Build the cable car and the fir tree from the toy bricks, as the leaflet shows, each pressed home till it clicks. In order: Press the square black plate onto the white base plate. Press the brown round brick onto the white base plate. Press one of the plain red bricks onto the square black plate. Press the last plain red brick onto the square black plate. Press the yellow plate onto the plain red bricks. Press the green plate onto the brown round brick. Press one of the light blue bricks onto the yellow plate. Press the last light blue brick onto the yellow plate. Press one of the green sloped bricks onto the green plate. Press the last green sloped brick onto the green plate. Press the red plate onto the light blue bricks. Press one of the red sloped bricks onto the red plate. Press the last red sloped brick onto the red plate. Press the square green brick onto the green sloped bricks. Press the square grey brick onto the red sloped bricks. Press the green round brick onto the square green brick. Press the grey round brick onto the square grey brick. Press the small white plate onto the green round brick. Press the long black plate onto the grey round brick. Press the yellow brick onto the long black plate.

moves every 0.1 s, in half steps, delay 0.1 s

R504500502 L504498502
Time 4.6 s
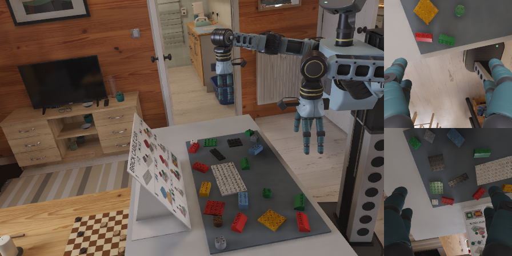C527 R526604537500600500491500400112t519434631i519566631m481566631r481434631e583570585 L579611440500600500509500600112t519566631i519434631m481434631r481566631e653565423

B501499494
B503495480
L500498504 B506491463
B508488448
B509486440
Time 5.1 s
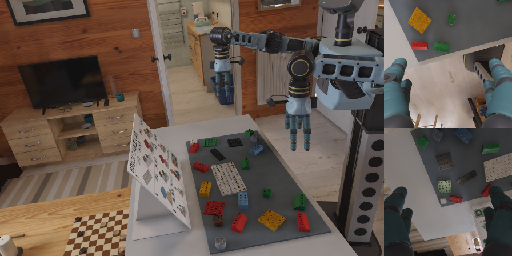C527 R525604554500600500481500402112t519434631i519566631m481566631r481434631e586570596 L567611452500600500519500598112t519566631i519434631m481434631r481566631e639565428

B509485440
B509487448
B506491462
B503495479
hold
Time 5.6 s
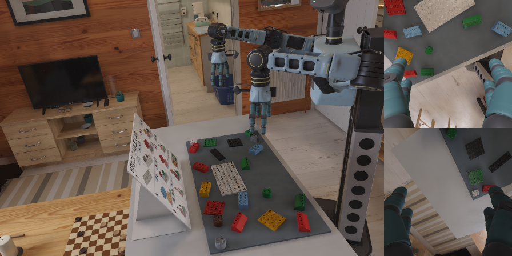C527 R525604583500600500465500406112t519434631i519566631m481566631r481434631e593570613 L550611476500600500535500594112t519566631i519434631m481434631r481566631e617565439

hold
hold
hold
R503500508
hold
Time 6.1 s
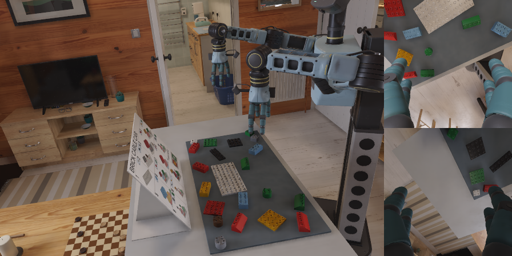C527 R525604583500600500465500406112t519434631i519566631m481566631r481434631e593570613 L550611475500600500535500594112t519566631i519434631m481434631r481566631e617565439

hold
hold
R502498514500504500500 L501494507t500493500i500507500m500507500r500493500
R496500534500506500500 L498492521t500488500i500512500m500512500r500488500
R491500563500512500500 L493504550t500488500i500512500m500512500r500488500
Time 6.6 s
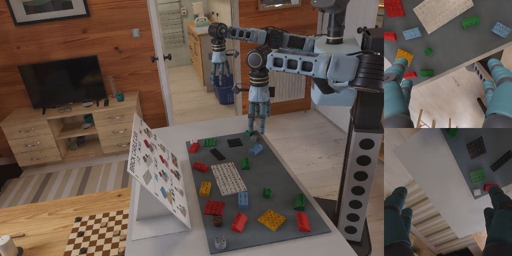C527 R525603584500600500464500407112t519434631i519566631m481566631r481434631e593570614 L550610476500600500535500594104t519560631i519439631m481439631r481560631e616565439

R488500586500518500500 L487522576t500489500i500511500m500511500r500489500
R487500606500522500500 L479540599t500489500i500511500m500511500r500489500
R488500617500524500500 L475552613t500489500i500511500m500511500r500489500
R493500617500524500500 L476558620t500489500i500511500m500511500r500489500
R496500610500524500500 L476562620t500489500i500511500m500511500r500489500e347670547
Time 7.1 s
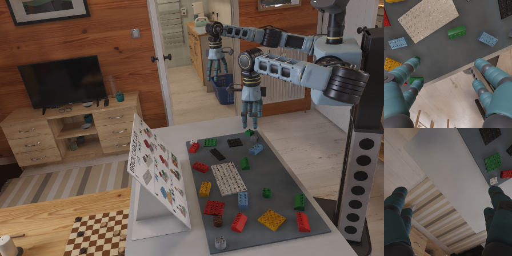C527 R522604605500600500451500413112t519434631i519566631m481566631r481434631e593570624 L545618496501600499535501594070t519542631i519456631m481456631r481544631e595576440

R502498590502520501500 L475562622t500489500i500511500m500511500r500489500e360672569
R503498566502514501500 L476560624t500488500i500511500m500511500r500489500e378634587
R505498538 L477558627501502503500t500488500i500512500m500512500r500488500e398582592
L479560628t500494500i500511500m500511500r500489500e413546589
L478560625t500496500i500506500m500506500r500494500e423522587
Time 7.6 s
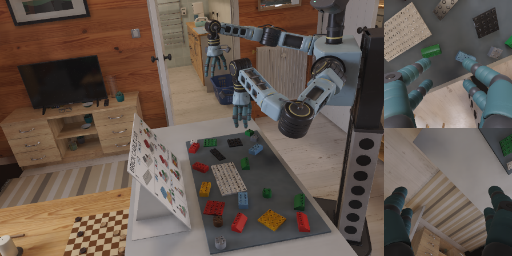C527 R522604618500600500442500418112t519434631i519566631m481566631r481434631e594570631 L540632521501600500535500594038t519526632i519471632m481471632r481528632e571602456

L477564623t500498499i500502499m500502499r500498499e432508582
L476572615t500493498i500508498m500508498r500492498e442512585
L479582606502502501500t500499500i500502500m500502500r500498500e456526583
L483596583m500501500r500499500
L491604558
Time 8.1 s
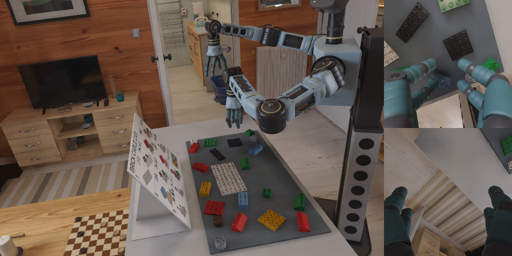C527 R522604618500600500442500418112t519434631i519566631m481566631r481434631e594570631 L535648544501600499536500593030t519523631i519477631m481477631r481523631e559607474

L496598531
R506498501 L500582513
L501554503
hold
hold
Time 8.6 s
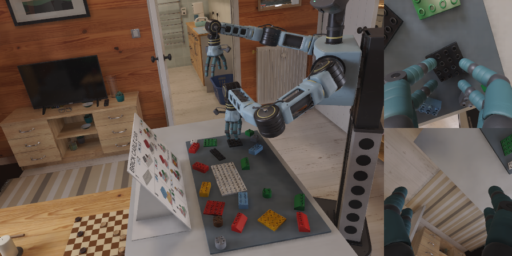C527 R522604618500600500442500418112t519434631i519566631m481566631r481434631e595570631 L534663549501600500536500593031t519523631i519476631m481476631r481524631e560613477

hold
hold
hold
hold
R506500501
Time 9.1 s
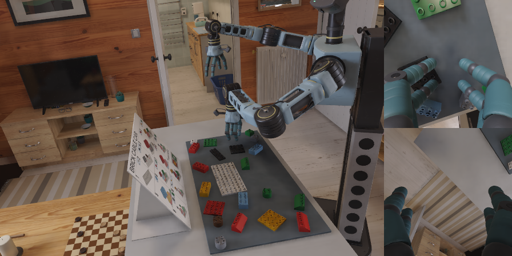C527 R522604618500600500442500418112t519434631i519566631m481566631r481434631e595570631 L534663548500600500536500593031t519523631i519476631m481476631r481524631e560613476

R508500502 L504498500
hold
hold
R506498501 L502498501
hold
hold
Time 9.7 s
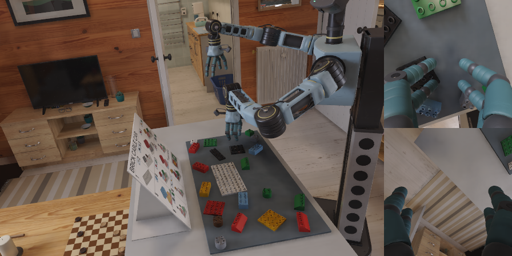C527 R522604618500600500442500418112t519434631i519566631m481566631r481434631e595570632 L534663548500600500536500593031t519523631i519476631m481476631r481524631e560613476

L504488497
L504480488
L506478465499502502500
L506484443499504502500
L507492428500506500500
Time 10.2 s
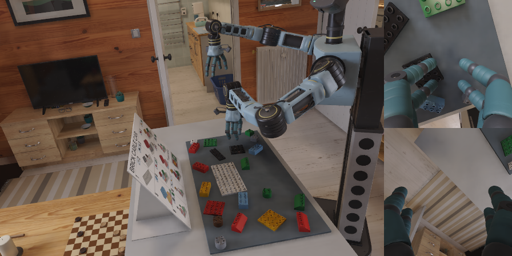C527 R522604619500600500442500418112t519434631i519566631m481566631r481434631e595570632 L534660545500600500536500593031t519523631i519476631m481476631r481524631e561611474

L506500425498506499500
L506512443
L504520464
L504518484
L503510495
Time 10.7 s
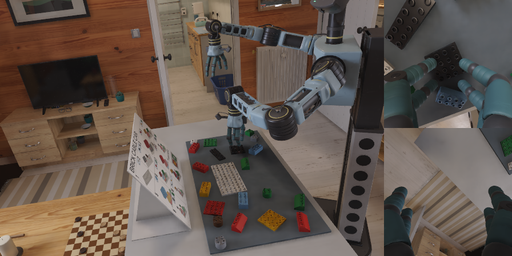C527 R522603618500600500442500418112t519434631i519566631m481566631r481434631e595570632 L535663533500600500539500592031t519523631i519476631m481476631r481524631e566608463

hold
hold
hold
L504508502502502501500
L504518502
L502524501
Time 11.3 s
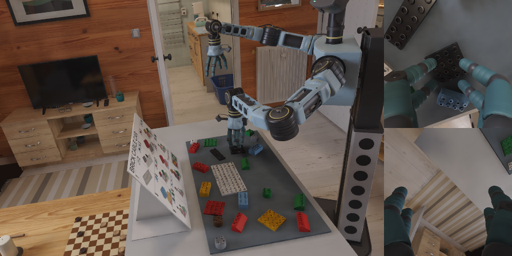C527 R522603618500600500442500418112t519434631i519566631m481566631r481434631e595570632 L535664533500600500540500592031t519523631i519476631m481476631r481524631e567608463

L502526501
L502522501
L504520502
hold
hold
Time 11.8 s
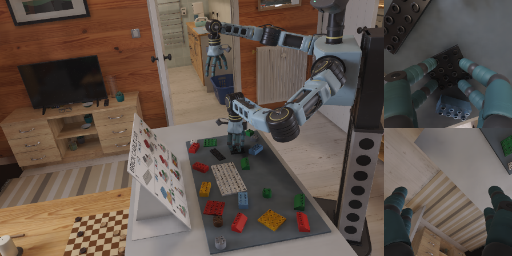C527 R522603618500600500442500418112t519434631i519566631m481566631r481434631e595570632 L535668533500600500540500592031t519523631i519476631m481476631r481524631e567610463

Lt500501500
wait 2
L503506499t500496500i500505500m500504500r500496500
hold
Lt500496500m500504500
Lt500499500i500502500m500501500r500499500
Lt500494498i500511497m500509498r500491498
L502508501t500489496i500518493m500517494r500483494
Lt500485495i500523491m500522492r500479492
Lm500521492
hold
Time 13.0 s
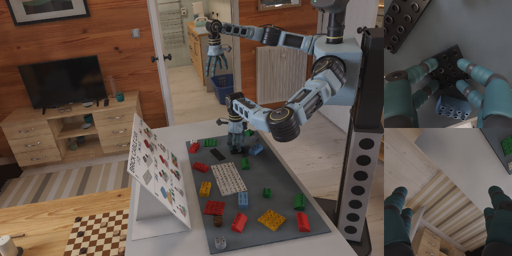C527 R523603618500600500442500418112t519434631i519566631m481566631r481434631e595570632 L535668533500600500540500592026t519521631i519478631m481479631r481521631e567610463

hold
L501492498
L500476491
L496458467500498500500
L490448439
L485454410500496500500
L478468388500494500500
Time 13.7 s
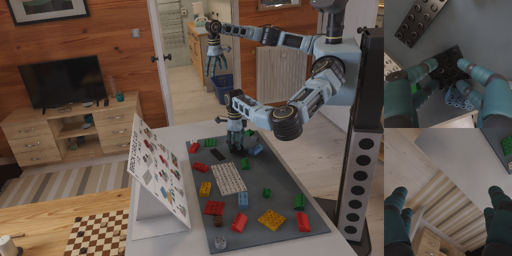C527 R522603618500600500442500418112t519434631i519566631m481566631r481434631e595570632 L533661524500600500539500592026t519521631i519478631m481479631r481521631e571604457

L475484376500494500500
L473494370500492500500
L474496369
L476498369499492502500
L476498369499492502500
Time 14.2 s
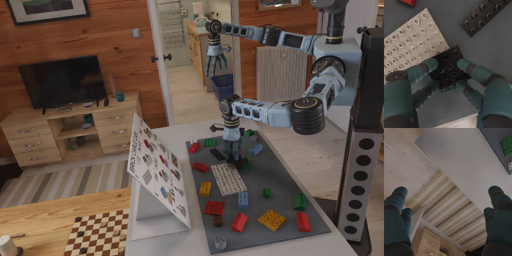C527 R522603618500600500442500418112t519434631i519566631m481566631r481434631e595570632 L528660500500600501535499594026t519521631i519478631m481479631r481521631e581595447

L475500371
L477506377497494501500
L479512389
L485520419498496499500
L490526453
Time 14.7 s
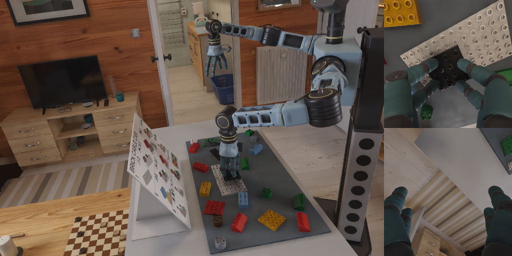C527 R522603618500600500442500418112t519434631i519566631m481566631r481434631e595570632 L522662473500600501531499595026t519521631i519478631m481479631r481521631e590587441

L497520479
L501512494499500502500
hold
hold
hold
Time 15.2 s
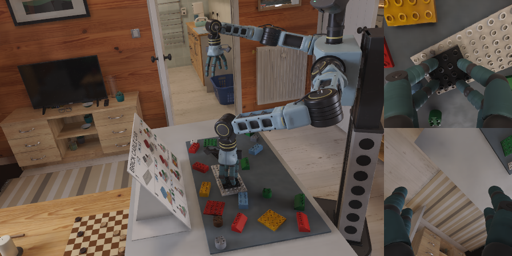C527 R522603618500600500442500418112t519434631i519566631m481566631r481434631e595570632 L521665470499600501530500595026t519521631i519478631m481479631r481521631e589588441

L504502500
L509504500497498501500
L509506500
L506506501
L503508499
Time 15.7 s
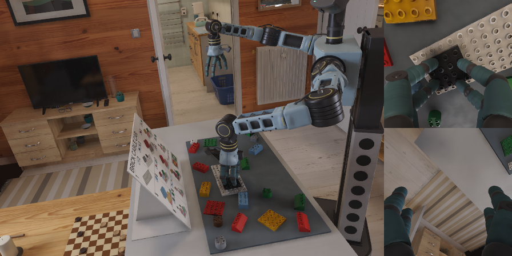C527 R522603618500600500442500418112t519434631i519566631m481566631r481434631e595570632 L522666470499600500530501596026t519521631i519478631m481479631r481521631e590587441

L503512499
L501518498
L502522496501500498500
L502524496
hold
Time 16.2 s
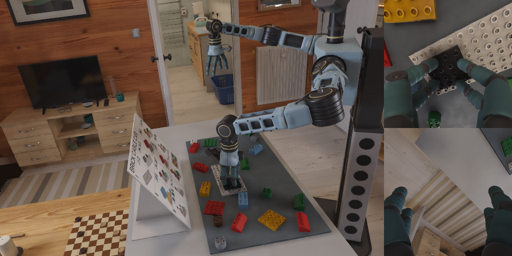C527 R523603619500600500442500418112t519434631i519566631m481566631r481434631e595570632 L522666470499600500530500596026t519521631i519478631m481479631r481521631e589588441

hold
hold
L502530496498500499500
L500536496
L500538496497500496500
L500538496499500493500
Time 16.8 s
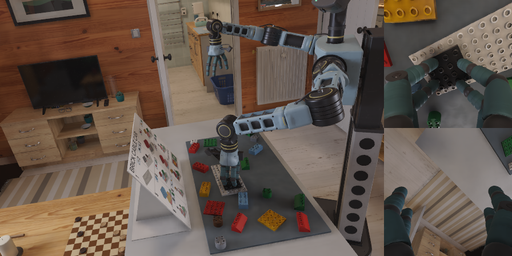C527 R524603619500600500442500418112t519434631i519566631m481566631r481434631e595570632 L522666470499600499530501596026t519520631i519478631m481478630r481521630e589588442

L499538493503500495500
L499538493504500496500
L501540494504500500500
L503540495501500503500
hold
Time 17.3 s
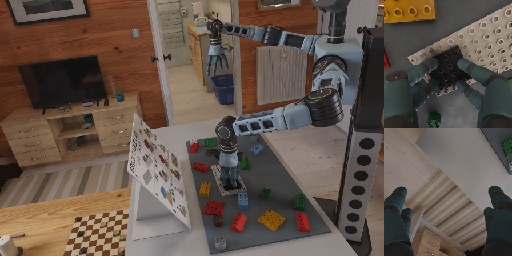C527 R524603619500600500442500418112t519434631i519566631m481566631r481434631e595570632 L522667470500600501530499596026t519521631i519479631m481479630r481521630e588589442

L502536496496500500500
L500536496496500496500
L500538496497500492500
L498538495501500494500
L499534493504500496500
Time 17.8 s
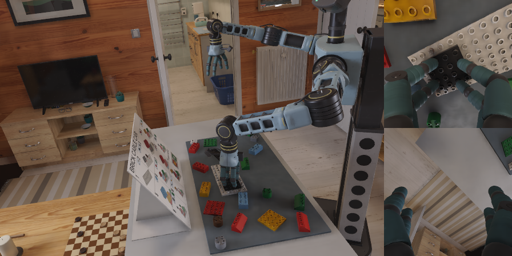C527 R524603619500600500442500418112t519434631i519566631m481566631r481434631e595570632 L522667470500600500530500596026t519521630i519478630m481478630r481521630e588589442

L502520496503500499500
L503506499500500500500
L504502502497500501500
hold
hold
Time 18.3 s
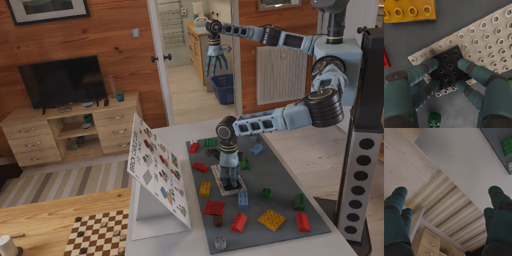C527 R522604618500600500442500418112t519434631i519566631m481566631r481434631e595570632 L522667470499600500530500596026t519521631i519479631m481479630r481521630e589588441

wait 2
L503502499t500486495i500522492
L503500499t500490496i500517494m500516495r500485495
L503498499t500497499i500506498m500506499r500495499
L503496499t500503500i500499500m500498500r500502500
L502490501t500503501i500497501m500497501r500503501
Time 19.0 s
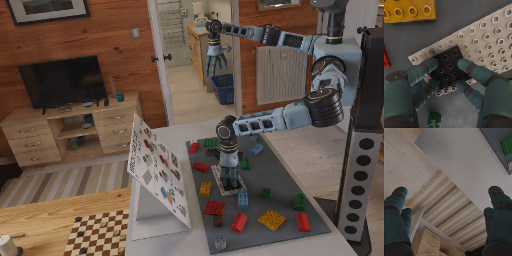C527 R522603618500600500442500418112t519434631i519566631m481566631r481434631e595570632 L522667470499600500530500596026t519521631i519479631m481479631r481521630e590588441

L504482502t500504501r500504501
L504470502t500502501r500502501
L504464502i500499500r500501500
L502470501
hold
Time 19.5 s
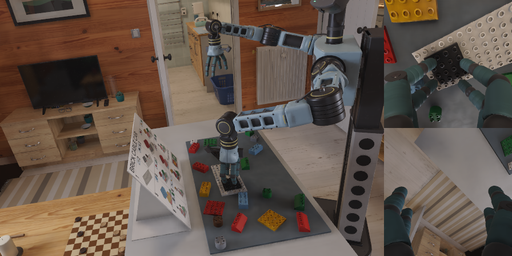C527 R522603618500600500442500418112t519434631i519566631m481566631r481434631e595570632 L522661469499600500529500596032t519524632i519476631m481476631r481524631e591586441

L502494501
hold
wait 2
L500490491500498500500t500494500i500506500m500506500r500495500
L495480479500492500500
L487478453500470500500t500495499r500495500
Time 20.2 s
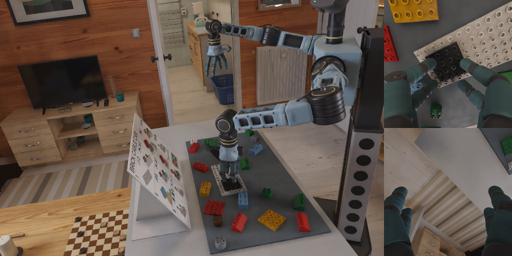C527 R522603618500600500442500418112t519434631i519566631m481566631r481434631e595570632 L521660469499600500529500596027t519522632i519478631m481478631r481522631e591586441

L480484432500444500500t500495498i500506498m500506498r500494498
L476490419500424500500t500499500i500501500m500501500r500499500
L475494416500412500500
L475496416500408500500r500501501
L476498414500406500500t500501500m500499500
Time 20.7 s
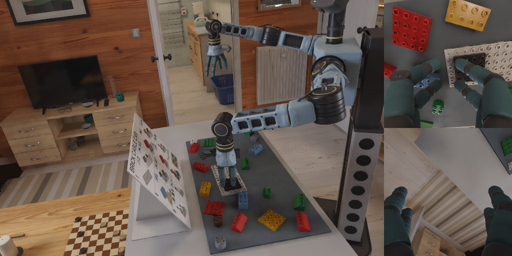C527 R522603618500600500442500418112t519434631i519566631m481566631r481434631e595570632 L516658454500600500484499599019t519518631i519482631m481482631r481518631e590586441

L475498416498406499500
L476498414498406499500
L475500416497408501500
L477506417497414501500
L481514430497436501500
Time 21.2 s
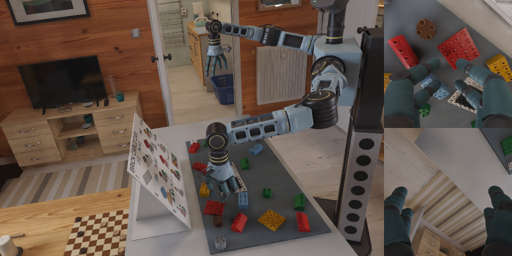C527 R522603618500600500442500418112t519434631i519566631m481566631r481434631e595570632 L510658436500600501426500567020t519519631i519482631m481482631r481518631e585591443

L487522451498462499500
L494518472
hold
hold
L504498502499500502500
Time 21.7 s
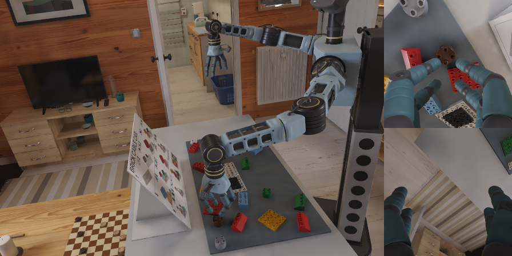C527 R522603618500600500442500418112t519434631i519566631m481566631r481434631e595570633 L508661427501600500412501548021t519519631i519482631m481482631r481518631e581595446

L504498502
hold
hold
L505506498
L508512497
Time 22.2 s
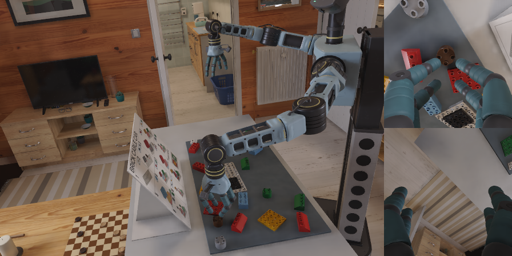C527 R522603618500600500442500418112t519434631i519566631m481566631r481434631e595570632 L508661427500600500412500548021t519519631i519482631m481482631r481518631e582595446

L508518497499500502500
L507518499
L504518502
L504514502
L504510502
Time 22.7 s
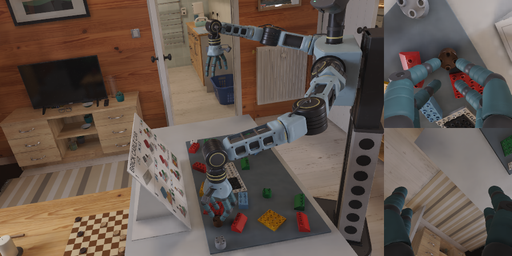C527 R522603618500600500442500418112t519434631i519566631m481566631r481434631e595570632 L508665427500600500412500548020t519519631i519482631m481482631r481518631e582595446

hold
Li500499500
hold
Lt500499500
hold
Li500503501m500505500r500495500
Lt500501500
Li500504500r500495500
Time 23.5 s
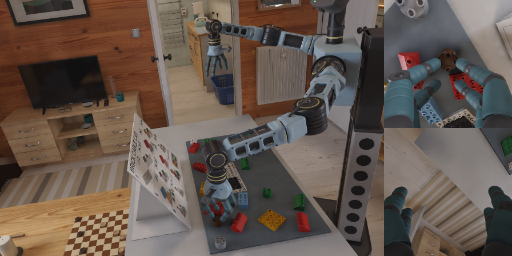C527 R523603618500600500442500418112t519434631i519566631m481566631r481434631e595570632 L508665427499600499412500548020t519519631i519483631m481484631r481517631e582596446

Lt500499500i500502500m500501500r500499500
Lt500493498i500508497m500507497r500493497
Lt500488496i500515494m500514494r500486494
Lt500485494i500521490m500519490r500481490
Li500519492m500515493r500485493
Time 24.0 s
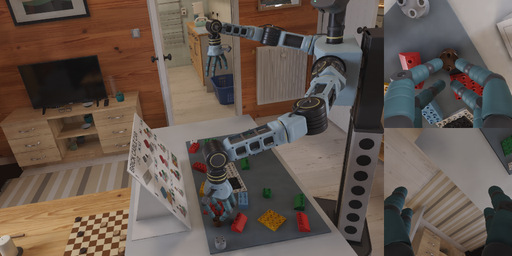C527 R523603618500600500442500418112t519434631i519566631m481566631r481434631e595570632 L509665427499600499412500548014t519516630i519485630m481493628r481507628e582596446

Lm500511494
hold
Lr500489494
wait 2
L502486505
L504468515
L508450542
L516444575500502500500
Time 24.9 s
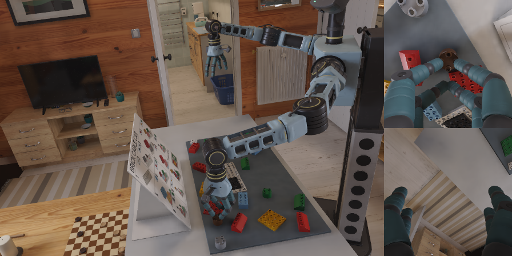C527 R522604618500600500442501418112t519434631i519566631m481566631r481434631e595570632 L508662429500600500412500548014t519516630i519485631m481494627r481505628e583594445

L522456607500506500500
L525472629500506500500
L526488640500508500500
L524496644
L526498645503508499500
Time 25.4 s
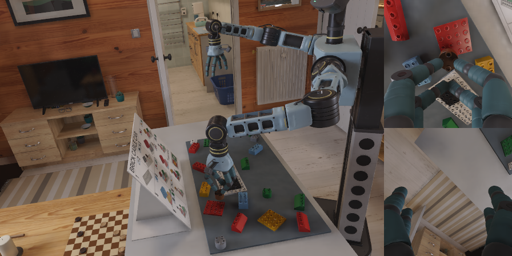C527 R522603618500600500442500418112t519434631i519566631m481566631r481434631e595570632 L513656454499600498414500552014t519516630i519485631m481494627r481505628e588588442

L526498645503508499500
L528500646502508501500
L526502645500508500500
L524506640e459534524
L521512627500506500500
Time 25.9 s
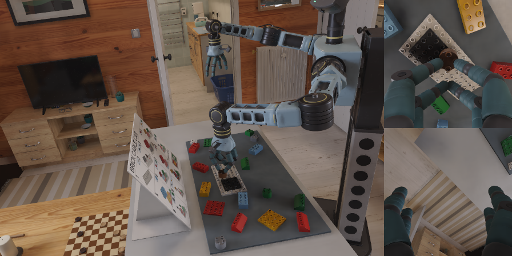C527 R522603618500600500442500418112t519434631i519566631m481566631r481434631e595570632 L518657484499600498417500556014t519516630i519485631m481494627r481505628e584593445

L515520595
L513528560
L508522529
L505512512
hold
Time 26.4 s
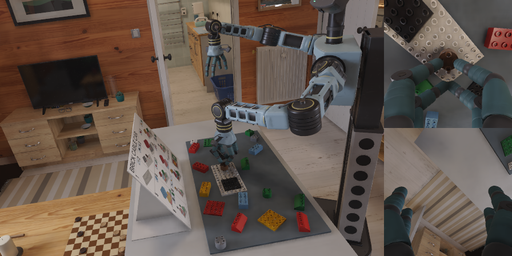C527 R522603618500600500442500418112t519434631i519566631m481566631r481434631e595570632 L520661497499600498418500558014t519516630i519485631m481494627r481505628e579597448

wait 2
L502502501
L504506500500502500500
L504508500
L504506500
L504504502
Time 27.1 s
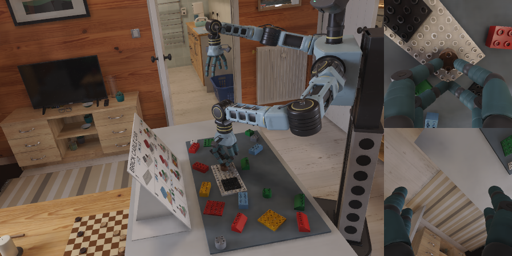C527 R522603618500600500442500418112t519434631i519566631m481566631r481434631e595570632 L520663497499600499419500558014t519516630i519485631m481494627r481505628e579597448

L505502503
L503502504
L500502504
L499502502
L498502499
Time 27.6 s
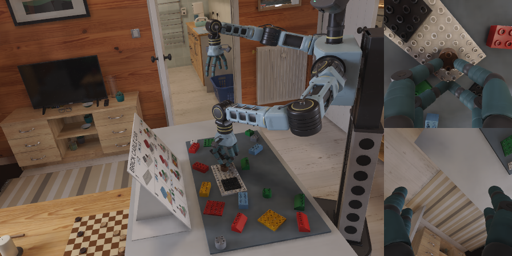C527 R523603618500600500442500418112t519434631i519566631m481566631r481434631e595570632 L520663497499600498419500558014t519515630i519485631m481494627r481505628e579598448

L499502497
L502502496
L503506499503500499500
L502512501
L502520501504500497500
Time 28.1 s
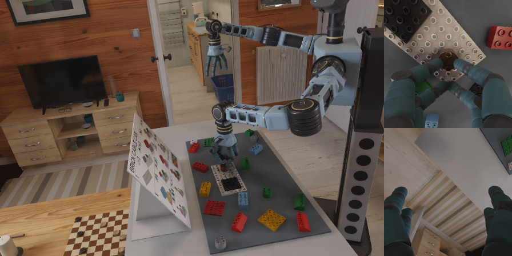C527 R523603619500600500442500418112t519434631i519566631m481566631r481434631e595570632 L520663497499600499419500558014t519515630i519485631m481494627r481505628e579597448

L502524501
L503522499
hold
hold
hold
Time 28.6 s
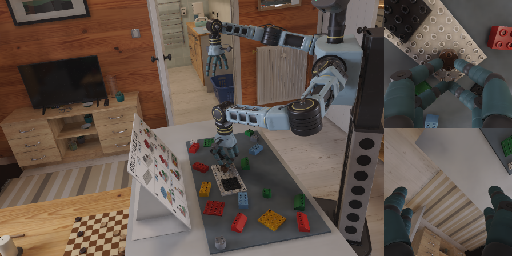C527 R523603619500600500442500418112t519434631i519566631m481566631r481434631e595570632 L520664497499600499419500558014t519516630i519486630m481494627r481505628e579598448

L502512501
L502506501501500498500
L502504501
hold
hold
hold
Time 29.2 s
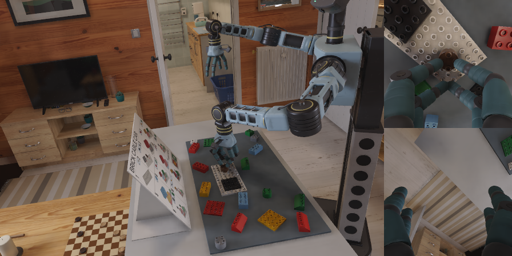C527 R523604618500600500442500418112t519434631i519566631m481566631r481434631e595570632 L520664497500600499419500558014t519516630i519485630m481494627r481505628e579598449

L502502501t500491497i500516493m500507496r500493496
L502498501t500504501i500500499m500492502r500508502
L500484504t500518502i500482501m500474504r500527504
L495470511t500523501i500476501m500468503r500532503
L479462534502496501500t500520501i500477501
L460464558500492500500t500510500m500485500r500515500
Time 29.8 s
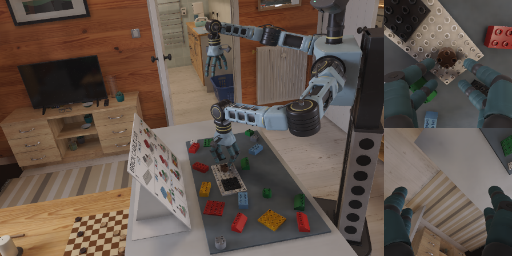C527 R522603618500600500442500418112t519434631i519566631m481566631r481434631e595570632 L519660498500600500418500558053t519536631i519467631m481467631r481532631e577598449

L440476584500488500500t500503500i500494500
L426488599500484500500i500498500
L420496607499480502500
L419502609501478503500
L420504612501478503500
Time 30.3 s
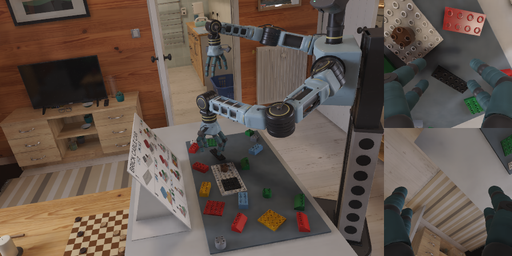C527 R522604618500600500442500418112t519434631i519566631m481566631r481434631e595570632 L504658518501600500412501548062t519539631i519461631m481461631r481539631e562606468

L420504610501480503500
L422508606499482502500
L429512597499484502500
L447518574501488503500
L467524548
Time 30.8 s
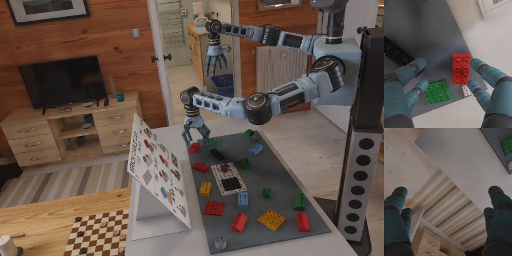C527 R522604619500600500442500418112t519434631i519566631m481566631r481434631e595570633 L488660539502600500407501536062t519539631i519461631m481461631r481539631e552606497

L484518523
L496510509
hold
L502500501499500502500
hold
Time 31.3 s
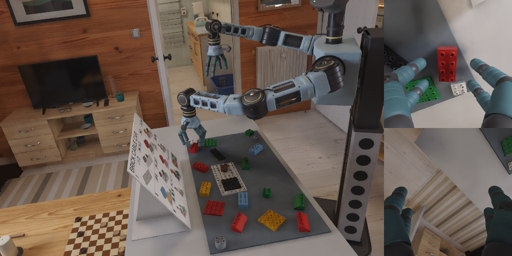C527 R522603618500600500442500418112t519434631i519566631m481566631r481434631e595570633 L486663542500600501406500535062t519539631i519461631m481461631r481539631e552605502

hold
hold
L505514498t500488500i500512500m500512500r500488500
L506528496499498502500
L506536496t500488500i500512500m500512500r500488500
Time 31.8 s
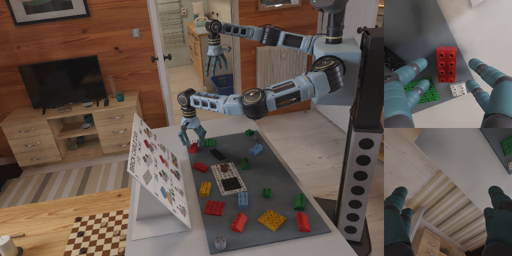C527 R522603618500600500442500418112t519434631i519566631m481566631r481434631e595570632 L486664542500600501406500535052t519533631i519466631m481466631r481535631e552606502

L505530498t500488500i500512500m500512500r500487500
L504520500t500496499i500506499m500505499r500494499
Lt500486495i500522493m500522493r500478492
Lt500496499i500506499m500506499r500494499
Lt500484495i500523491m500523491r500476491
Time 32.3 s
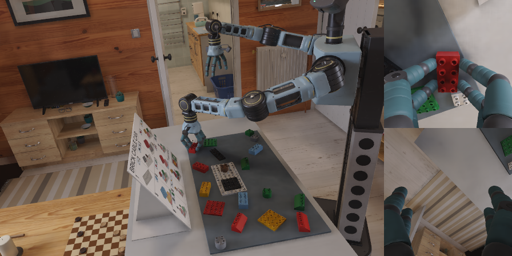C527 R522603618500600500442500418112t519434631i519566631m481566631r481434631e595570633 L486669542500600500406500534027t519521630i519478630m481478630r481521630e552608502

Lt500473488i500539479m500538479r500461478
Lt500468483i500545471m500545471r500455470
hold
hold
L506482496t500470484
L510464489i500544470
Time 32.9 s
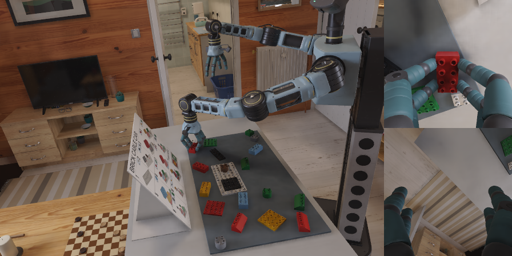C527 R522603618500600500442500418112t519434631i519566631m481566631r481434631e595570632 L486669542500600500406500534024t519519630i519479631m481479630r481520630e552608502

L522448464500496500500
L539446439500490500500
L555456409500482500500
L566470390500476500500
L572484379499474497500
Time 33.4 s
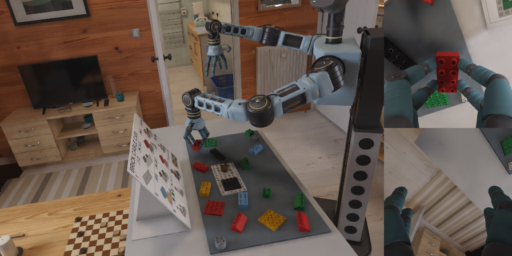C527 R522603618500600500442500418112t519434631i519566631m481566631r481434631e595570633 L492660531499600500404499528024t519519630i519479630m481479630r481520630e554607488

L573492376499472497500
L574496374499472497500
L574496374501472498500
L576496375501472498500
L576496375501472498500
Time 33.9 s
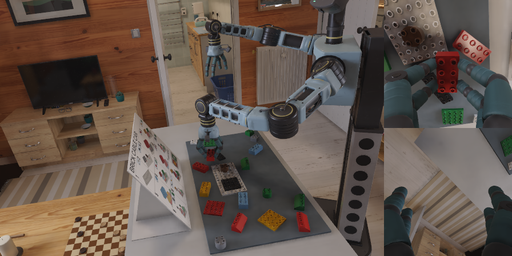C527 R522603618500600500442500418112t519434631i519566631m481566631r481434631e595570632 L508659502499600500400499506024t519519630i519479630m481479630r481520630e571603456

L573496376498472499500
L572498377498472499500
L568504382499474497500
L563510393501478498500
L549520419501484498500
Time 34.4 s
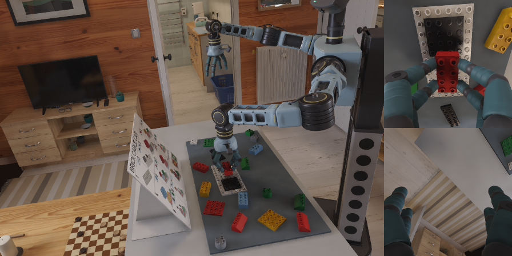C527 R522603618500600500442500418112t519434631i519566631m481566631r481434631e595570632 L521659479499600500401499489024t519519630i519479630m481479630r481520630e586591443

L532524449
L516520477
L506510492
hold
L504500500
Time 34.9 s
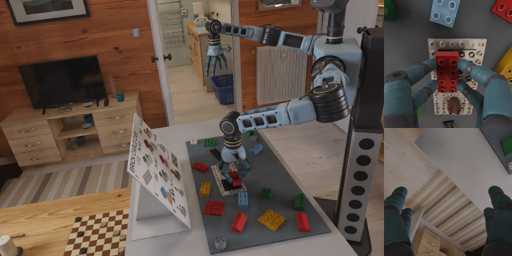C527 R522604618500600500442500418112t519434631i519566631m481566631r481434631e595570632 L525663470500600500401500484024t519519630i519479630m481479630r481520630e592584440

hold
hold
L501502503
L501508503
L501508503
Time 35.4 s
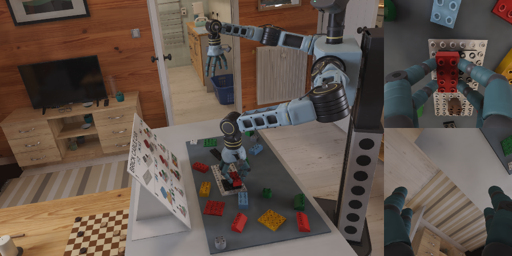C527 R522603618500600500442500418112t519434631i519566631m481566631r481434631e595570632 L525664470500600500401500484024t519519630i519479630m481479630r481520630e592584440

L504508502
L502510501
L503516499
L503526499498500499500
L502534496
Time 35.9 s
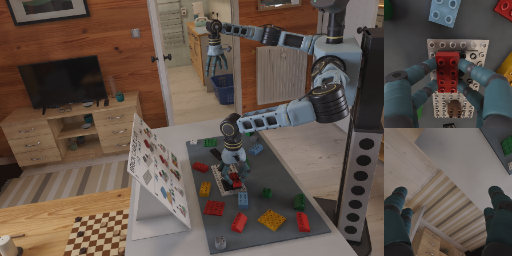C527 R523603619500600500442500418112t519434631i519566631m481566631r481434631e595570632 L525665470499600500401499484024t519519630i519479630m481479630r481519630e592585440

L502534496
L502530496500500496500
hold
L500530496501500498500
hold
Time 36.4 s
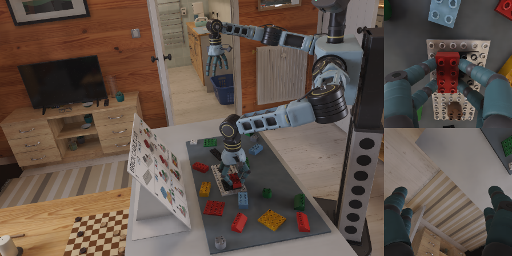C527 R523603619500600500442500418112t519434631i519566631m481566631r481434631e595570632 L525666470500600500401500484024t519519629i519479630m481479630r481519630e591586441

L502526496502500501500
L503516499500500500500
L503506499
L503504499498500499500
L504504500
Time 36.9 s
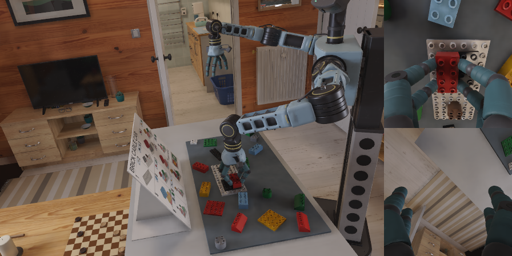C527 R523604619500600500442500418112t519434631i519566631m481566631r481434631e595570632 L525666470500600500401500484024t519519629i519479630m481479630r481519630e591585441

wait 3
L502502501t500484494i500525489m500525489r500475489
Lt500499500i500499500m500499500r500499500
L502500501t500502500i500498500m500498500r500502500
L504496502t500504500i500496500m500496500r500504500
L504482502t500511500i500491500m500491500r500512500
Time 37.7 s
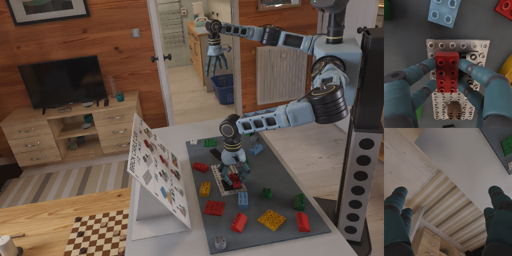C527 R522603618500600500442500418112t519434631i519566631m481566631r481434631e595570632 L525666470500600500401500484029t519522630i519476630m481476630r481522631e591585440

L498466504500498500500t500526500i500476500m500476500r500527499
L487452513499482502500t500531501i500471501m500471501r500532500
L472446524500462500500t500523501m500477500r500524500
L463456533500438500500
L459470533500422500500t500503500
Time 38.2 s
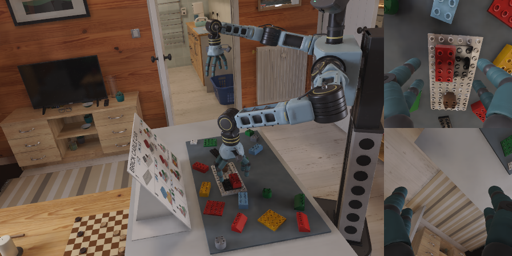C527 R523603618500600500442500418112t519434631i519566631m481566631r481434631e595570632 L522658472500600500404500471089t519554631i519448632m481448631r481553631e590586441

L458484535500414500500
L459492533500412500500
L459496533499412502500
L461502534499412502500
L461504534499410502500e457534532
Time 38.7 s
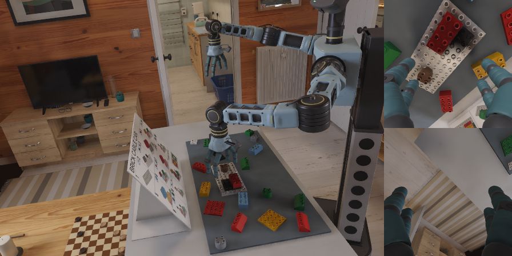C527 R522603618500600500442500418112t519434631i519566631m481566631r481434631e595570632 L513656479500600500439500421094t519555631i519445631m481445631r481555631e581595446

L461504534499410502500e459528533
L459504533499410502500
L458504535501412503500
L460506536501412503500
L461506534500412500500
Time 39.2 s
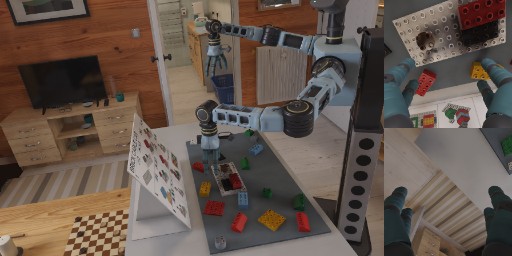C527 R522603618500600500442500418112t519434631i519566631m481566631r481434631e595570632 L504657486500600500500500400094t519555631i519445631m481445631r481555631e573601454

L461506534500410500500
L459508533499410502500
L457510537499412502500
L455512536499416502500
L462520532499436502500
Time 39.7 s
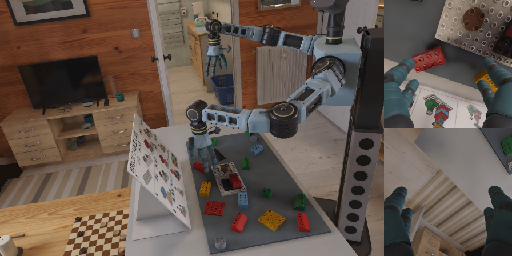C527 R522603618500600500442500418112t519434631i519566631m481566631r481434631e595570632 L495659493500600500560499420094t519555631i519445631m481445631r481555631e565606464

L471526526499460502500
L486520515
hold
L501502503
hold
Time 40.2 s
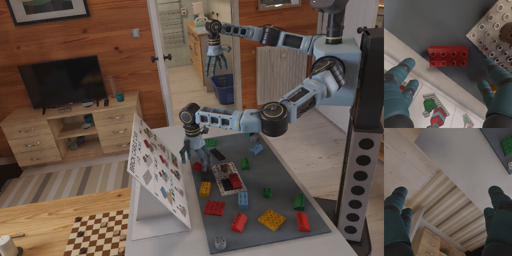C527 R522603618500600500442500418112t519434631i519566631m481566631r481434631e595570632 L490663497500600499577499436094t519555631i519445631m481445631r481555631e562608470

hold
hold
L504514500502500501500t500489500i500511500m500512500r500488500
L505528498502498501500t500488500
L505534498t500489500i500511500m500512500r500488500
L504530500t500489500i500510500m500512500r500488500
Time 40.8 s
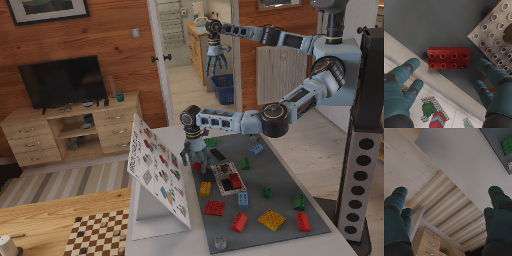C527 R522603618500600500442500418112t519434631i519566631m481566631r481434631e595570632 L490666497500600500577500437076t519545631i519453632m481454631r481546631e562608470

L504518502t500489500i500511500m500512500r500488500
Lt500489500i500511500m500512500r500488500
Lt500499500i500501500m500512500r500488500
Lt500494499i500508499m500508499r500492499
Lt500481496i500530494m500525493r500475493
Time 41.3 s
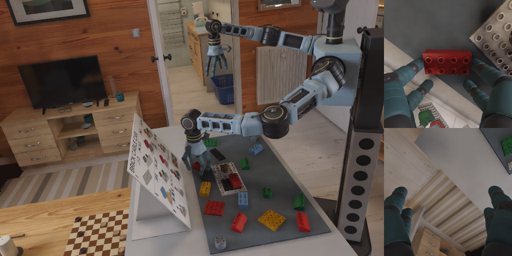C527 R522603618500600500442500418112t519434631i519566631m481566631r481434631e595570632 L490669497500600500578500437061t519537631i519460632m481470631r481530631e562610470

Lt500468490i500547483m500539482r500461482
Lt500465487i500552477m500539478r500461478
Lt500463486i500555474m500527483r500473483
L502492501t500462486i500556473m500520487r500480487
L504478500
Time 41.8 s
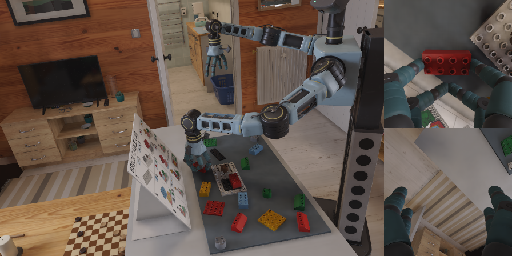C527 R522603618500600500442500418112t519434631i519566631m481566631r481434631e595570632 L490669497500600500578500437056t519534630i519462631m481495623r481505623e562610470

L513460488500508500500
L527446469500520500500
L546444445500538500500
L561452423500556500500
L572468409500568500500
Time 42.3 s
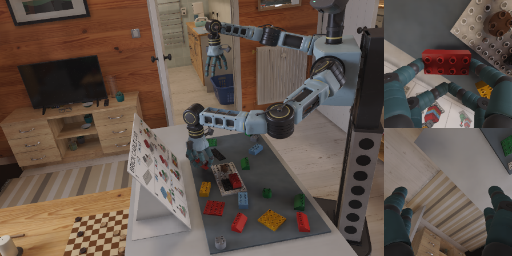C527 R522603618500600500442500418112t519434631i519566631m481566631r481434631e595570632 L494661491499600500568501427056t519534630i519462631m481495623r481505623e565606464

L576480402500574500500
L574494405501572498500
L569508411501564498500
L555522431499548497500
L538532456498530499500
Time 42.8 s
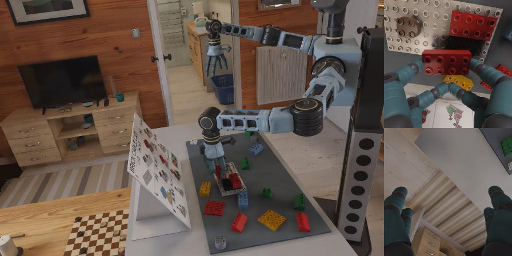C527 R522603618500600500442500418112t519434631i519566631m481566631r481434631e595570632 L510660470499600501523501403056t519534630i519462631m481495623r481505623e582595446

L520530479
hold
L505508498
hold
hold
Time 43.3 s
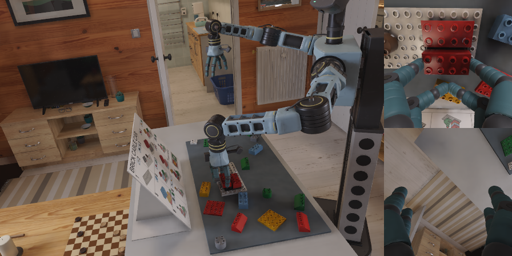C527 R522604618500600500442500418112t519434631i519566631m481566631r481434631e595570632 L512664467500600500516500401056t519534630i519462631m481495623r481505623e584594444

hold
L506502501503500499500
L509506500
L511506501503500499500
L508506502
L504508500
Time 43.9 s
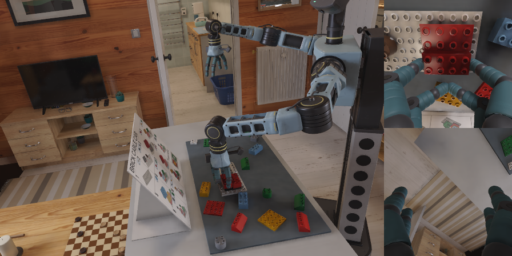C527 R522603618500600500442500418112t519434631i519566631m481566631r481434631e595570632 L513665467500600501516501401056t519534630i519462631m481495623r481505623e584593444

L502512501
L503518499
L501522498
L501524498
L501526498499500502500
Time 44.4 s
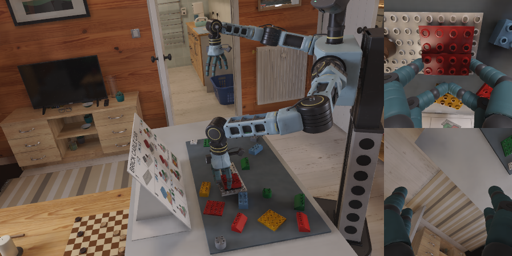C527 R523603619500600500442500418112t519434631i519566631m481566631r481434631e595570632 L513666467500600502517502401056t519534630i519461631m481495623r481505623e584594444

L501526498
hold
hold
hold
L502512501
L502506501
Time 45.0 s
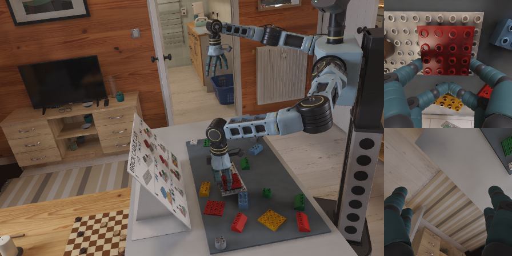C527 R523603619500600500442500418112t519434631i519566631m481566631r481434631e595570632 L513666467500600502517502401056t519533630i519461631m481495623r481505623e584594444

L502504501
hold
hold
hold
Lt500480495i500532492m500511494r500489494
L502504501t500499500i500499500m500501500r500501500
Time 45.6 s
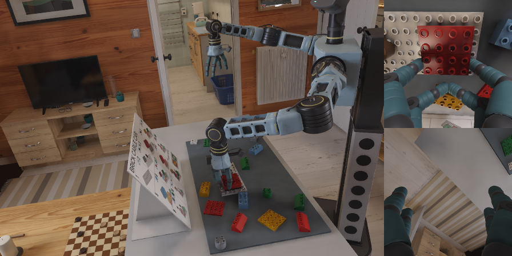C527 R523603618500600500442500418112t519434631i519566631m481566631r481434631e595570632 L513666467500600502516502401057t519533630i519461631m481495624r481506624e584594444

L502502501500500500500t500502500i500498500m500498500r500502500
L502500501t500504500i500497500m500496500r500504500
L501492503t500510501i500491501m500482504r500517504
L504482502t500516501i500485500m500468507r500530507
L504468502t500510501i500490500m500469506r500530506
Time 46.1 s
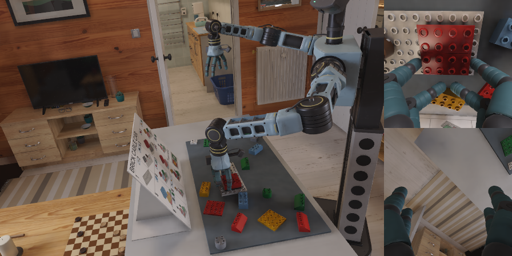C527 R522604618500600500442500418112t519434631i519566631m481566631r481434631e595570632 L513666467500600502516502401076t519544631i519451632m481480628r481520628e585593444

L504462502t500501500i500498499m500477503r500523503
L502470501i500506500m500487501r500513501
Li500508500m500493500r500507500
Lm500496500r500504500
hold
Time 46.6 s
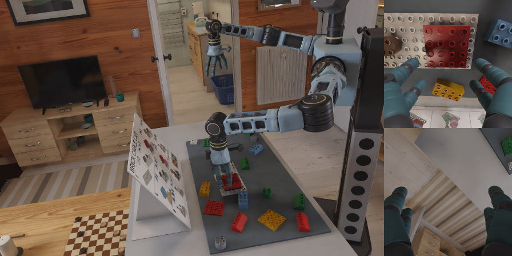C527 R522603618500600500442500418112t519434631i519566631m481566631r481434631e595570632 L513661467500600502516502401076t519545631i519453631m481457631r481544631e585592444

L504498502
Lm500499500
L506492496t500487500i500511500m500512500r500488500
L511484492
L526482475500504500500t500488500i500511500m500512500r500488500
L545484451498514499500t500488500i500511500m500512500r500488500
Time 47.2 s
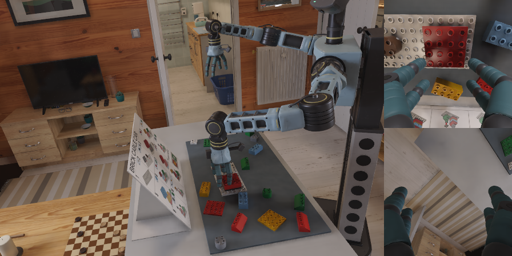C527 R522604618500600500442500418112t519434631i519566631m481566631r481434631e595570632 L514659466500600502516502401053t519533631i519464632m481466631r481534631e587590443

L563490427498524499500t500495500i500512500m500510500r500490500
L579494410497532501500t500495500i500505500m500505500r500495500
L585498402499538502500t500497500i500506499m500504500r500496500e568428485
L589500397500540500500t500495499i500506498m500506498r500494498
L589502397498540499500t500488496i500519494m500519494r500481494
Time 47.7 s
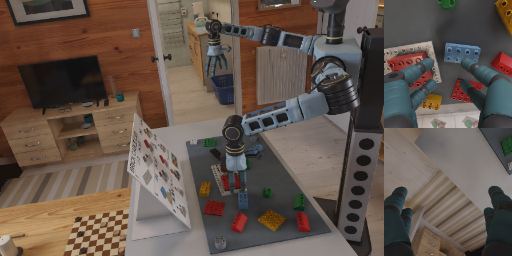C527 R523603618500600500442500418112t519434631i519566631m481566631r481434631e595570632 L529658447500600501493501400034t519524631i519474631m481475631r481525631e600575439

L589502397498540499500t500495499i500507498m500508498r500493498
L586504400498540499500t500503501i500497501m500496501r500504501
L583506405498536499500i500492503
L569512420498528499500
L550520445498518499500r500503501
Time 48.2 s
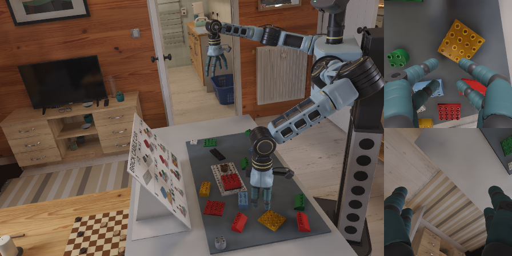C527 R523603618500600500442500418112t519434631i519566631m481566631r481434631e595570632 L546660427500600501467500406030t519524631i519477631m481478630r481523630e612567439

L530520468
hold
L506506496
hold
hold
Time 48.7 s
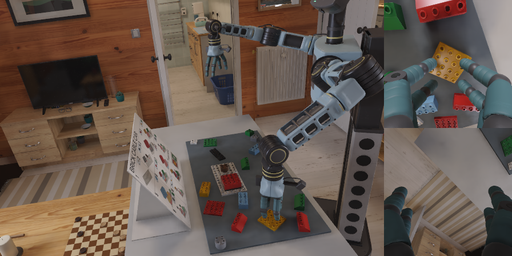C527 R522603618500600500442500418112t519434631i519566631m481566631r481434631e595570632 L549663422500600500464500407031t519524631i519477631m481476631r481524631e612567439

hold
L502508501
L502516501499502502500
L502524501
L502524501
L504522502
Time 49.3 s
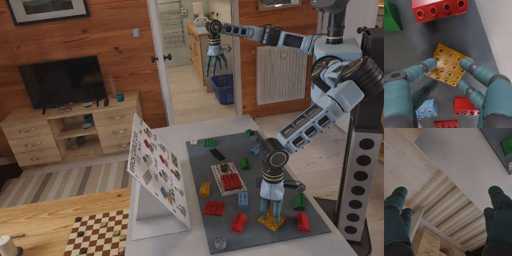C527 R522603618500600500442500418112t519434631i519566631m481566631r481434631e595570632 L549666422500600500463500407031t519524631i519477631m481476631r481524631e611568438

L504518502
L504512502
hold
hold
hold
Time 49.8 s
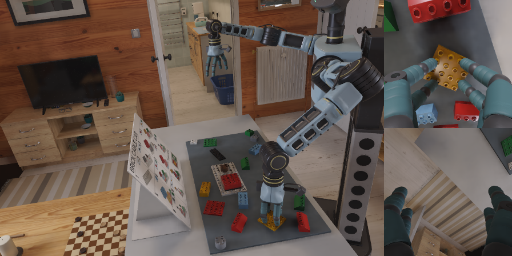C527 R523604619500600500442500418112t519434631i519566631m481566631r481434631e595570632 L549668422500600500463499407031t519524631i519477631m481477631r481524631e610569438

Lt500496500i500504500m500504500r500496500
hold
Lt500496500r500496500
Lt500498499
Lt500493498i500512497m500511497r500489497
Lt500488496i500519493m500518494r500481493
Lt500486495i500521492m500521492r500478492
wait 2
L501490503e505504498
L497472510
L484450532500508500500
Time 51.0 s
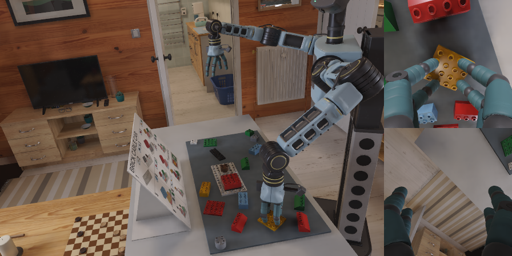C527 R522604618500600500442500418112t519434631i519566631m481566631r481434631e595570632 L549668422500600500463500407026t519521630i519479631m481479631r481521631e611569438

L469438558500518500500
L454442587500530500500
L441456605500538500500
L434470614500542500500
L433478616500544500500
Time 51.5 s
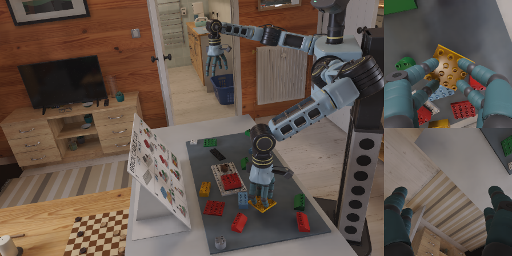C527 R523603619500600500442500418112t519434631i519566631m481566631r481434631e595570632 L541657437500600499447499415026t519521630i519479631m481479631r481521631e608568439

L434482619502546501500
L434486619501544503500
L437490612501540503500
L445498602501534503500
L461512574502522501500
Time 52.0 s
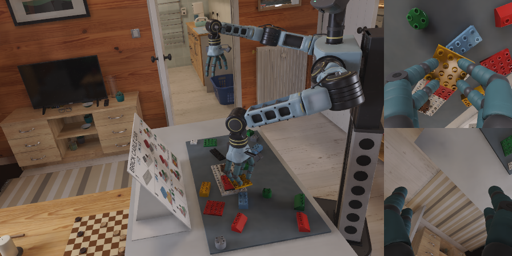C527 R522603618500600500442500418112t519434631i519566631m481566631r481434631e595570632 L527655462500600499424499436026t519521630i519479631m481479631r481521631e596579439

L477522547502512501500
L491520522
hold
L501502503499500502500
hold
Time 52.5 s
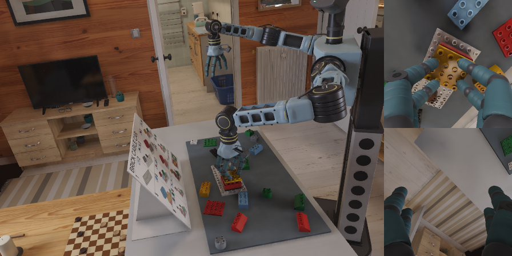C527 R522603618500600500442500418112t519434631i519566631m481566631r481434631e595570632 L522658469499600500419500442026t519521630i519479631m481479631r481521631e591584441

hold
hold
L502502501
L500506500
L500508500
L502508501
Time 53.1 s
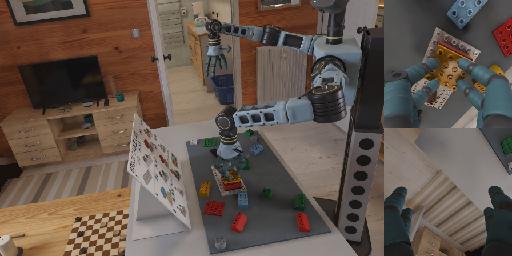C527 R522603618500600500442500418112t519434631i519566631m481566631r481434631e595570632 L522659469499600500419499442026t519521630i519479631m481479631r481521631e591585441

L502508501
L503512499500500500500
L503520499501500498500
L501524498
L501526498
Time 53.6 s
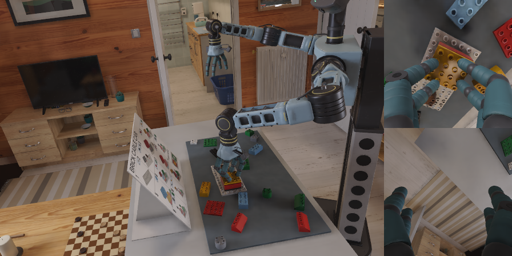C527 R523603619500600500442500418112t519434631i519566631m481566631r481434631e595570632 L522659469499600500419499442026t519521630i519479631m481479631r481521631e590585441

hold
hold
hold
L502532496498500499500
L502536496
L500538496497500496500
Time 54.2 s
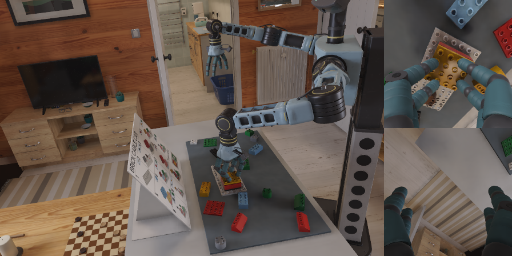C527 R523603619500600500442500418112t519434631i519566631m481566631r481434631e595570632 L522660469499600500419499442026t519521630i519479631m481479631r481521631e590586441

L500538496499500493500
L498538495504500493500
L501540494506500496500
L501540494504500500500
L503540495501500503500
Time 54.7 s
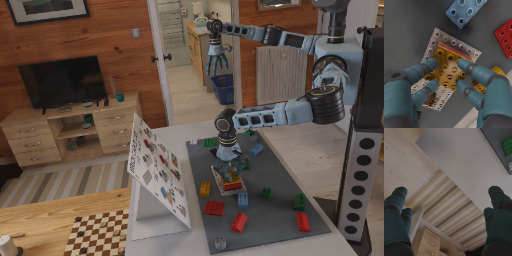C527 R524603619500600500442500418112t519434631i519566631m481566631r481434631e595570632 L521660469500600501419501442026t519521630i519478630m481478630r481521630e590586441

L504536497497500501500
L502536496494500499500
L500538496496500496500
L500538496499500493500
L500538496501500494500
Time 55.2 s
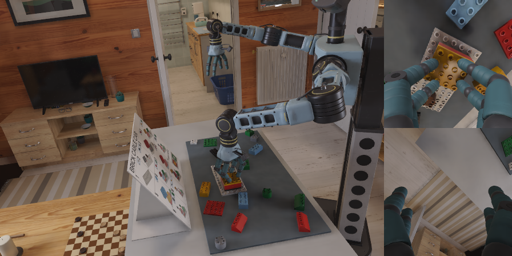C527 R524603619500600500442500418112t519434631i519566631m481566631r481434631e595570632 L522660469499600500419499442026t519521630i519479630m481479630r481521630e590586441

L500534496503500495500
L502520496501500498500
L504506500497500501500
L504502502
hold
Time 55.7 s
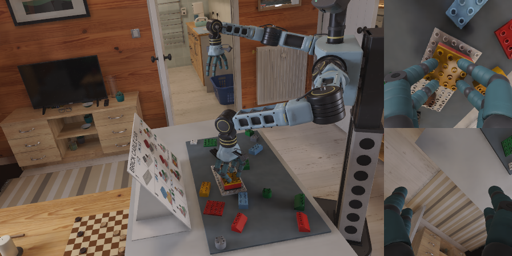C527 R523604619500600500442500418112t519434631i519566631m481566631r481434631e595570632 L521660469500600501419500442026t519521630i519478630m481478630r481521630e590586441

hold
hold
hold
hold
L504502502t500488496i500520493m500519493r500481493
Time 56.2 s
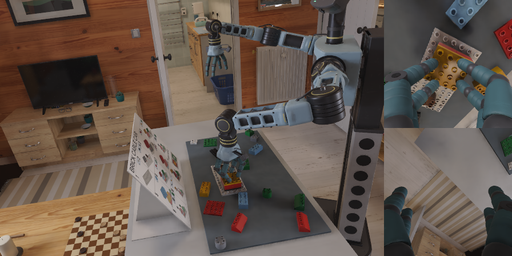C527 R522603618500600500442500418112t519434631i519566631m481566631r481434631e595570632 L521660469499600500419500442026t519521630i519478630m481479630r481521631e590586441

L504500502t500494499i500511497m500511497r500490497
Lt500501501i500501500m500501500r500499500
L504496502t500503501i500498501m500498501r500503501
L502482505t500504501i500497501m500497501
L499468515r500504501
L495464547500502500500t500501500r500502500
L487468581500506500500
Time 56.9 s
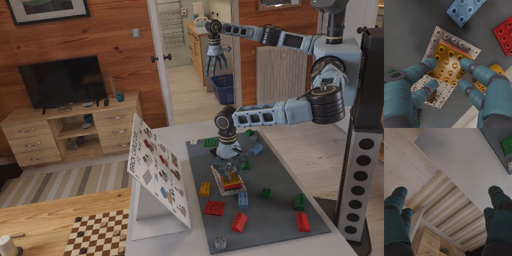C527 R522603618500600500442500418112t519434631i519566631m481566631r481434631e595570632 L521656472500600500419500442032t519524631i519476631m481476631r481524632e590586441

L479480613500508500500
L475492631500510500500
L475502640500512500500e422572557
L475508644500512500500e420570570
L473508643499512502500
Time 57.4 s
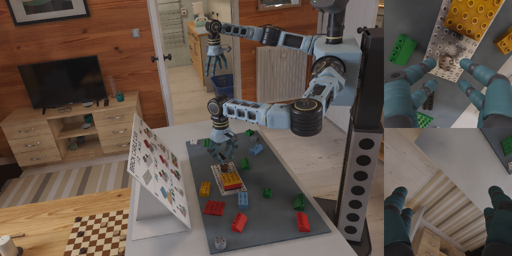C527 R522603618500600500442500418112t519434631i519566631m481566631r481434631e595570632 L516655498500600500415500448032t519524631i519476631m481476631r481524631e576600450

L473510643502512501500
L473508643502512501500
L475510644502512501500
L475510644499512502500
L475510644499512502500
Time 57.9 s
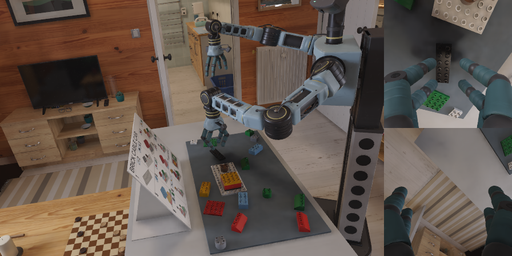C527 R522603618500600500442500418112t519434631i519566631m481566631r481434631e595570632 L510657528501600500411501455032t519524631i519476631m481476631r481524631e561610472

L475512640501510503500
L479516628501510503500
L485524597
L490528564
L495522533
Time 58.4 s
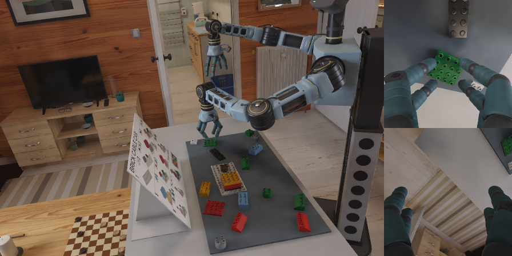C527 R522603619500600500442500418112t519434631i519566631m481566631r481434631e595570632 L506661551500600499408500461032t519524631i519476631m481476631r481524631e555612491

L498512513502500501500
hold
hold
hold
L503508499
L504518497
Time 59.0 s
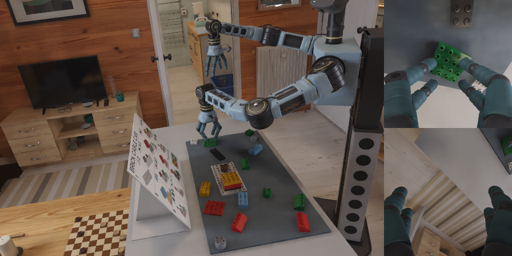C527 R522603618500600500442500418112t519434631i519566631m481566631r481434631e595570632 L505663554500600500408500461032t519524631i519476631m481476631r481524631e555613495

L504526497
L503526499
L503524499
L502520501
hold
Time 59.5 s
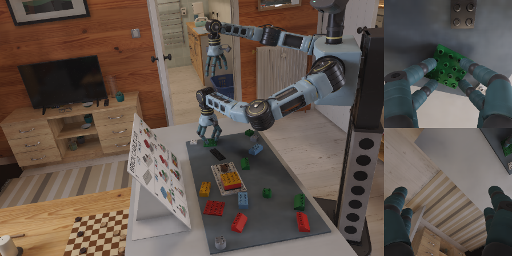C527 R522603618500600500442500418112t519434631i519566631m481566631r481434631e595570632 L505668553500600500408500461032t519524631i519476631m481476631r481524631e555614495

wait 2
Li500500499r500499500
L503506499t499500500
hold
Lt500495500i500504500m500505500r500495500
hold
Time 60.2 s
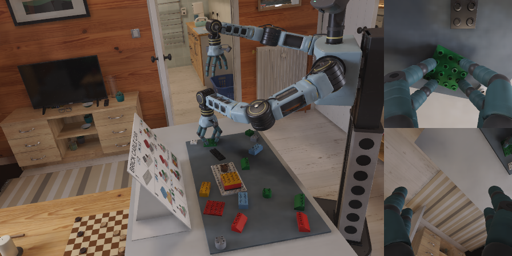C527 R523603618500600500442500418112t519434631i519566631m481566631r481434631e595570632 L505669553500600500408500461031t518523631i519476630m481476631r481524631e555615495

hold
Li500504501
Lt500496499i500505499m500507498r500493498
Lt500491497i500512496m500514495r500486495
Lt500486495i500520493m500521492r500479492
Lt500485494i500521492m500522491r500478491
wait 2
L503492499
L504476493
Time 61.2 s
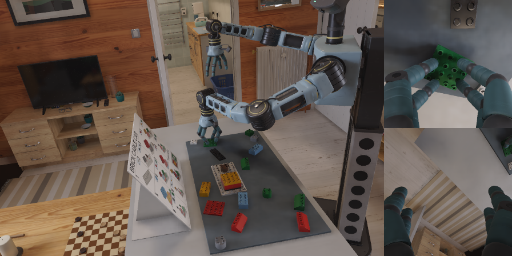C527 R523603618500600500442500418112t519434631i519566631m481566631r481434631e595570632 L505668553500600500408500461026t519521631i519478631m481479631r481521631e555615495

L511456470500496500500
L516442441499494502500
L524448411500490500500
L528460391500488500500
L528474377500486500500
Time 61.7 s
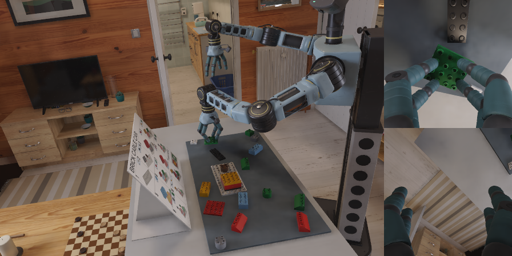C527 R522603618500600500442500418112t519434631i519566631m481566631r481434631e595570632 L508660543499600500410500457026t519520631i519478631m481479631r481521631e557612482

L529482374500486500500
L529484371498486499500
L530486372499486497500
L530488372499486497500
L530492372501486498500
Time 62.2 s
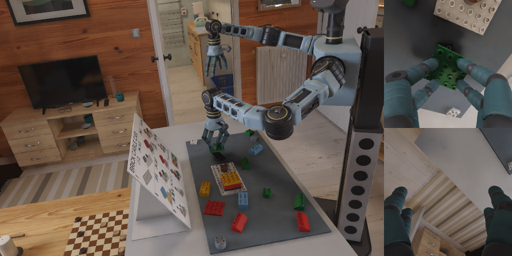C527 R522603618500600500442500418112t519434631i519566631m481566631r481434631e595570632 L513656517499600501414500448026t519520631i519478631m481479631r481521631e568606460

L529496380498488499500
L526502394498490499500
L520514425498492499500
L512522454
L506520479
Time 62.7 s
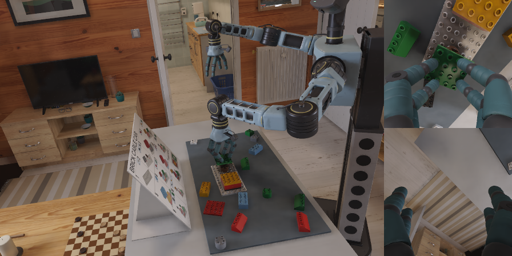C527 R522603618500600500442500418112t519434631i519566631m481566631r481434631e595570632 L517657495499600501419500442026t519520631i519478631m481479631r481521631e579598448

hold
hold
hold
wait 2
L504502502
L503504504
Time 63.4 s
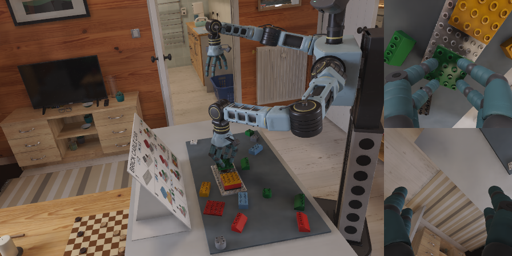C527 R522603618500600500442500418112t519434631i519566631m481566631r481434631e595570632 L518660493500600500419500442026t519520631i519478631m481479631r481521631e580598448

L503506504
L502506501
L502508501
L503512499
L503516499
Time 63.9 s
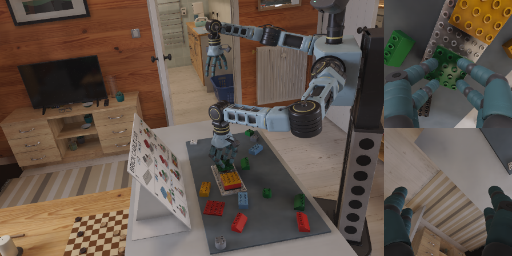C527 R522603618500600500442500418112t519434631i519566631m481566631r481434631e595570632 L517661493500600500419500442026t519520631i519478631m481479631r481521631e580599448

L501522498501500498500
L501522498
hold
hold
L503516499
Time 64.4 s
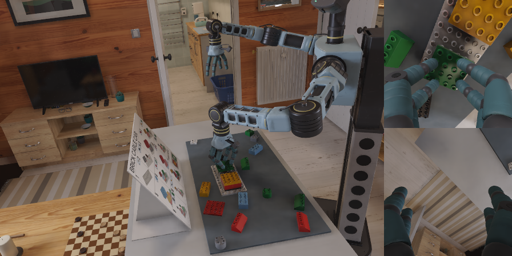C527 R523603619500600500442500418112t519434631i519566631m481566631r481434631e595570632 L517662493500600501419500442026t519520630i519478631m481478631r481520631e579599448

L502510501500500500500
L504504502
L504502502
hold
hold
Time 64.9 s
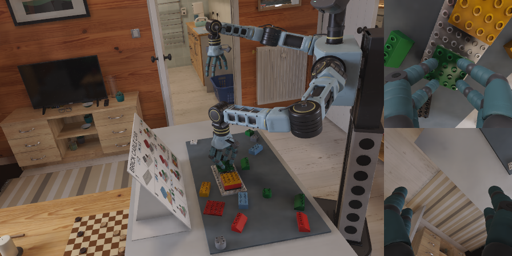C527 R522604618500600500442500418112t519434631i519566631m481566631r481434631e595570632 L517662493500600501419500442026t519520630i519478631m481478631r481520631e580599448

hold
L504500502t500489496i500518494m500519493r500482493
L504494502t500500499i500505498m500505498r500496498
L504480497t500514501i500489501m500489500r500513501
L507466486500504500500t500518501i500483501m500483500r500518501
L515460456500516500500t500517500i500482500m500481500r500519500
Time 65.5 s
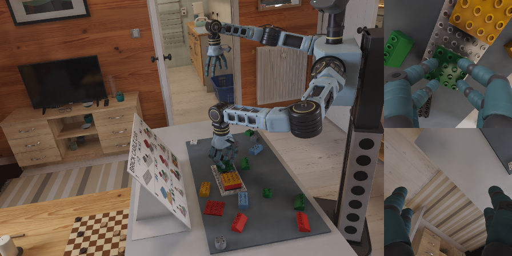C527 R522604618500600500442500418112t519434631i519566631m481566631r481434631e595570632 L517660493500600501419500442035t519527631i519475631m481476631r481525631e580598447

L525464423500530500500t500509500i500489500m500488500r500511500
L532478391500546500500t500503500m500495500
L537490373499560502500
L539498363499566502500
L538504362499570502500
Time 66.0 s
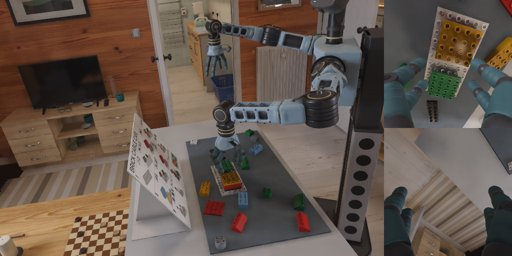C527 R522603618500600500442500418112t519434631i519566631m481566631r481434631e595570632 L522656474500600501406500467062t519539631i519461631m481461631r481539631e592583440

L538510365498566499500
L536520375498562499500
L528530404497544501500
L519538440499526502500
L513530470497512501500
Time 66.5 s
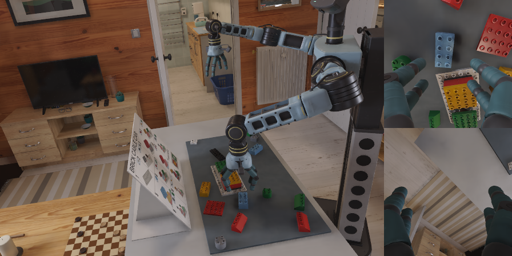C527 R522603618500600500442500418112t519434631i519566631m481566631r481434631e595570632 L529660448500600501400500508062t519539631i519461631m481461631r481539631e599575439

hold
L504504497
L502500501500500500500
hold
hold
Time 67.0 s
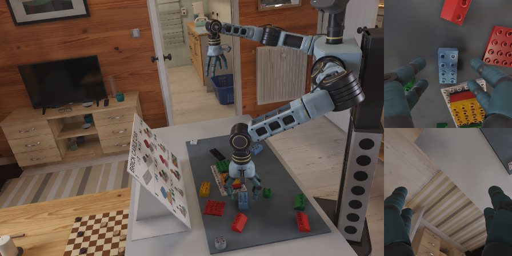C527 R522603618500600500442500418112t519434631i519566631m481566631r481434631e595570632 L530663445500600500401500512062t519539631i519461631m481461631r481539631e599575439

hold
L503512504t500488500i500512500m500512500r500488500
L503524504
L504532502t500488500i500512500m500512500r500488500
L504528502t500488500i500513500m500512500r500487500
L504518502t500496499i500506499m500505499r500494499
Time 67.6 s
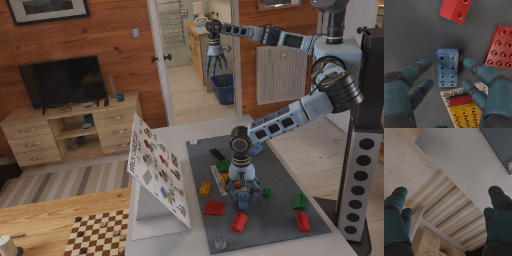C527 R522603618500600500442500418112t519434631i519566631m481566631r481434631e595570632 L530667446500600500401500512038t519527631i519472632m481472631r481528632e598577439

Lt500486495i500522493m500522493r500478493
Lt500499500i500501500m500505500r500495500
Lt500493499i500511497m500510498r500489497
Lt500481493i500529487m500528488r500471487
Lt500470484i500544472m500543473r500457472
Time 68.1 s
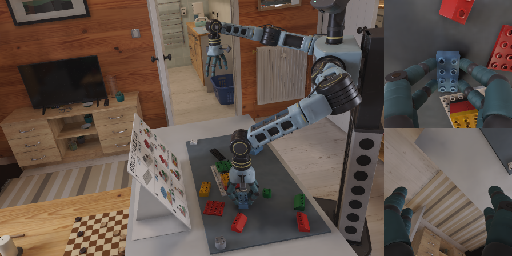C527 R522603618500600500442500418112t519434631i519566631m481566631r481434631e595570632 L530669446500600500401500512026t519521631i519479631m481479631r481521631e597577439

Lt500469483i500545469m500544470r500455469
Lr500456470
L502490501i500545469m500544470
L502474501
L498452508499510502500e513494497
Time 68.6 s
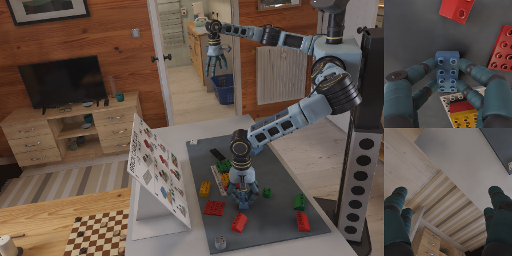C527 R522604618500600500442500418112t519434631i519566631m481566631r481434631e595570632 L530667446500600500401500512024t519519630i519479631m481479631r481520630e598577439

L497434519500530500500
L492430530500554500500
L489440535500572500500
L487456540500584500500
L486468542500590500500
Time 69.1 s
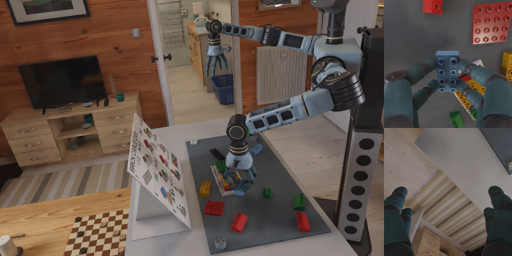C527 R522603618500600500442500418112t519434631i519566631m481566631r481434631e595570632 L528655451500600500412500547024t519519630i519479631m481479631r481520630e600576439

L487474545500594500500
L486478547500594500500
L484486550500592500500
L482496554500590500500
L485510548500576500500
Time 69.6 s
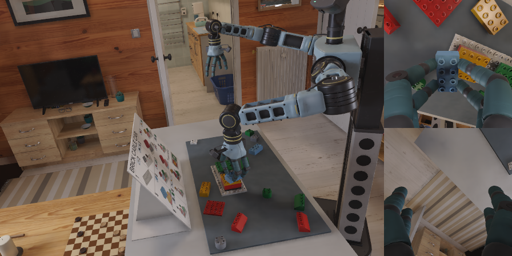C527 R522603618500600500442500418112t519434631i519566631m481566631r481434631e595570632 L524652461500600500461500592024t519519630i519479631m481479631r481520630e596580439

L491526536500552500500
L496530521500528500500
L500522509
Lt500471485
hold
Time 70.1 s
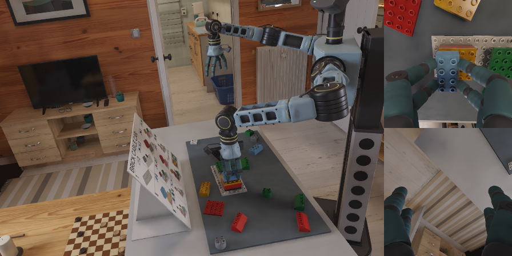C527 R522603618500600500442500418112t519434631i519566631m481566631r481434631e595570632 L522656466501600500484500599024t519519630i519479631m481479631r481520630e592583440

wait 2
L504504502499500502500
L504508502498500504500
L504510502
L504508502
L504510502
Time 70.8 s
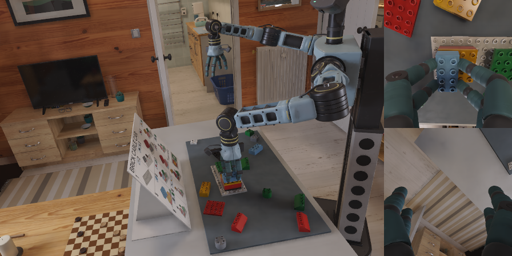C527 R522603618500600500442500418112t519434631i519566631m481566631r481434631e595570632 L522658466499600499484501599024t519519630i519479631m481479631r481520630e593583440

L502516501500500500500
L503526499499500497500
L501534498
L501534498502500496500
L502528496
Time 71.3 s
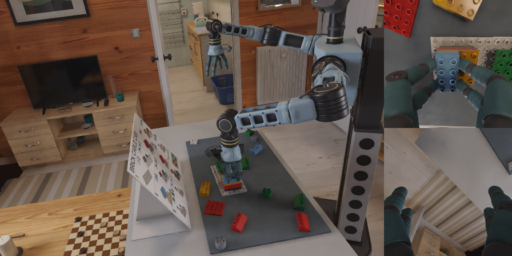C527 R523603619500600500442500418112t519434631i519566631m481566631r481434631e595570632 L522659466499600499484501599024t519519630i519479631m481479630r481520630e591584441

L502528496503500499500
L502528496502500501500
L501528498500500500500
L501526498498500499500
L503516499
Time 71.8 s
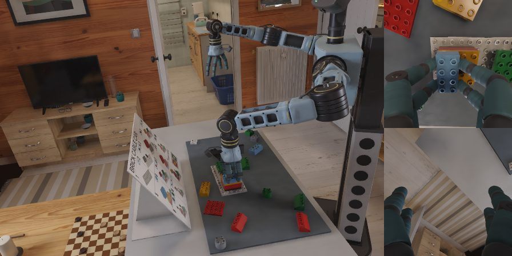C527 R523603619500600500442500418112t519434631i519566631m481566631r481434631e595570632 L522659466499600499484501599024t519520630i519479631m481479630r481520630e591585441

L502504501
L504502502
hold
hold
hold
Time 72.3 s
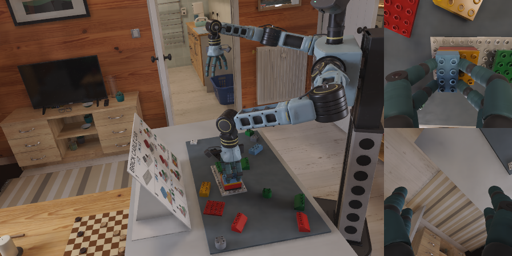C527 R522604618500600500442500418112t519434631i519566631m481566631r481434631e595570632 L522659466500600499484501599024t519520630i519479631m481479630r481520630e592584440

hold
R504500502
Lt500484494i500526489m500525489r500475489
L504502502t500499500i500499500m500499500r500499500
L504500502t500502500i500498500m500498500r500502500
Lt500504500i500497500m500497500r500504500
L504490502t500508500i500494500m500494500r500508500
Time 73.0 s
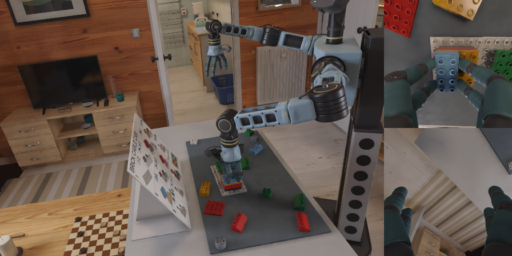C527 R522604619500600500442500418112t519434631i519566631m481566631r481434631e595570632 L522659466500600499484501599029t519521630i519476631m481476631r481522631e592584440

L504474502t500509501i500493500m500493500r500509500
L509456513499492502500t500506501i500495500m500495500r500506500
L519446534500478500500i500498500
L528450556500458500500
L534466571500438500500
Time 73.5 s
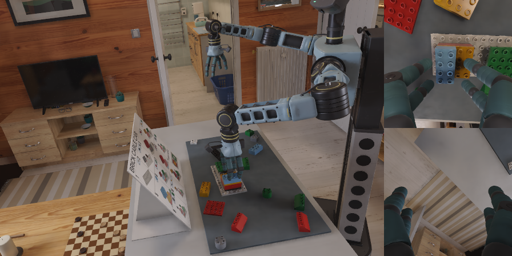C527 R522603618500600500442500418112t519434631i519566631m481566631r481434631e595570632 L524653469499600499477501597044t519530631i519470631m481470631r481530631e594581440

L537484579500422500500
L538498584500414500500
L540508585502412501500
L540512585502412501500
L540514585502410501500
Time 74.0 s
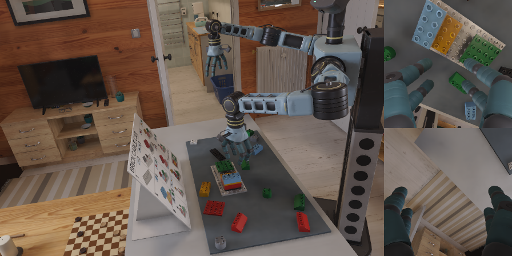C527 R522604618500600500442500418112t519434631i519566631m481566631r481434631e595570632 L531650484499600498433501574044t519530631i519470631m481470631r481530631e592583440

L540514585502410501500
L540516585502410501500
L540516585503410499500
L539514587503410499500
L540514585500410500500e457552528
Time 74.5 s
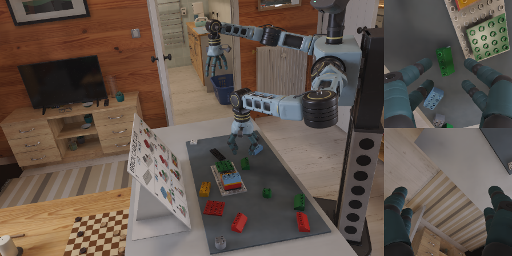C527 R522603618500600500442500418112t519434631i519566631m481566631r481434631e595570632 L539654501500600499402500518044t519530631i519470631m481470631r481530631e587590443

L540514585500410500500
L540516585502410501500
L540518585502412501500
L540520585502416501500
L534524575502432501500
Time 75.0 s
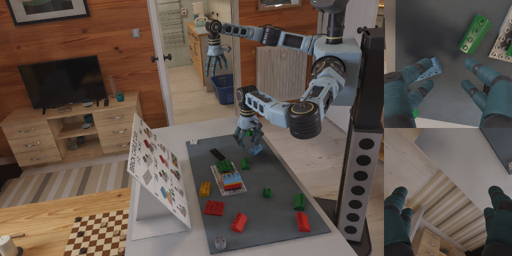C527 R522604618500600500442500418112t519434631i519566631m481566631r481434631e595570632 L548658521500600499414499450044t519530631i519470631m481470631r481530631e576604452

L527530558502454501500
L518526536
L512518517500490500500
hold
hold
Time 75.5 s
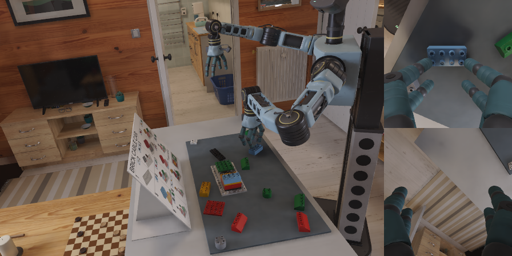C527 R522604618500600500442500418112t519434631i519566631m481566631r481434631e595570632 L552663530500600500430500429044t519530631i519470631m481470631r481530631e573610457

hold
hold
L501500503t500512500i500488500m500488500r500513500
L501502503t500515500i500485500m500485500r500515500
L502504501
L502506501502500501500m500493500r500507500
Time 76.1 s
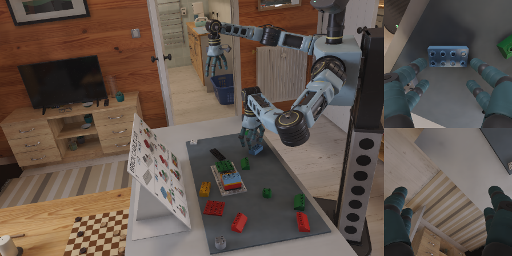C527 R522604618500600500442500418112t519434631i519566631m481566631r481434631e595570632 L552663530500600500430500429069t519543631i519458631m481458631r481542631e573611457

L502506501
L502506501
L502512501
L502518501
L502522501
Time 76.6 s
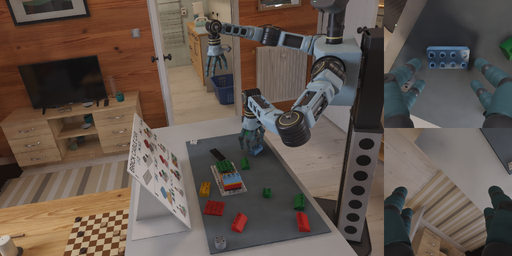C527 R522604618500600500442500418112t519434631i519566631m481566631r481434631e595570632 L552665530500600500430500429073t519545631i519456631m481456631r481544631e574611457

L502522501
L504516502
L504510502500500500500
hold
hold
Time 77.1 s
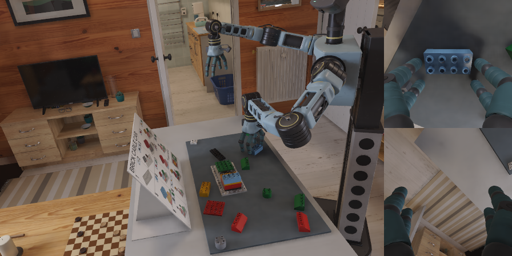C527 R522604618500600500442500418112t519434631i519566631m481566631r481434631e595570632 L552669530500600500430500429073t519545631i519455631m481456631r481544631e574612457

hold
Lt500494500i500506500m500506500r500494500
Lt500488500i500512500m500513500r500488500
Lt500488500i500512500r500488500
Lt500488500i500512500m500512500r500488500
Lt499500500i500501500
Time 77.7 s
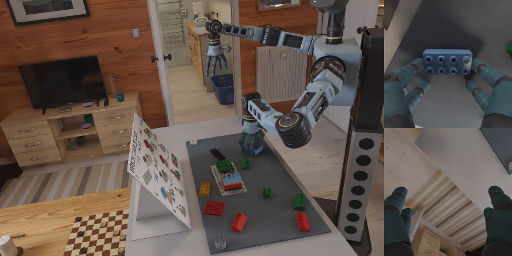C527 R522604618500600500442500418112t519434631i519566631m481566631r481434631e595570632 L552669530500600500430500429059t519536631i519461631m481467631r481533631e574612457

Lt500487498i500521497m500517497r500483497
Lt500474493i500541487m500533487r500467487
Lt500464487i500553476m500542477r500458477
Li500553476m500532481r500468481
Lt500462485i500557472m500521487r500479487
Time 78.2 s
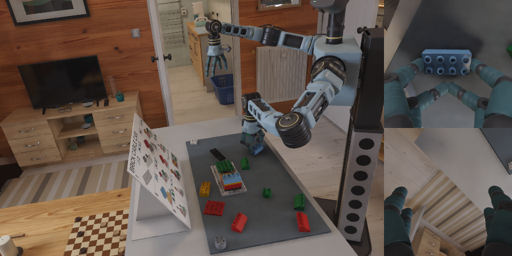C527 R522604618500600500442500418112t519434631i519566631m481566631r481434631e595570632 L552669530500600500430500429056t519534630i519462631m481495623r481505623e574612457

Lt500462486i500556473m500520488r500480488
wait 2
L501484498
L498468495
L486450475500506500500
L472442453500514500500
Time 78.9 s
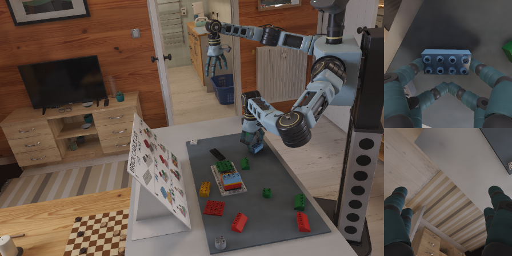C527 R522604618500600500442500418112t519434631i519566631m481566631r481434631e595570632 L551665529500600501429500429056t519534630i519462631m481495624r481505624e574610456

L456446427500526500500
L445456408500534500500
L437470397500540500500
L435478394500540500500
L434482391500542500500
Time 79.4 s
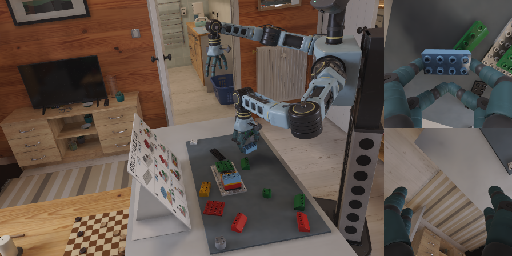C527 R522604618500600500442500418112t519434631i519566631m481566631r481434631e595570632 L541657513500600501416501445056t519534630i519462631m481495624r481505624e580600448

L434482391500542500500
L434484391500542500500
L433486393500540500500
L438492400499536502500
L446500411499530502500
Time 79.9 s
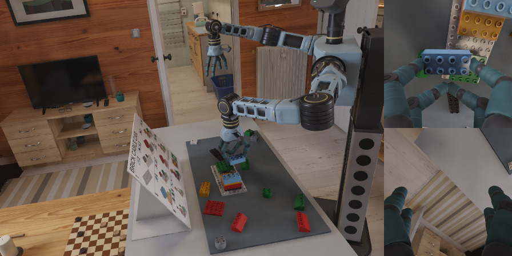C527 R522604618500600500442500418112t519434631i519566631m481566631r481434631e595570632 L524654488502600502403502474056t519534630i519462631m481495624r481505624e586591443

L462514437499520502500
L479522462
L493520483
L500510496497502501500
hold
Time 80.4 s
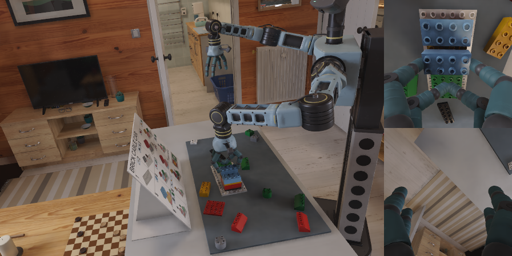C527 R522604618500600500442500418112t519434631i519566631m481566631r481434631e595570632 L519657479502600502401502483056t519534630i519462631m481495624r481505624e586591443

L504500502
hold
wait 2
L504502496499500502500
L506504492
L506506492
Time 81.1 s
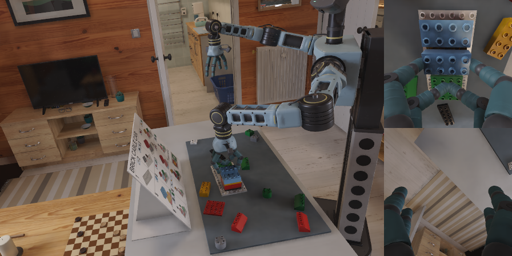C527 R522604618500600500442500418112t519434631i519566631m481566631r481434631e595570632 L519658479501600501401502483056t519534630i519462631m481495624r481505624e586591443

L504506496
L503510499
L503514499
L503518499
L501522498503500499500
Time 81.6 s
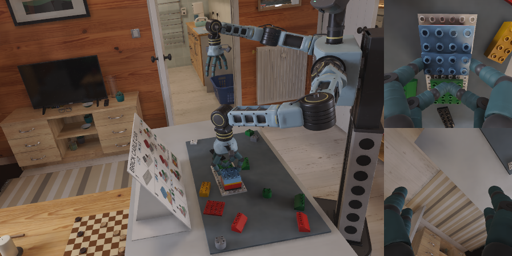C527 R523603619500600500442500418112t519434631i519566631m481566631r481434631e595570632 L519659478501600501401501483056t519534630i519462631m481495624r481505624e586591443

L501526498
L501526498
L501524498
hold
hold
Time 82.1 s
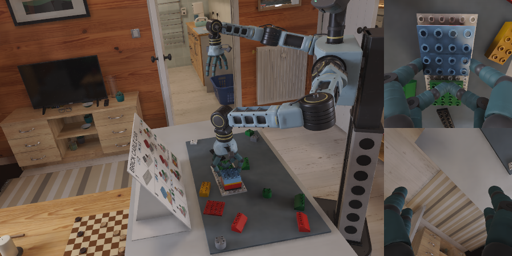C527 R523604619500600500442500418112t519434631i519566631m481566631r481434631e595570632 L519660478501600501401501483056t519533630i519461631m481495624r481505624e586592443

L503514499
L503506499502500501500
hold
L503506499
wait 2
L503506499t500471491i500546484m500516490r500484490
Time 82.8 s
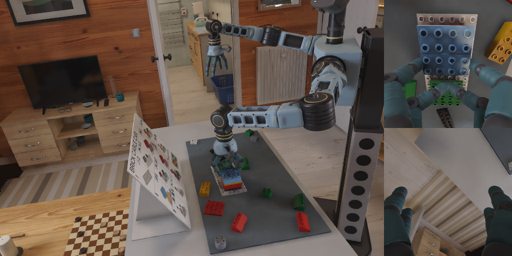C527 R523603619500600500442500418112t519434631i519566631m481566631r481434631e595570632 L519660478501600501401501483057t519533630i519461631m481495624r481505624e586591443

L503504499t500490498i500517498m500506497r500494497
Lt500501500i500499500m500499500r500501500
L502500501t500503500i500497500m500497500r500503500
L504494502t500505500i500496500m500496500r500504500
L504484502t500516501i500486500m500470506r500530506
L504470502t500514501i500485500m500467507r500532507
L504462502t500506501i500492500m500470505r500530505
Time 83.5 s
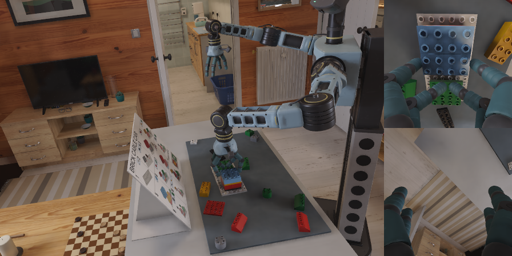C527 R522604618500600500442500418112t519434631i519566631m481566631r481434631e595570632 L519659478501600501401501483070t519540630i519455631m481487626r481513626e586591443

L504470502t500498500i500502500m500483501r500517501
Li500508500m500491500r500509500
Li500509500m500495500r500505500
Li500506500
hold
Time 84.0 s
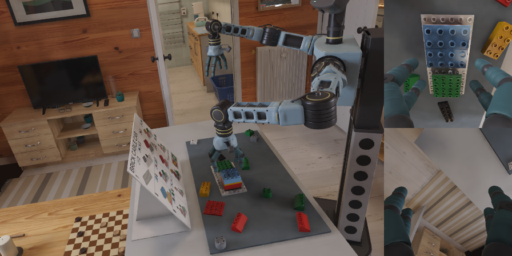C527 R522603618500600500442500418112t519434631i519566631m481566631r481434631e595570632 L519655478501600501401501483077t519546631i519453631m481456631r481544631e587590443

hold
L507486504500504500500t500488500i500511500m500512500r500488500
L513476509500510500500i500512500
L527476522500530500500t500488500i500511500m500512500r500488500
L539484533500552500500t500495500i500505500m500505500r500495500
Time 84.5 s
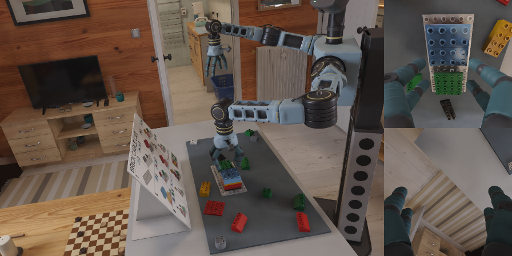C527 R522604618500600500442500418112t519434631i519566631m481566631r481434631e595570632 L520652479501600501401501487056t519536631i519463631m481465631r481535631e587589442

L544494538500570500500t500495500i500505500m500505500r500495500
L545500536500580500500t500499500i500501500m500501500r500499500
L541504534502586501500t500491498i500514497m500514497r500486497
L541508534502586501500t500499500i500503500m500502500r500498500
L539508533500586500500t500491498i500513497m500513497r500487497
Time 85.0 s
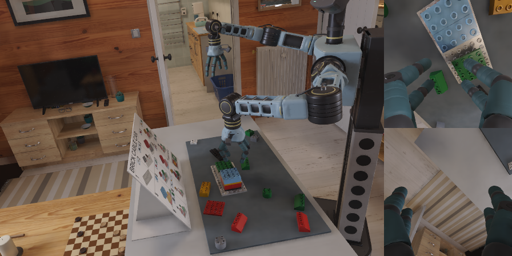C527 R522604618500600500442500418112t519434631i519566631m481566631r481434631e595570632 L529652486501600501408501539039t519527630i519472630m481474630r481526630e590586441

L541510534500586500500t500503501i500497501m500495501r500504501
L542510532500586500500
L540510531500586500500
L539510533502586501500
L539512533502586501500m500499500r500502500
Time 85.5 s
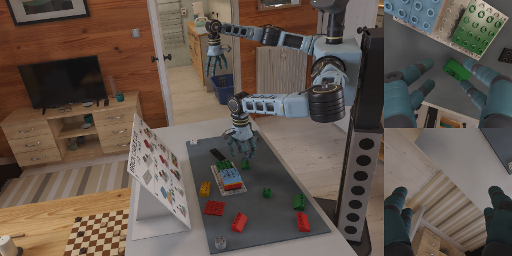C527 R522604618500600500442500418112t519434631i519566631m481566631r481434631e595570632 L537654492501600500448501585042t519529631i519472631m481471631r481528631e591584441

L543516535500584500500
L545518536500580500500
L539524533500562500500
L530528526502538501500
L520522514502518501500
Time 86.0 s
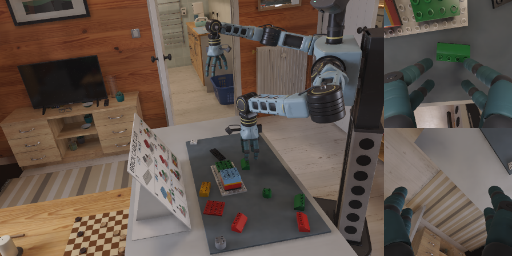C527 R522604618500600500442500418112t519434631i519566631m481566631r481434631e595570632 L545658499500600499501501600042t519529631i519471631m481471631r481529631e591585441

L510512507
hold
hold
hold
L502506501
L502514501498498499500
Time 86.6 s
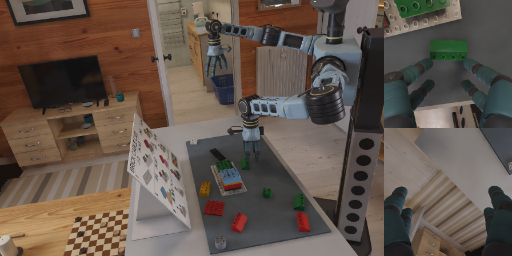C527 R522604618500600500442500418112t519434631i519566631m481566631r481434631e595570632 L546661501500600500506500600042t519529631i519471631m481471631r481529631e590586441

L504520502
L504522502
L504520502
L502518501
hold
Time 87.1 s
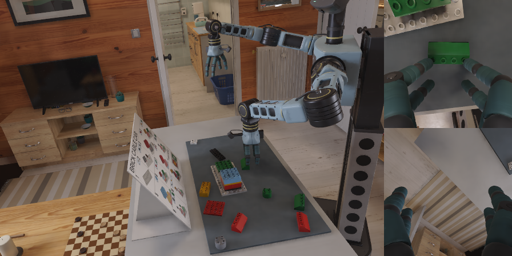C527 R522604618500600500442500418112t519434631i519566631m481566631r481434631e595570632 L546665501501600499505501600042t519529631i519471631m481471631r481529631e589588441

hold
L502506501500500500500
hold
hold
hold
Lt500496500i500505500m500505500r500495500
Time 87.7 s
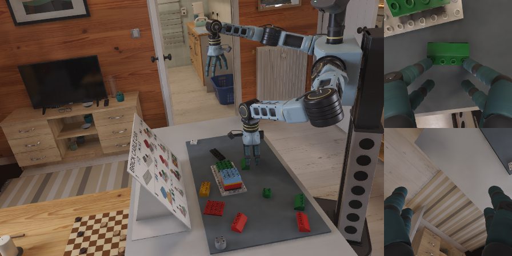C527 R523604618500600500442500418112t519434631i519566631m481566631r481434631e595570632 L546665501500600500505500600042t519529631i519470631m481471631r481529631e589588441

hold
Lt500495500m500505500r500495500
Li500505500m500504500r500496500
Lr500497500
Lt500499500i500501500m500501500r500499500
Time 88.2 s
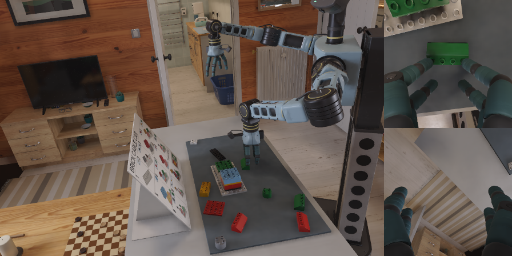C527 R523604619500600500442500418112t519434631i519566631m481566631r481434631e595570632 L546665501499600500505500600039t519526631i519472631m481477631r481523631e589588441

Lt500492498i500513497m500511497r500489497
Lt500485496i500524493m500522492r500478492
Lt500480493i500530488m500528487r500472487
Lm500520490r500480490
Lm500510495r500490495
Li500530489
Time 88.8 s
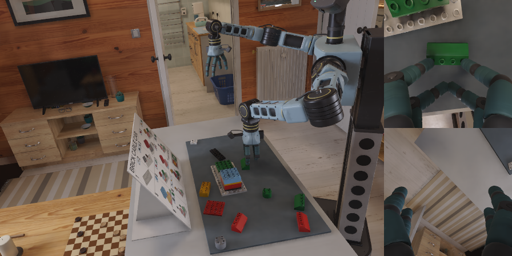C527 R523604619500600500442500418112t519434631i519566631m481566631r481434631e595570632 L546665501500600500505500600037t519526630i519473631m481494625r481506625e589588442

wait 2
L501490498
L499472497501496498500
L486450497500480500500
L475436496500460500500t500481494i500529489m500509496r500492496
L467442495500438500500
L462456495500422500500
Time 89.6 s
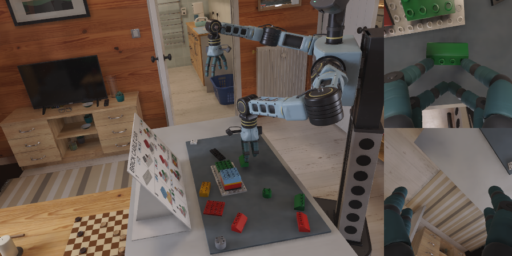C527 R522603618500600500442500418112t519434631i519566631m481566631r481434631e595570632 L543658500500600500491500600037t519525630i519472631m481494625r481506625e589586441

L462472492498414499500t500482494i500528490m500507496
L459480493498410499500t500483495r500493497
L459486493500410500500i500527491m500506497
L459488493499410502500r500494497
L457490492499410502500i500526491
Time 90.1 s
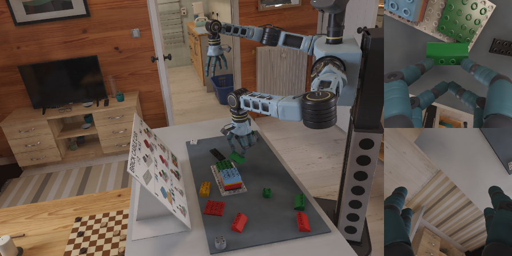C527 R522604618500600500442500418112t519434631i519566631m481566631r481434631e595570632 L534652499501600500434500575037t519525630i519472631m481494626r481506626e586591443

L457492492499410502500e475522514
L457494492499408502500
L457496492497408501500
L453498492500410500500
L449502490500416500500t500484496i500525492m500505498r500495498
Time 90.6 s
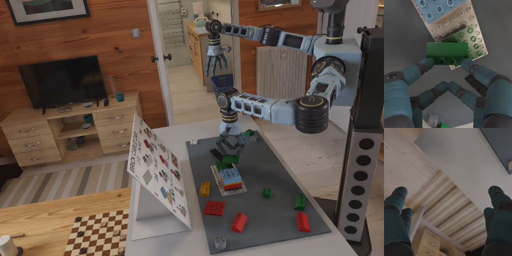C527 R522603618500600500442500418112t519434631i519566631m481566631r481434631e595570632 L525651497501600500402501519037t519525630i519472631m481494626r481506626e581596446

L457514492499438502500
L471524495499462502500
L486520497t500485496i500524493m500504498r500496498
Lt500486496i500522493m500503499r500497499
Lt500487496i500521494m500502499r500498499
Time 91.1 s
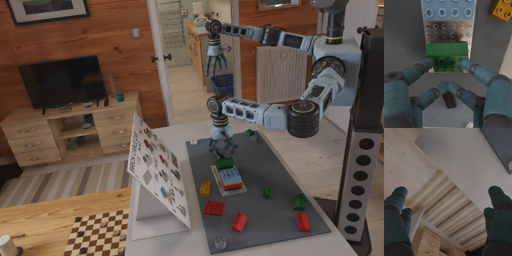C527 R522604618500600500442500418112t519434631i519566631m481566631r481434631e595570632 L517654495501600500401501484037t519525631i519472631m481494626r481506626e578599449

Lt500488496i500520494m500501499r500499499
Lt500489497i500519495m500500499
Lr500499500
L502500501498500499500t500488497i500521494m500502499r500498499
L501504503t500486496i500523493m500505498r500496498
L500506504i500524492r500495498
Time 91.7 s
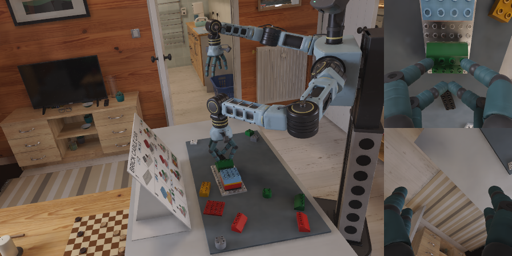C527 R522604618500600500442500418112t519434631i519566631m481566631r481434631e595570632 L517655495500600500401500484037t519525631i519472631m481493626r481507626e578599449

L501508503498500499500
L502508501
L503512499500500500500
L503514499t500487496i500522493m500503499r500497499
L504518497503500499500
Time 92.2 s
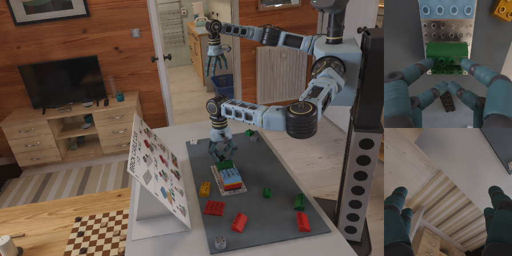C527 R523603619500600500442500418112t519434631i519566631m481566631r481434631e595570632 L517656496501600499401501484037t519525631i519472631m481494626r481506626e577600450

L503520495
L501522494503500499500t500486496i500523493m500504498r500496498
L502520492t500483495i500527491m500507496r500493496
L504520493t500482495i500529490m500509495r500491495
Lt500481494i500531489m500510495r500490495
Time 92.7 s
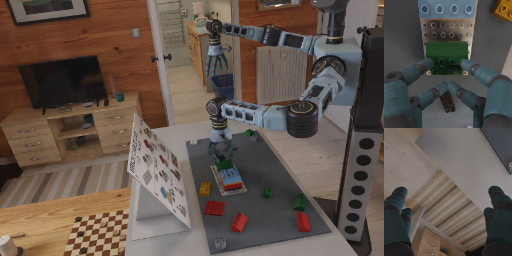C527 R523604619500600500442500418112t519434631i519566631m481566631r481434631e595570632 L517657496501600499401500483037t518525630i519472631m481494625r481506626e577600450

Lm500510495r500490495
hold
hold
L501522494
L501524494
L501526494
L501526494504500500500
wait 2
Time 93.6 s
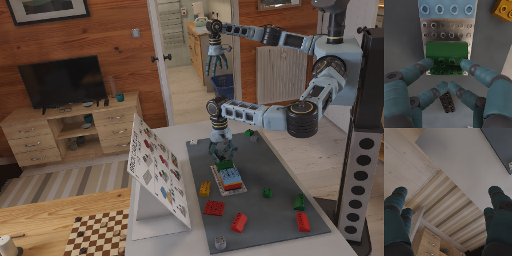C527 R523603619500600500442500418112t519434631i519566631m481566631r481434631e595570632 L516657496500600499401500483037t518525630i519472631m481494625r481506626e577601450

L502516496501500498500
L504508497
L504506497500500500500
L505504498
hold
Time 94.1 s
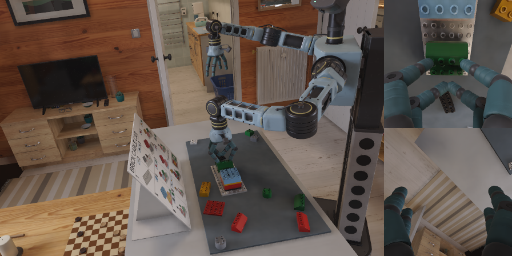C527 R522604619500600500442500418112t519434631i519566631m481566631r481434631e595570632 L516657496501600499401501483037t518525630i519471631m481494625r481506626e577601450

hold
hold
L504504496513500502500
L504504491522500504500
L504508491522498504500
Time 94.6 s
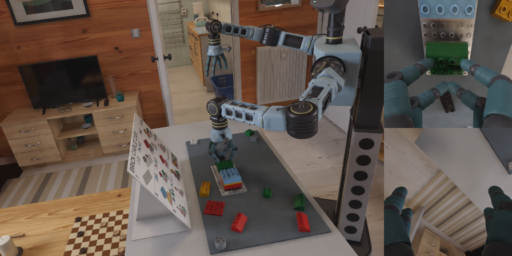C527 R522603619500600500442500418112t519434631i519566631m481566631r481434631e595570632 L517657496500600502401500483037t518525630i519472631m481494625r481506626e579599448

L503514490
L502518492
L502520492
L502522492503500499500
hold
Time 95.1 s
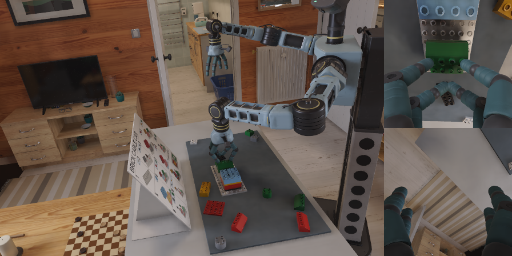C527 R523603619500600500442500418112t519434631i519566631m481566631r481434631e595570632 L517656495498600510402500482037t518525630i519472631m481494625r481506626e581597447

hold
hold
L502520496
hold
L502522496
L503526495503500499500
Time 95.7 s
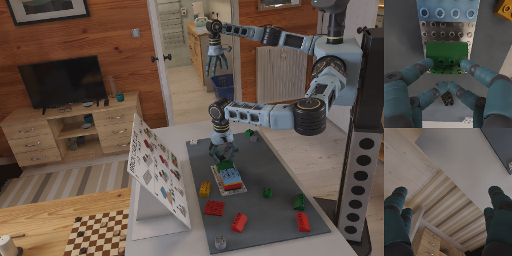C527 R523603619500600500442500418112t519434631i519566631m481566631r481434631e595570632 L517657495498599510402500482037t518525630i519472631m481494625r481506626e581597446

L503528495
L503530495
hold
hold
L502524496
L502512501501500498500
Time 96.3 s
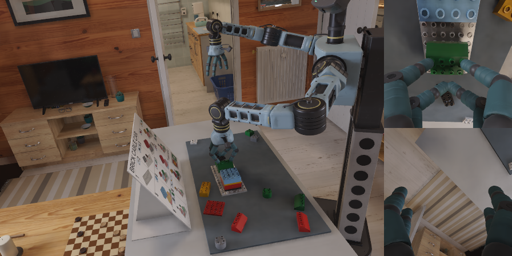C527 R523603619500600500442500418112t519434631i519566631m481566631r481434631e595570632 L517657494498599510402500482037t518525630i519472631m481494625r481506626e581597446

L501504503500500500500
hold
hold
hold
hold
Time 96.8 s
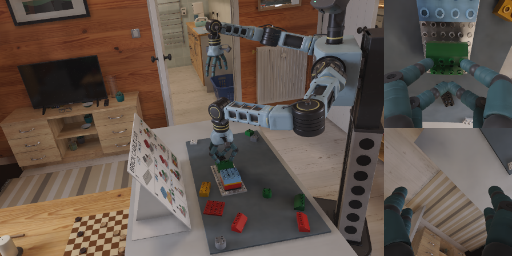C527 R523603618500600500442500418112t519434631i519566631m481566631r481434631e595570632 L517657495498600510402500482037t518525630i519472631m481494625r481506626e581597446

L504504502500500500500
hold
hold
L503506504496500498500
L502508505492500498500
L501512503
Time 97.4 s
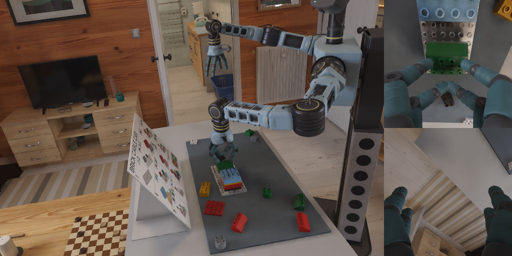C527 R523603618500600500442500418112t519434631i519566631m481566631r481434631e595570632 L517657495499600508402500483037t518525630i519472631m481494625r481506626e580598447

L502514501
L501518498
L502520496503500499500
hold
hold
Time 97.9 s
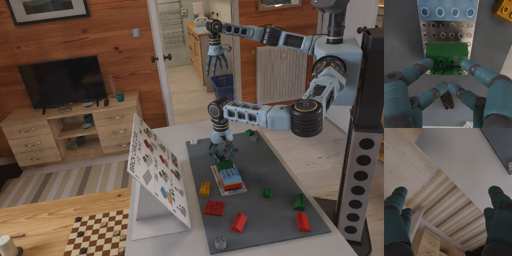C527 R523603619500600500442500418112t519434631i519566631m481566631r481434631e595570632 L517657495499600506402500483037t518525630i519472631m481494625r481506626e580598448

hold
L501526494
L502530492503500499500
L502532492
hold
L502532492
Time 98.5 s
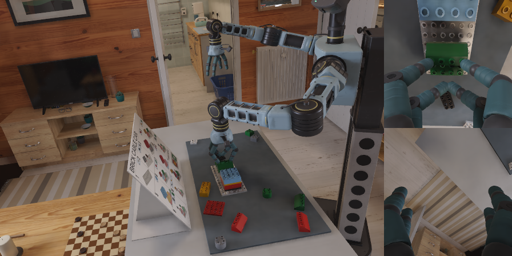C527 R523603619500600500442500418112t519434631i519566631m481566631r481434631e595570632 L517657495499600506402500482037t518525630i519472631m481494625r481506626e580599448

L502530492
L502518496501500498500
L502508501
L503504504500500500500
hold
hold
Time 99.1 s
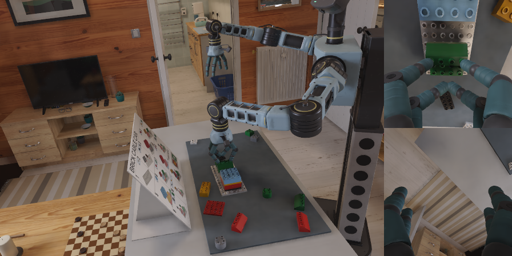C527 R522604618500600500442500418112t519434631i519566631m481566631r481434631e595570632 L517657495500600505402500482037t518525630i519471631m481494625r481506626e579599448

hold
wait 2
Lt500483495i500529490m500507496r500493496
L502502501t500491499i500518496m500495502r500505502
Lt500501501i500504500m500482505r500519505
L502498501t501504501i500499500m500477505r500523505
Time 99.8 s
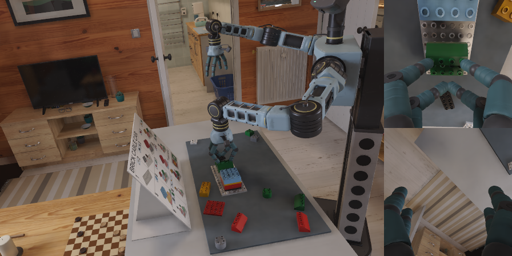C527 R523603618500600500442500418112t519434631i519566631m481566631r481434631e595570632 L517657495499600505402500482037t518525630i519472631m481492626r481508626e580599448

L505486498t501505501m500481504
L511472492500498500500t501505501
L531464473500490500500
L555466453500478500500t499500500
L574478436499466497500
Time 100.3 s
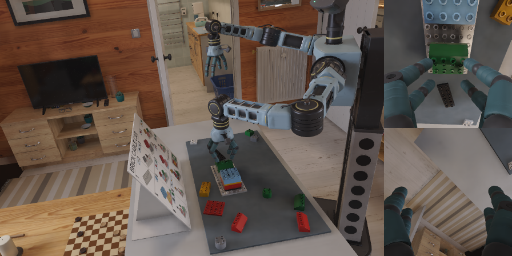C527 R522604618500600500442500418112t519434631i519566631m481566631r481434631e595570632 L519653492499600505402500479043t519530631i519471631m481471631r481529631e584593444

L583492428499458497500t500499500
L585502424499454497500
L584506421499452497500
L586508422500452496500e580418496
L586508422497452496500e580430502
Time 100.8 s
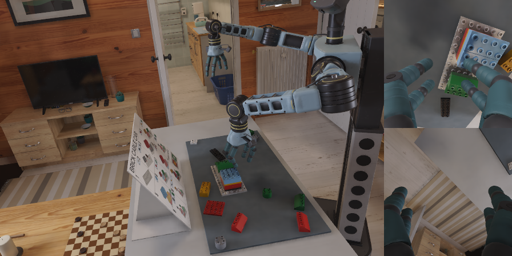C527 R522603618500600500442500418112t519434631i519566631m481566631r481434631e595570632 L534652478498600504411500454042t519529631i519471631m481471631r481529631e598575439

L586508422497452496500
L586510422497452496500
L583510423497452496500
L583510423497452496500
L585508424496452498500
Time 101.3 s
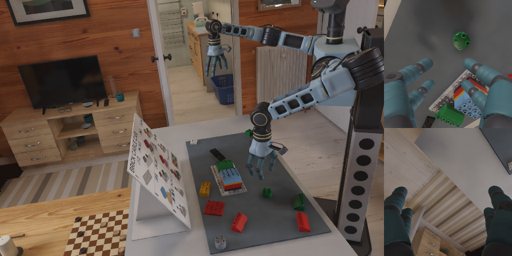C527 R522603618500600500442500418112t519434631i519566631m481566631r481434631e595570632 L552654460499600502435501424042t519529631i519471631m481471631r481529631e618559442

L585508424496452498500
L584512426496454498500e553474520
L579516428496458498500e546482516
L563522442496470498500
L545528460498482499500
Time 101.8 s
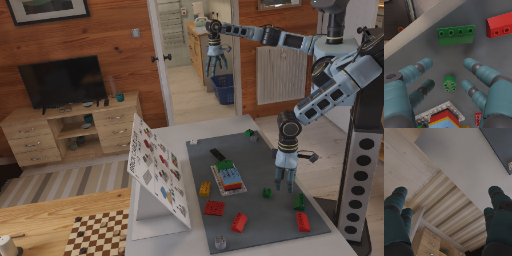C527 R523603618500600500442500418112t519434631i519566631m481566631r481434631e595570632 L569657444499600500464500407042t519529631i519471631m481471631r481529631e629553446

L526520479
hold
L505502498
hold
hold
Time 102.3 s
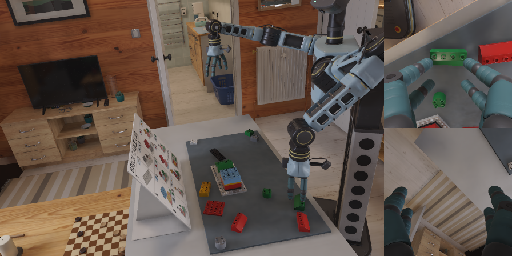C527 R522604618500600500442500418112t519434631i519566631m481566631r481434631e595570632 L573661440500600500469500405042t519529631i519471631m481471631r481529631e630553446

L502508501
L502516501
L502520501
L502520501
L501520503500502500500
L502518501
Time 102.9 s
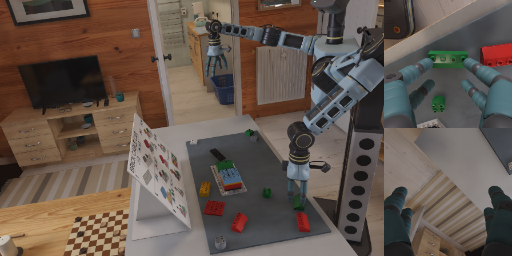C527 R522604618500600500442500418112t519434631i519566631m481566631r481434631e595570632 L573664440500600500469500405042t519529631i519471631m481471631r481529631e627555444

hold
hold
L502506501
Li500500501
Lt499501500
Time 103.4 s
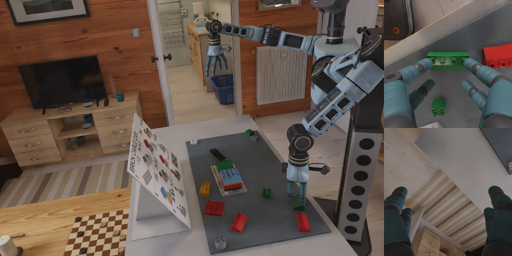C527 R523604619500600500442500418112t519434631i519566631m481566631r481434631e595570632 L573665440500600499468500405042t519529631i519471631m481471631r481529631e626555444

hold
Lt500495500i500504500m500505500r500496500
Lt500495500i500505500
Lm500505500r500496500
Lt500495500m500504500r500496500
Lr500496500
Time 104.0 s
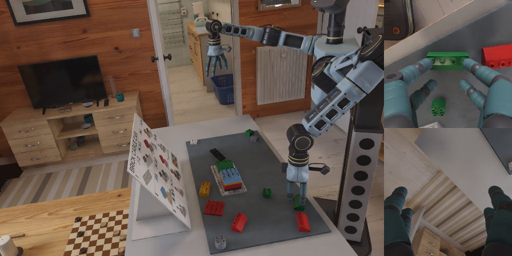C527 R523604619500600500442500418112t519434631i519566631m481566631r481434631e595570632 L573665440501600499468500405040t519527631i519471631m481476631r481525631e626555444

Lt500495500i500501500
Lt500496499i500507499m500506498r500495499
Lt500488497i500518495m500517494r500484495
Lt500482494i500529490m500526489r500475490
Lt500480493i500530489m500524489r500476489
Lm500514493r500486493
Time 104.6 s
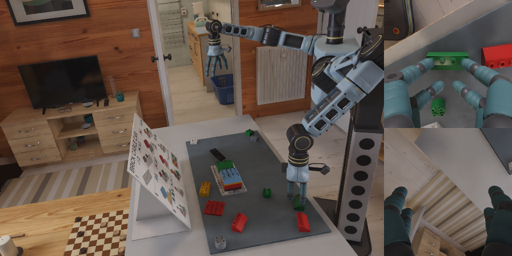C527 R523604619500600500442500418112t519434631i519566631m481566631r481434631e595570632 L573665440501600499468500405037t519526631i519473631m481494625r481507626e626555444

Lm500509496r500491496
Lt500481494i500528490m500508496r500492496
hold
Lt500482494m500507496r500493496
Li500527491m500507497r500493497
L503504504t500483495i500526491m500506497r500494497
L500490504
L496472509500502500500
L480450526500510500500
L462434546500520500500
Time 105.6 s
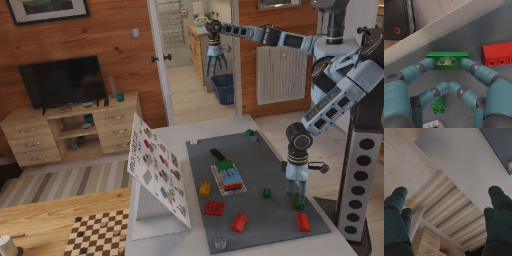C527 R522604618500600500442501418112t519434631i519566631m481566631r481434631e595570632 L572662441501600500466500406037t519526631i519472631m481495625r481507626e627554445

L443436565500532500500e490502497
L429446579500540500500e473514487
L421460586502546501500
L418466589502546501500
L417470590502546501500
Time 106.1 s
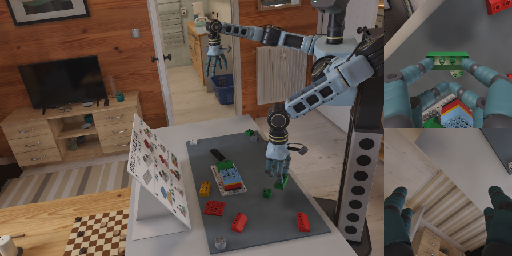C527 R522604618500600500442500418112t519434631i519566631m481566631r481434631e595570632 L557651457501600499442500419037t519526631i519472631m481495625r481507626e621556443

L417470590502546501500
L417472590501546503500
L417472590501546503500
L419472591502546501500
L417472590500546500500
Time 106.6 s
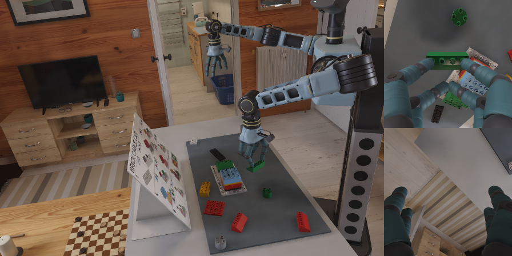C527 R522604618500600500442500418112t519434631i519566631m481566631r481434631e595570632 L541646474501600499420500440037t519526631i519472631m481495625r481507626e607565440

L418474593500546500500
L419478591501546503500
L420490589501544503500e390650555
L424508585501542503500
L437536572499536502500
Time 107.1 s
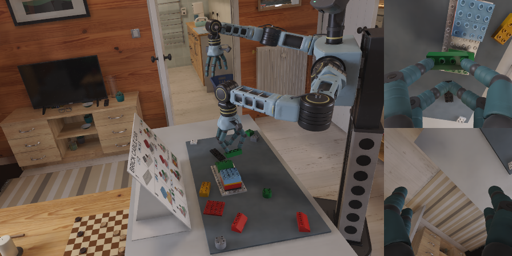C527 R522604618500600500442500418112t519434631i519566631m481566631r481434631e595570632 L522642494501600500404501472037t519526631i519473631m481495625r481507626e581597447

L455560554499526502500
L476568530
L491564513499506502500
L500542504
hold
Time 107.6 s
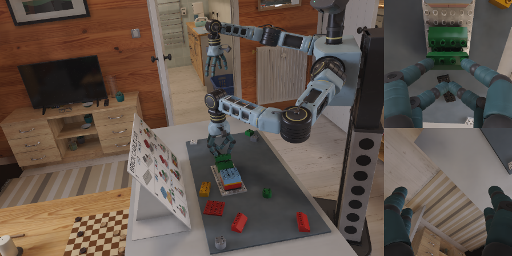C527 R522603618500600500442500418112t519434631i519566631m481566631r481434631e595570632 L516654501501600499401501483037t519526631i519473631m481495625r481507626e575606454

hold
hold
hold
Li500525492
L504500496
L505502489503502504500
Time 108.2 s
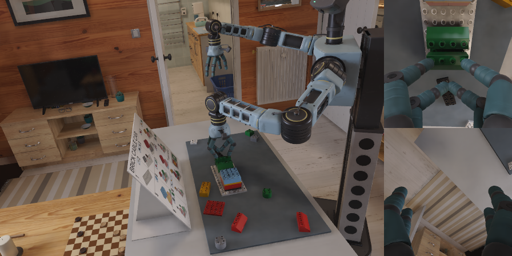C527 R522604618500600500442500418112t519434631i519566631m481566631r481434631e595570632 L516655501501600499401501484037t519525631i519472631m481495625r481507626e575606453

L504504487
L505504489t500484495i500525492m500505498r500495498
L505504494502500501500t500485495i500524492m500504498
L505502498t500485496i500524493r500496498
L504502500
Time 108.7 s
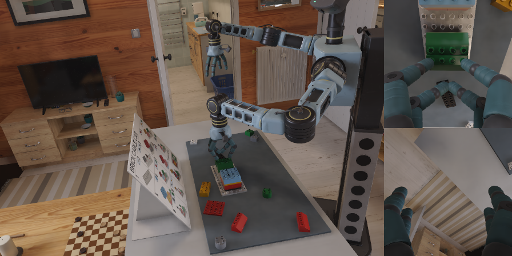C527 R522604619500600500442500418112t519434631i519566631m481566631r481434631e595570632 L516656499499600501401499484037t519525631i519472631m481495626r481507626e577604451

L503502499
L498502499
hold
L500506500t500486496i500523493m500503499r500497498
L502512501t500487496i500522493m500502499r500497499
L503516499502500501500r500498499
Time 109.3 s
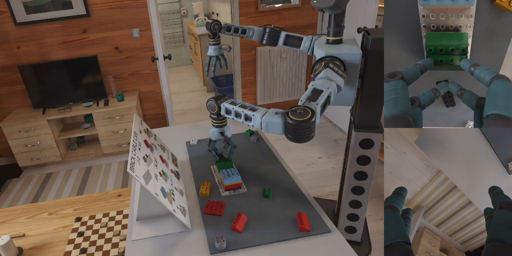C527 R523603619500600500442500418112t519434631i519566631m481566631r481434631e595570632 L516656499500600501401500484037t519525631i519472631m481494626r481507626e577605452

L503520499t500488497i500521494
L503522499503500499500i500522494
L501524498t500486496i500524493m500504498r500495498
L501524498t500485495i500525492m500505497r500494497
Lt500484495i500526492m500506497
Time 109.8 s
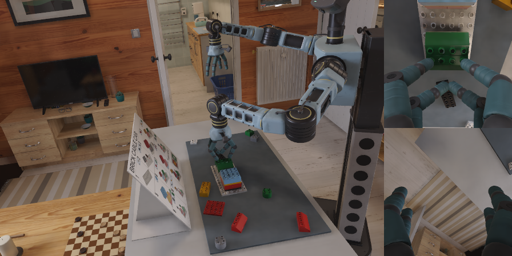C527 R523603619500600500442500418112t519434631i519566631m481566631r481434631e595570632 L516657499499600501401500484037t518525630i519472631m481494626r481507626e577605452

Lr500493496
Lt500481494i500529490m500509495r500491495
Li500530489m500510495r500490495
hold
Li500531489
L502522501r500490495
L501524503
L501526503504500500500
hold
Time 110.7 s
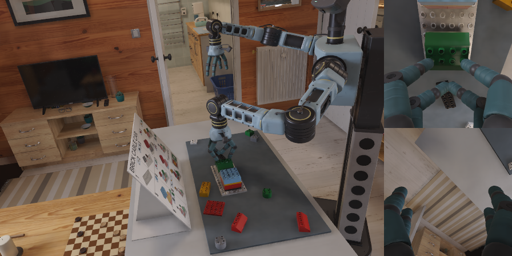C527 R523603619500600500442500418112t519434631i519566631m481566631r481434631e595570632 L516657499500600501401500484037t518525630i519472630m481495625r481507626e576606452

hold
hold
L502516501502500501500
L504506497500500500500
L504504497
hold
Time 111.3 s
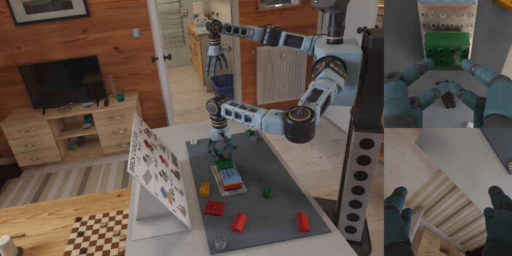C527 R522604619500600500442500418112t519434631i519566631m481566631r481434631e595570632 L516657499500600501401500484037t518525630i519472630m481495625r481507626e576606452

hold
hold
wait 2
L503506499
L502508501497500501500
L502512501
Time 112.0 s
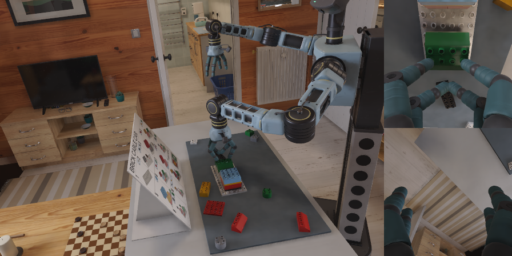C527 R522603619500600500442500418112t519434631i519566631m481566631r481434631e595570632 L516657499500600501401500484037t518525630i519472630m481495625r481507626e577605452

L502516501500500500500
L502518501
L500520500
hold
hold
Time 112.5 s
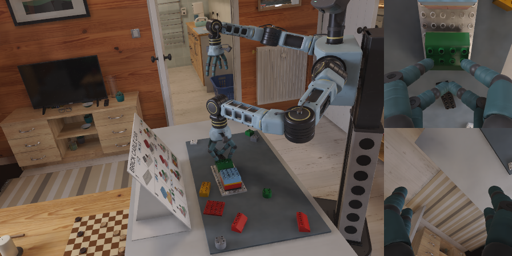C527 R523603619500600500442500418112t519434631i519566631m481566631r481434631e595570632 L516657499500600500401500484037t518525630i519472630m481495625r481507626e576606452

hold
L501526503
L500530504504502500500
hold
L498532504
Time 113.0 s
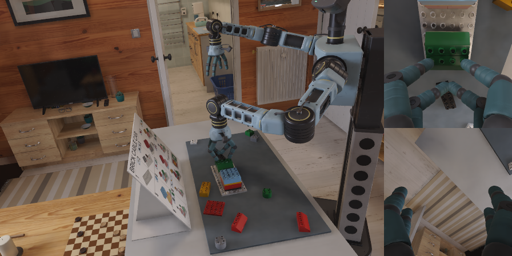C527 R523603619500600500442500418112t519434631i519566631m481566631r481434631e595570632 L516657500500600500401500484037t518526630i519472630m481495625r481507626e576606453

L498532504504500500500
L499530502
L502518501503500499500
L503508499500500500500
L503504499
hold
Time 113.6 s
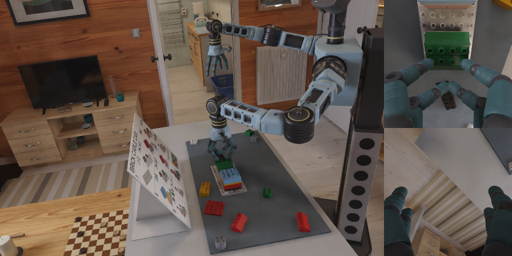C527 R523604619500600500442500418112t519434631i519566631m481566631r481434631e595570631 L516657500500600499401500484037t518525630i519472630m481495625r481507626e576606453

hold
hold
hold
hold
Lt500483495i500528491m500507496r500493496
L503502499t500491498i500517496m500495502r500504501
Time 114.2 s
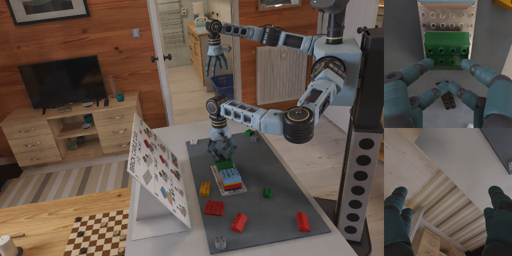C527 R522603619500600500442500418112t519434631i519566631m481566631r481434631e595570632 L516657500500600499401500484037t518525630i519472630m481495625r481507626e576606452

Lt500500501i500504500m500481505r500518505
L503500499t500504501i500499501m500476506r500522505
L503494499t500505501i500498501m500480504
L502486501
L502474501t500504501
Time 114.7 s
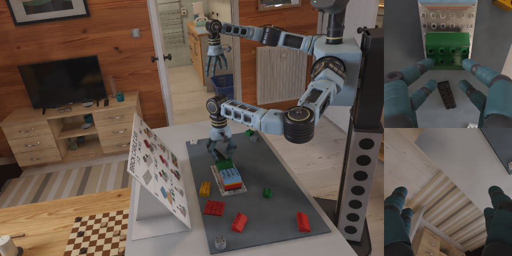C527 R522603618500600500442500418112t519434631i519566631m481566631r481434631e595570632 L516657499500600500401500484042t518529631i519471631m481473631r481528631e576605452

L502464501t500501500
L504468502t500499500
hold
hold
hold
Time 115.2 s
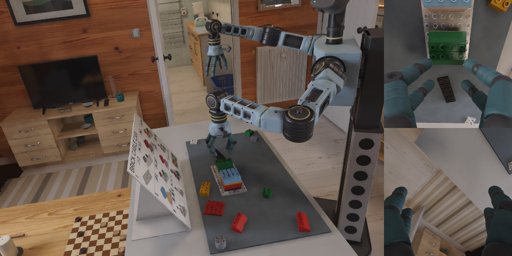C527 R522603618500600500442500418112t519434631i519566631m481566631r481434631e595570632 L516652499500600500401500484043t518530631i519470631m481471631r481529631e576604452

hold
L501486494t500495500i500505500m500505500r500495500
L499474479
L493474447t500495500i500505500
L487484415500498500500t500495499i500508498m500508499r500492499
L480498387t500499500i500502500m500501500r500499500
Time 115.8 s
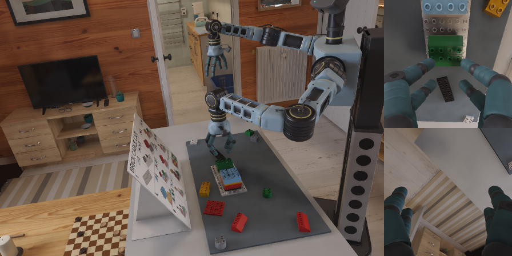C527 R522604619500600500442500418112t519434631i519566631m481566631r481434631e595570632 L515649494500600500401500484033t518524631i519475631m481475631r481525631e578601449

L479508371500498500500
L477514363499496502500
L478516361499496502500
L477518363i500499500
L477522363499498502500
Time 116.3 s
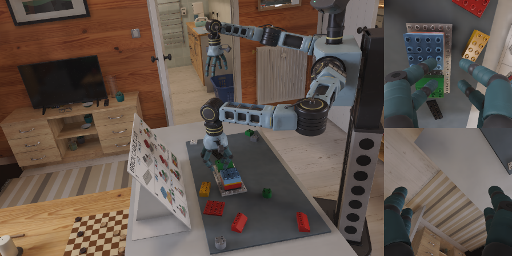C527 R522603618500600500442500418112t519434631i519566631m481566631r481434631e595570632 L510650470500600501402500482031t518524631i519477631m481477631r481523631e583595445

L479532369499498502500
L479542380
L486552412497498501500
L494556445
L499542475
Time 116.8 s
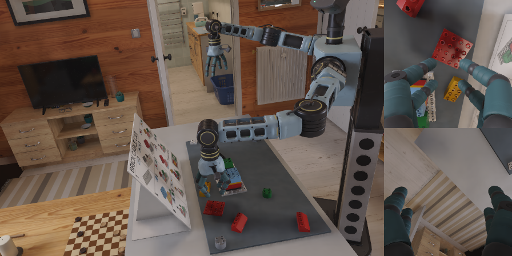C527 R522603618500600500442500418112t519434631i519566631m481566631r481434631e595570632 L504659442500600501402500481031t518524631i519476631m481476631r481524631e581599447

hold
hold
hold
hold
hold
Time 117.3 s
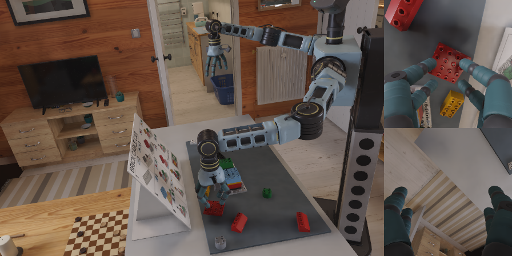C527 R522604618500600500442500418112t519434631i519566631m481566631r481434631e595570632 L504663440500600500402500480031t518524631i519476631m481476631r481524631e581600447

hold
L504498504
hold
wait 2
L504506502
L504516500500498500500
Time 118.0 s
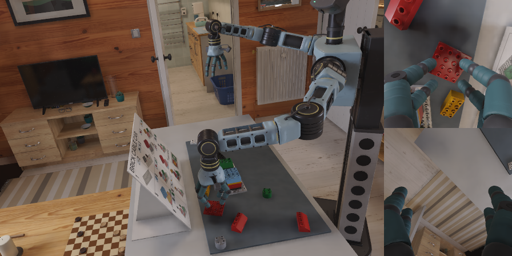C527 R522604618500600500442500418112t519434631i519566631m481566631r481434631e595570632 L504664441500600500402500480031t518524631i519476631m481476631r481524631e581600447

L504522500
L503524499
L502522501
L504518502
L504510502
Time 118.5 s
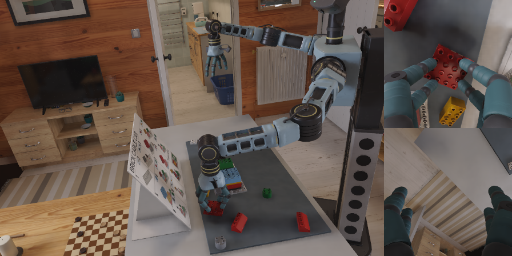C527 R522604618500600500442500418112t519434631i519566631m481566631r481434631e595570632 L504668441500600500402500480031t518524631i519476631m481476631r481524631e580602448

hold
hold
hold
Lt500495500i500505500m500504500r500496500
hold
Lr500496500
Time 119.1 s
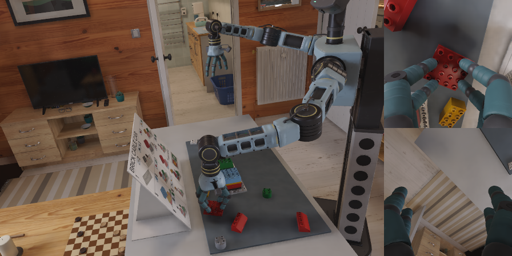C527 R523604619500600500442500418112t519434631i519566631m481566631r481434631e595570632 L504668441500600500402500479030t518523631i519477631m481477631r481523631e580602448

Lt500496499i500505499m500504499r500496499
Lt500491497i500512496m500511496r500488496
Lt500486495i500520493m500519493r500481493
Lt500485495i500522492m500521492r500479492
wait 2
L504490502
L504468502
L510434512500496500500
L520406528500490500500
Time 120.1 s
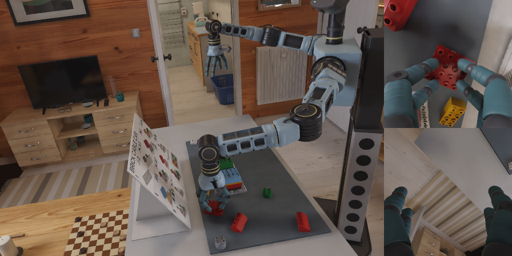C527 R522604618500600500442501418112t519434631i519566631m481566631r481434631e595570632 L504666441500600500402500479026t518521631i519479631m481479631r481521631e581600447

L535400555500478500500
L549410580500464500500
L560428599500454500500
L566446609501452498500
L565472606503456499500
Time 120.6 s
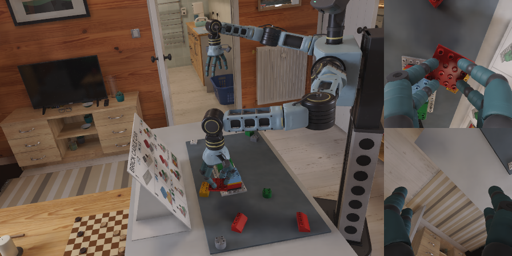C527 R522603618500600500442500418112t519434631i519566631m481566631r481434631e595570632 L512648454499600499409498459026t518521631i519479631m481479631r481521631e589586442

L558498594504462497500
L543522566504474497500
L525536539
L513530518503494499500
L507518508
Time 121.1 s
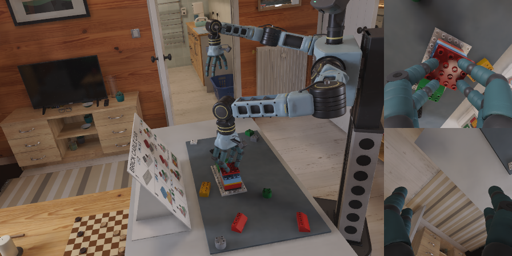C527 R522604618500600500442500418112t519434631i519566631m481566631r481434631e595570632 L521650469500600500419500441026t518521631i519479631m481479631r481521631e591582441

L505506503500498500500
L504500502
hold
hold
L503502499
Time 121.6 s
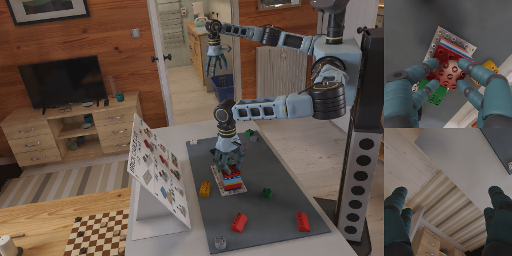C527 R522603618500600500442500418112t519434631i519566631m481566631r481434631e595570632 L521651470500600500420500440026t518521631i519479631m481479631r481521631e591582441

L503506499
L503506499
L503506499499502502500
L503508499
L503514499
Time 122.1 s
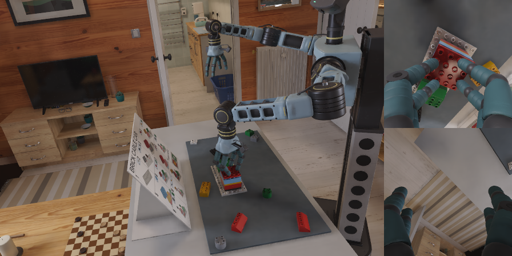C527 R522604618500600500442500418112t519434631i519566631m481566631r481434631e595570632 L521653469500600500419500441026t518521631i519479631m481479631r481521631e591582441

L503518499500500500500
L501524498
L501524498
hold
L501524498
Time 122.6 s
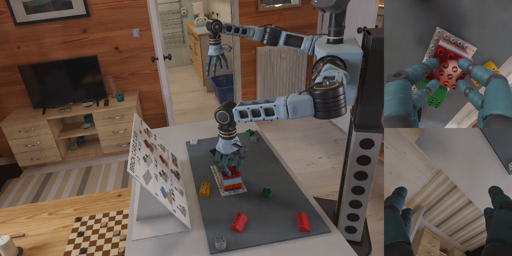C527 R523603619500600500442500418112t519434631i519566631m481566631r481434631e595570632 L521653469499600500419499441026t518521631i519479631m481479631r481521631e591583441

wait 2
L502532496
L500538496498500499500
L500540496498500495500
L500540496499500493500
L500536496504500493500
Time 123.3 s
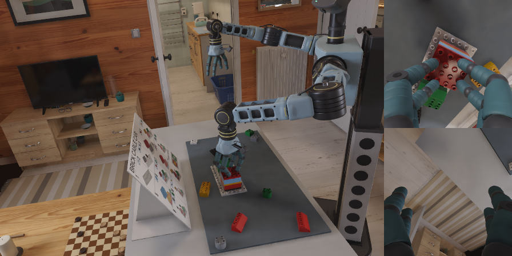C527 R523603619500600500442500418112t519434631i519566631m481566631r481434631e595570631 L521654469500600499419499441026t518521631i519479631m481479630r481521630e590584441

L501536494506500496500
L501536494504500500500
L503538495501500503500
L504538497498500504500
L502538496496500500500
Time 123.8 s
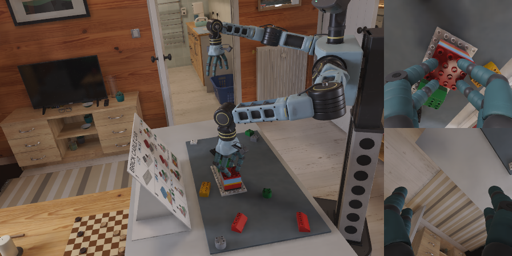C527 R524603620500600500442500418112t519434631i519566631m481566631r481434631e595570632 L521654469499600500419500441026t518521631i519479631m481479630r481521630e590584441

L500538496497500496500
L500538496499500493500
L498538495503500495500
L500536496504500496500
L502520496503500499500
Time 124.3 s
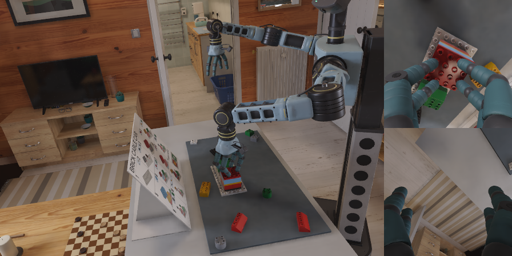C527 R524603619500600500442500418112t519434631i519566631m481566631r481434631e595570631 L521654469501600500419501441026t518521630i519478631m481478630r481521630e590585441

L504506500499500502500
L504502502
hold
L504502502499500502500
hold
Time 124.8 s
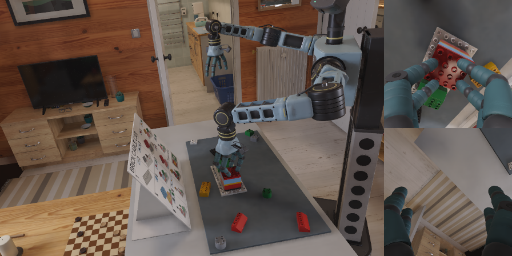C527 R522604618500600500442500418112t519434631i519566631m481566631r481434631e595570631 L521654469500600500419500441026t518521631i519478631m481478630r481521630e591583441

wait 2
Lt500488496i500519493m500519494r500482494
L504500502t500496498i500509497m500509497r500492497
L504498502t500505500i500496500m500496500r500504500
L503494499t500508500i500492500m500492500r500508500
L502482496t500509501i500490501m500490501r500509501
L502472487500498500500i500493501m500493501
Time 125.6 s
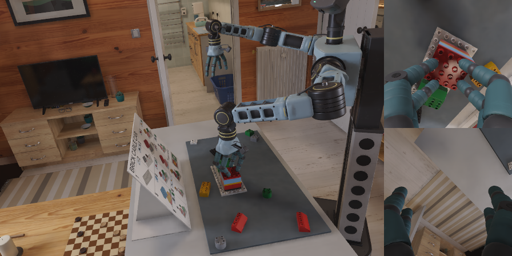C527 R522603618500600500442500418112t519434631i519566631m481566631r481434631e595570632 L521653469500600500419500441035t518526631i519475631m481475630r481525630e591582441

L500470460500492500500t500502500i500497500r500503500
L496478427500482500500r500501500
L494496396500472500500m500501500
L493512376500462500500m500501500
L493524367499456502500
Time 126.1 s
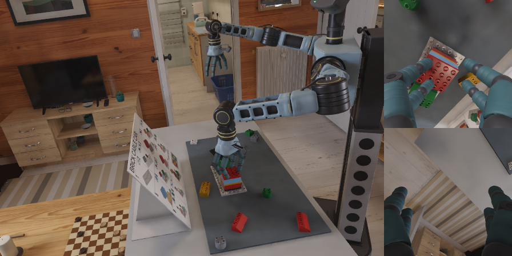C527 R522603618500600500442500418112t519434631i519566631m481566631r481434631e595570632 L520650456500600500426500432043t518529631i519470631m481470631r481530631e594578440

L494528365499456502500
L494532369497456501500
L494536378497462501500
L495538408497472501500
L499538439498484499500
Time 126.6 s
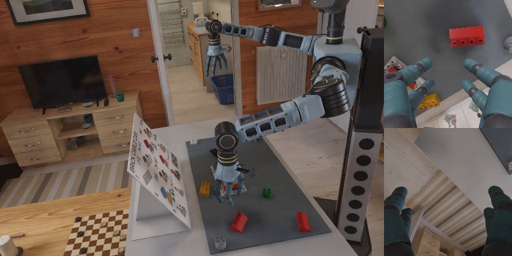C527 R522603618500600500442500418112t519434631i519566631m481566631r481434631e595570632 L518655431500600501448501415043t518529631i519470631m481471631r481530631e592581441

L502528470
hold
hold
hold
hold
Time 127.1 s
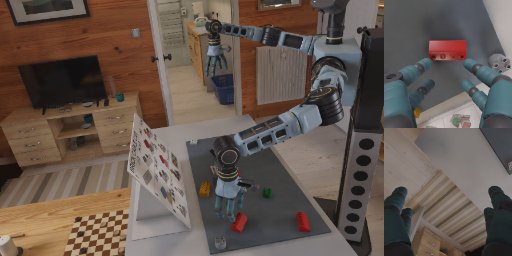C527 R522603618500600500442500418112t519434631i519566631m481566631r481434631e595570632 L517661423500600500454500411043t518529631i519470631m481471631r481530631e589587441

L504506502499500502500
L505514503
L505518503499498502500
L504520502
L504518502
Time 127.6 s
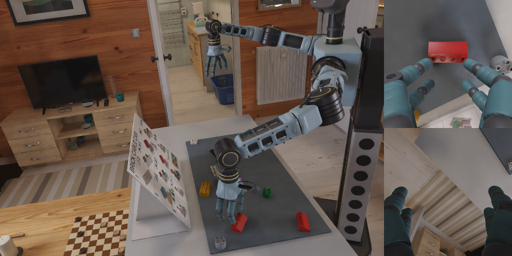C527 R522603618500600500442500418112t519434631i519566631m481566631r481434631e595570632 L517664423500600500455500411043t518529631i519470631m481471631r481530631e589587441

L504516502
L504510500
hold
hold
hold
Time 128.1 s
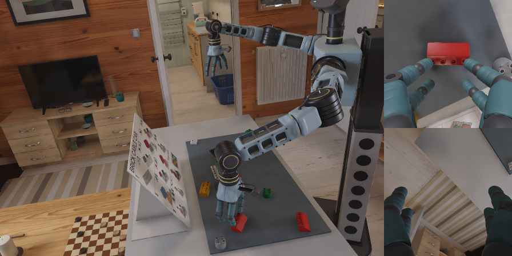C527 R523604619500600500442500418112t519434631i519566631m481566631r481434631e595570632 L517665423500600499455499411043t518530631i519471631m481471631r481530631e589588442

Lt500495500i500504500m500505500r500495500
hold
Lm500505500
Lt500495500m500504500r500495500
Li500504500
Lt500495500i500504500
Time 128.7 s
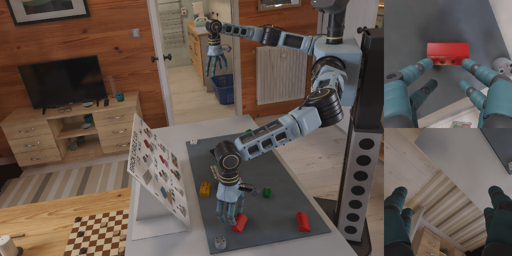C527 R523604619500600500442500418112t519434631i519566631m481566631r481434631e595570632 L517665423500600499455499411039t518526631i519472631m481477631r481524631e589588442

Lt500496499i500506499m500506498r500495498
Lt500489497i500517496m500517494r500485495
Lt500482494i500527491m500526489r500475490
Lt500480493i500529489m500524489r500477489
Lm500514493r500486493
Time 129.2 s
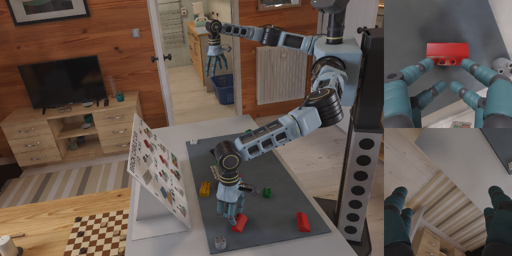C527 R522604619500600500442500418112t519434631i519566631m481566631r481434631e595570632 L517665423500600499455499411037t518526631i519473631m481494625r481507626e589588442

Lt501481494i500528490m500508496r500491496
Lt501482494i500527491m500507497r500493497
Lt500483494i500526491m500506497r500494497
Lt500484495i500525492m500505498r500494497
Li500524492r500495497
Li500525492r500494497
L503498504
L504484506t500483495m500506497
L504462520500508500500
L505436543499522502500
L508428573499540502500
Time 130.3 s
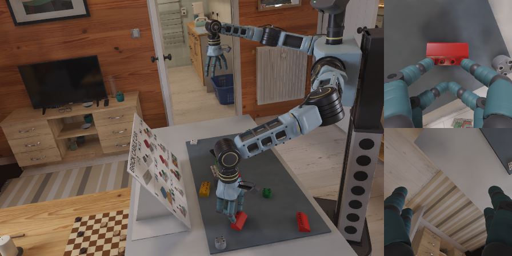C527 R522604618500600500442501418112t519434631i519566631m481566631r481434631e595570632 L517661426500600499451499413037t518526631i519472631m481495626r481507626e590584441

L511432599500556500500
L512442615500568500500
L510452623501574498500t500485496i500524493m500505498r500495498
L511458626501578498500m500504498
L510460628501578498500i500523493r500496498
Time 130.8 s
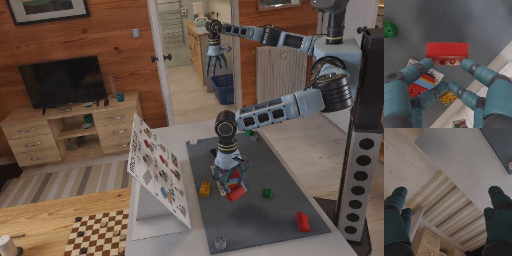C527 R522604618500600500442500418112t519434631i519566631m481566631r481434631e595570632 L519649449499600499417499444037t518525631i519472631m481494626r481507626e594577440

L512466624503572499500
L510476614502562501500t500486496i500522493m500503499r500497499
L508490591502546501500t500487496i500521494m500502499
L506508564r500498499
L504516536m500502499
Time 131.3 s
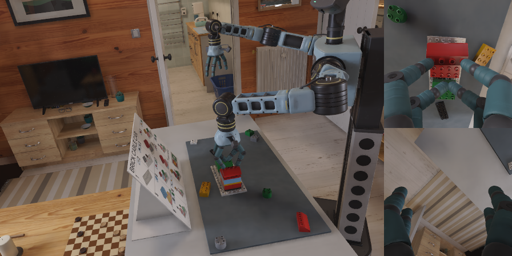C527 R522604619500600500442500418112t519434631i519566631m481566631r481434631e595570632 L521645469499600499402499480037t518525631i519472631m481494626r481507626e592579441

L504512515500504500500i500520494
hold
hold
hold
L502500501503500499500
L500502500502500496500
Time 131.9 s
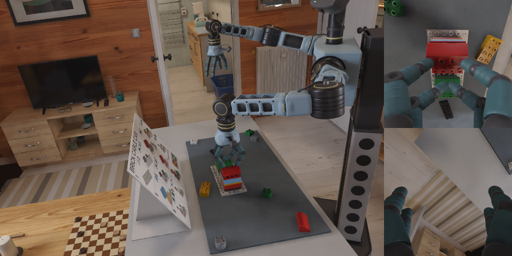C527 R522603618500600500442500418112t519434631i519566631m481566631r481434631e595570632 L521647472499600499401499483037t518525630i519472631m481494626r481507626e591582441

L500504500
L503506499
L503510499
L503514499502500501500
L504518497
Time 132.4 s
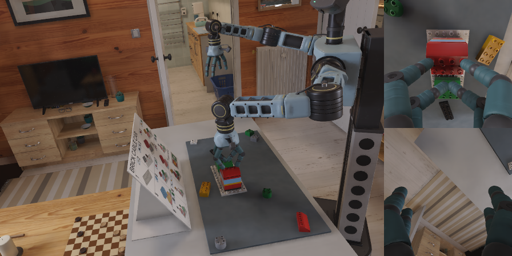C527 R522603619500600500442500418112t519434631i519566631m481566631r481434631e595570632 L520648472501600500401501483037t518525630i519472631m481494626r481507626e590583441

L503522495503500499500i500522493r500497498
L504526493t501486496i500523493m500504498r500496498
L502528492504500497500t501484496i500526492m500506497r500493497
L503528490t501482494i500529490m500509495r500490495
L503530490t500481494i500530490m500510495
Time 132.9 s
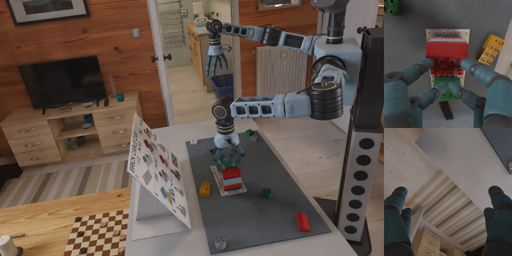C527 R523603619500600500442500418112t519434631i519566631m481566631r481434631e595570632 L520649472501600501401501484037t518525630i519472631m481494626r481506626e590584441

Li500530489r500490495
L502528492503498499500
hold
hold
hold
L502514496
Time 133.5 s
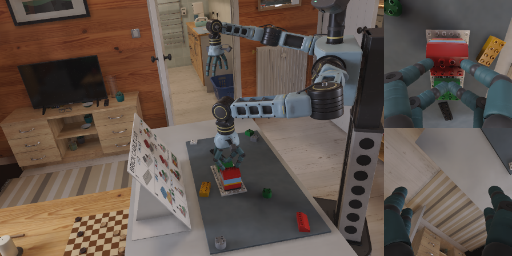C527 R523604619500600500442500418112t519434631i519566631m481566631r481434631e595570632 L520649472500600501402501483037t518525630i519472630m481495626r481506626e590584441

L502504501500500500500
L502502501
hold
hold
L504502500
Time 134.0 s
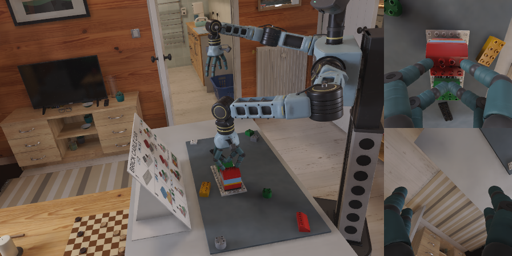C527 R522604618500600500442500418112t519434631i519566631m481566631r481434631e595570632 L520649472501600500402501483037t518525630i519472630m481495626r481506626e590584441

hold
hold
L504500502t501483495i500528491m500507496r500493496
Lt501491498i500517496m500495501r500504501
L504498502t501501501i500504500m500481505r500518505
L504496500500500500500t501504501i500499500m500477505r500522505
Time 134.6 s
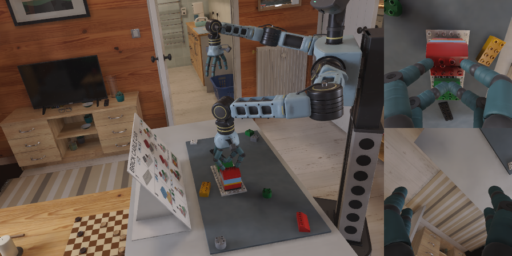C527 R522603618500600500442500418112t519434631i519566631m481566631r481434631e595570632 L520649472501600500401501483037t518525630i519472630m481493626r481508626e590583441

L505484498t500505501i500498501r500519504
L511472492500502500500t500505501m500489502
L528468476500516500500t500502501e528460494
L549474455500532500500t500500499e548434493
L567488437500554500500t500499500
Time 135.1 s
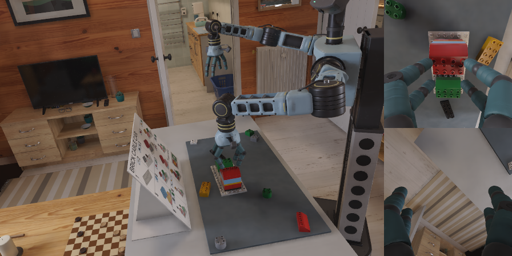C527 R522604618500600500442500418112t519434631i519566631m481566631r481434631e595570632 L523645469501600500401501488044t519530632i519470631m481472631r481529631e594577440

L578502425500572500500
L582512420500582500500i500501500
L582516420500586500500
L582520420500588500500
L582520420501588498500
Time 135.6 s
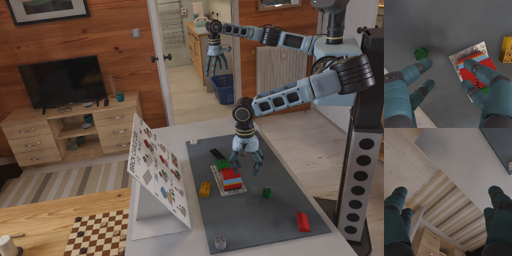C527 R522603618500600500442500418112t519434631i519566631m481566631r481434631e595570632 L538647453500600500408500540043t519530631i519471631m481471631r481529631e610562441

L583520419500588500500
L584520421500588500500
L584522421500590500500
L582522420500590500500
L582522420500588500500e555510501
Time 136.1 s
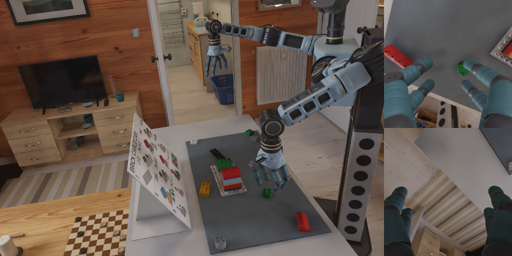C527 R522603618500600500442500418112t519434631i519566631m481566631r481434631e595570632 L553651438500600500445500583043t519529631i519471631m481471631r481529631e621559442

L581522422500588500500e554516500
L580524424500584500500
L576528428500576500500
L559532445498554499500
L540532464498530499500
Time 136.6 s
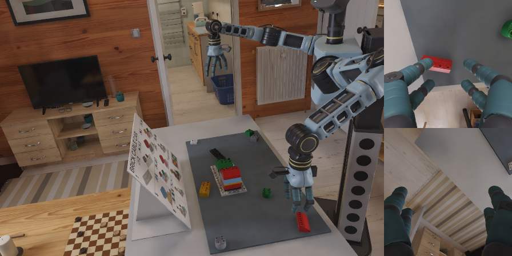C527 R523603618500600500442500418112t519434631i519566631m481566631r481434631e595570632 L571657420500600501508499600043t519529631i519471631m481471631r481529631e633563442

L521522481498514499500
L511512492
hold
L504500502499500502500
hold
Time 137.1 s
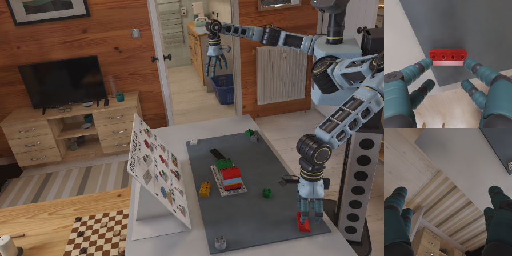C527 R522604618500600500442500418112t519434631i519566631m481566631r481434631e595570632 L574661416501600500517500599043t519529631i519471631m481471631r481529631e633564441

hold
hold
L500506500
L500512500500498500500
L502518501
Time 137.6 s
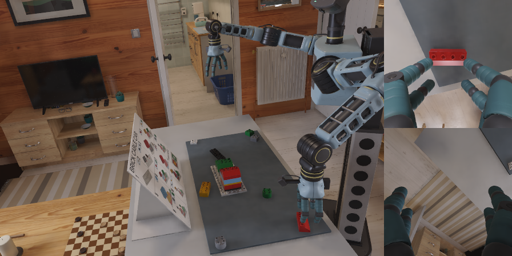C527 R522604618500600500442500418112t519434631i519566631m481566631r481434631e595570632 L574662416500600500517500599043t519529631i519471631m481471631r481529631e633564441

L502518501
L504518502
L502516501
hold
hold
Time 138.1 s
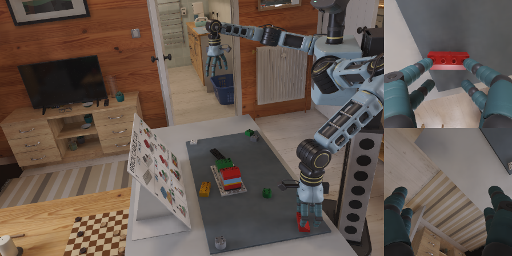C527 R523603618500600500442500418112t519434631i519566631m481566631r481434631e595570632 L574665416500600500516500599042t519529631i519471631m481471631r481529631e631565440

L502506501
hold
hold
Lt500495500i500505500m500505500r500495500
hold
Lt500495500m500505500r500495500
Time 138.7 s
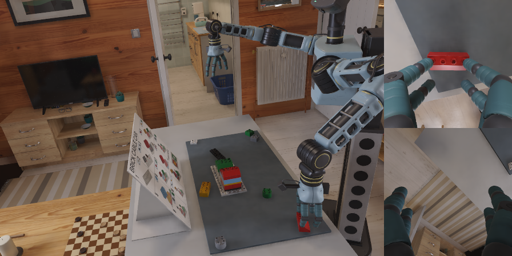C527 R523604619500600500442500418112t519434631i519566631m481566631r481434631e595570632 L574665416499600500516500599041t518528631i519471631m481474631r481526631e631565440

Lt500494500i500505500m500504500r500496500
Li500506500
hold
Lt500496499i500505499m500505499r500496499
Lt500489496i500516495m500516495r500485495
Lt500481493i500527490m500525489r500475490
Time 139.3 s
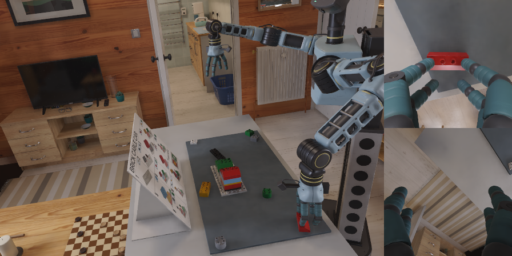C527 R523604619500600500442500418112t519434631i519566631m481566631r481434631e595570632 L574665416499600500516500599037t518526631i519473631m481480631r481521631e632565440

Lt500479493i500531488m500525488r500475489
Lm500515492r500484492
Li500530488m500509495r500490495
Lt500480493i500528489m500508496r500492496
Lt500481494i500527490m500507497r500493497
hold
Lr500493497
Li500526491m500506497r500494497
L502496501t500482494i500525491
L501478503t500483495i500525492m500505498
L487454516501488498500i500524492r500495498
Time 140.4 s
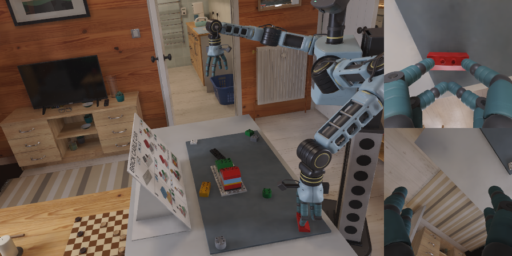C527 R523604618500600500442500418112t519434631i519566631m481566631r481434631e595570632 L574665416500600500516500599037t518526631i519473631m481494626r481506626e632565441

L470430538500466500500
L448422564500442500500m500504498r500496498e488470510
L429428583500424500500e472474506
L417440595500414500500t500485496i500523493r500497498e454478502
L412448599500408500500m500503498e445482499
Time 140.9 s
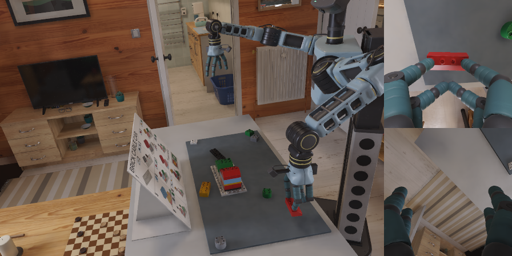C527 R523604619500600500442500418112t519434631i519566631m481566631r481434631e595570632 L565651427500600500483500598037t518526631i519473631m481494626r481507626e629559443

L411452601500406500500i500522493
L411454603500406500500m500503499
L411454603499406502500
L411454603499406502500
L411454603501406503500
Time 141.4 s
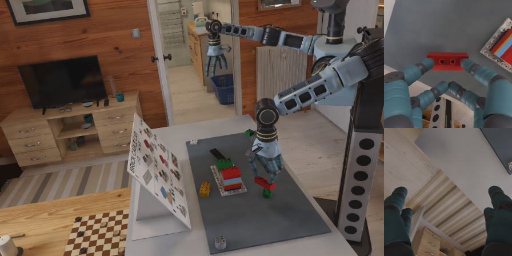C527 R522604618500600500442500418112t519434631i519566631m481566631r481434631e595570632 L547643446501600499430501571037t518526631i519473631m481494626r481507626e617557443

L411454603501406503500
L411462601501406503500
L411476601501410503500e399578496
L422504589501420503500e405600497
L441538569501438503500e422610499
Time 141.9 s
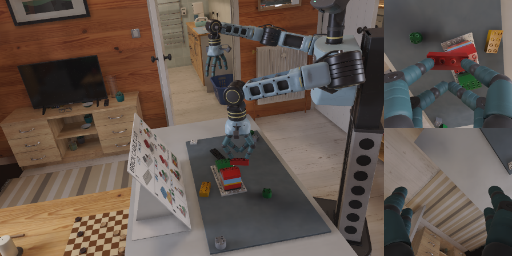C527 R522603618500600500442500418112t519434631i519566631m481566631r481434631e595570632 L526634469501600498400501507037t518526631i519473631m481494626r481507626e594568442

L463560542501458503500e447586503
L483568521e469552504
L496554507e485526504
L503532504e496516500
L504512502e501508498
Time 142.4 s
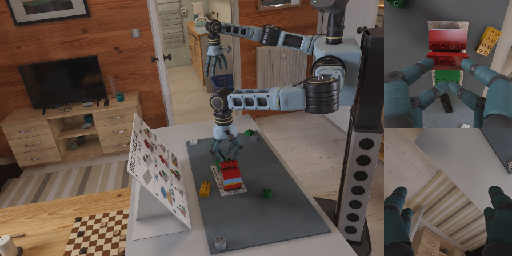C527 R522604618500600500442500418112t519434631i519566631m481566631r481434631e595570632 L520645476501600499402501483037t518526631i519473631m481494626r481507626e587580443

hold
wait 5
L505498498
hold
hold
hold
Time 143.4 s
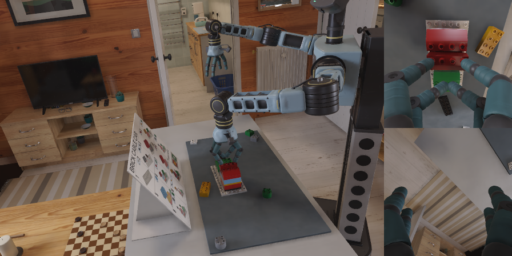C527 R522604618500600500442500418112t519434631i519566631m481566631r481434631e595570632 L519646477500600499401500483037t518526631i519473631m481494626r481507626e587580443

L508502497
L510506494501500498500
L510508494
L507508495
L505510498
L504514500
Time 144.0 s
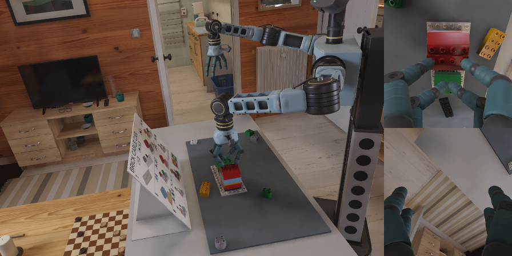C527 R522604618500600500442500418112t519434631i519566631m481566631r481434631e595570632 L520648476501600499401501483037t518526631i519473631m481494626r481507626e588579443

L504518500502500501500
L504522500
L502528501504500500500
L502530501t500484495i500524492m500505497r500495498
L501528503t500482495i500526492m500506497r500493497
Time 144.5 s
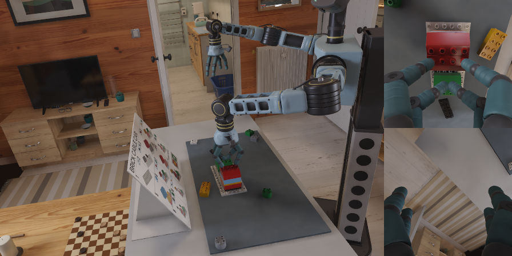C527 R523603619500600500442500418112t519434631i519566631m481566631r481434631e595570632 L520649476500600499401500483037t519526631i519473631m481494626r481507626e588581443

Lt500481495i500528491m500508496r500492496
L501528503t500480494i500530490m500510495r500490495
L502528501t500479493i500531489m500510494
Lr500490495
hold
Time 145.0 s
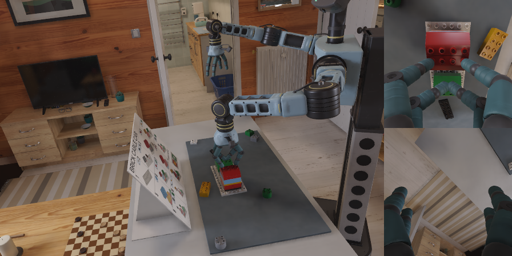C527 R523604619500600500442500418112t519434631i519566631m481566631r481434631e595570632 L520649476500600499401500483037t519526630i519473630m481495626r481506626e587583442

hold
L503514499
L504504497501498498500
L504502497
hold
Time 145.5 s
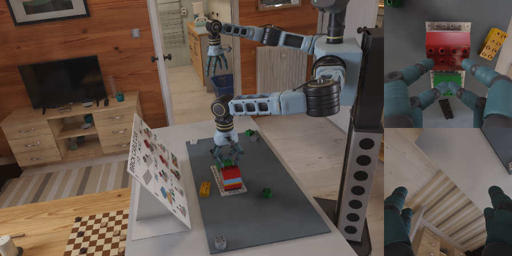C527 R522604619500600500442500418112t519434631i519566631m481566631r481434631e595570632 L520649476501600499401501483037t518526630i519473631m481495625r481506626e587581443

hold
hold
hold
hold
Le501516498
Le504530496
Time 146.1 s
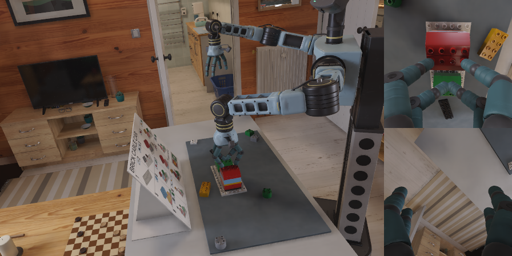C527 R522604619500600500442500418112t519434631i519566631m481566631r481434631e595570632 L520649476501600499402501483037t518526630i519473631m481495625r481506626e588581443

Le503540495
hold
Le499526497
hold
L504502500
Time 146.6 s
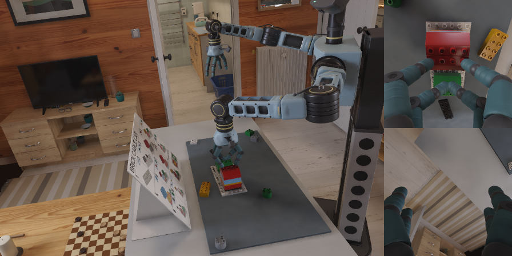C527 R522604619500600500442500418112t519434631i519566631m481566631r481434631e595570632 L520649476501600499402501482037t518526630i519473631m481495625r481506626e588586442

hold
Le497508501
Le497506501
Le497506501
Le497506501
Le497506501
Lm500509495e497506501
L504500500t500486496i500523493m500501499r500498499e497506501
L504496500t500501500i500505499m500483505r500516504e498506499
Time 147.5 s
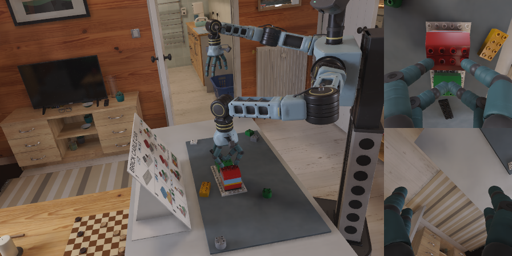C527 R522604618500600500442500418112t519434631i519566631m481566631r481434631e595570632 L520649476501600499402501482037t518526630i519473631m481495625r481506626e588586442

L505484503t500511501i500491500m500469506r500530505e501504498
L508472511500502500500t500514501i500488500m500469505r500531505e500504500
L518468536500508500500i500487500e497508501
L529472563500516500500t500505500i500493500e493518501
Re496498498 L541486592500526500500e485520508
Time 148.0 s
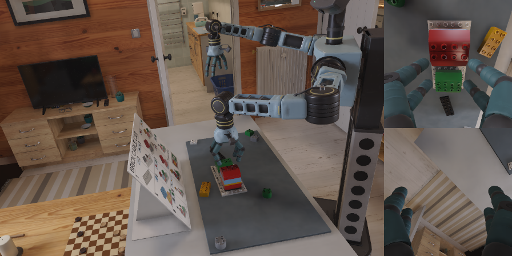C527 R522603618500600500442500418112t519434631i519566631m481566631r481434631e595570632 L521645479501600499401501485060t518539631i519462631m481464631r481537631e588586442

L547500611502536501500e474526512
L553510627502544501500e462528519
Re499500493 L556516638500548500500e450518529
L555520632500546500500
L553520627500546500500
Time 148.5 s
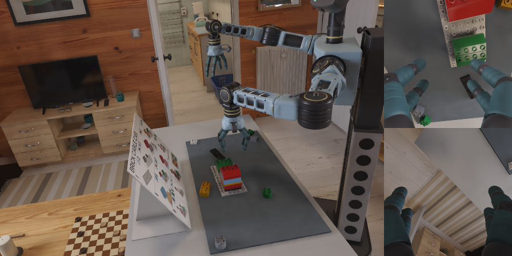C527 R522604618500600500442500418112t519434631i519566631m481566631r481434631e595570633 L530646499501600499400501508062t518539631i519461631m481461631r481539631e583590445

L555520626501546498500
L555522626503544499500
L553522627503544499500
L553522627502544501500e429530579
L553522627502544501500e430520586
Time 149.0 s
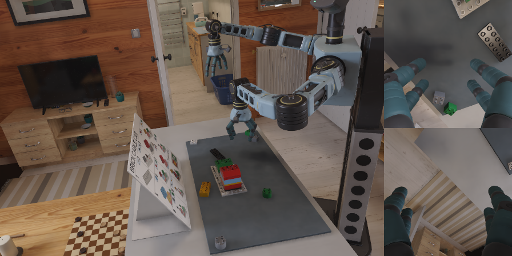C527 R522603618500600500442500418112t519434631i519566631m481566631r481434631e595570632 L542651528500600499409501543062t518539631i519461631m481461631r481539631e567597459

L554522625502544501500
L554522625503544499500
L554522625503544499500
L552524620502542501500
L547526611502538501500
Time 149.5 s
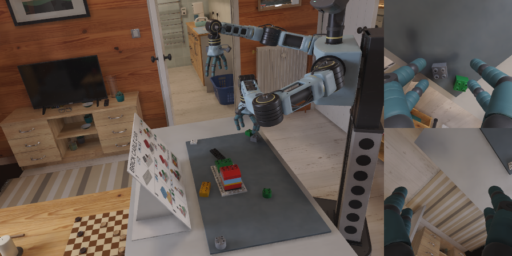C527 R522604618500600500442500418112t519434631i519566631m481566631r481434631e595570632 L553656554500600499428501569062t518539631i519461631m481461631r481539631e555602481

L538530586502526501500
L526532560502516501500
L515526532
L507514513
hold
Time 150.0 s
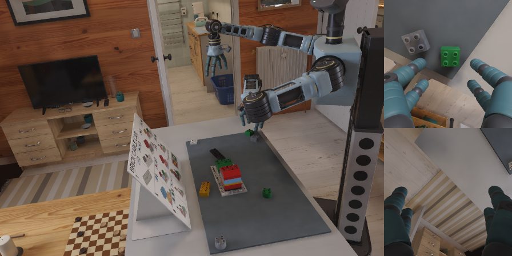C527 R522604619500600500442500418112t519434631i519566631m481566631r481434631e595570632 L559662569500600499439500579062t518539631i519461631m481461631r481539631e552606493

hold
hold
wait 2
L500500500
hold
L500500500
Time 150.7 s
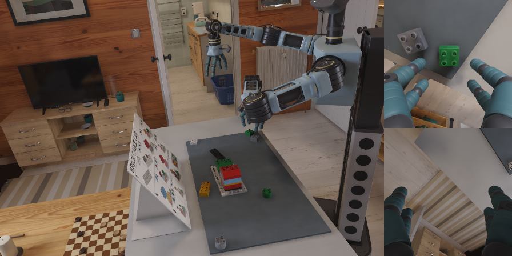C527 R522604619500600500442500418112t519434631i519566631m481566631r481434631e595570632 L559663569500600500439500580062t518539631i519461631m481461631r481539631e552606493

hold
hold
L500514500t500489500i500511500m500510500r500490500
L499526502t500488500i500512500m500512500r500488500
L500532500501500498500t500488500i500512500m500512500r500488500
L502528501t500488500i500512500m500513500r500488500
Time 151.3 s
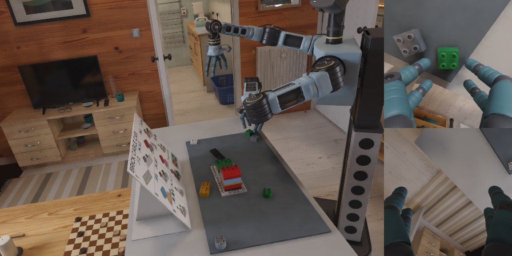C527 R522604619500600500442500418112t519434631i519566631m481566631r481434631e595570632 L558666569500600500439500579041t518528631i519471631m481471631r481529632e553607493

L503518499t500488500i500512500m500513500r500487500
Lt500488500i500512500m500513500r500487500
Lt500495498i500508498m500508497r500491497
Lt500483492i500527488m500523488r500477488
Lt500472484i500542474m500535476r500465476
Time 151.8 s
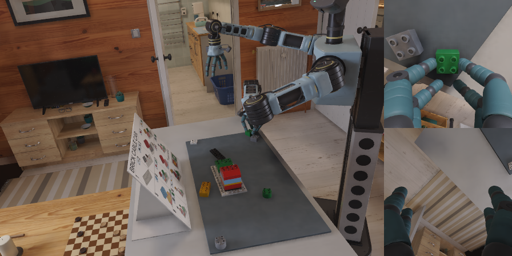C527 R522604619500600500442500418112t519434631i519566631m481566631r481434631e595570632 L559668569501600500439500580026t518521631i519478631m481489629r481511629e553608493

L502502501t500468482i500545469m500534474r500466474
Lt500467482i500546468m500529478r500471478
Lt500468483m500528479r500472479
L503492499
L501476498
L496456487
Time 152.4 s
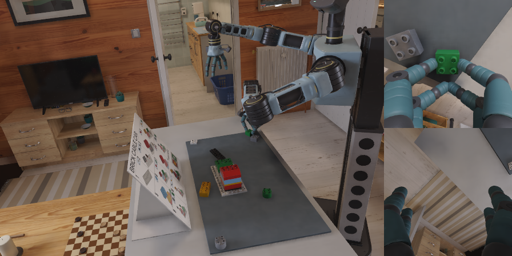C527 R522604619500600500442500418112t519434631i519566631m481566631r481434631e595570632 L559668569501600500439500579024t518519630i519479631m481496625r481505625e553608493

L487438469500504500500
L474434440500508500500
L461442413500516500500
L453456394500520500500
L448470385497522501500
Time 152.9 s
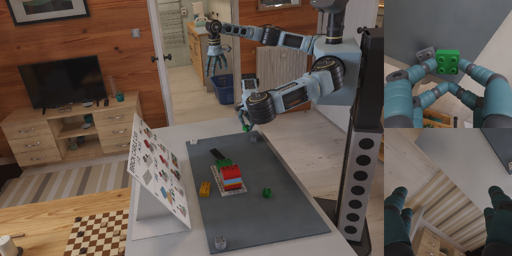C527 R522604619500600500442500418112t519434631i519566631m481566631r481434631e595570632 L553657559500600501444500583024t518519630i519479631m481496625r481505625e554603484

L445480381497522501500
L445486381498524499500
L445486378498524499500
L446486379498524499500
L446486379497524501500
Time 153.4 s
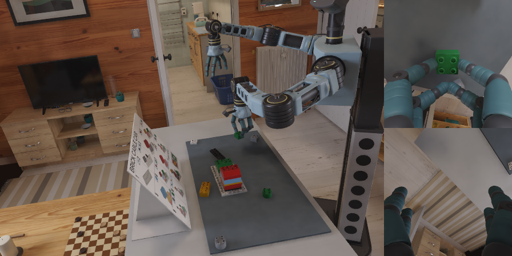C527 R522604618500600500442500418112t519434631i519566631m481566631r481434631e595570632 L541653534501600501459500591024t518519630i519479631m481496625r481505625e564597463

L446488379497524501500
L445488381499524502500
L444488380499524502500
L448490385500522500500
L452496391497520501500
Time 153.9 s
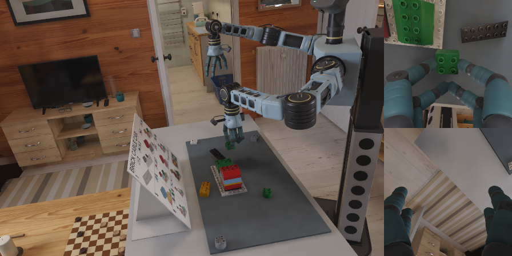C527 R522604618500600500442500418112t519434631i519566631m481566631r481434631e595570632 L528650506501600500476500597024t518519630i519479631m481496625r481505625e578592448

L462506411497514501500
L475520443
L488522470499504502500
hold
hold
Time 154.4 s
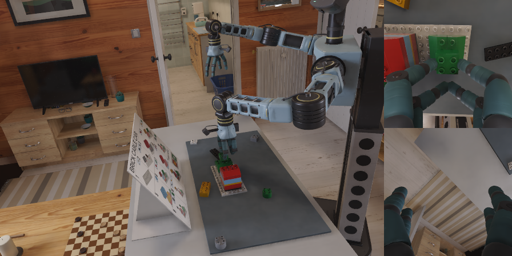C527 R522604618500600500442500418112t519434631i519566631m481566631r481434631e595570632 L522653494501600500483500599024t518519630i519479631m481496625r481505625e581591446

L502500501
L502500501
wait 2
L504502502497500501500
L504506504t500469484i500547467
L504508504
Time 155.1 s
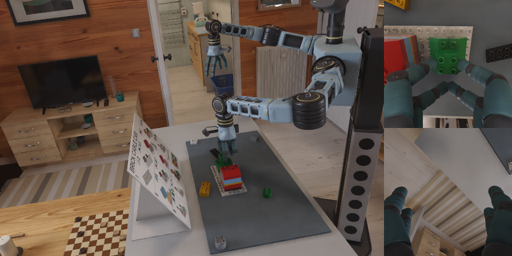C527 R522604618500600500442500418112t519434631i519566631m481566631r481434631e595570632 L522654494500600499483501599024t518519630i519479631m481496625r481505625e581591446

L504506502498498499500
L504504502
L506502501
L503502504
hold
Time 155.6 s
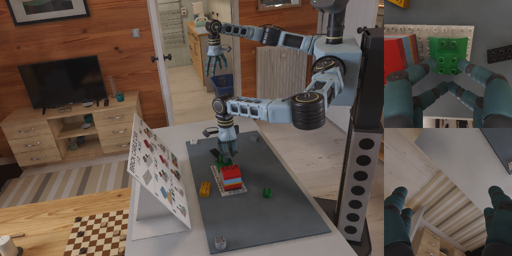C527 R522604618500600500442500418112t519434631i519566631m481566631r481434631e595570632 L522655494500600498482502598024t518519630i519479631m481496625r481505625e581591446

L499500502
hold
L501500498
L503502499
L503506499
L503514499
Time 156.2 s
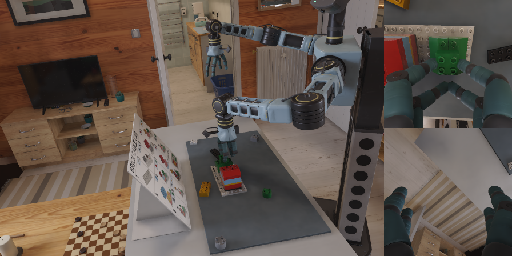C527 R522604619500600500442500418112t519434631i519566631m481566631r481434631e595570632 L522655494500600498482502598024t518519630i519479631m481496625r481505625e581591446

L503522499501500498500
L501526498500500496500
L501524498
Lt500468483i500546469
hold
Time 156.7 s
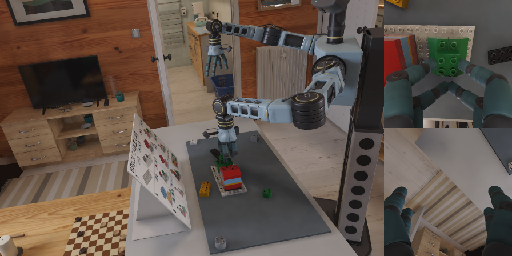C527 R523603619500600500442500418112t519434631i519566631m481566631r481434631e595570632 L522656494500600498482502598024t518519630i519479631m481496625r481505625e580592447

hold
L504512497502500496500
L503504499501500498500
L503504499
L503504499
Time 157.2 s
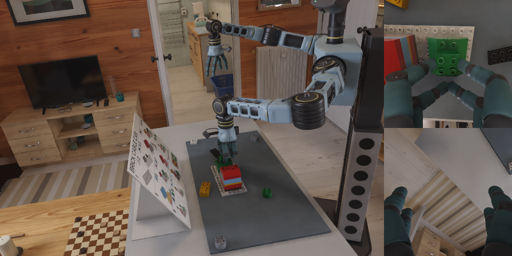C527 R523604619500600500442500418112t519434631i519566631m481566631r481434631e595570632 L522656494500600498482502598024t518519630i519478631m481496625r481505625e580592447

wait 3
L503504499t500483493i500527488m500515491r500484491
L503502499t500499500i500499500m500501500r500501500
L503500499t500502500i500498500m500498500r500502500
L503496499t500504500i500496500m500496500r500504500
L503484499t500511500i500491500m500484502r500515502
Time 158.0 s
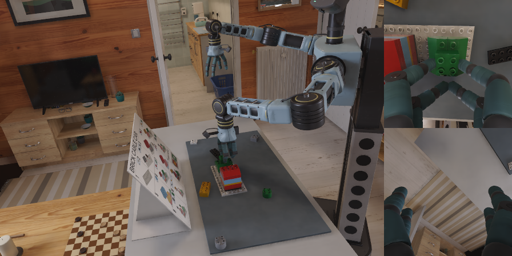C527 R522604618500600500442500418112t519434631i519566631m481566631r481434631e595570632 L522656494501600498482502598029t518521630i519476631m481494626r481508626e580592447

L506466505t500522500i500481499m500473504r500526504
L517450524500496500500t501517501i500487500m500474504r500525504
L529446546500490500500t501508501m500480503r500519503
L545462572500478500500
L559482592500468500500m500494501r500506501e475498514
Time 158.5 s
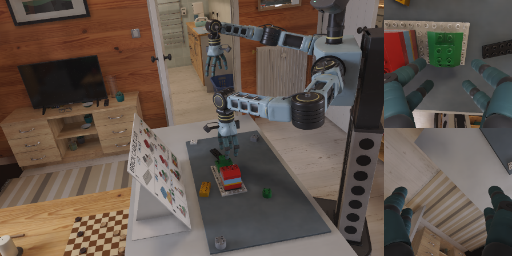C527 R522603618500600500442500418112t519434631i519566631m481566631r481434631e595570632 L525649498501600498479502598063t519540631i519461631m481466631r481535631e580591447

L569504604500462500500r500503500
L572516610502458501500
L572524612502458501500
L572526612502456501500m500499500
L573526613502456501500
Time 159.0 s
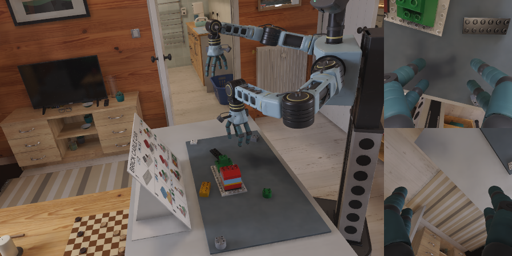C527 R522604618500600500442500418112t519434631i519566631m481566631r481434631e595570632 L538650520500600498453502588062t519539631i519461631m481462631r481539631e571593454

L574526611503456499500
L574528611503456499500e441528578
L572528610503456499500
L570530606502460501500
L564530597502464501500
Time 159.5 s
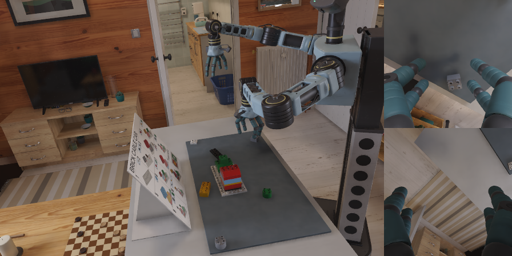C527 R522604618500600500442500418112t519434631i519566631m481566631r481434631e595570632 L552656541500600499430501571062t519539631i519461631m481461631r481539631e562598466

L550534574502476501500
L534534548502486501500
L519524525
hold
hold
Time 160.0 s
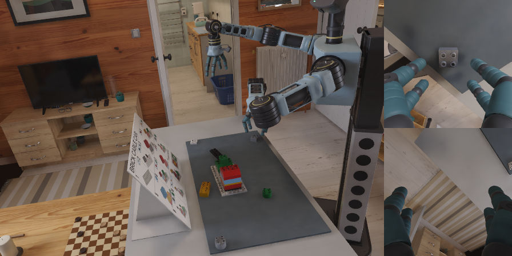C527 R522604619500600500442500418112t519434631i519566631m481566631r481434631e595570632 L562663555500600500419500558062t519539631i519461631m481461631r481539631e556605480

hold
hold
L500514500t500488500i500512500m500512500r500488500
L500528500501498498500
L501534498t500488500i500512500m500512500r500488500
L503528499t500488500i500512500m500513500r500488500
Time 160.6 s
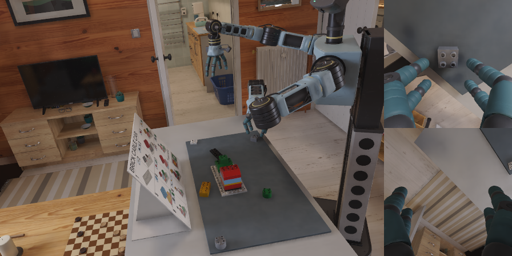C527 R522604619500600500442500418112t519434631i519566631m481566631r481434631e595570632 L561666556500600500418500558043t519529631i519470631m481470631r481530631e556606479

L503518499t500487500i500512500m500513500r500488500
Lt500487500i500512500m500513500r500488500
Lt500494498i500508498m500508498r500493498
Lt500482492i500527488m500523488r500477489
Lt500472483i500543473m500535475r500465476
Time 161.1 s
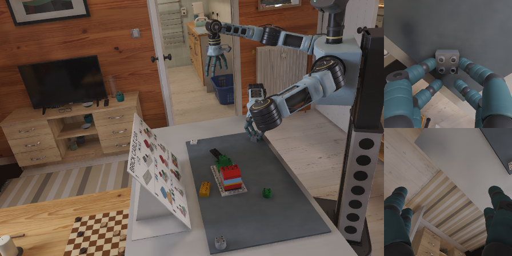C527 R522603619500600500442500418112t519434631i519566631m481566631r481434631e595570632 L561668555501600500418500557027t519520632i519477632m481485631r481516631e557607479

Lt500468481i500546468m500534473r500465474
Lt500469482i500545469m500527479r500473479
Lt500470484m500526480
L501492498
L500474496
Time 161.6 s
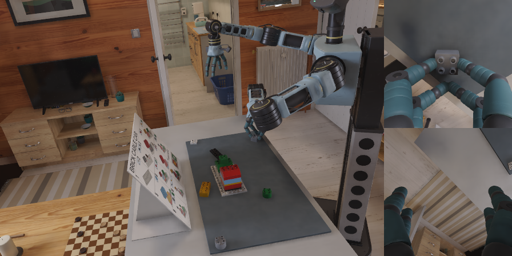C527 R522604619500600500442500418112t519434631i519566631m481566631r481434631e595570632 L561669555501600500418501557024t519519630i519478631m481496625r481505626e557607479

L492454480500504500500
L481436453500512500500
L470436420500522500500
L461442395500528500500
L453456378498534499500
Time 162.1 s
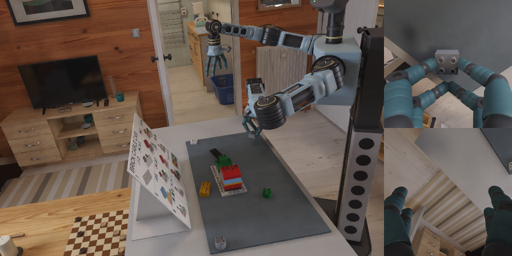C527 R522604619500600500442500418112t519434631i519566631m481566631r481434631e595570632 L557657544501600501424500565024t519519630i519478631m481496625r481505626e561600468

L450464372498536499500
L449468369497536501500
L449470369497536501500
L449470369497536501500
L451472370498536499500
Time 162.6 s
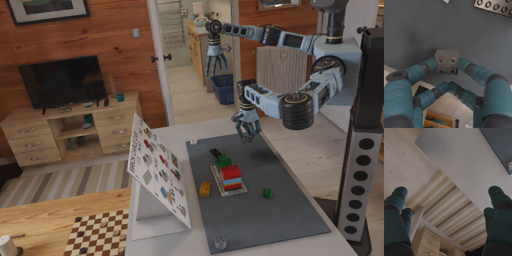C527 R522604618500600500442500418112t519434631i519566631m481566631r481434631e595570632 L545651517501600500443501582024t519519630i519478631m481496625r481505626e578592448

L451472370498536499500
L449472369498536499500
L449470369499536502500
L450472368499536502500
L452476373497534501500
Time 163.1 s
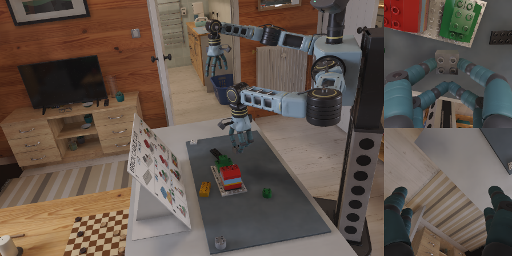C527 R522604618500600500442500418112t519434631i519566631m481566631r481434631e595570632 L535645492501600500464501593024t519519630i519478631m481496625r481505626e589587441

L455482379497532501500e520498492
L463496403497524501500e509502496
L475512434497516501500e504504497
L487518464e497504501
hold
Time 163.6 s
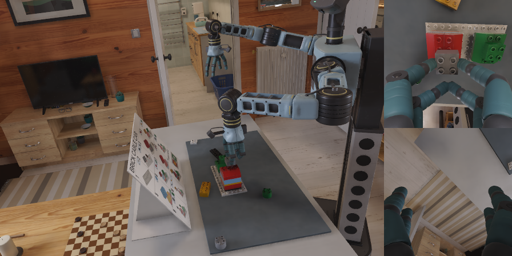C527 R522603618500600500442500418112t519434631i519566631m481566631r481434631e595570632 L526644471501600499482501598024t519519630i519478631m481496625r481505626e595586439

L500506496t499471485i501546468
hold
hold
hold
hold
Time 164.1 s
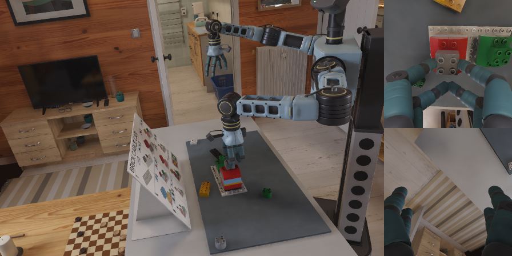C527 R522604618500600500442500418112t519434631i519566631m481566631r481434631e595570632 L526646470501600498482502598024t518519630i519478631m481496625r481505626e595586439

hold
L503498504
L503496504
hold
hold
L504498502
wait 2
L504502502501498503500
L505506503500496504500
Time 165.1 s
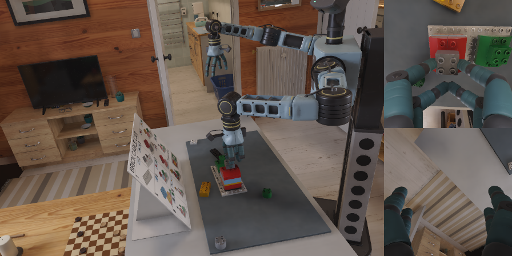C527 R522604618500600500442500418112t519434631i519566631m481566631r481434631e595570632 L526646470501600498482502598024t518519630i519478631m481496625r481505626e595586439

L505508503
L504506502
L504504502500498500500
L505502503
L503502504
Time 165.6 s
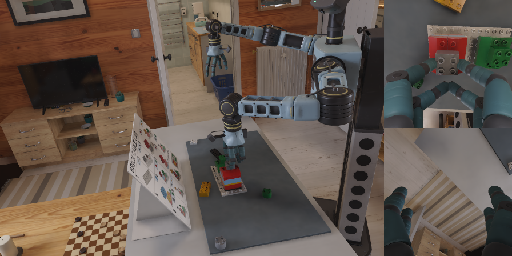C527 R522603618500600500442500418112t519434631i519566631m481566631r481434631e595570632 L526647470499600498481501598024t518519630i519478631m481496625r481505626e596586439

L501502503
L499502502
L498502499t501471486i500546467
L501502498
L504504497
L504508497
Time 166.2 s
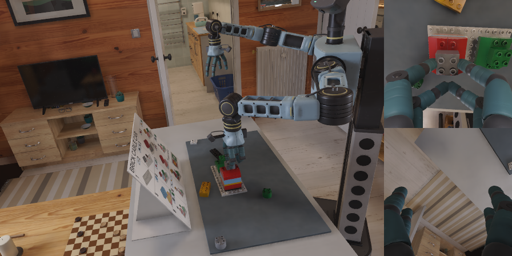C527 R523604619500600500442500418112t519434631i519566631m481566631r481434631e595570632 L526647470499600498480502598024t519519630i519479631m481496625r481505626e596586439

L503514499501500498500
L503522499
L503530499502500496500
Lt499469483i500544471
L501528498501500494500
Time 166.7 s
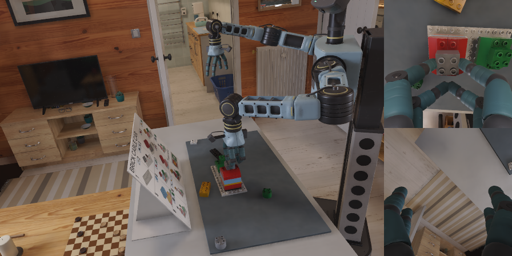C527 R523603619500600500442500418112t519434631i519566631m481566631r481434631e595570632 L526648471498600499480501598024t519519630i519479630m481496625r481505626e596586439

L502528496
L502526496
L504518497502500496500
L504508497
L504508497
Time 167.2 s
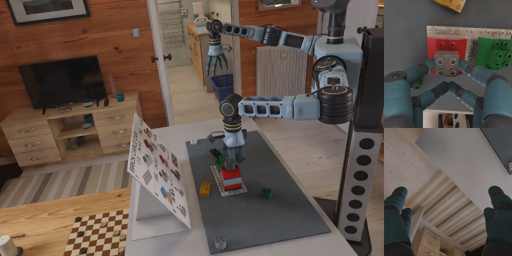C527 R523604619500600500442500418112t519434631i519566631m481566631r481434631e595570632 L526648471498600498480501598024t518518629i519478630m481496625r481505626e595586439

hold
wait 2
L504508497t500484494i500526489m500514491r500485491
L503506499t500499500i500499500m500501500r500501500
Lt500502500i500498500m500498500r500502500
L503502499t500504500i500496500m500496500r500504500
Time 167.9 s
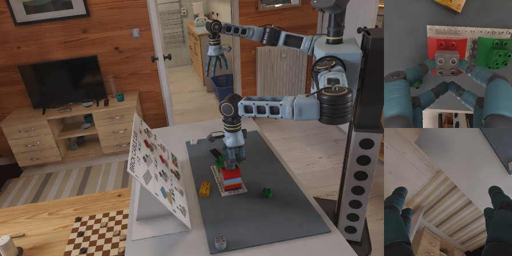C527 R523604619500600500442500418112t519434631i519566631m481566631r481434631e595570632 L526648471499600499480501598027t518520629i519477630m481495626r481507626e595586439

L504494500t500508500i500493500m500486502r500513502
L506486501503500499500t500510501i500492501m500483504r500516504
Lt500507501i500497500m500483504r500516504
L504492502502502501500t500502501i500500501m500488503r500511503
Lt500499501m500492502r500507502
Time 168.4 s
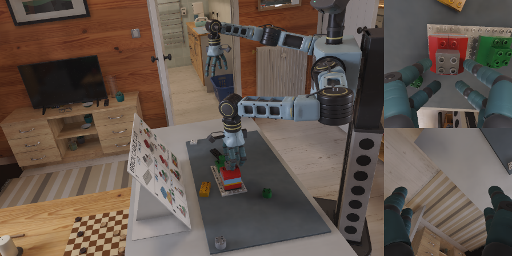C527 R522603618500600500442500418112t519434631i519566631m481566631r481434631e595570632 L526647470500600500480500598044t518530630i519469631m481479629r481521629e596586439

Lr500504501
hold
hold
Lt500489500i500512500m500512500r500488500
Lt500488500m500512500
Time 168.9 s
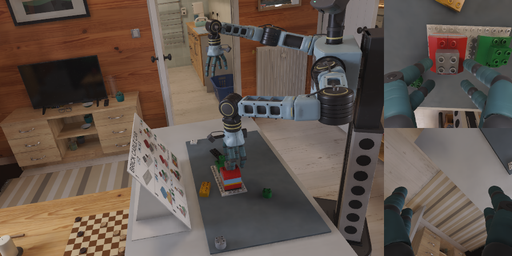C527 R522603618500600500442500418112t519434631i519566631m481566631r481434631e595570632 L526647470500600500481500598038t518527631i519472631m481473631r481526631e596586439

Lt500488500i500513500m500512500r500488500
Lt500498499i500506498m500503499r500497499
Lt500487494i500524489m500518491r500482491
Lt500475487i500540476m500533479r500467479
Lt500469482i500546468m500537472r500463472
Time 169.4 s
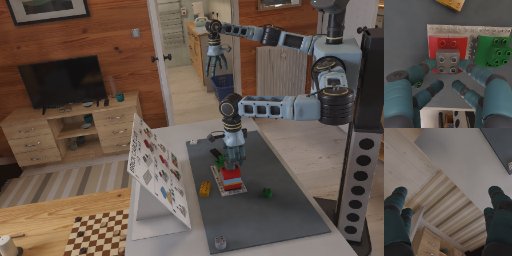C527 R522604618500600500442500418112t519434631i519566631m481566631r481434631e595570632 L526647470500600500481500598025t518520631i519479631m481494625r481505626e596586439

Lt500470483i500545470m500527480r500473480
Lt500468483i500547468m500528480r500472479
hold
hold
L504498502500498500500
hold
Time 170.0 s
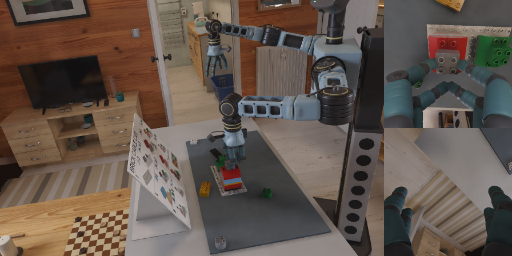C527 R522604618500600500442500418112t519434631i519566631m481566631r481434631e595570632 L526647470500600500481500598024t518519630i519479631m481495625r481505625e596586439

L504500502499498502500
L502502501
L501502503
L500502504
L498500504
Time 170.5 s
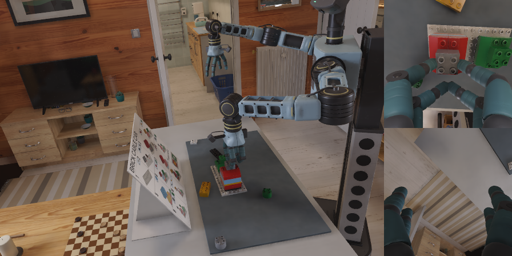C527 R522603618500600500442500418112t519434631i519566631m481566631r481434631e595570632 L526647470499600500480500598024t518519630i519479631m481495625r481505625e596586439

L499500502
L501500498
L504500497
L505500498
L507500499
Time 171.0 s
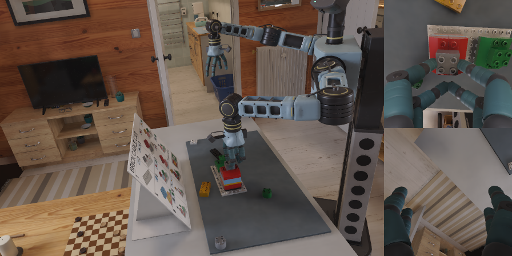C527 R522604619500600500442500418112t519434631i519566631m481566631r481434631e595570632 L526647470499600500480500598024t518519630i519479631m481495625r481505625e596586439

L508500502
L507500504
L505500507
L503500508
L499502506
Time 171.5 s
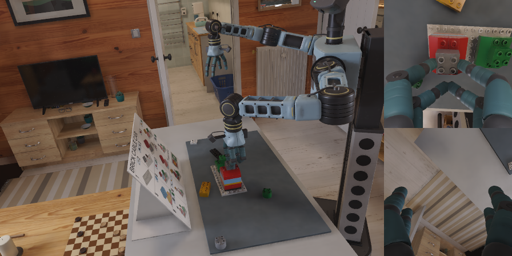C527 R522603618500600500442500418112t519434631i519566631m481566631r481434631e595570632 L526647470499600500480500598024t518519630i519479631m481495625r481505625e596586439

L498502504t501469485i499547467m500528479
L499506502
L501510498501500498500
L501516498
L501520498500500496500
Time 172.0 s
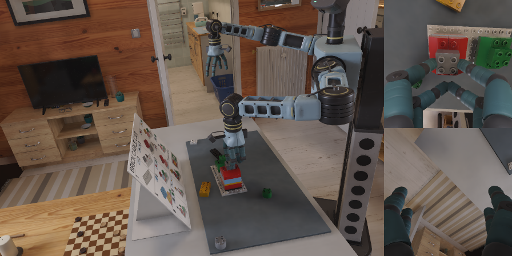C527 R523603619500600500442500418112t519434631i519566631m481566631r481434631e595570632 L526647471499600500480500598024t519519630i519479631m481496625r481505625e596586439

L501520498
L501520498
L501520498502500496500t500468483i500547468
hold
hold
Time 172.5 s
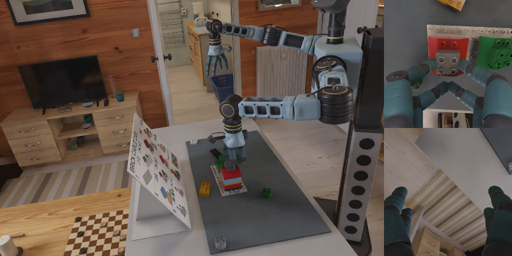C527 R523603619500600500442500418112t519434631i519566631m481566631r481434631e595570632 L526648471499600499480500598024t519519630i519479631m481496625r481505625e595586439

hold
L501512498
L503506499501500498500
hold
hold
hold
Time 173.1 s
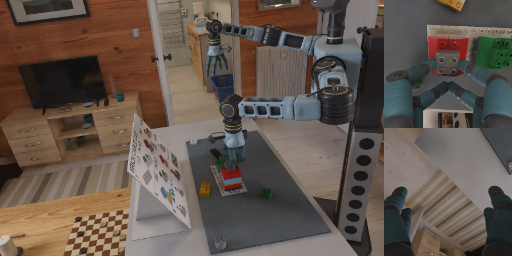C527 R523604619500600500442500418112t519434631i519566631m481566631r481434631e595570632 L526648471499600500480500598024t518519630i519479631m481496625r481505625e596586439

hold
L502506501t500475489i500538479m500522485r500477485
L502504501t500491497i500514495m500508496r500492496
Lt500501500i500499500m500499500r500501500
L503500499t500503500i500497500m500497500r500503500
L503484499t500505500i500496500m500495500r500504500
L505466498t500510501i500492500m500484503r500515503
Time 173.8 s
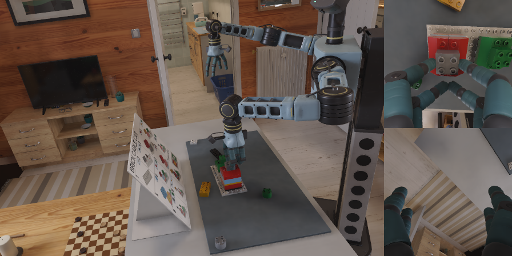C527 R522604618500600500442500418112t519434631i519566631m481566631r481434631e595570632 L526648470500600500480500598030t518522630i519476631m481493626r481508626e596586439

L519450494t500510501i500494500m500482504r500517504
L537448485500498500500t500504501i500497500m500484504r500516504
L564474470500496500500t500499500m500490502r500510502e564488485
L585508455500492500500m500494501r500506501e589486484
L599542449500490500500e603488487
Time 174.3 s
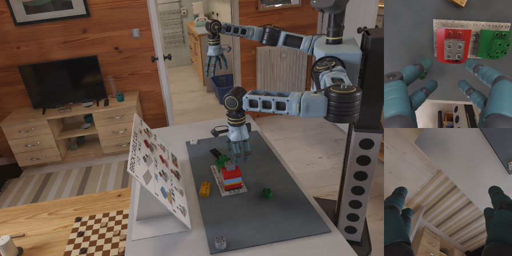C527 R522604619500600500442500418112t519434631i519566631m481566631r481434631e595570632 L533641467500600500478500598043t518530631i519471631m481474630r481526630e606583436

L605564447500490500500m500498501r500502501
L601578450501490498500
L592584454501490498500r500501500
L568580467
L547570479500496500500
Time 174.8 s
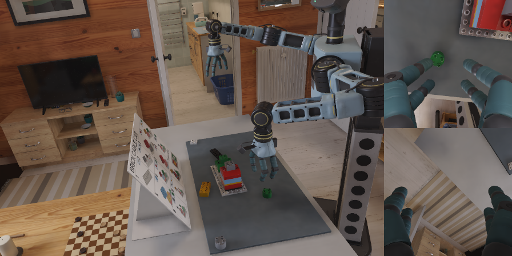C527 R523603618500600500442500418112t519434631i519566631m481566631r481434631e595570632 L552655456500600500471500596042t518529631i519471631m481471631r481529631e625580436

L525546490
hold
hold
hold
hold
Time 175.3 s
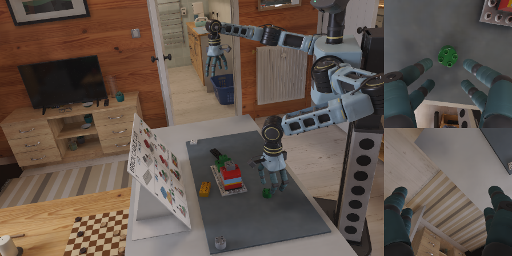C527 R522604618500600500442500418112t519434631i519566631m481566631r481434631e595570632 L557663454500600500470500595042t518529631i519471631m481471631r481529631e626579436

hold
L500510500
L498520499e490510497
L498526499500498500500
L499526502
L502518501
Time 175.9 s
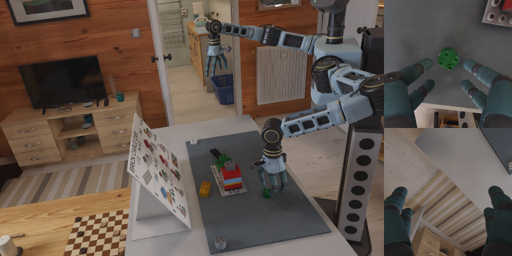C527 R522604618500600500442500418112t519434631i519566631m481566631r481434631e595570632 L556666454500600500470500595042t518529631i519471631m481471631r481529631e624580436

L502512501
hold
hold
hold
L504498502
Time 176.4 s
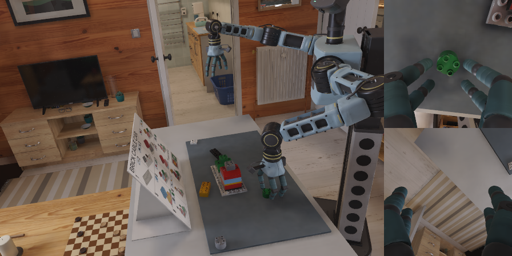C527 R522604618500600500442500418112t519434631i519566631m481566631r481434631e595570632 L556669454500600500469500595042t518529631i519471631m481471631r481529631e623580436

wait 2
Lt500489500i500512500m500512500r500489500
hold
Lt500489500i500512500m500513500r500488500
Lt501500500i500500499m500506500r500490500
Lt500502500i500500499m500506500r500495500
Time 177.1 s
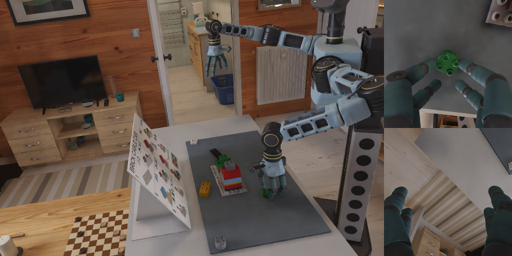C527 R522604618500600500442500418112t519434631i519566631m481566631r481434631e595570632 L556669454500600500469500595028t518521632i519477632m481483631r481518631e623580436

Lr500496500
Lt500485495i500522493m500518492r500484493
Lt500473488i500538481m500532479r500469481
Lt500466481i500547468m500539467r500462469
Lt500467482m500533472r500468473
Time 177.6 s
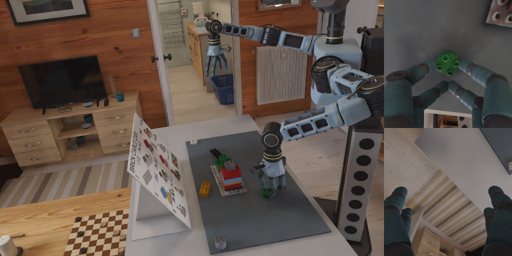C527 R522604618500600500442500418112t519434631i519566631m481566631r481434631e595570632 L556669454500600500469500595025t519519630i519479631m481496627r481505627e623580436

Lt500469483i500547468m500532474r500468474
Lt500469484
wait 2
L502480501
L501460503
L495430511
L484410523500496500500e502502501
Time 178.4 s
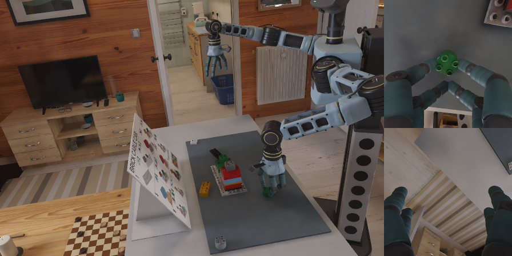C527 R522604618500600500442500418112t519434631i519566631m481566631r481434631e595570632 L556665454500600500469500595024t519519630i519479631m481496627r481505627e625579436

L463404547500488500500e472510497
L445412566500482500500e442514496
L428430585498476499500e409522495
L420444598498474499500
L414454605500474500500
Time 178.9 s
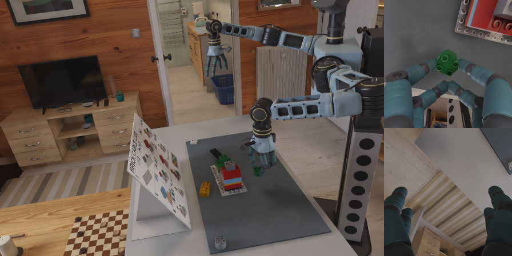C527 R522604618500600500442500418112t519434631i519566631m481566631r481434631e595570632 L546648465500600500459500591024t519519630i519479631m481496627r481505627e613583435

L413460606500474500500
L415466607500472500500
L416476606499474502500
L426498595499476502500
L438522579499482502500
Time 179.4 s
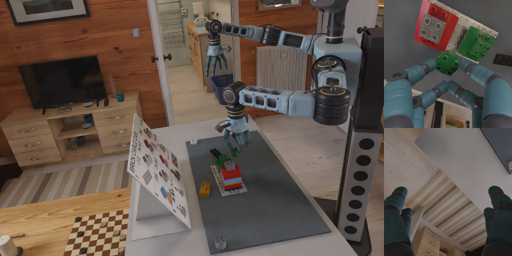C527 R522604618500600500442500418112t519434631i519566631m481566631r481434631e595570633 L528641487501600499443501582024t519519630i519479631m481496627r481505627e586587443

L460542554501488503500
L479548530501494503500
L495538511
hold
hold
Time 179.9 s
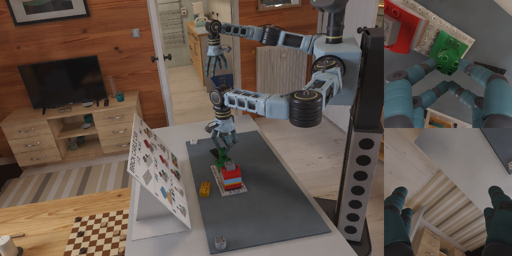C527 R522604618500600500442500418112t519434631i519566631m481566631r481434631e595570633 L520648496501600499437501578024t519519630i519479631m481496627r481505627e579590447

hold
L502498501500500500500
hold
hold
L505502503
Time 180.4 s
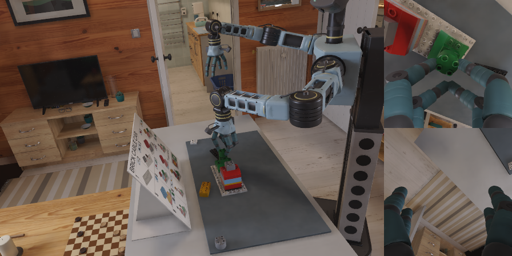C527 R522604618500600500442500418112t519434631i519566631m481566631r481434631e595570633 L520649496501600499437501578024t519519630i519479631m481496627r481505627e579590447

L507508504497500501500
L507510504
Lt500470485i500547467
L504504502
L505502503
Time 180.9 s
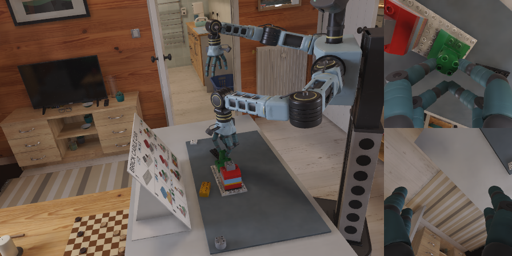C527 R522604618500600500442500418112t519434631i519566631m481566631r481434631e595570633 L521650496500600498437502578024t519519630i519479631m481496627r481505627e579590447

L504500502
L501498503
L499498502
L498500499
L501500498
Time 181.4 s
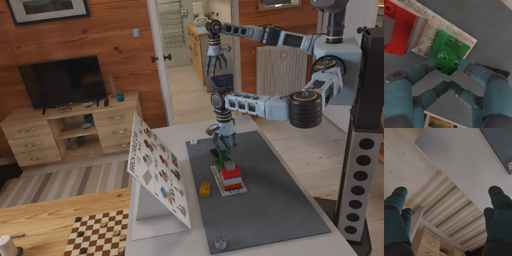C527 R522603618500600500442500418112t519434631i519566631m481566631r481434631e595570633 L521651496500600498437502577024t519519630i519479631m481496627r481505627e579590447

L504500497
L503506499
L503512499501500498500i500547466
L503518499
L503526499502500496500
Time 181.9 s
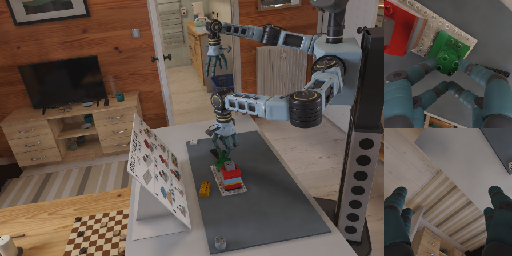C527 R523603619500600500442500418112t519434631i519566631m481566631r481434631e595570633 L521651496500600499437501577024t519519630i519479631m481496627r481505627e579590447

hold
L503520499t500468483i500546469
hold
hold
L503510499
L503502499501500498500
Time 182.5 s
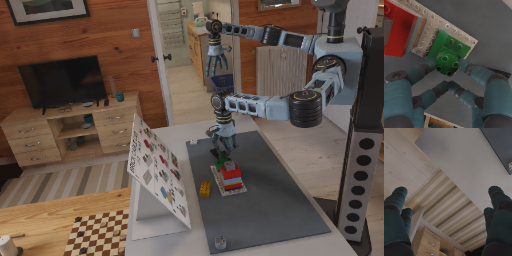C527 R523604619500600500442500418112t519434631i519566631m481566631r481434631e595570632 L521652496500600498437501577024t519519630i519479631m481496627r481505627e578591448

L503502499
hold
L504502500
L504502500500500500500
hold
hold
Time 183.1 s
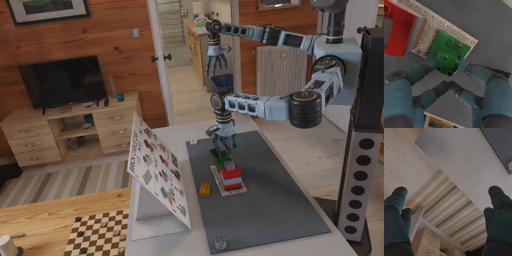C527 R522604619500600500442500418112t519434631i519566631m481566631r481434631e595570632 L521652496501600498437502577024t519519630i519479631m481496627r481505627e579591447

hold
Lt500483493i500527488m500518489r500482489
L503500499t499500500i500499500m500499500r500499500
L503498499t500502500i500498500m500498500r500502500
L502496501t500504500i500496500m500496500r500504500
L504486502t500509500i500491500m500485501r500516501
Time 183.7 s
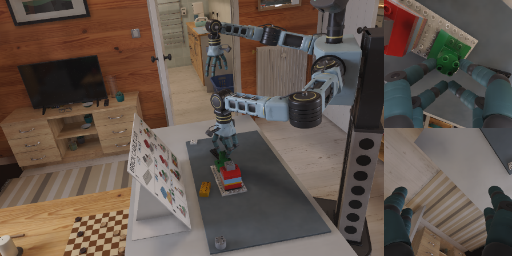C527 R522604618500600500442500418112t519434631i519566631m481566631r481434631e595570633 L521651496501600498437502577030t518523630i519476631m481493628r481508628e579591447

L506472501t500511500i500491500m500482502r500518502
L514456503t500506501i500496500m500483503r500516503
L525448504t500500501m500489502r500510502
L540456504i500502500m500493501r500506501
L545470504
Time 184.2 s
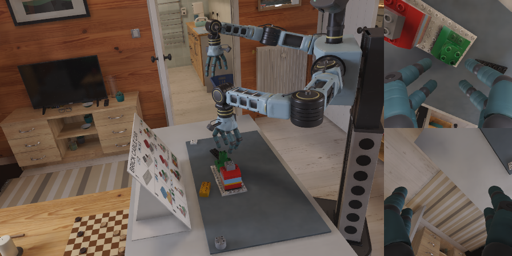C527 R522604618500600500442500418112t519434631i519566631m481566631r481434631e595570633 L524644497500600498437501577044t518530631i519470631m481473631r481527631e581589446

L537486503
L521494502
hold
hold
hold
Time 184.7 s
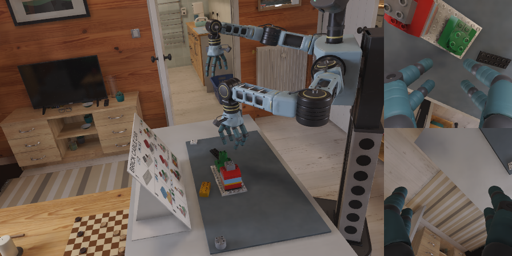C527 R522604618500600500442500418112t519434631i519566631m481566631r481434631e595570633 L528642497501600498437502577042t518529631i519471631m481471631r481528631e583588444

hold
B499501496
B495506483
B489512466
L504498500 B485517451
B482521441
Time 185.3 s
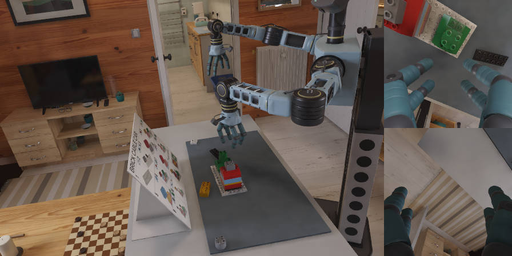C527 R529604624500600500437500423112t519434631i519566631m481566631r481434631e605570632 L526642502501600498442502582042t518529631i519471631m481471631r481528631e576588446

B480523435
B480523435
B482521440
B485518451
B490512465
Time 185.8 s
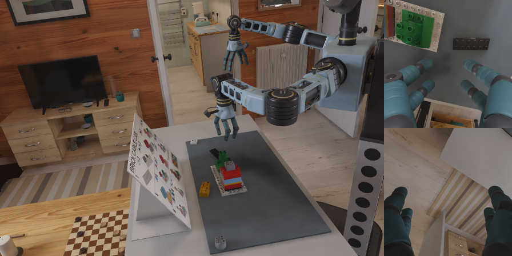C527 R553603635500600500421500439112t519434631i519566631m481566631r481434631e628570627 L523642518500600498463502593042t518529631i519471631m481471631r481528631e558588452

B495506483
hold
hold
hold
hold
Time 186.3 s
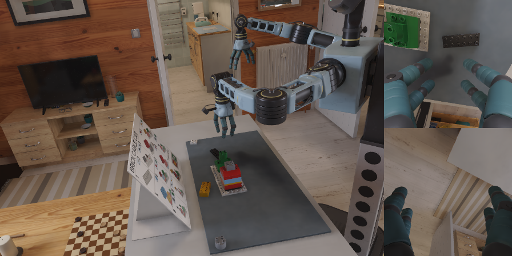C527 R558604638500600500418500443112t519434631i519566631m481566631r481434631e631570626 L522642521500600498467502594042t518529631i519471631m481471631r481528631e556588453

hold
hold
hold
hold
L504478497t500509500i500491500m500491500r500509500
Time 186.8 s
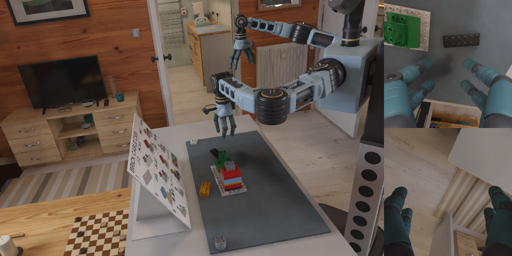C527 R558604637500600500418500443112t519434631i519566631m481566631r481434631e631570626 L522642521500600498467502594042t518529631i519471631m481471631r481528631e556588453

L503458490t500510500i500490500m500490500r500511500
L500444469
L498444441500502500500
L496460411
L495480386500502500500
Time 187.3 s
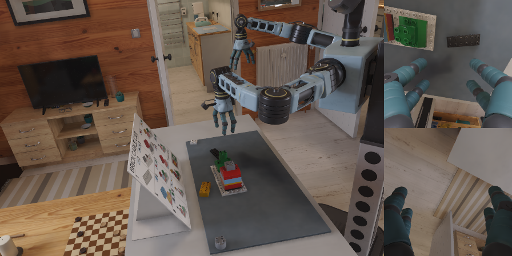C527 R558604637500600500418500443112t519434631i519566631m481566631r481434631e631570626 L521634515500600499468501595061t518539631i519462631m481462631r481538631e560586448

L493500371500502500500
L494512365500504500500
L492518364
L492520364500504500500e573492461
L492520364
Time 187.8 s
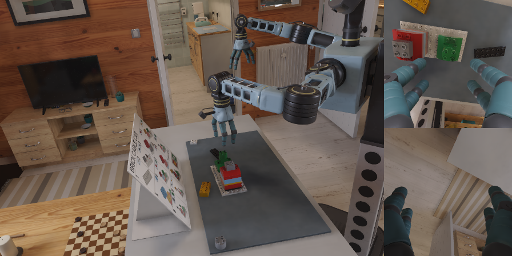C527 R558603637500600500418500443112t519434631i519566631m481566631r481434631e631570626 L519635488500600499470501595061t518539631i519461631m481462631r481539631e577582436

L492522364500504500500
L492522364
L492522364497504501500
L492520364
L492520364499504502500e529502492
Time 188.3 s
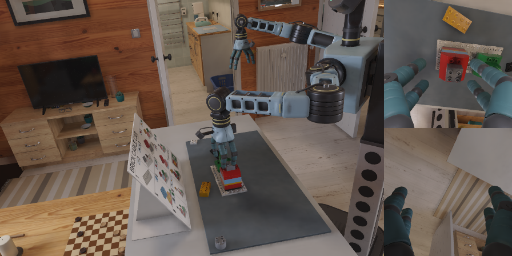C527 R558604637500600500418500443112t519434631i519566631m481566631r481434631e631570626 L516640459501600500472500596061t518539631i519461631m481462631r481539631e588580432

L494520365
L492520364
L492520364499502502500
L492522364497504501500
L491528366
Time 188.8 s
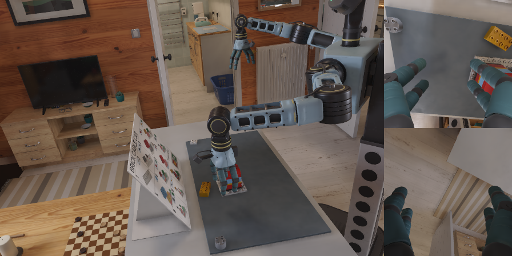C527 R558604637500600500418500443112t519434631i519566631m481566631r481434631e631570626 L514644430500600501474499597061t518539631i519461631m481462631r481539631e590581431

L491536370497504501500e459520511
L493554385e453528514
L494570405499504502500e446534518
L496574437
L497568465
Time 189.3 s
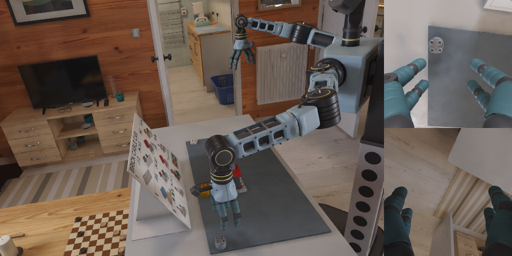C527 R558604637500600500418500443112t519434631i519566631m481566631r481434631e631570626 L512653407501600501476499597061t518539631i519461631m481462631r481539631e583585433

L498544486
hold
hold
hold
hold
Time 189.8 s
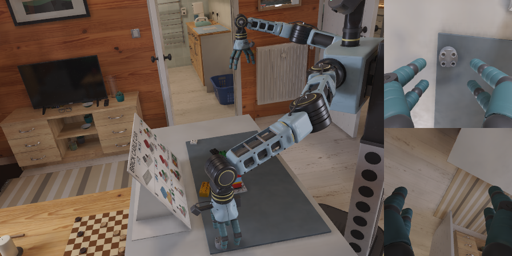C527 R558604637500600500418500443112t519434631i519566631m481566631r481434631e631570626 L511663403500600500477500597061t518539631i519461631m481462631r481539631e578588435

L503514504t500494500i500506500m500506500r500494500
L504528504498498499500t500488500i500512500m500512500r500488500
L505534503t500488500i500512500m500512500r500488500
L504528500t500488500i500512500m500512500r500488500
L504516502t500488500i500512500m500511500r500488500
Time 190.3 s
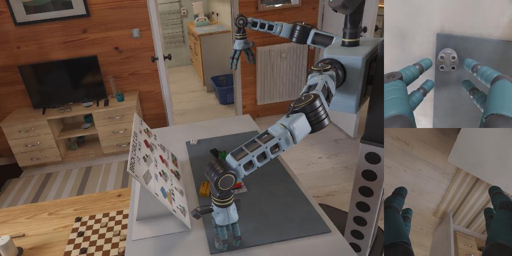C527 R558604637500600500418500443112t519434631i519566631m481566631r481434631e631570626 L511668403501600500476501597037t518526631i519473631m481473631r481528631e577589436

Lt500488500i500512500m500511500r500489500
L504502502t500492500m500511500r500489500
Lt500494498i500511497m500507498r500493498
Lt500482491i500530486m500522489r500477489
Lt500471483i500544472m500534476r500465476
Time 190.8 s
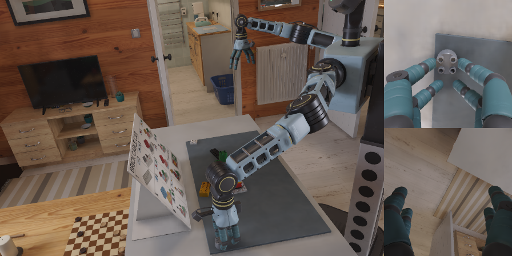C527 R558604637500600500418500443112t519434631i519566631m481566631r481434631e631570626 L511669403500600499476501597026t518520631i519478632m481489628r481511629e576589436

Lt500468482i500546468m500533475r500467475
Lt500469483m500526480r500474480
L504490502m500525481
L503476504i500545469
L506456519
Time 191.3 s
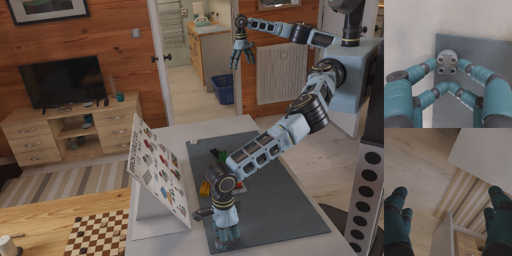C527 R558604637500600500418500443112t519434631i519566631m481566631r481434631e631570626 L511668403500600500476501597024t518519630i519478631m481495625r481505625e577589436

L513436542
L519426570499502502500e557470475
L523428592e561476477
L526436609500504500500
L526446618
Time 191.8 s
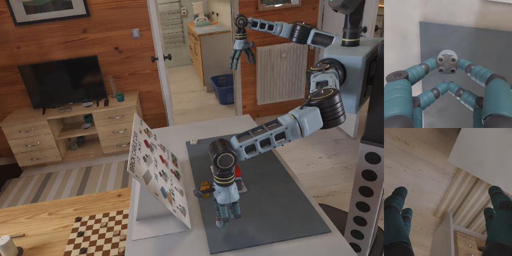C527 R558604637500600500418500443112t519434631i519566631m481566631r481434631e631570626 L515655417500600499477501597024t518519630i519478631m481495625r481505625e589583431

L526452623503504499500
L527456625
L529458626503504499500e517490497
L530458627e510496498
L530458627501504498500
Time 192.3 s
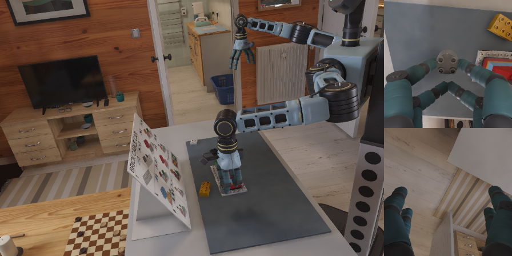C527 R558604637500600500418500443112t519434631i519566631m481566631r481434631e631570626 L520645443499600499480501598024t518519630i519478631m481495625r481505625e595579430

L529458626
L527464621
L525474611503502499500
L522488589
L516506562e480508504
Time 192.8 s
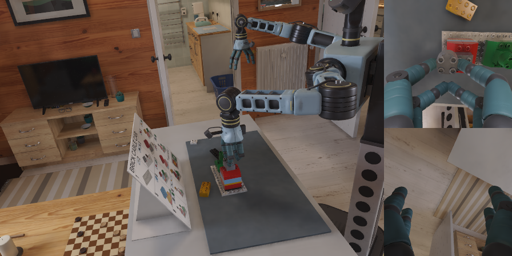C527 R558604637500600500418500443112t519434631i519566631m481566631r481434631e631570626 L524639465500600498481502598024t518519630i519478631m481495625r481505625e593578430

L510514534
L506512514
hold
hold
hold
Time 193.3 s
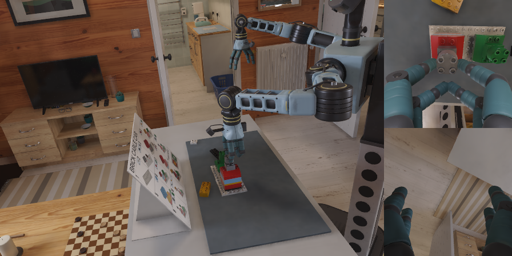C527 R558604637500600500418500443112t519434631i519566631m481566631r481434631e631570626 L526641471500600499482501598024t518519630i519478631m481495625r481505625e591579431

L504504500499500502500
L504508500497500501500
L504510500
L504508500
L504504500t500470484i500546468
L506502501
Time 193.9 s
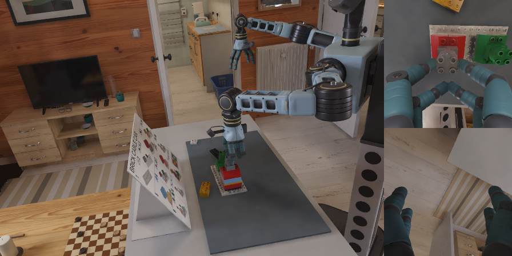C527 R558604637500600500418500443112t519434631i519566631m481566631r481434631e631570626 L526643471500600498482502598024t518519630i519478631m481495625r481505625e591579431

L504500502
L501500503
L499500502
L498500499
L502500496
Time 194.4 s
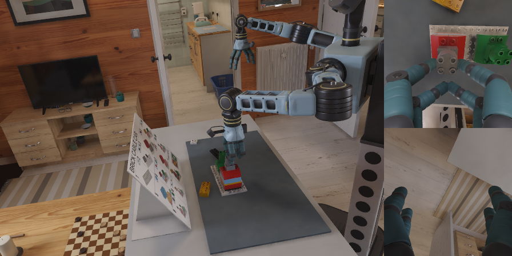C527 R558603637500600500418500443112t519434631i519566631m481566631r481434631e631570626 L526643471500600498481502598024t518519630i519478631m481495625r481505625e591579431

L504502497
L504508497
L503514499
L503520499501500498500
L501526498500500496500
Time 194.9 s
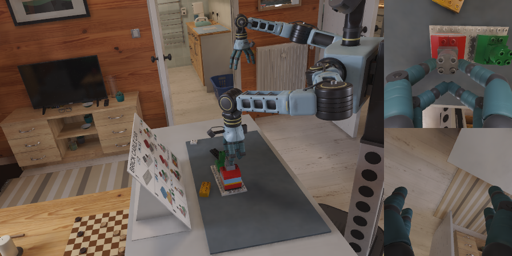C527 R558603637500600500418500443112t519434631i519566631m481566631r481434631e631570626 L526644471499600498482502598024t518519630i519479631m481495625r481505625e591579431

L501524498
Lt500470484i500545470
hold
L502520496
L502512496502500496500
L504504497501500498500
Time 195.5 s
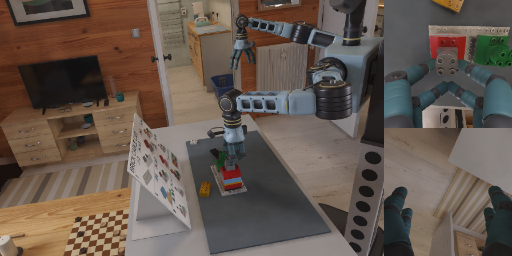C527 R559604638500600500418500443112t519434631i519566631m481566631r481434631e631570625 L526644471499600498481502598024t518518629i519478631m481495625r481505625e590579431

L504502497
hold
hold
hold
L503502499t500484494i500526489m500514492r500486492
Lt500499500i500499500m500499500r500499500
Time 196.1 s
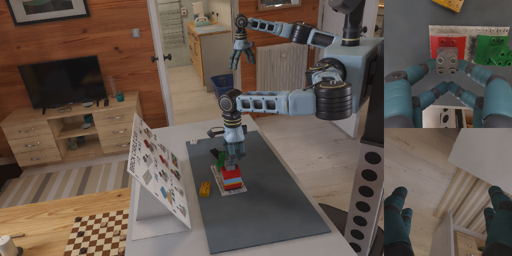C527 R558604637500600500418500443112t519434631i519566631m481566631r481434631e631570626 L526644471499600498481502598025t518519629i519478631m481495625r481505625e591579431

L503500499t500502500i500498500m500498500r500502500
L503498499t500504500i500496500m500496500r500504500
L503492499t500508500i500493500m500487502r500514502
L503482499t500510501i500492500m500484504r500517504
L504470500t500506501i500497500m500484504r500516504
L504464500t500502501m500489503r500512503e500506500
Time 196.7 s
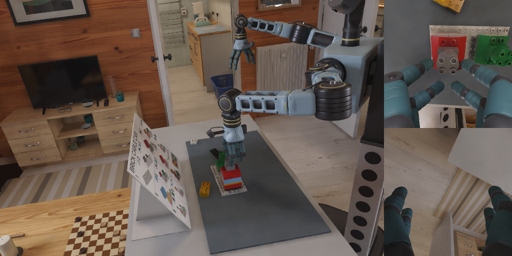C527 R558604637500600500418500443112t519434631i519566631m481566631r481434631e631570626 L526642471500600498481502598043t518529630i519470631m481481628r481519629e591578431

L504470500m500493502
Lm500495501r500505501
hold
hold
hold
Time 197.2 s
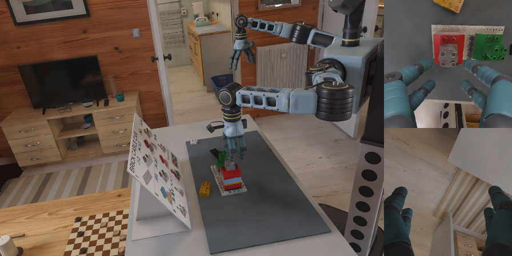C527 R558603637500600500418500443112t519434631i519566631m481566631r481434631e631570625 L526638471500600498481502598043t518529631i519470631m481472631r481528631e591579431

L501486507t501489500i500511500m500510500r500490500
L496478518t501492499i500512498m500512498r500488498
L485480544500496500500t500497500i500503500m500503500r500496500
L474494570500492500500t500496500i500504500m500504500r500496500
L463510596502486501500t500494499i500507499m500507499r500492499
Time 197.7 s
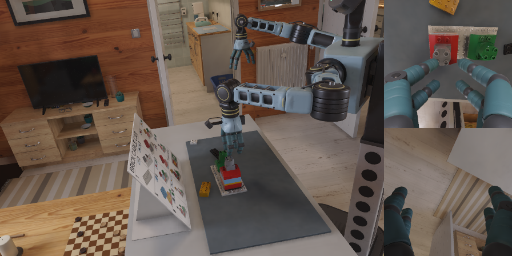C527 R558603637500600500418500443112t519434631i519566631m481566631r481434631e631570626 L525635475500600498480502598028t519522631i519478630m481479630r481521630e589579432

L456522610502484501500t500482493i500527489m500526489r500474489
L454528618502482501500t500497499i500504499m500504499r500495499
L454532620501480503500t500489496i500516493m500516493r500484493
L454534620501480503500t500508504i500488505m500489505r500512505
L454534620501480503500
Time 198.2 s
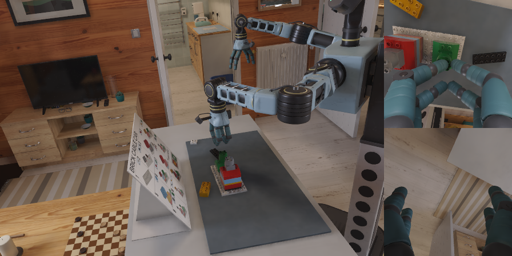C527 R558604637500600500418500443112t519434631i519566631m481566631r481434631e631570626 L514641501500600498467502594000t519510628i519494626m481493627r481507627e565585444

L454534620502480501500
L454534620501480503500m500494502
L454534620501480503500i500497501e430534599
L454534620501480503500e438530606
L453532622503480504500e442524616
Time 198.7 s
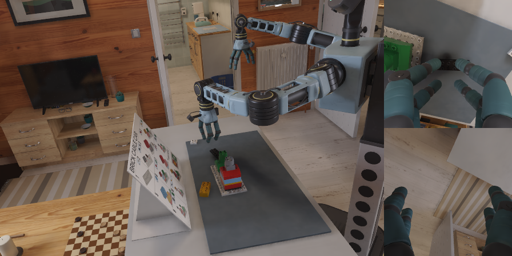C527 R558603637500600500418500443112t519434631i519566631m481566631r481434631e631570626 L504649526501600499454502589020t519518631i519482631m481482631r481518631e548593464

L453532622503480504500
L451532621503480504500
L453532617501480503500
L455536612501482503500
L459536605501484503500
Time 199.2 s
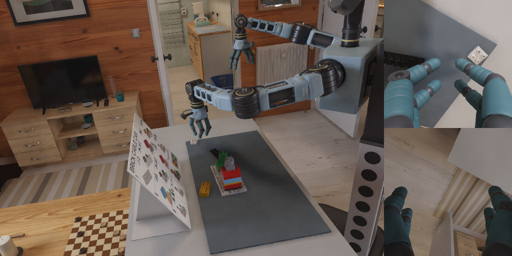C527 R558603637500600500418500443112t519434631i519566631m481566631r481434631e631570625 L494656551502600499442501581020t519518631i519482631m481482631r481518631e541597491

L470536579
L481534551500494504500
L490524524
hold
L500504500
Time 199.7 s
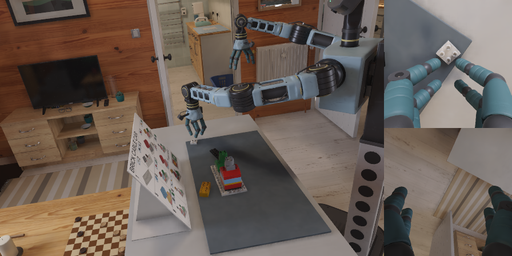C527 R558603637500600500418500443112t519434631i519566631m481566631r481434631e631570625 L489663562501600500438501578020t519518631i519482631m481482631r481518631e542600506

hold
hold
hold
L503508499502498501500
L502516496
L502524496
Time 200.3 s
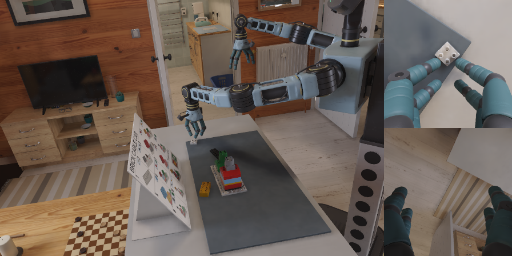C527 R558604637500600500418500443112t519434631i519566631m481566631r481434631e631570625 L489664562500600500437500578020t519518631i519482631m481482631r481518631e542600506

L502524496
L503522499
L504518500
L504510500
hold
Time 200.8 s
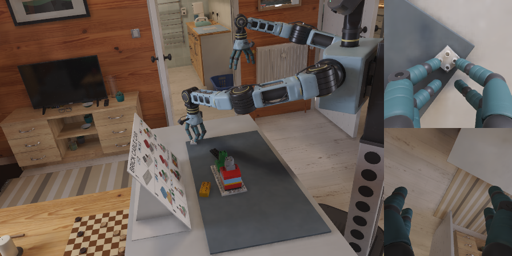C527 R558604637500600500418500443112t519434631i519566631m481566631r481434631e631570625 L489668562500600500437500578020t519518631i519482631m481482631r481518631e542602507

hold
Li500499501
hold
Lt500501500
Lt500495500i500503501m500505500r500495500
Lt500498500
Lt500501500i500504501m500505500r500495500
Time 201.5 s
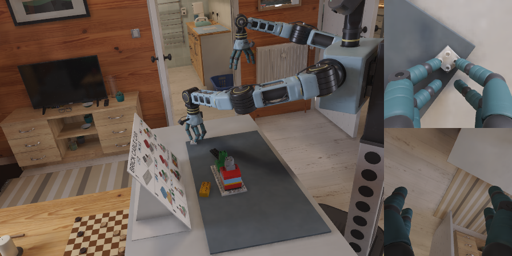C527 R558603637500600500418500443112t519434631i519566631m481566631r481434631e631570625 L489668562499600500437500578018t519517631i519483631m481485631r481515631e542602507

Lt500502500i500505500
Lt500496499i500505498m500504498r500495498
Lt500489497i500513495m500511495r500488495
Lt500485494i500520491m500518491r500482491
Lt500487495i500520491m500516492r500484492
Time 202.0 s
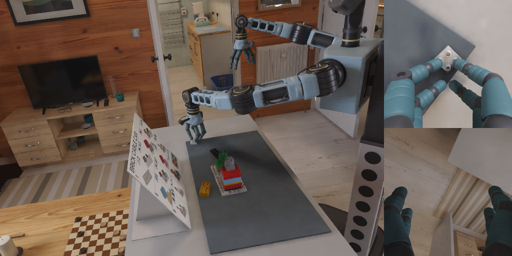C527 R558603637500600500418500443112t519434631i519566631m481566631r481434631e631570625 L489668562499600500437500578014t519515630i519485631m481494628r481506628e542602507

hold
Lm500512494
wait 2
L504488497
L506472492
L516446472502496501500
L530430448500494500500
L545428419500490500500
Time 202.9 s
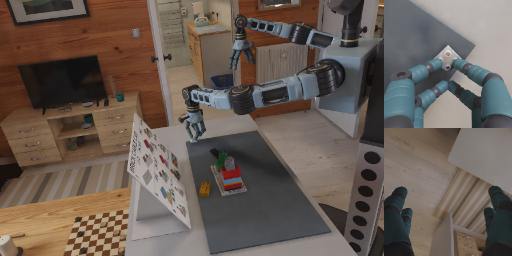C527 R558604637500600500418500443112t519434631i519566631m481566631r481434631e631570625 L490662558499600500436499577014t519515630i519485631m481494628r481505628e541600499

L552438401500486500500
L557448390501484498500
L560456385499484497500
L563460384499484497500
L563460384499484497500
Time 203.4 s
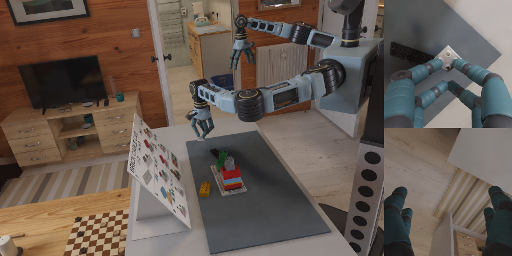C527 R558604637500600500418500443112t519434631i519566631m481566631r481434631e631570625 L501651536498600501428498570014t519515630i519485631m481494628r481505628e545595472

L563460384499484497500
L563462382499484497500
L561462383498484499500
L561464383498484499500
L558472393498486499500
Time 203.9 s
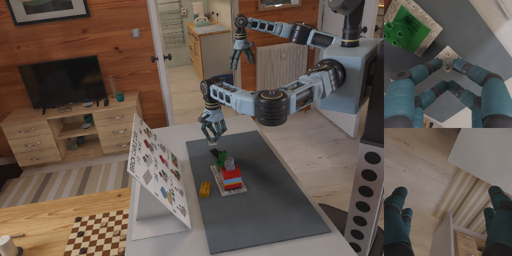C527 R558603637500600500418500443112t519434631i519566631m481566631r481434631e631570625 L513643511498600501421498561014t519515630i519485631m481494628r481505628e559588449

L552482405499490497500
L539500430499494497500
L524512456499496497500
L513514479
hold
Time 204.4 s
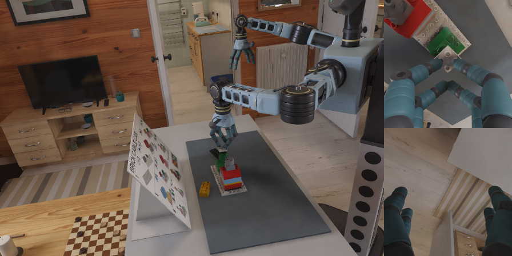C527 R558603637500600500418500443112t519434631i519566631m481566631r481434631e631570625 L520643498499600500418499557014t519515630i519485631m481494628r481505628e571583440

hold
hold
hold
L503502499497500501500
L502506501497502501500
L502508501
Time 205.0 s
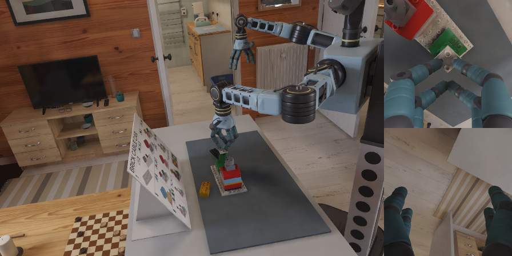C527 R558603637500600500418500443112t519434631i519566631m481566631r481434631e631570625 L520644497499600500418499557014t519515630i519485631m481494628r481505628e571583440

L504508502
hold
L506502501
L504500502
hold
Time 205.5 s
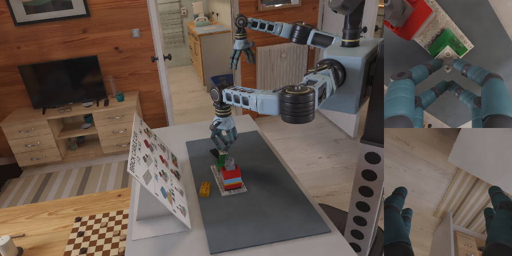C527 R558604637500600500418500443112t519434631i519566631m481566631r481434631e631570625 L520645497499600499418499557014t519515630i519485631m481494628r481505628e571583440

L500500500
L498500499
L501500498
L502502496
L504506497
L503512499
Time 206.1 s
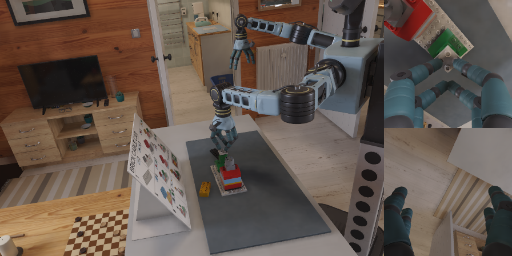C527 R558604637500600500418500443112t519434631i519566631m481566631r481434631e631570625 L520645497499600499418500557014t519515630i519485631m481494628r481505628e571583440

L503518499501500498500
L501524498502500496500
L501520498
hold
L501520498
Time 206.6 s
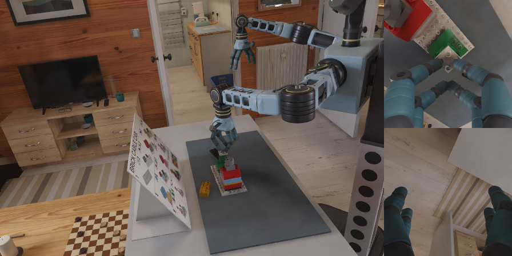C527 R559603637500600500418500443112t519434631i519566631m481566631r481434631e631570625 L520646497499600499418500557014t519515630i519485630m481494628r481505628e570583440

hold
L503512499
L503504499501500498500
hold
hold
hold
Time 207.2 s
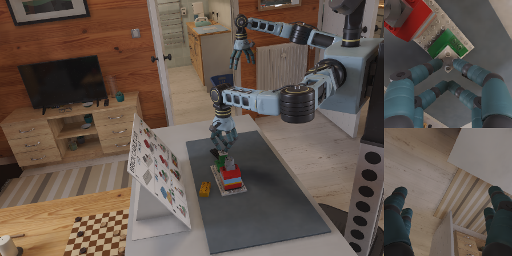C527 R558604637500600500418500443112t519434631i519566631m481566631r481434631e631570625 L520646497499600499418500557014t519515630i519485630m481494628r481505628e570583440

L503502499t500487495r500489494
Lt500491497i500515495m500506497r500494497
L503500499t500498499i500505499m500496501r500505501
L503498499t500503501i500498501m500488503r500512503
L503492499t500504501i500496501m500488503r500512503
L504484500
L504472502
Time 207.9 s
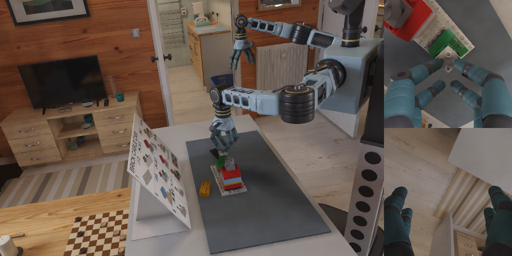C527 R558604637500600500418500443112t519434631i519566631m481566631r481434631e631570625 L520646497499600499418500557018t519518631i519483631m481484630r481515631e570583440

L504462502i500499500
L504470502
L503482499
hold
hold
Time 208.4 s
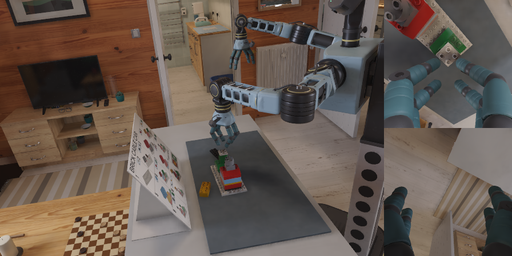C527 R558603637500600500418500443112t519434631i519566631m481566631r481434631e631570625 L520640497499600499418500557021t519519631i519482631m481482631r481518631e571583440

hold
hold
L502494510500498500500t500498499i500503499m500503499r500497499
L498490521500492500500t500493498i500510497m500509497r500490497
L492502543500472500500t500497499i500504499m500503499r500496499
L485518562499450502500t500494498i500510497m500509497r500490497
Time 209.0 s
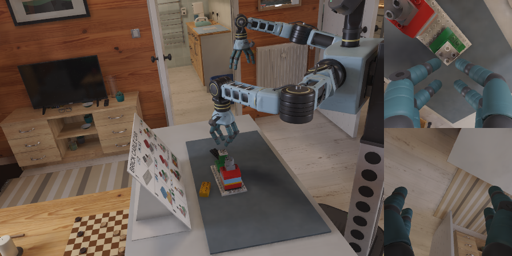C527 R558603637500600500418500443112t519434631i519566631m481566631r481434631e631570625 L520640498500600499417500556016t519517630i519484630m481484630r481515630e570583440

L483532574499428502500t500499500i500501500m500501500r500499500
L483538579502416501500t500495498i500508497m500508497r500492497
L482542576502408501500t500503502i500494503m500495503r500506503
L484548572502406501500e449526553
L486560569502410501500i500493503r500508503e455526554
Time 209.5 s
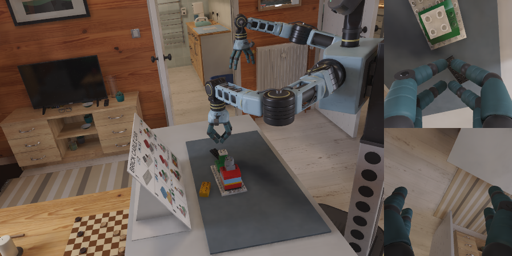C527 R558604637500600500418500443112t519434631i519566631m481566631r481434631e631570625 L516646513500600499401500511004t519512629i519492628m481491628r481508628e559588450

L487570561502418501500r500504501e462524550
L492574543501442503500
L496568525501468503500i500499500m500499500
L500546509
L504524502
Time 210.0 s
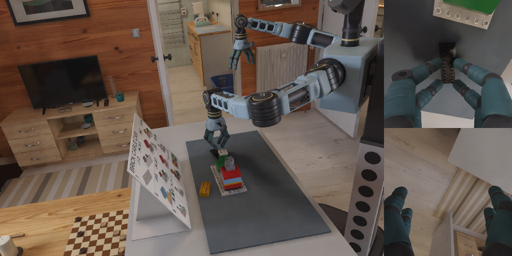C527 R558604637500600500418500443112t519434631i519566631m481566631r481434631e631570626 L513661524500600499408500460014t519515631i519485631m481485631r481516631e551594459

hold
hold
hold
L502508501
L502518501500498500500
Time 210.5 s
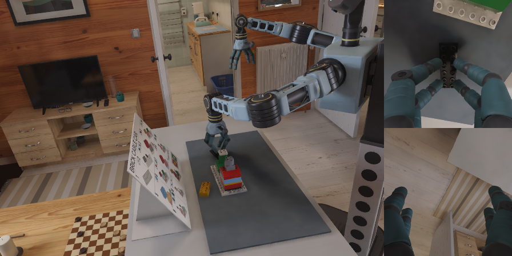C527 R558604637500600500418500443112t519434631i519566631m481566631r481434631e631570626 L513663524500600500409500459015t519515631i519484631m481484631r481516631e551594459

L502524501
L503524499
L503522499500500500500
L502518501
L502512501
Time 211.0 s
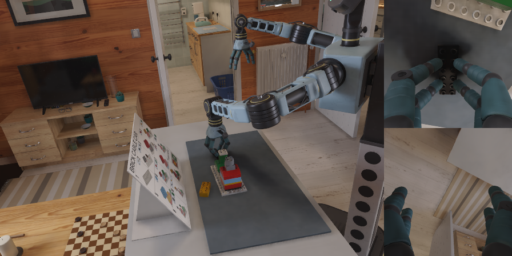C527 R558604637500600500418500443112t519434631i519566631m481566631r481434631e631570626 L513668524500600500409500458015t519515631i519484631m481484631r481516631e551595460

hold
hold
hold
Lt500498499i500503499m500503499r500496499
Lt500494498i500509497m500509497r500491497
hold
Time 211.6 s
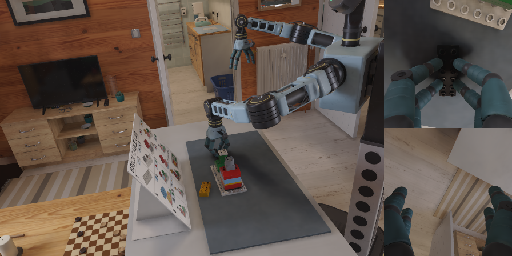C527 R558604637500600500418500443112t519434631i519566631m481566631r481434631e631570625 L513669525500600500409500458014t519515631i519485631m481485631r481515631e551595460

Lr500492497
Li500507497m500507497r500493497
Lt500495499i500508497m500509497r500491497
Lt500495498i500510496m500510496r500490496
Lt500494498i500511496m500511496r500489496
Lt500493497i500512495m500513495r500488495
L503496499t500492497i500514494m500514494r500486494
L503480499t500491496m500515493r500485493
L503452499i500516493m500516493r500484493
L504418500t500490496i500517492m500518492r500483492
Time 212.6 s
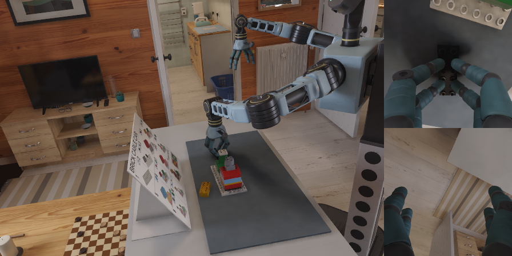C527 R558604637500600500418501443112t519434631i519566631m481566631r481434631e631570626 L513666525500600500409500458008t519512630i519488630m481488630r481512630e551595460

L505398489500502500500t500489495i500518491m500518491r500482491
L508390470500504500500
L513398444500508500500
L517412417500510500500
L521428396500514500500
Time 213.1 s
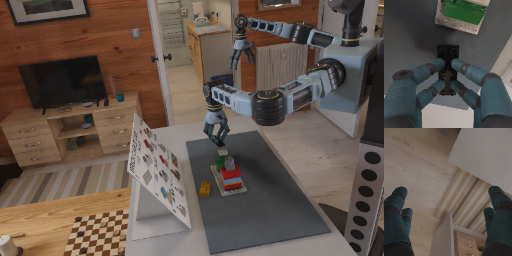C527 R558604637500600500418500443112t519434631i519566631m481566631r481434631e631570626 L514647519499600500408500461008t519512630i519488630m481488630r481512630e554590455

L523442382498516499500
L524450376498518499500
L525456374499518497500
L524460371499516497500e588478445
L524462371498516499500e589484453
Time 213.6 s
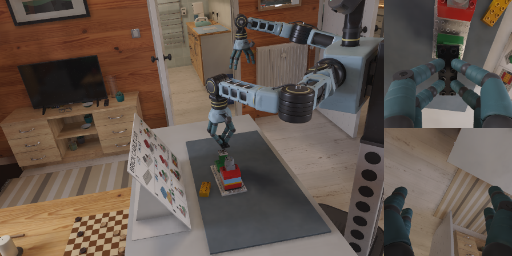C527 R558604637500600500418500443112t519434631i519566631m481566631r481434631e631570626 L518635491500600500404500473008t519512630i519488630m481488630r481512630e574581438

L524472376500516500500e584488462
L523484386500514500500e575488470
L519502409498510499500e557494479
L513520442e532498489
L508526470e513500496
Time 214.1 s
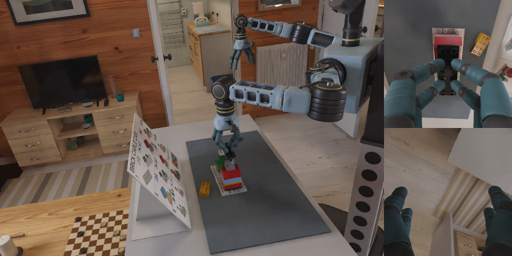C527 R558603637500600500418500443112t519434631i519566631m481566631r481434631e631570626 L521633470500600500402500481008t519512630i519488630m481488630r481512630e588580432

Le505498498
hold
hold
hold
L502504501
L502508501500502500500
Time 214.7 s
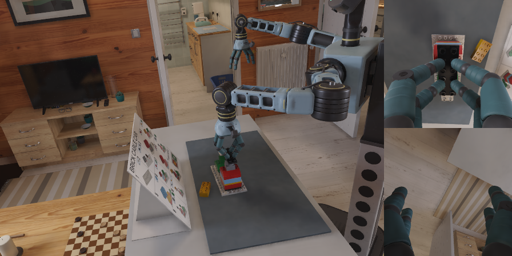C527 R558604637500600500418500443112t519434631i519566631m481566631r481434631e631570626 L522635468500600500402500482008t519512630i519488630m481488630r481512630e589579431

L502510501
L504508500
L504510500
L503512499
L501518498
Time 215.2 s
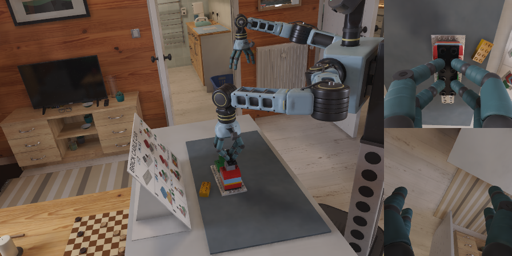C527 R558603637500600500418500443112t519434631i519566631m481566631r481434631e631570626 L522637468500600500402500482008t519512630i519488630m481488630r481512630e589579431

L501524498
L501522498
L501520498
hold
hold
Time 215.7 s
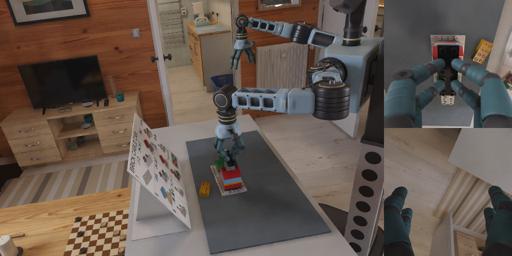C527 R559604637500600500418500443112t519434631i519566631m481566631r481434631e631570625 L522638468499600500402499482008t519512630i519488629m481488630r481512630e589579432

L501512498
L503504499
hold
L503504499500500500500
hold
hold
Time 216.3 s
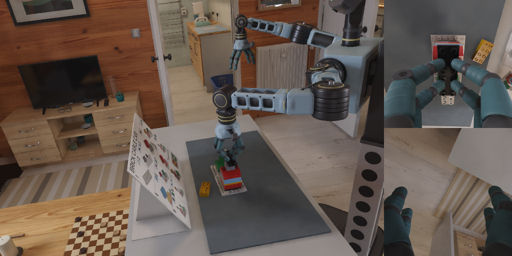C527 R558604637500600500418500443112t519434631i519566631m481566631r481434631e631570625 L522638468500600500402500482008t519512630i519488630m481488630r481512630e589579432

hold
L503502499i500518492m500518492
L503500499t500492498i500513495m500513495r500487495
Lt500499500i500504499m500504499r500496499
L503496499t500503501i500497501m500497501r500503501
L500482500t500504501i500496501m500496501r500504501
L495468497t500504501r500505501
L476466495500508500500r500503501
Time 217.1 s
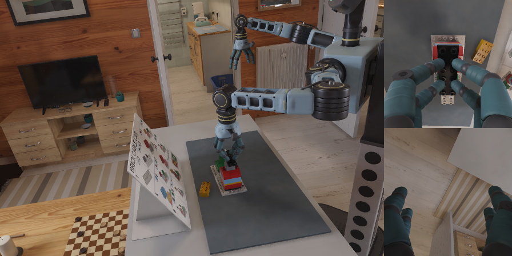C527 R558604637500600500418500443112t519434631i519566631m481566631r481434631e631570626 L522637468500600500402500482011t519514630i519486630m481487630r481513630e589579431

L453476490500516500500m500499500
L431504486500528500500
L415530482500538500500
L411554480499544502500r500499500
L417572483499546502500
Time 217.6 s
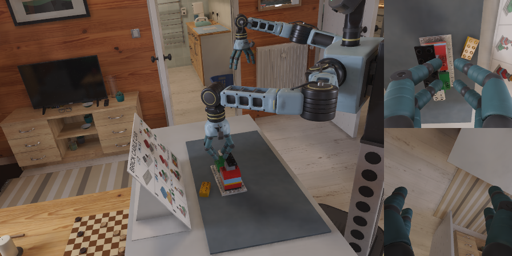C527 R558604637500600500418500443112t519434631i519566631m481566631r481434631e631570626 L511635466501600500400501496016t519516631i519484631m481484631r481516631e581580434

L436592486501538503500
L453604490500530504500
L475600492
L489584495498508504500
L499554497
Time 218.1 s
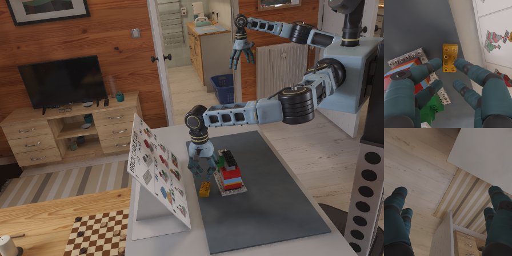C527 R558604637500600500418500443112t519434631i519566631m481566631r481434631e631570626 L497654463501600501402501521016t519516631i519484631m481484631r481515631e569584441

hold
hold
hold
hold
L502508501
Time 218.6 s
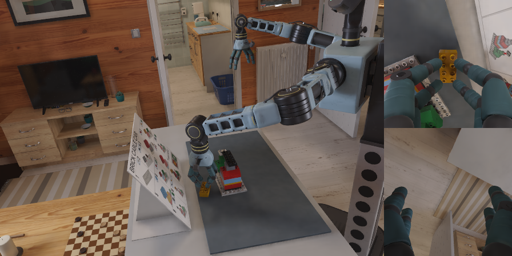C527 R558603637500600500418500443112t519434631i519566631m481566631r481434631e631570626 L497661463500600500402500522016t519516631i519484631m481484631r481515631e568584442

L502516501
L502520501
L503520499
L504518500
L504516500
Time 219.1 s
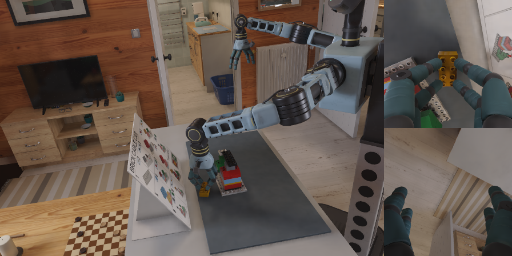C527 R558604637500600500418500443112t519434631i519566631m481566631r481434631e631570626 L497664463500600500402500522016t519516631i519484631m481484631r481515631e567585442

L502510501
hold
hold
Lt500499500i500501500
Lr500501500
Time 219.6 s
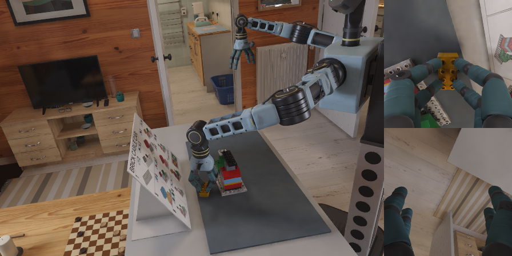C527 R558604637500600500418500443112t519434631i519566631m481566631r481434631e631570626 L497666463499600500402499522015t519515631i519484631m481484631r481515631e567585443

Li500501501
Lt500496499i500507498m500507498r500493498
Lt500495498i500508497m500508497r500491497
hold
Lt500495498i500508497m500507497r500492497
Lt500496499i500507498m500507498r500492497
Lt500496499i500509497m500509497r500490496
Lt500495499i500510497m500510497r500489496
Lt500494498i500511496m500511496r500488495
L503502499i500512495m500513495r500487494
L503488499t500493497i500514494m500514494r500485493
L503466499t500492497i500515494m500515494r500484493
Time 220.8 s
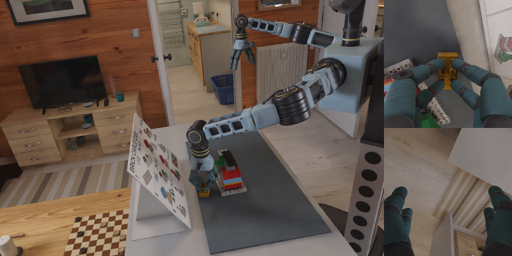C527 R558604637500600500418500443112t519434631i519566631m481566631r481434631e631570626 L497665463499600500402499522008t519512630i519487630m481488630r481512630e566585443

L503430499t500491496i500516493m500516493r500483492e513498488
L505396503t500490496i500517492m500517492r500482491
L510374503500498500500
L516368504500494500500
L535382506501482498500
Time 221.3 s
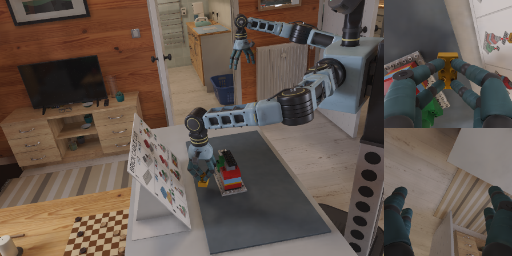C527 R558603637500600500418500443112t519434631i519566631m481566631r481434631e631570626 L497648463499600500402499522008t519512630i519488630m481488630r481512630e571584440

L555400510501468498500
L577424516500458500500
L591442519500456500500e562490470
L597460520501458498500e563494473
L593476520501462498500
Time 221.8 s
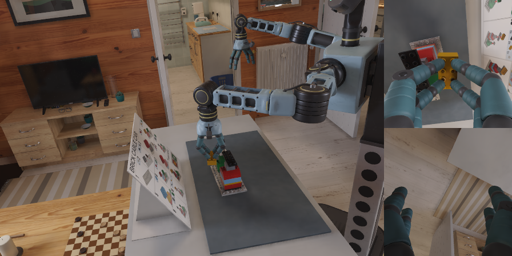C527 R558603637500600500418500443112t519434631i519566631m481566631r481434631e631570626 L510630466498600500400498498008t519512630i519488630m481488630r481512630e582581434

L572498516501474498500
L548514511501484498500
L526516506
L513510502
hold
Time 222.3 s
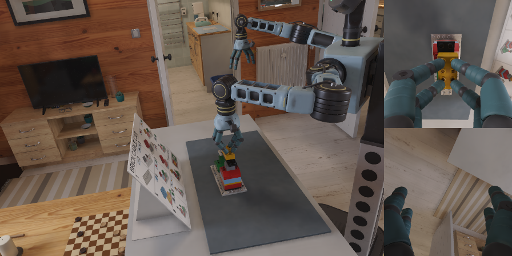C527 R558604637500600500418500443112t519434631i519566631m481566631r481434631e631570625 L521631468499600500402499483008t519512630i519488630m481488630r481512630e589580431

hold
hold
L504502502
L504506502
L504508502
L504506500498500499500
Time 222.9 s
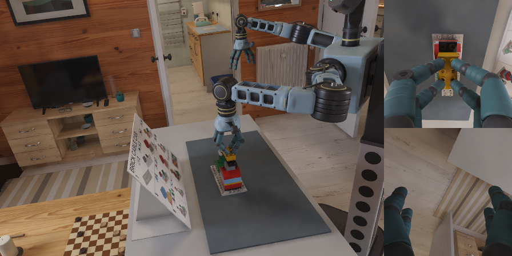C527 R558604637500600500418500443112t519434631i519566631m481566631r481434631e631570626 L522632468499600500402499483008t519512630i519488630m481488630r481512630e589580431

L503510499
L503516499
L502524496498500499500
L502534496
L500534496497500496500
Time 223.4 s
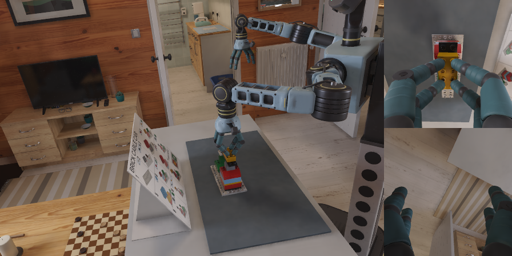C527 R558603637500600500418500443112t519434631i519566631m481566631r481434631e631570626 L522633468499600499402499483008t519512630i519488630m481488630r481512630e589580431

L500528496498500495500
L498528495500500496500
L498528495504500497500
L500528496
L500526496
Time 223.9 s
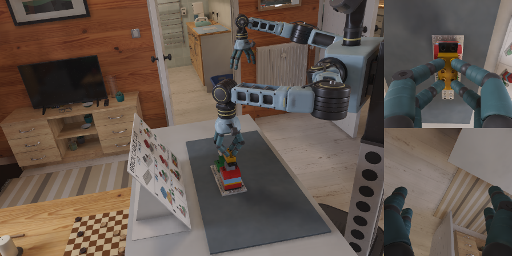C527 R559604638500600500418500443112t519434631i519566631m481566631r481434631e631570625 L522633468500600499402500483008t519512629i519488629m481488630r481512630e588580432

L502516496500500500500
L503504499
L503502499
hold
hold
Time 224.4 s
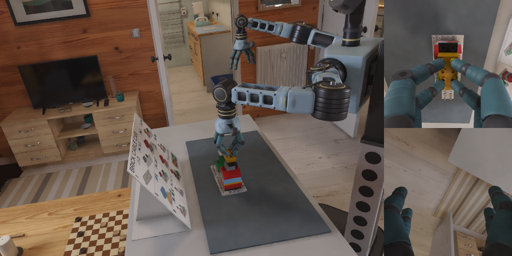C527 R558604637500600500418500443112t519434631i519566631m481566631r481434631e631570625 L522633468500600499401500483008t519512629i519488630m481488630r481512630e589579431

hold
L503500499
Lt500496498i500510496m500510496r500489496
L503498499t500507501i500495500m500496500r500504500
L503496499t500515501i500485501m500485501r500515501
L503484499t500517502i500483502m500483502r500517502
L504466500t500511501i500487501r500515501e495504502
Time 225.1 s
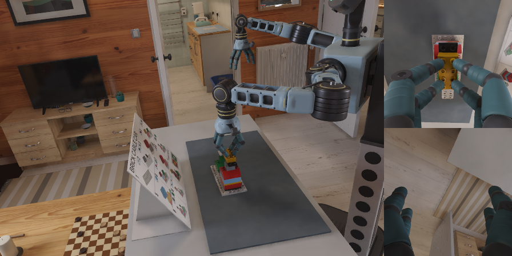C527 R558603637500600500418500443112t519434631i519566631m481566631r481434631e631570626 L522633468500600499402500483024t519521630i519481630m481481630r481518630e589579431

L512442504m500494500r500507500e501506498
L525424508i500498500m500498500r500502500
L550418516
L573424523e537480494
L592434530e556460495
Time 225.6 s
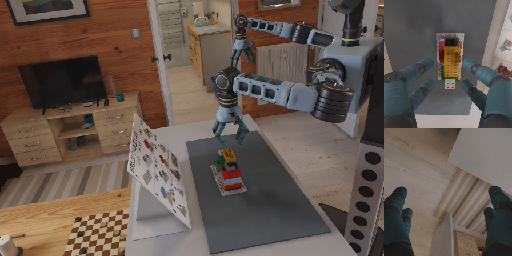C527 R558604637500600500418500443112t519434631i519566631m481566631r481434631e631570626 L526620470499600499402499483041t519528631i519472631m481472631r481528631e592579431

L597448533501500498500e560460496
L588462530
L569474523
L543486513
hold
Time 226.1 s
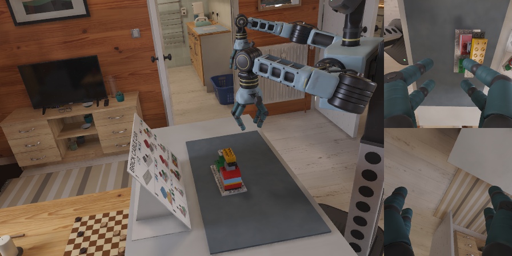C527 R558603637500600500418500443112t519434631i519566631m481566631r481434631e631570625 L543611475499600499402499483041t519528631i519472631m481472631r481528631e603574430

hold
hold
hold
hold
hold
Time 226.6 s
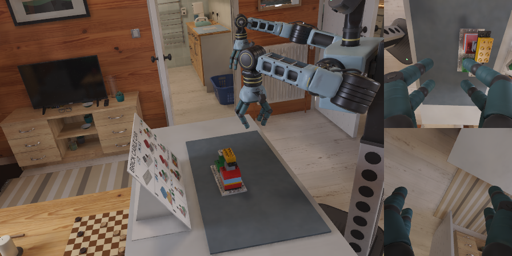C527 R558604637500600500418500443112t519434631i519566631m481566631r481434631e631570626 L545611475500600500402500483041t519528631i519472631m481472631r481528631e603574430

hold
hold
hold
hold
hold
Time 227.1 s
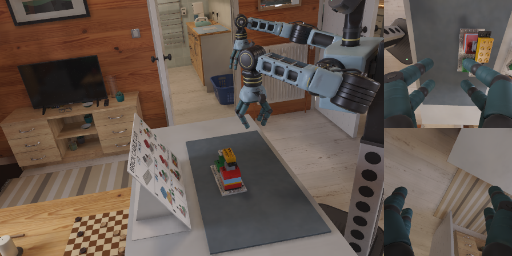C527 R558604637500600500418500443112t519434631i519566631m481566631r481434631e631570626 L545611475500600500402500483041t519528631i519472631m481472631r481528631e603574430

done
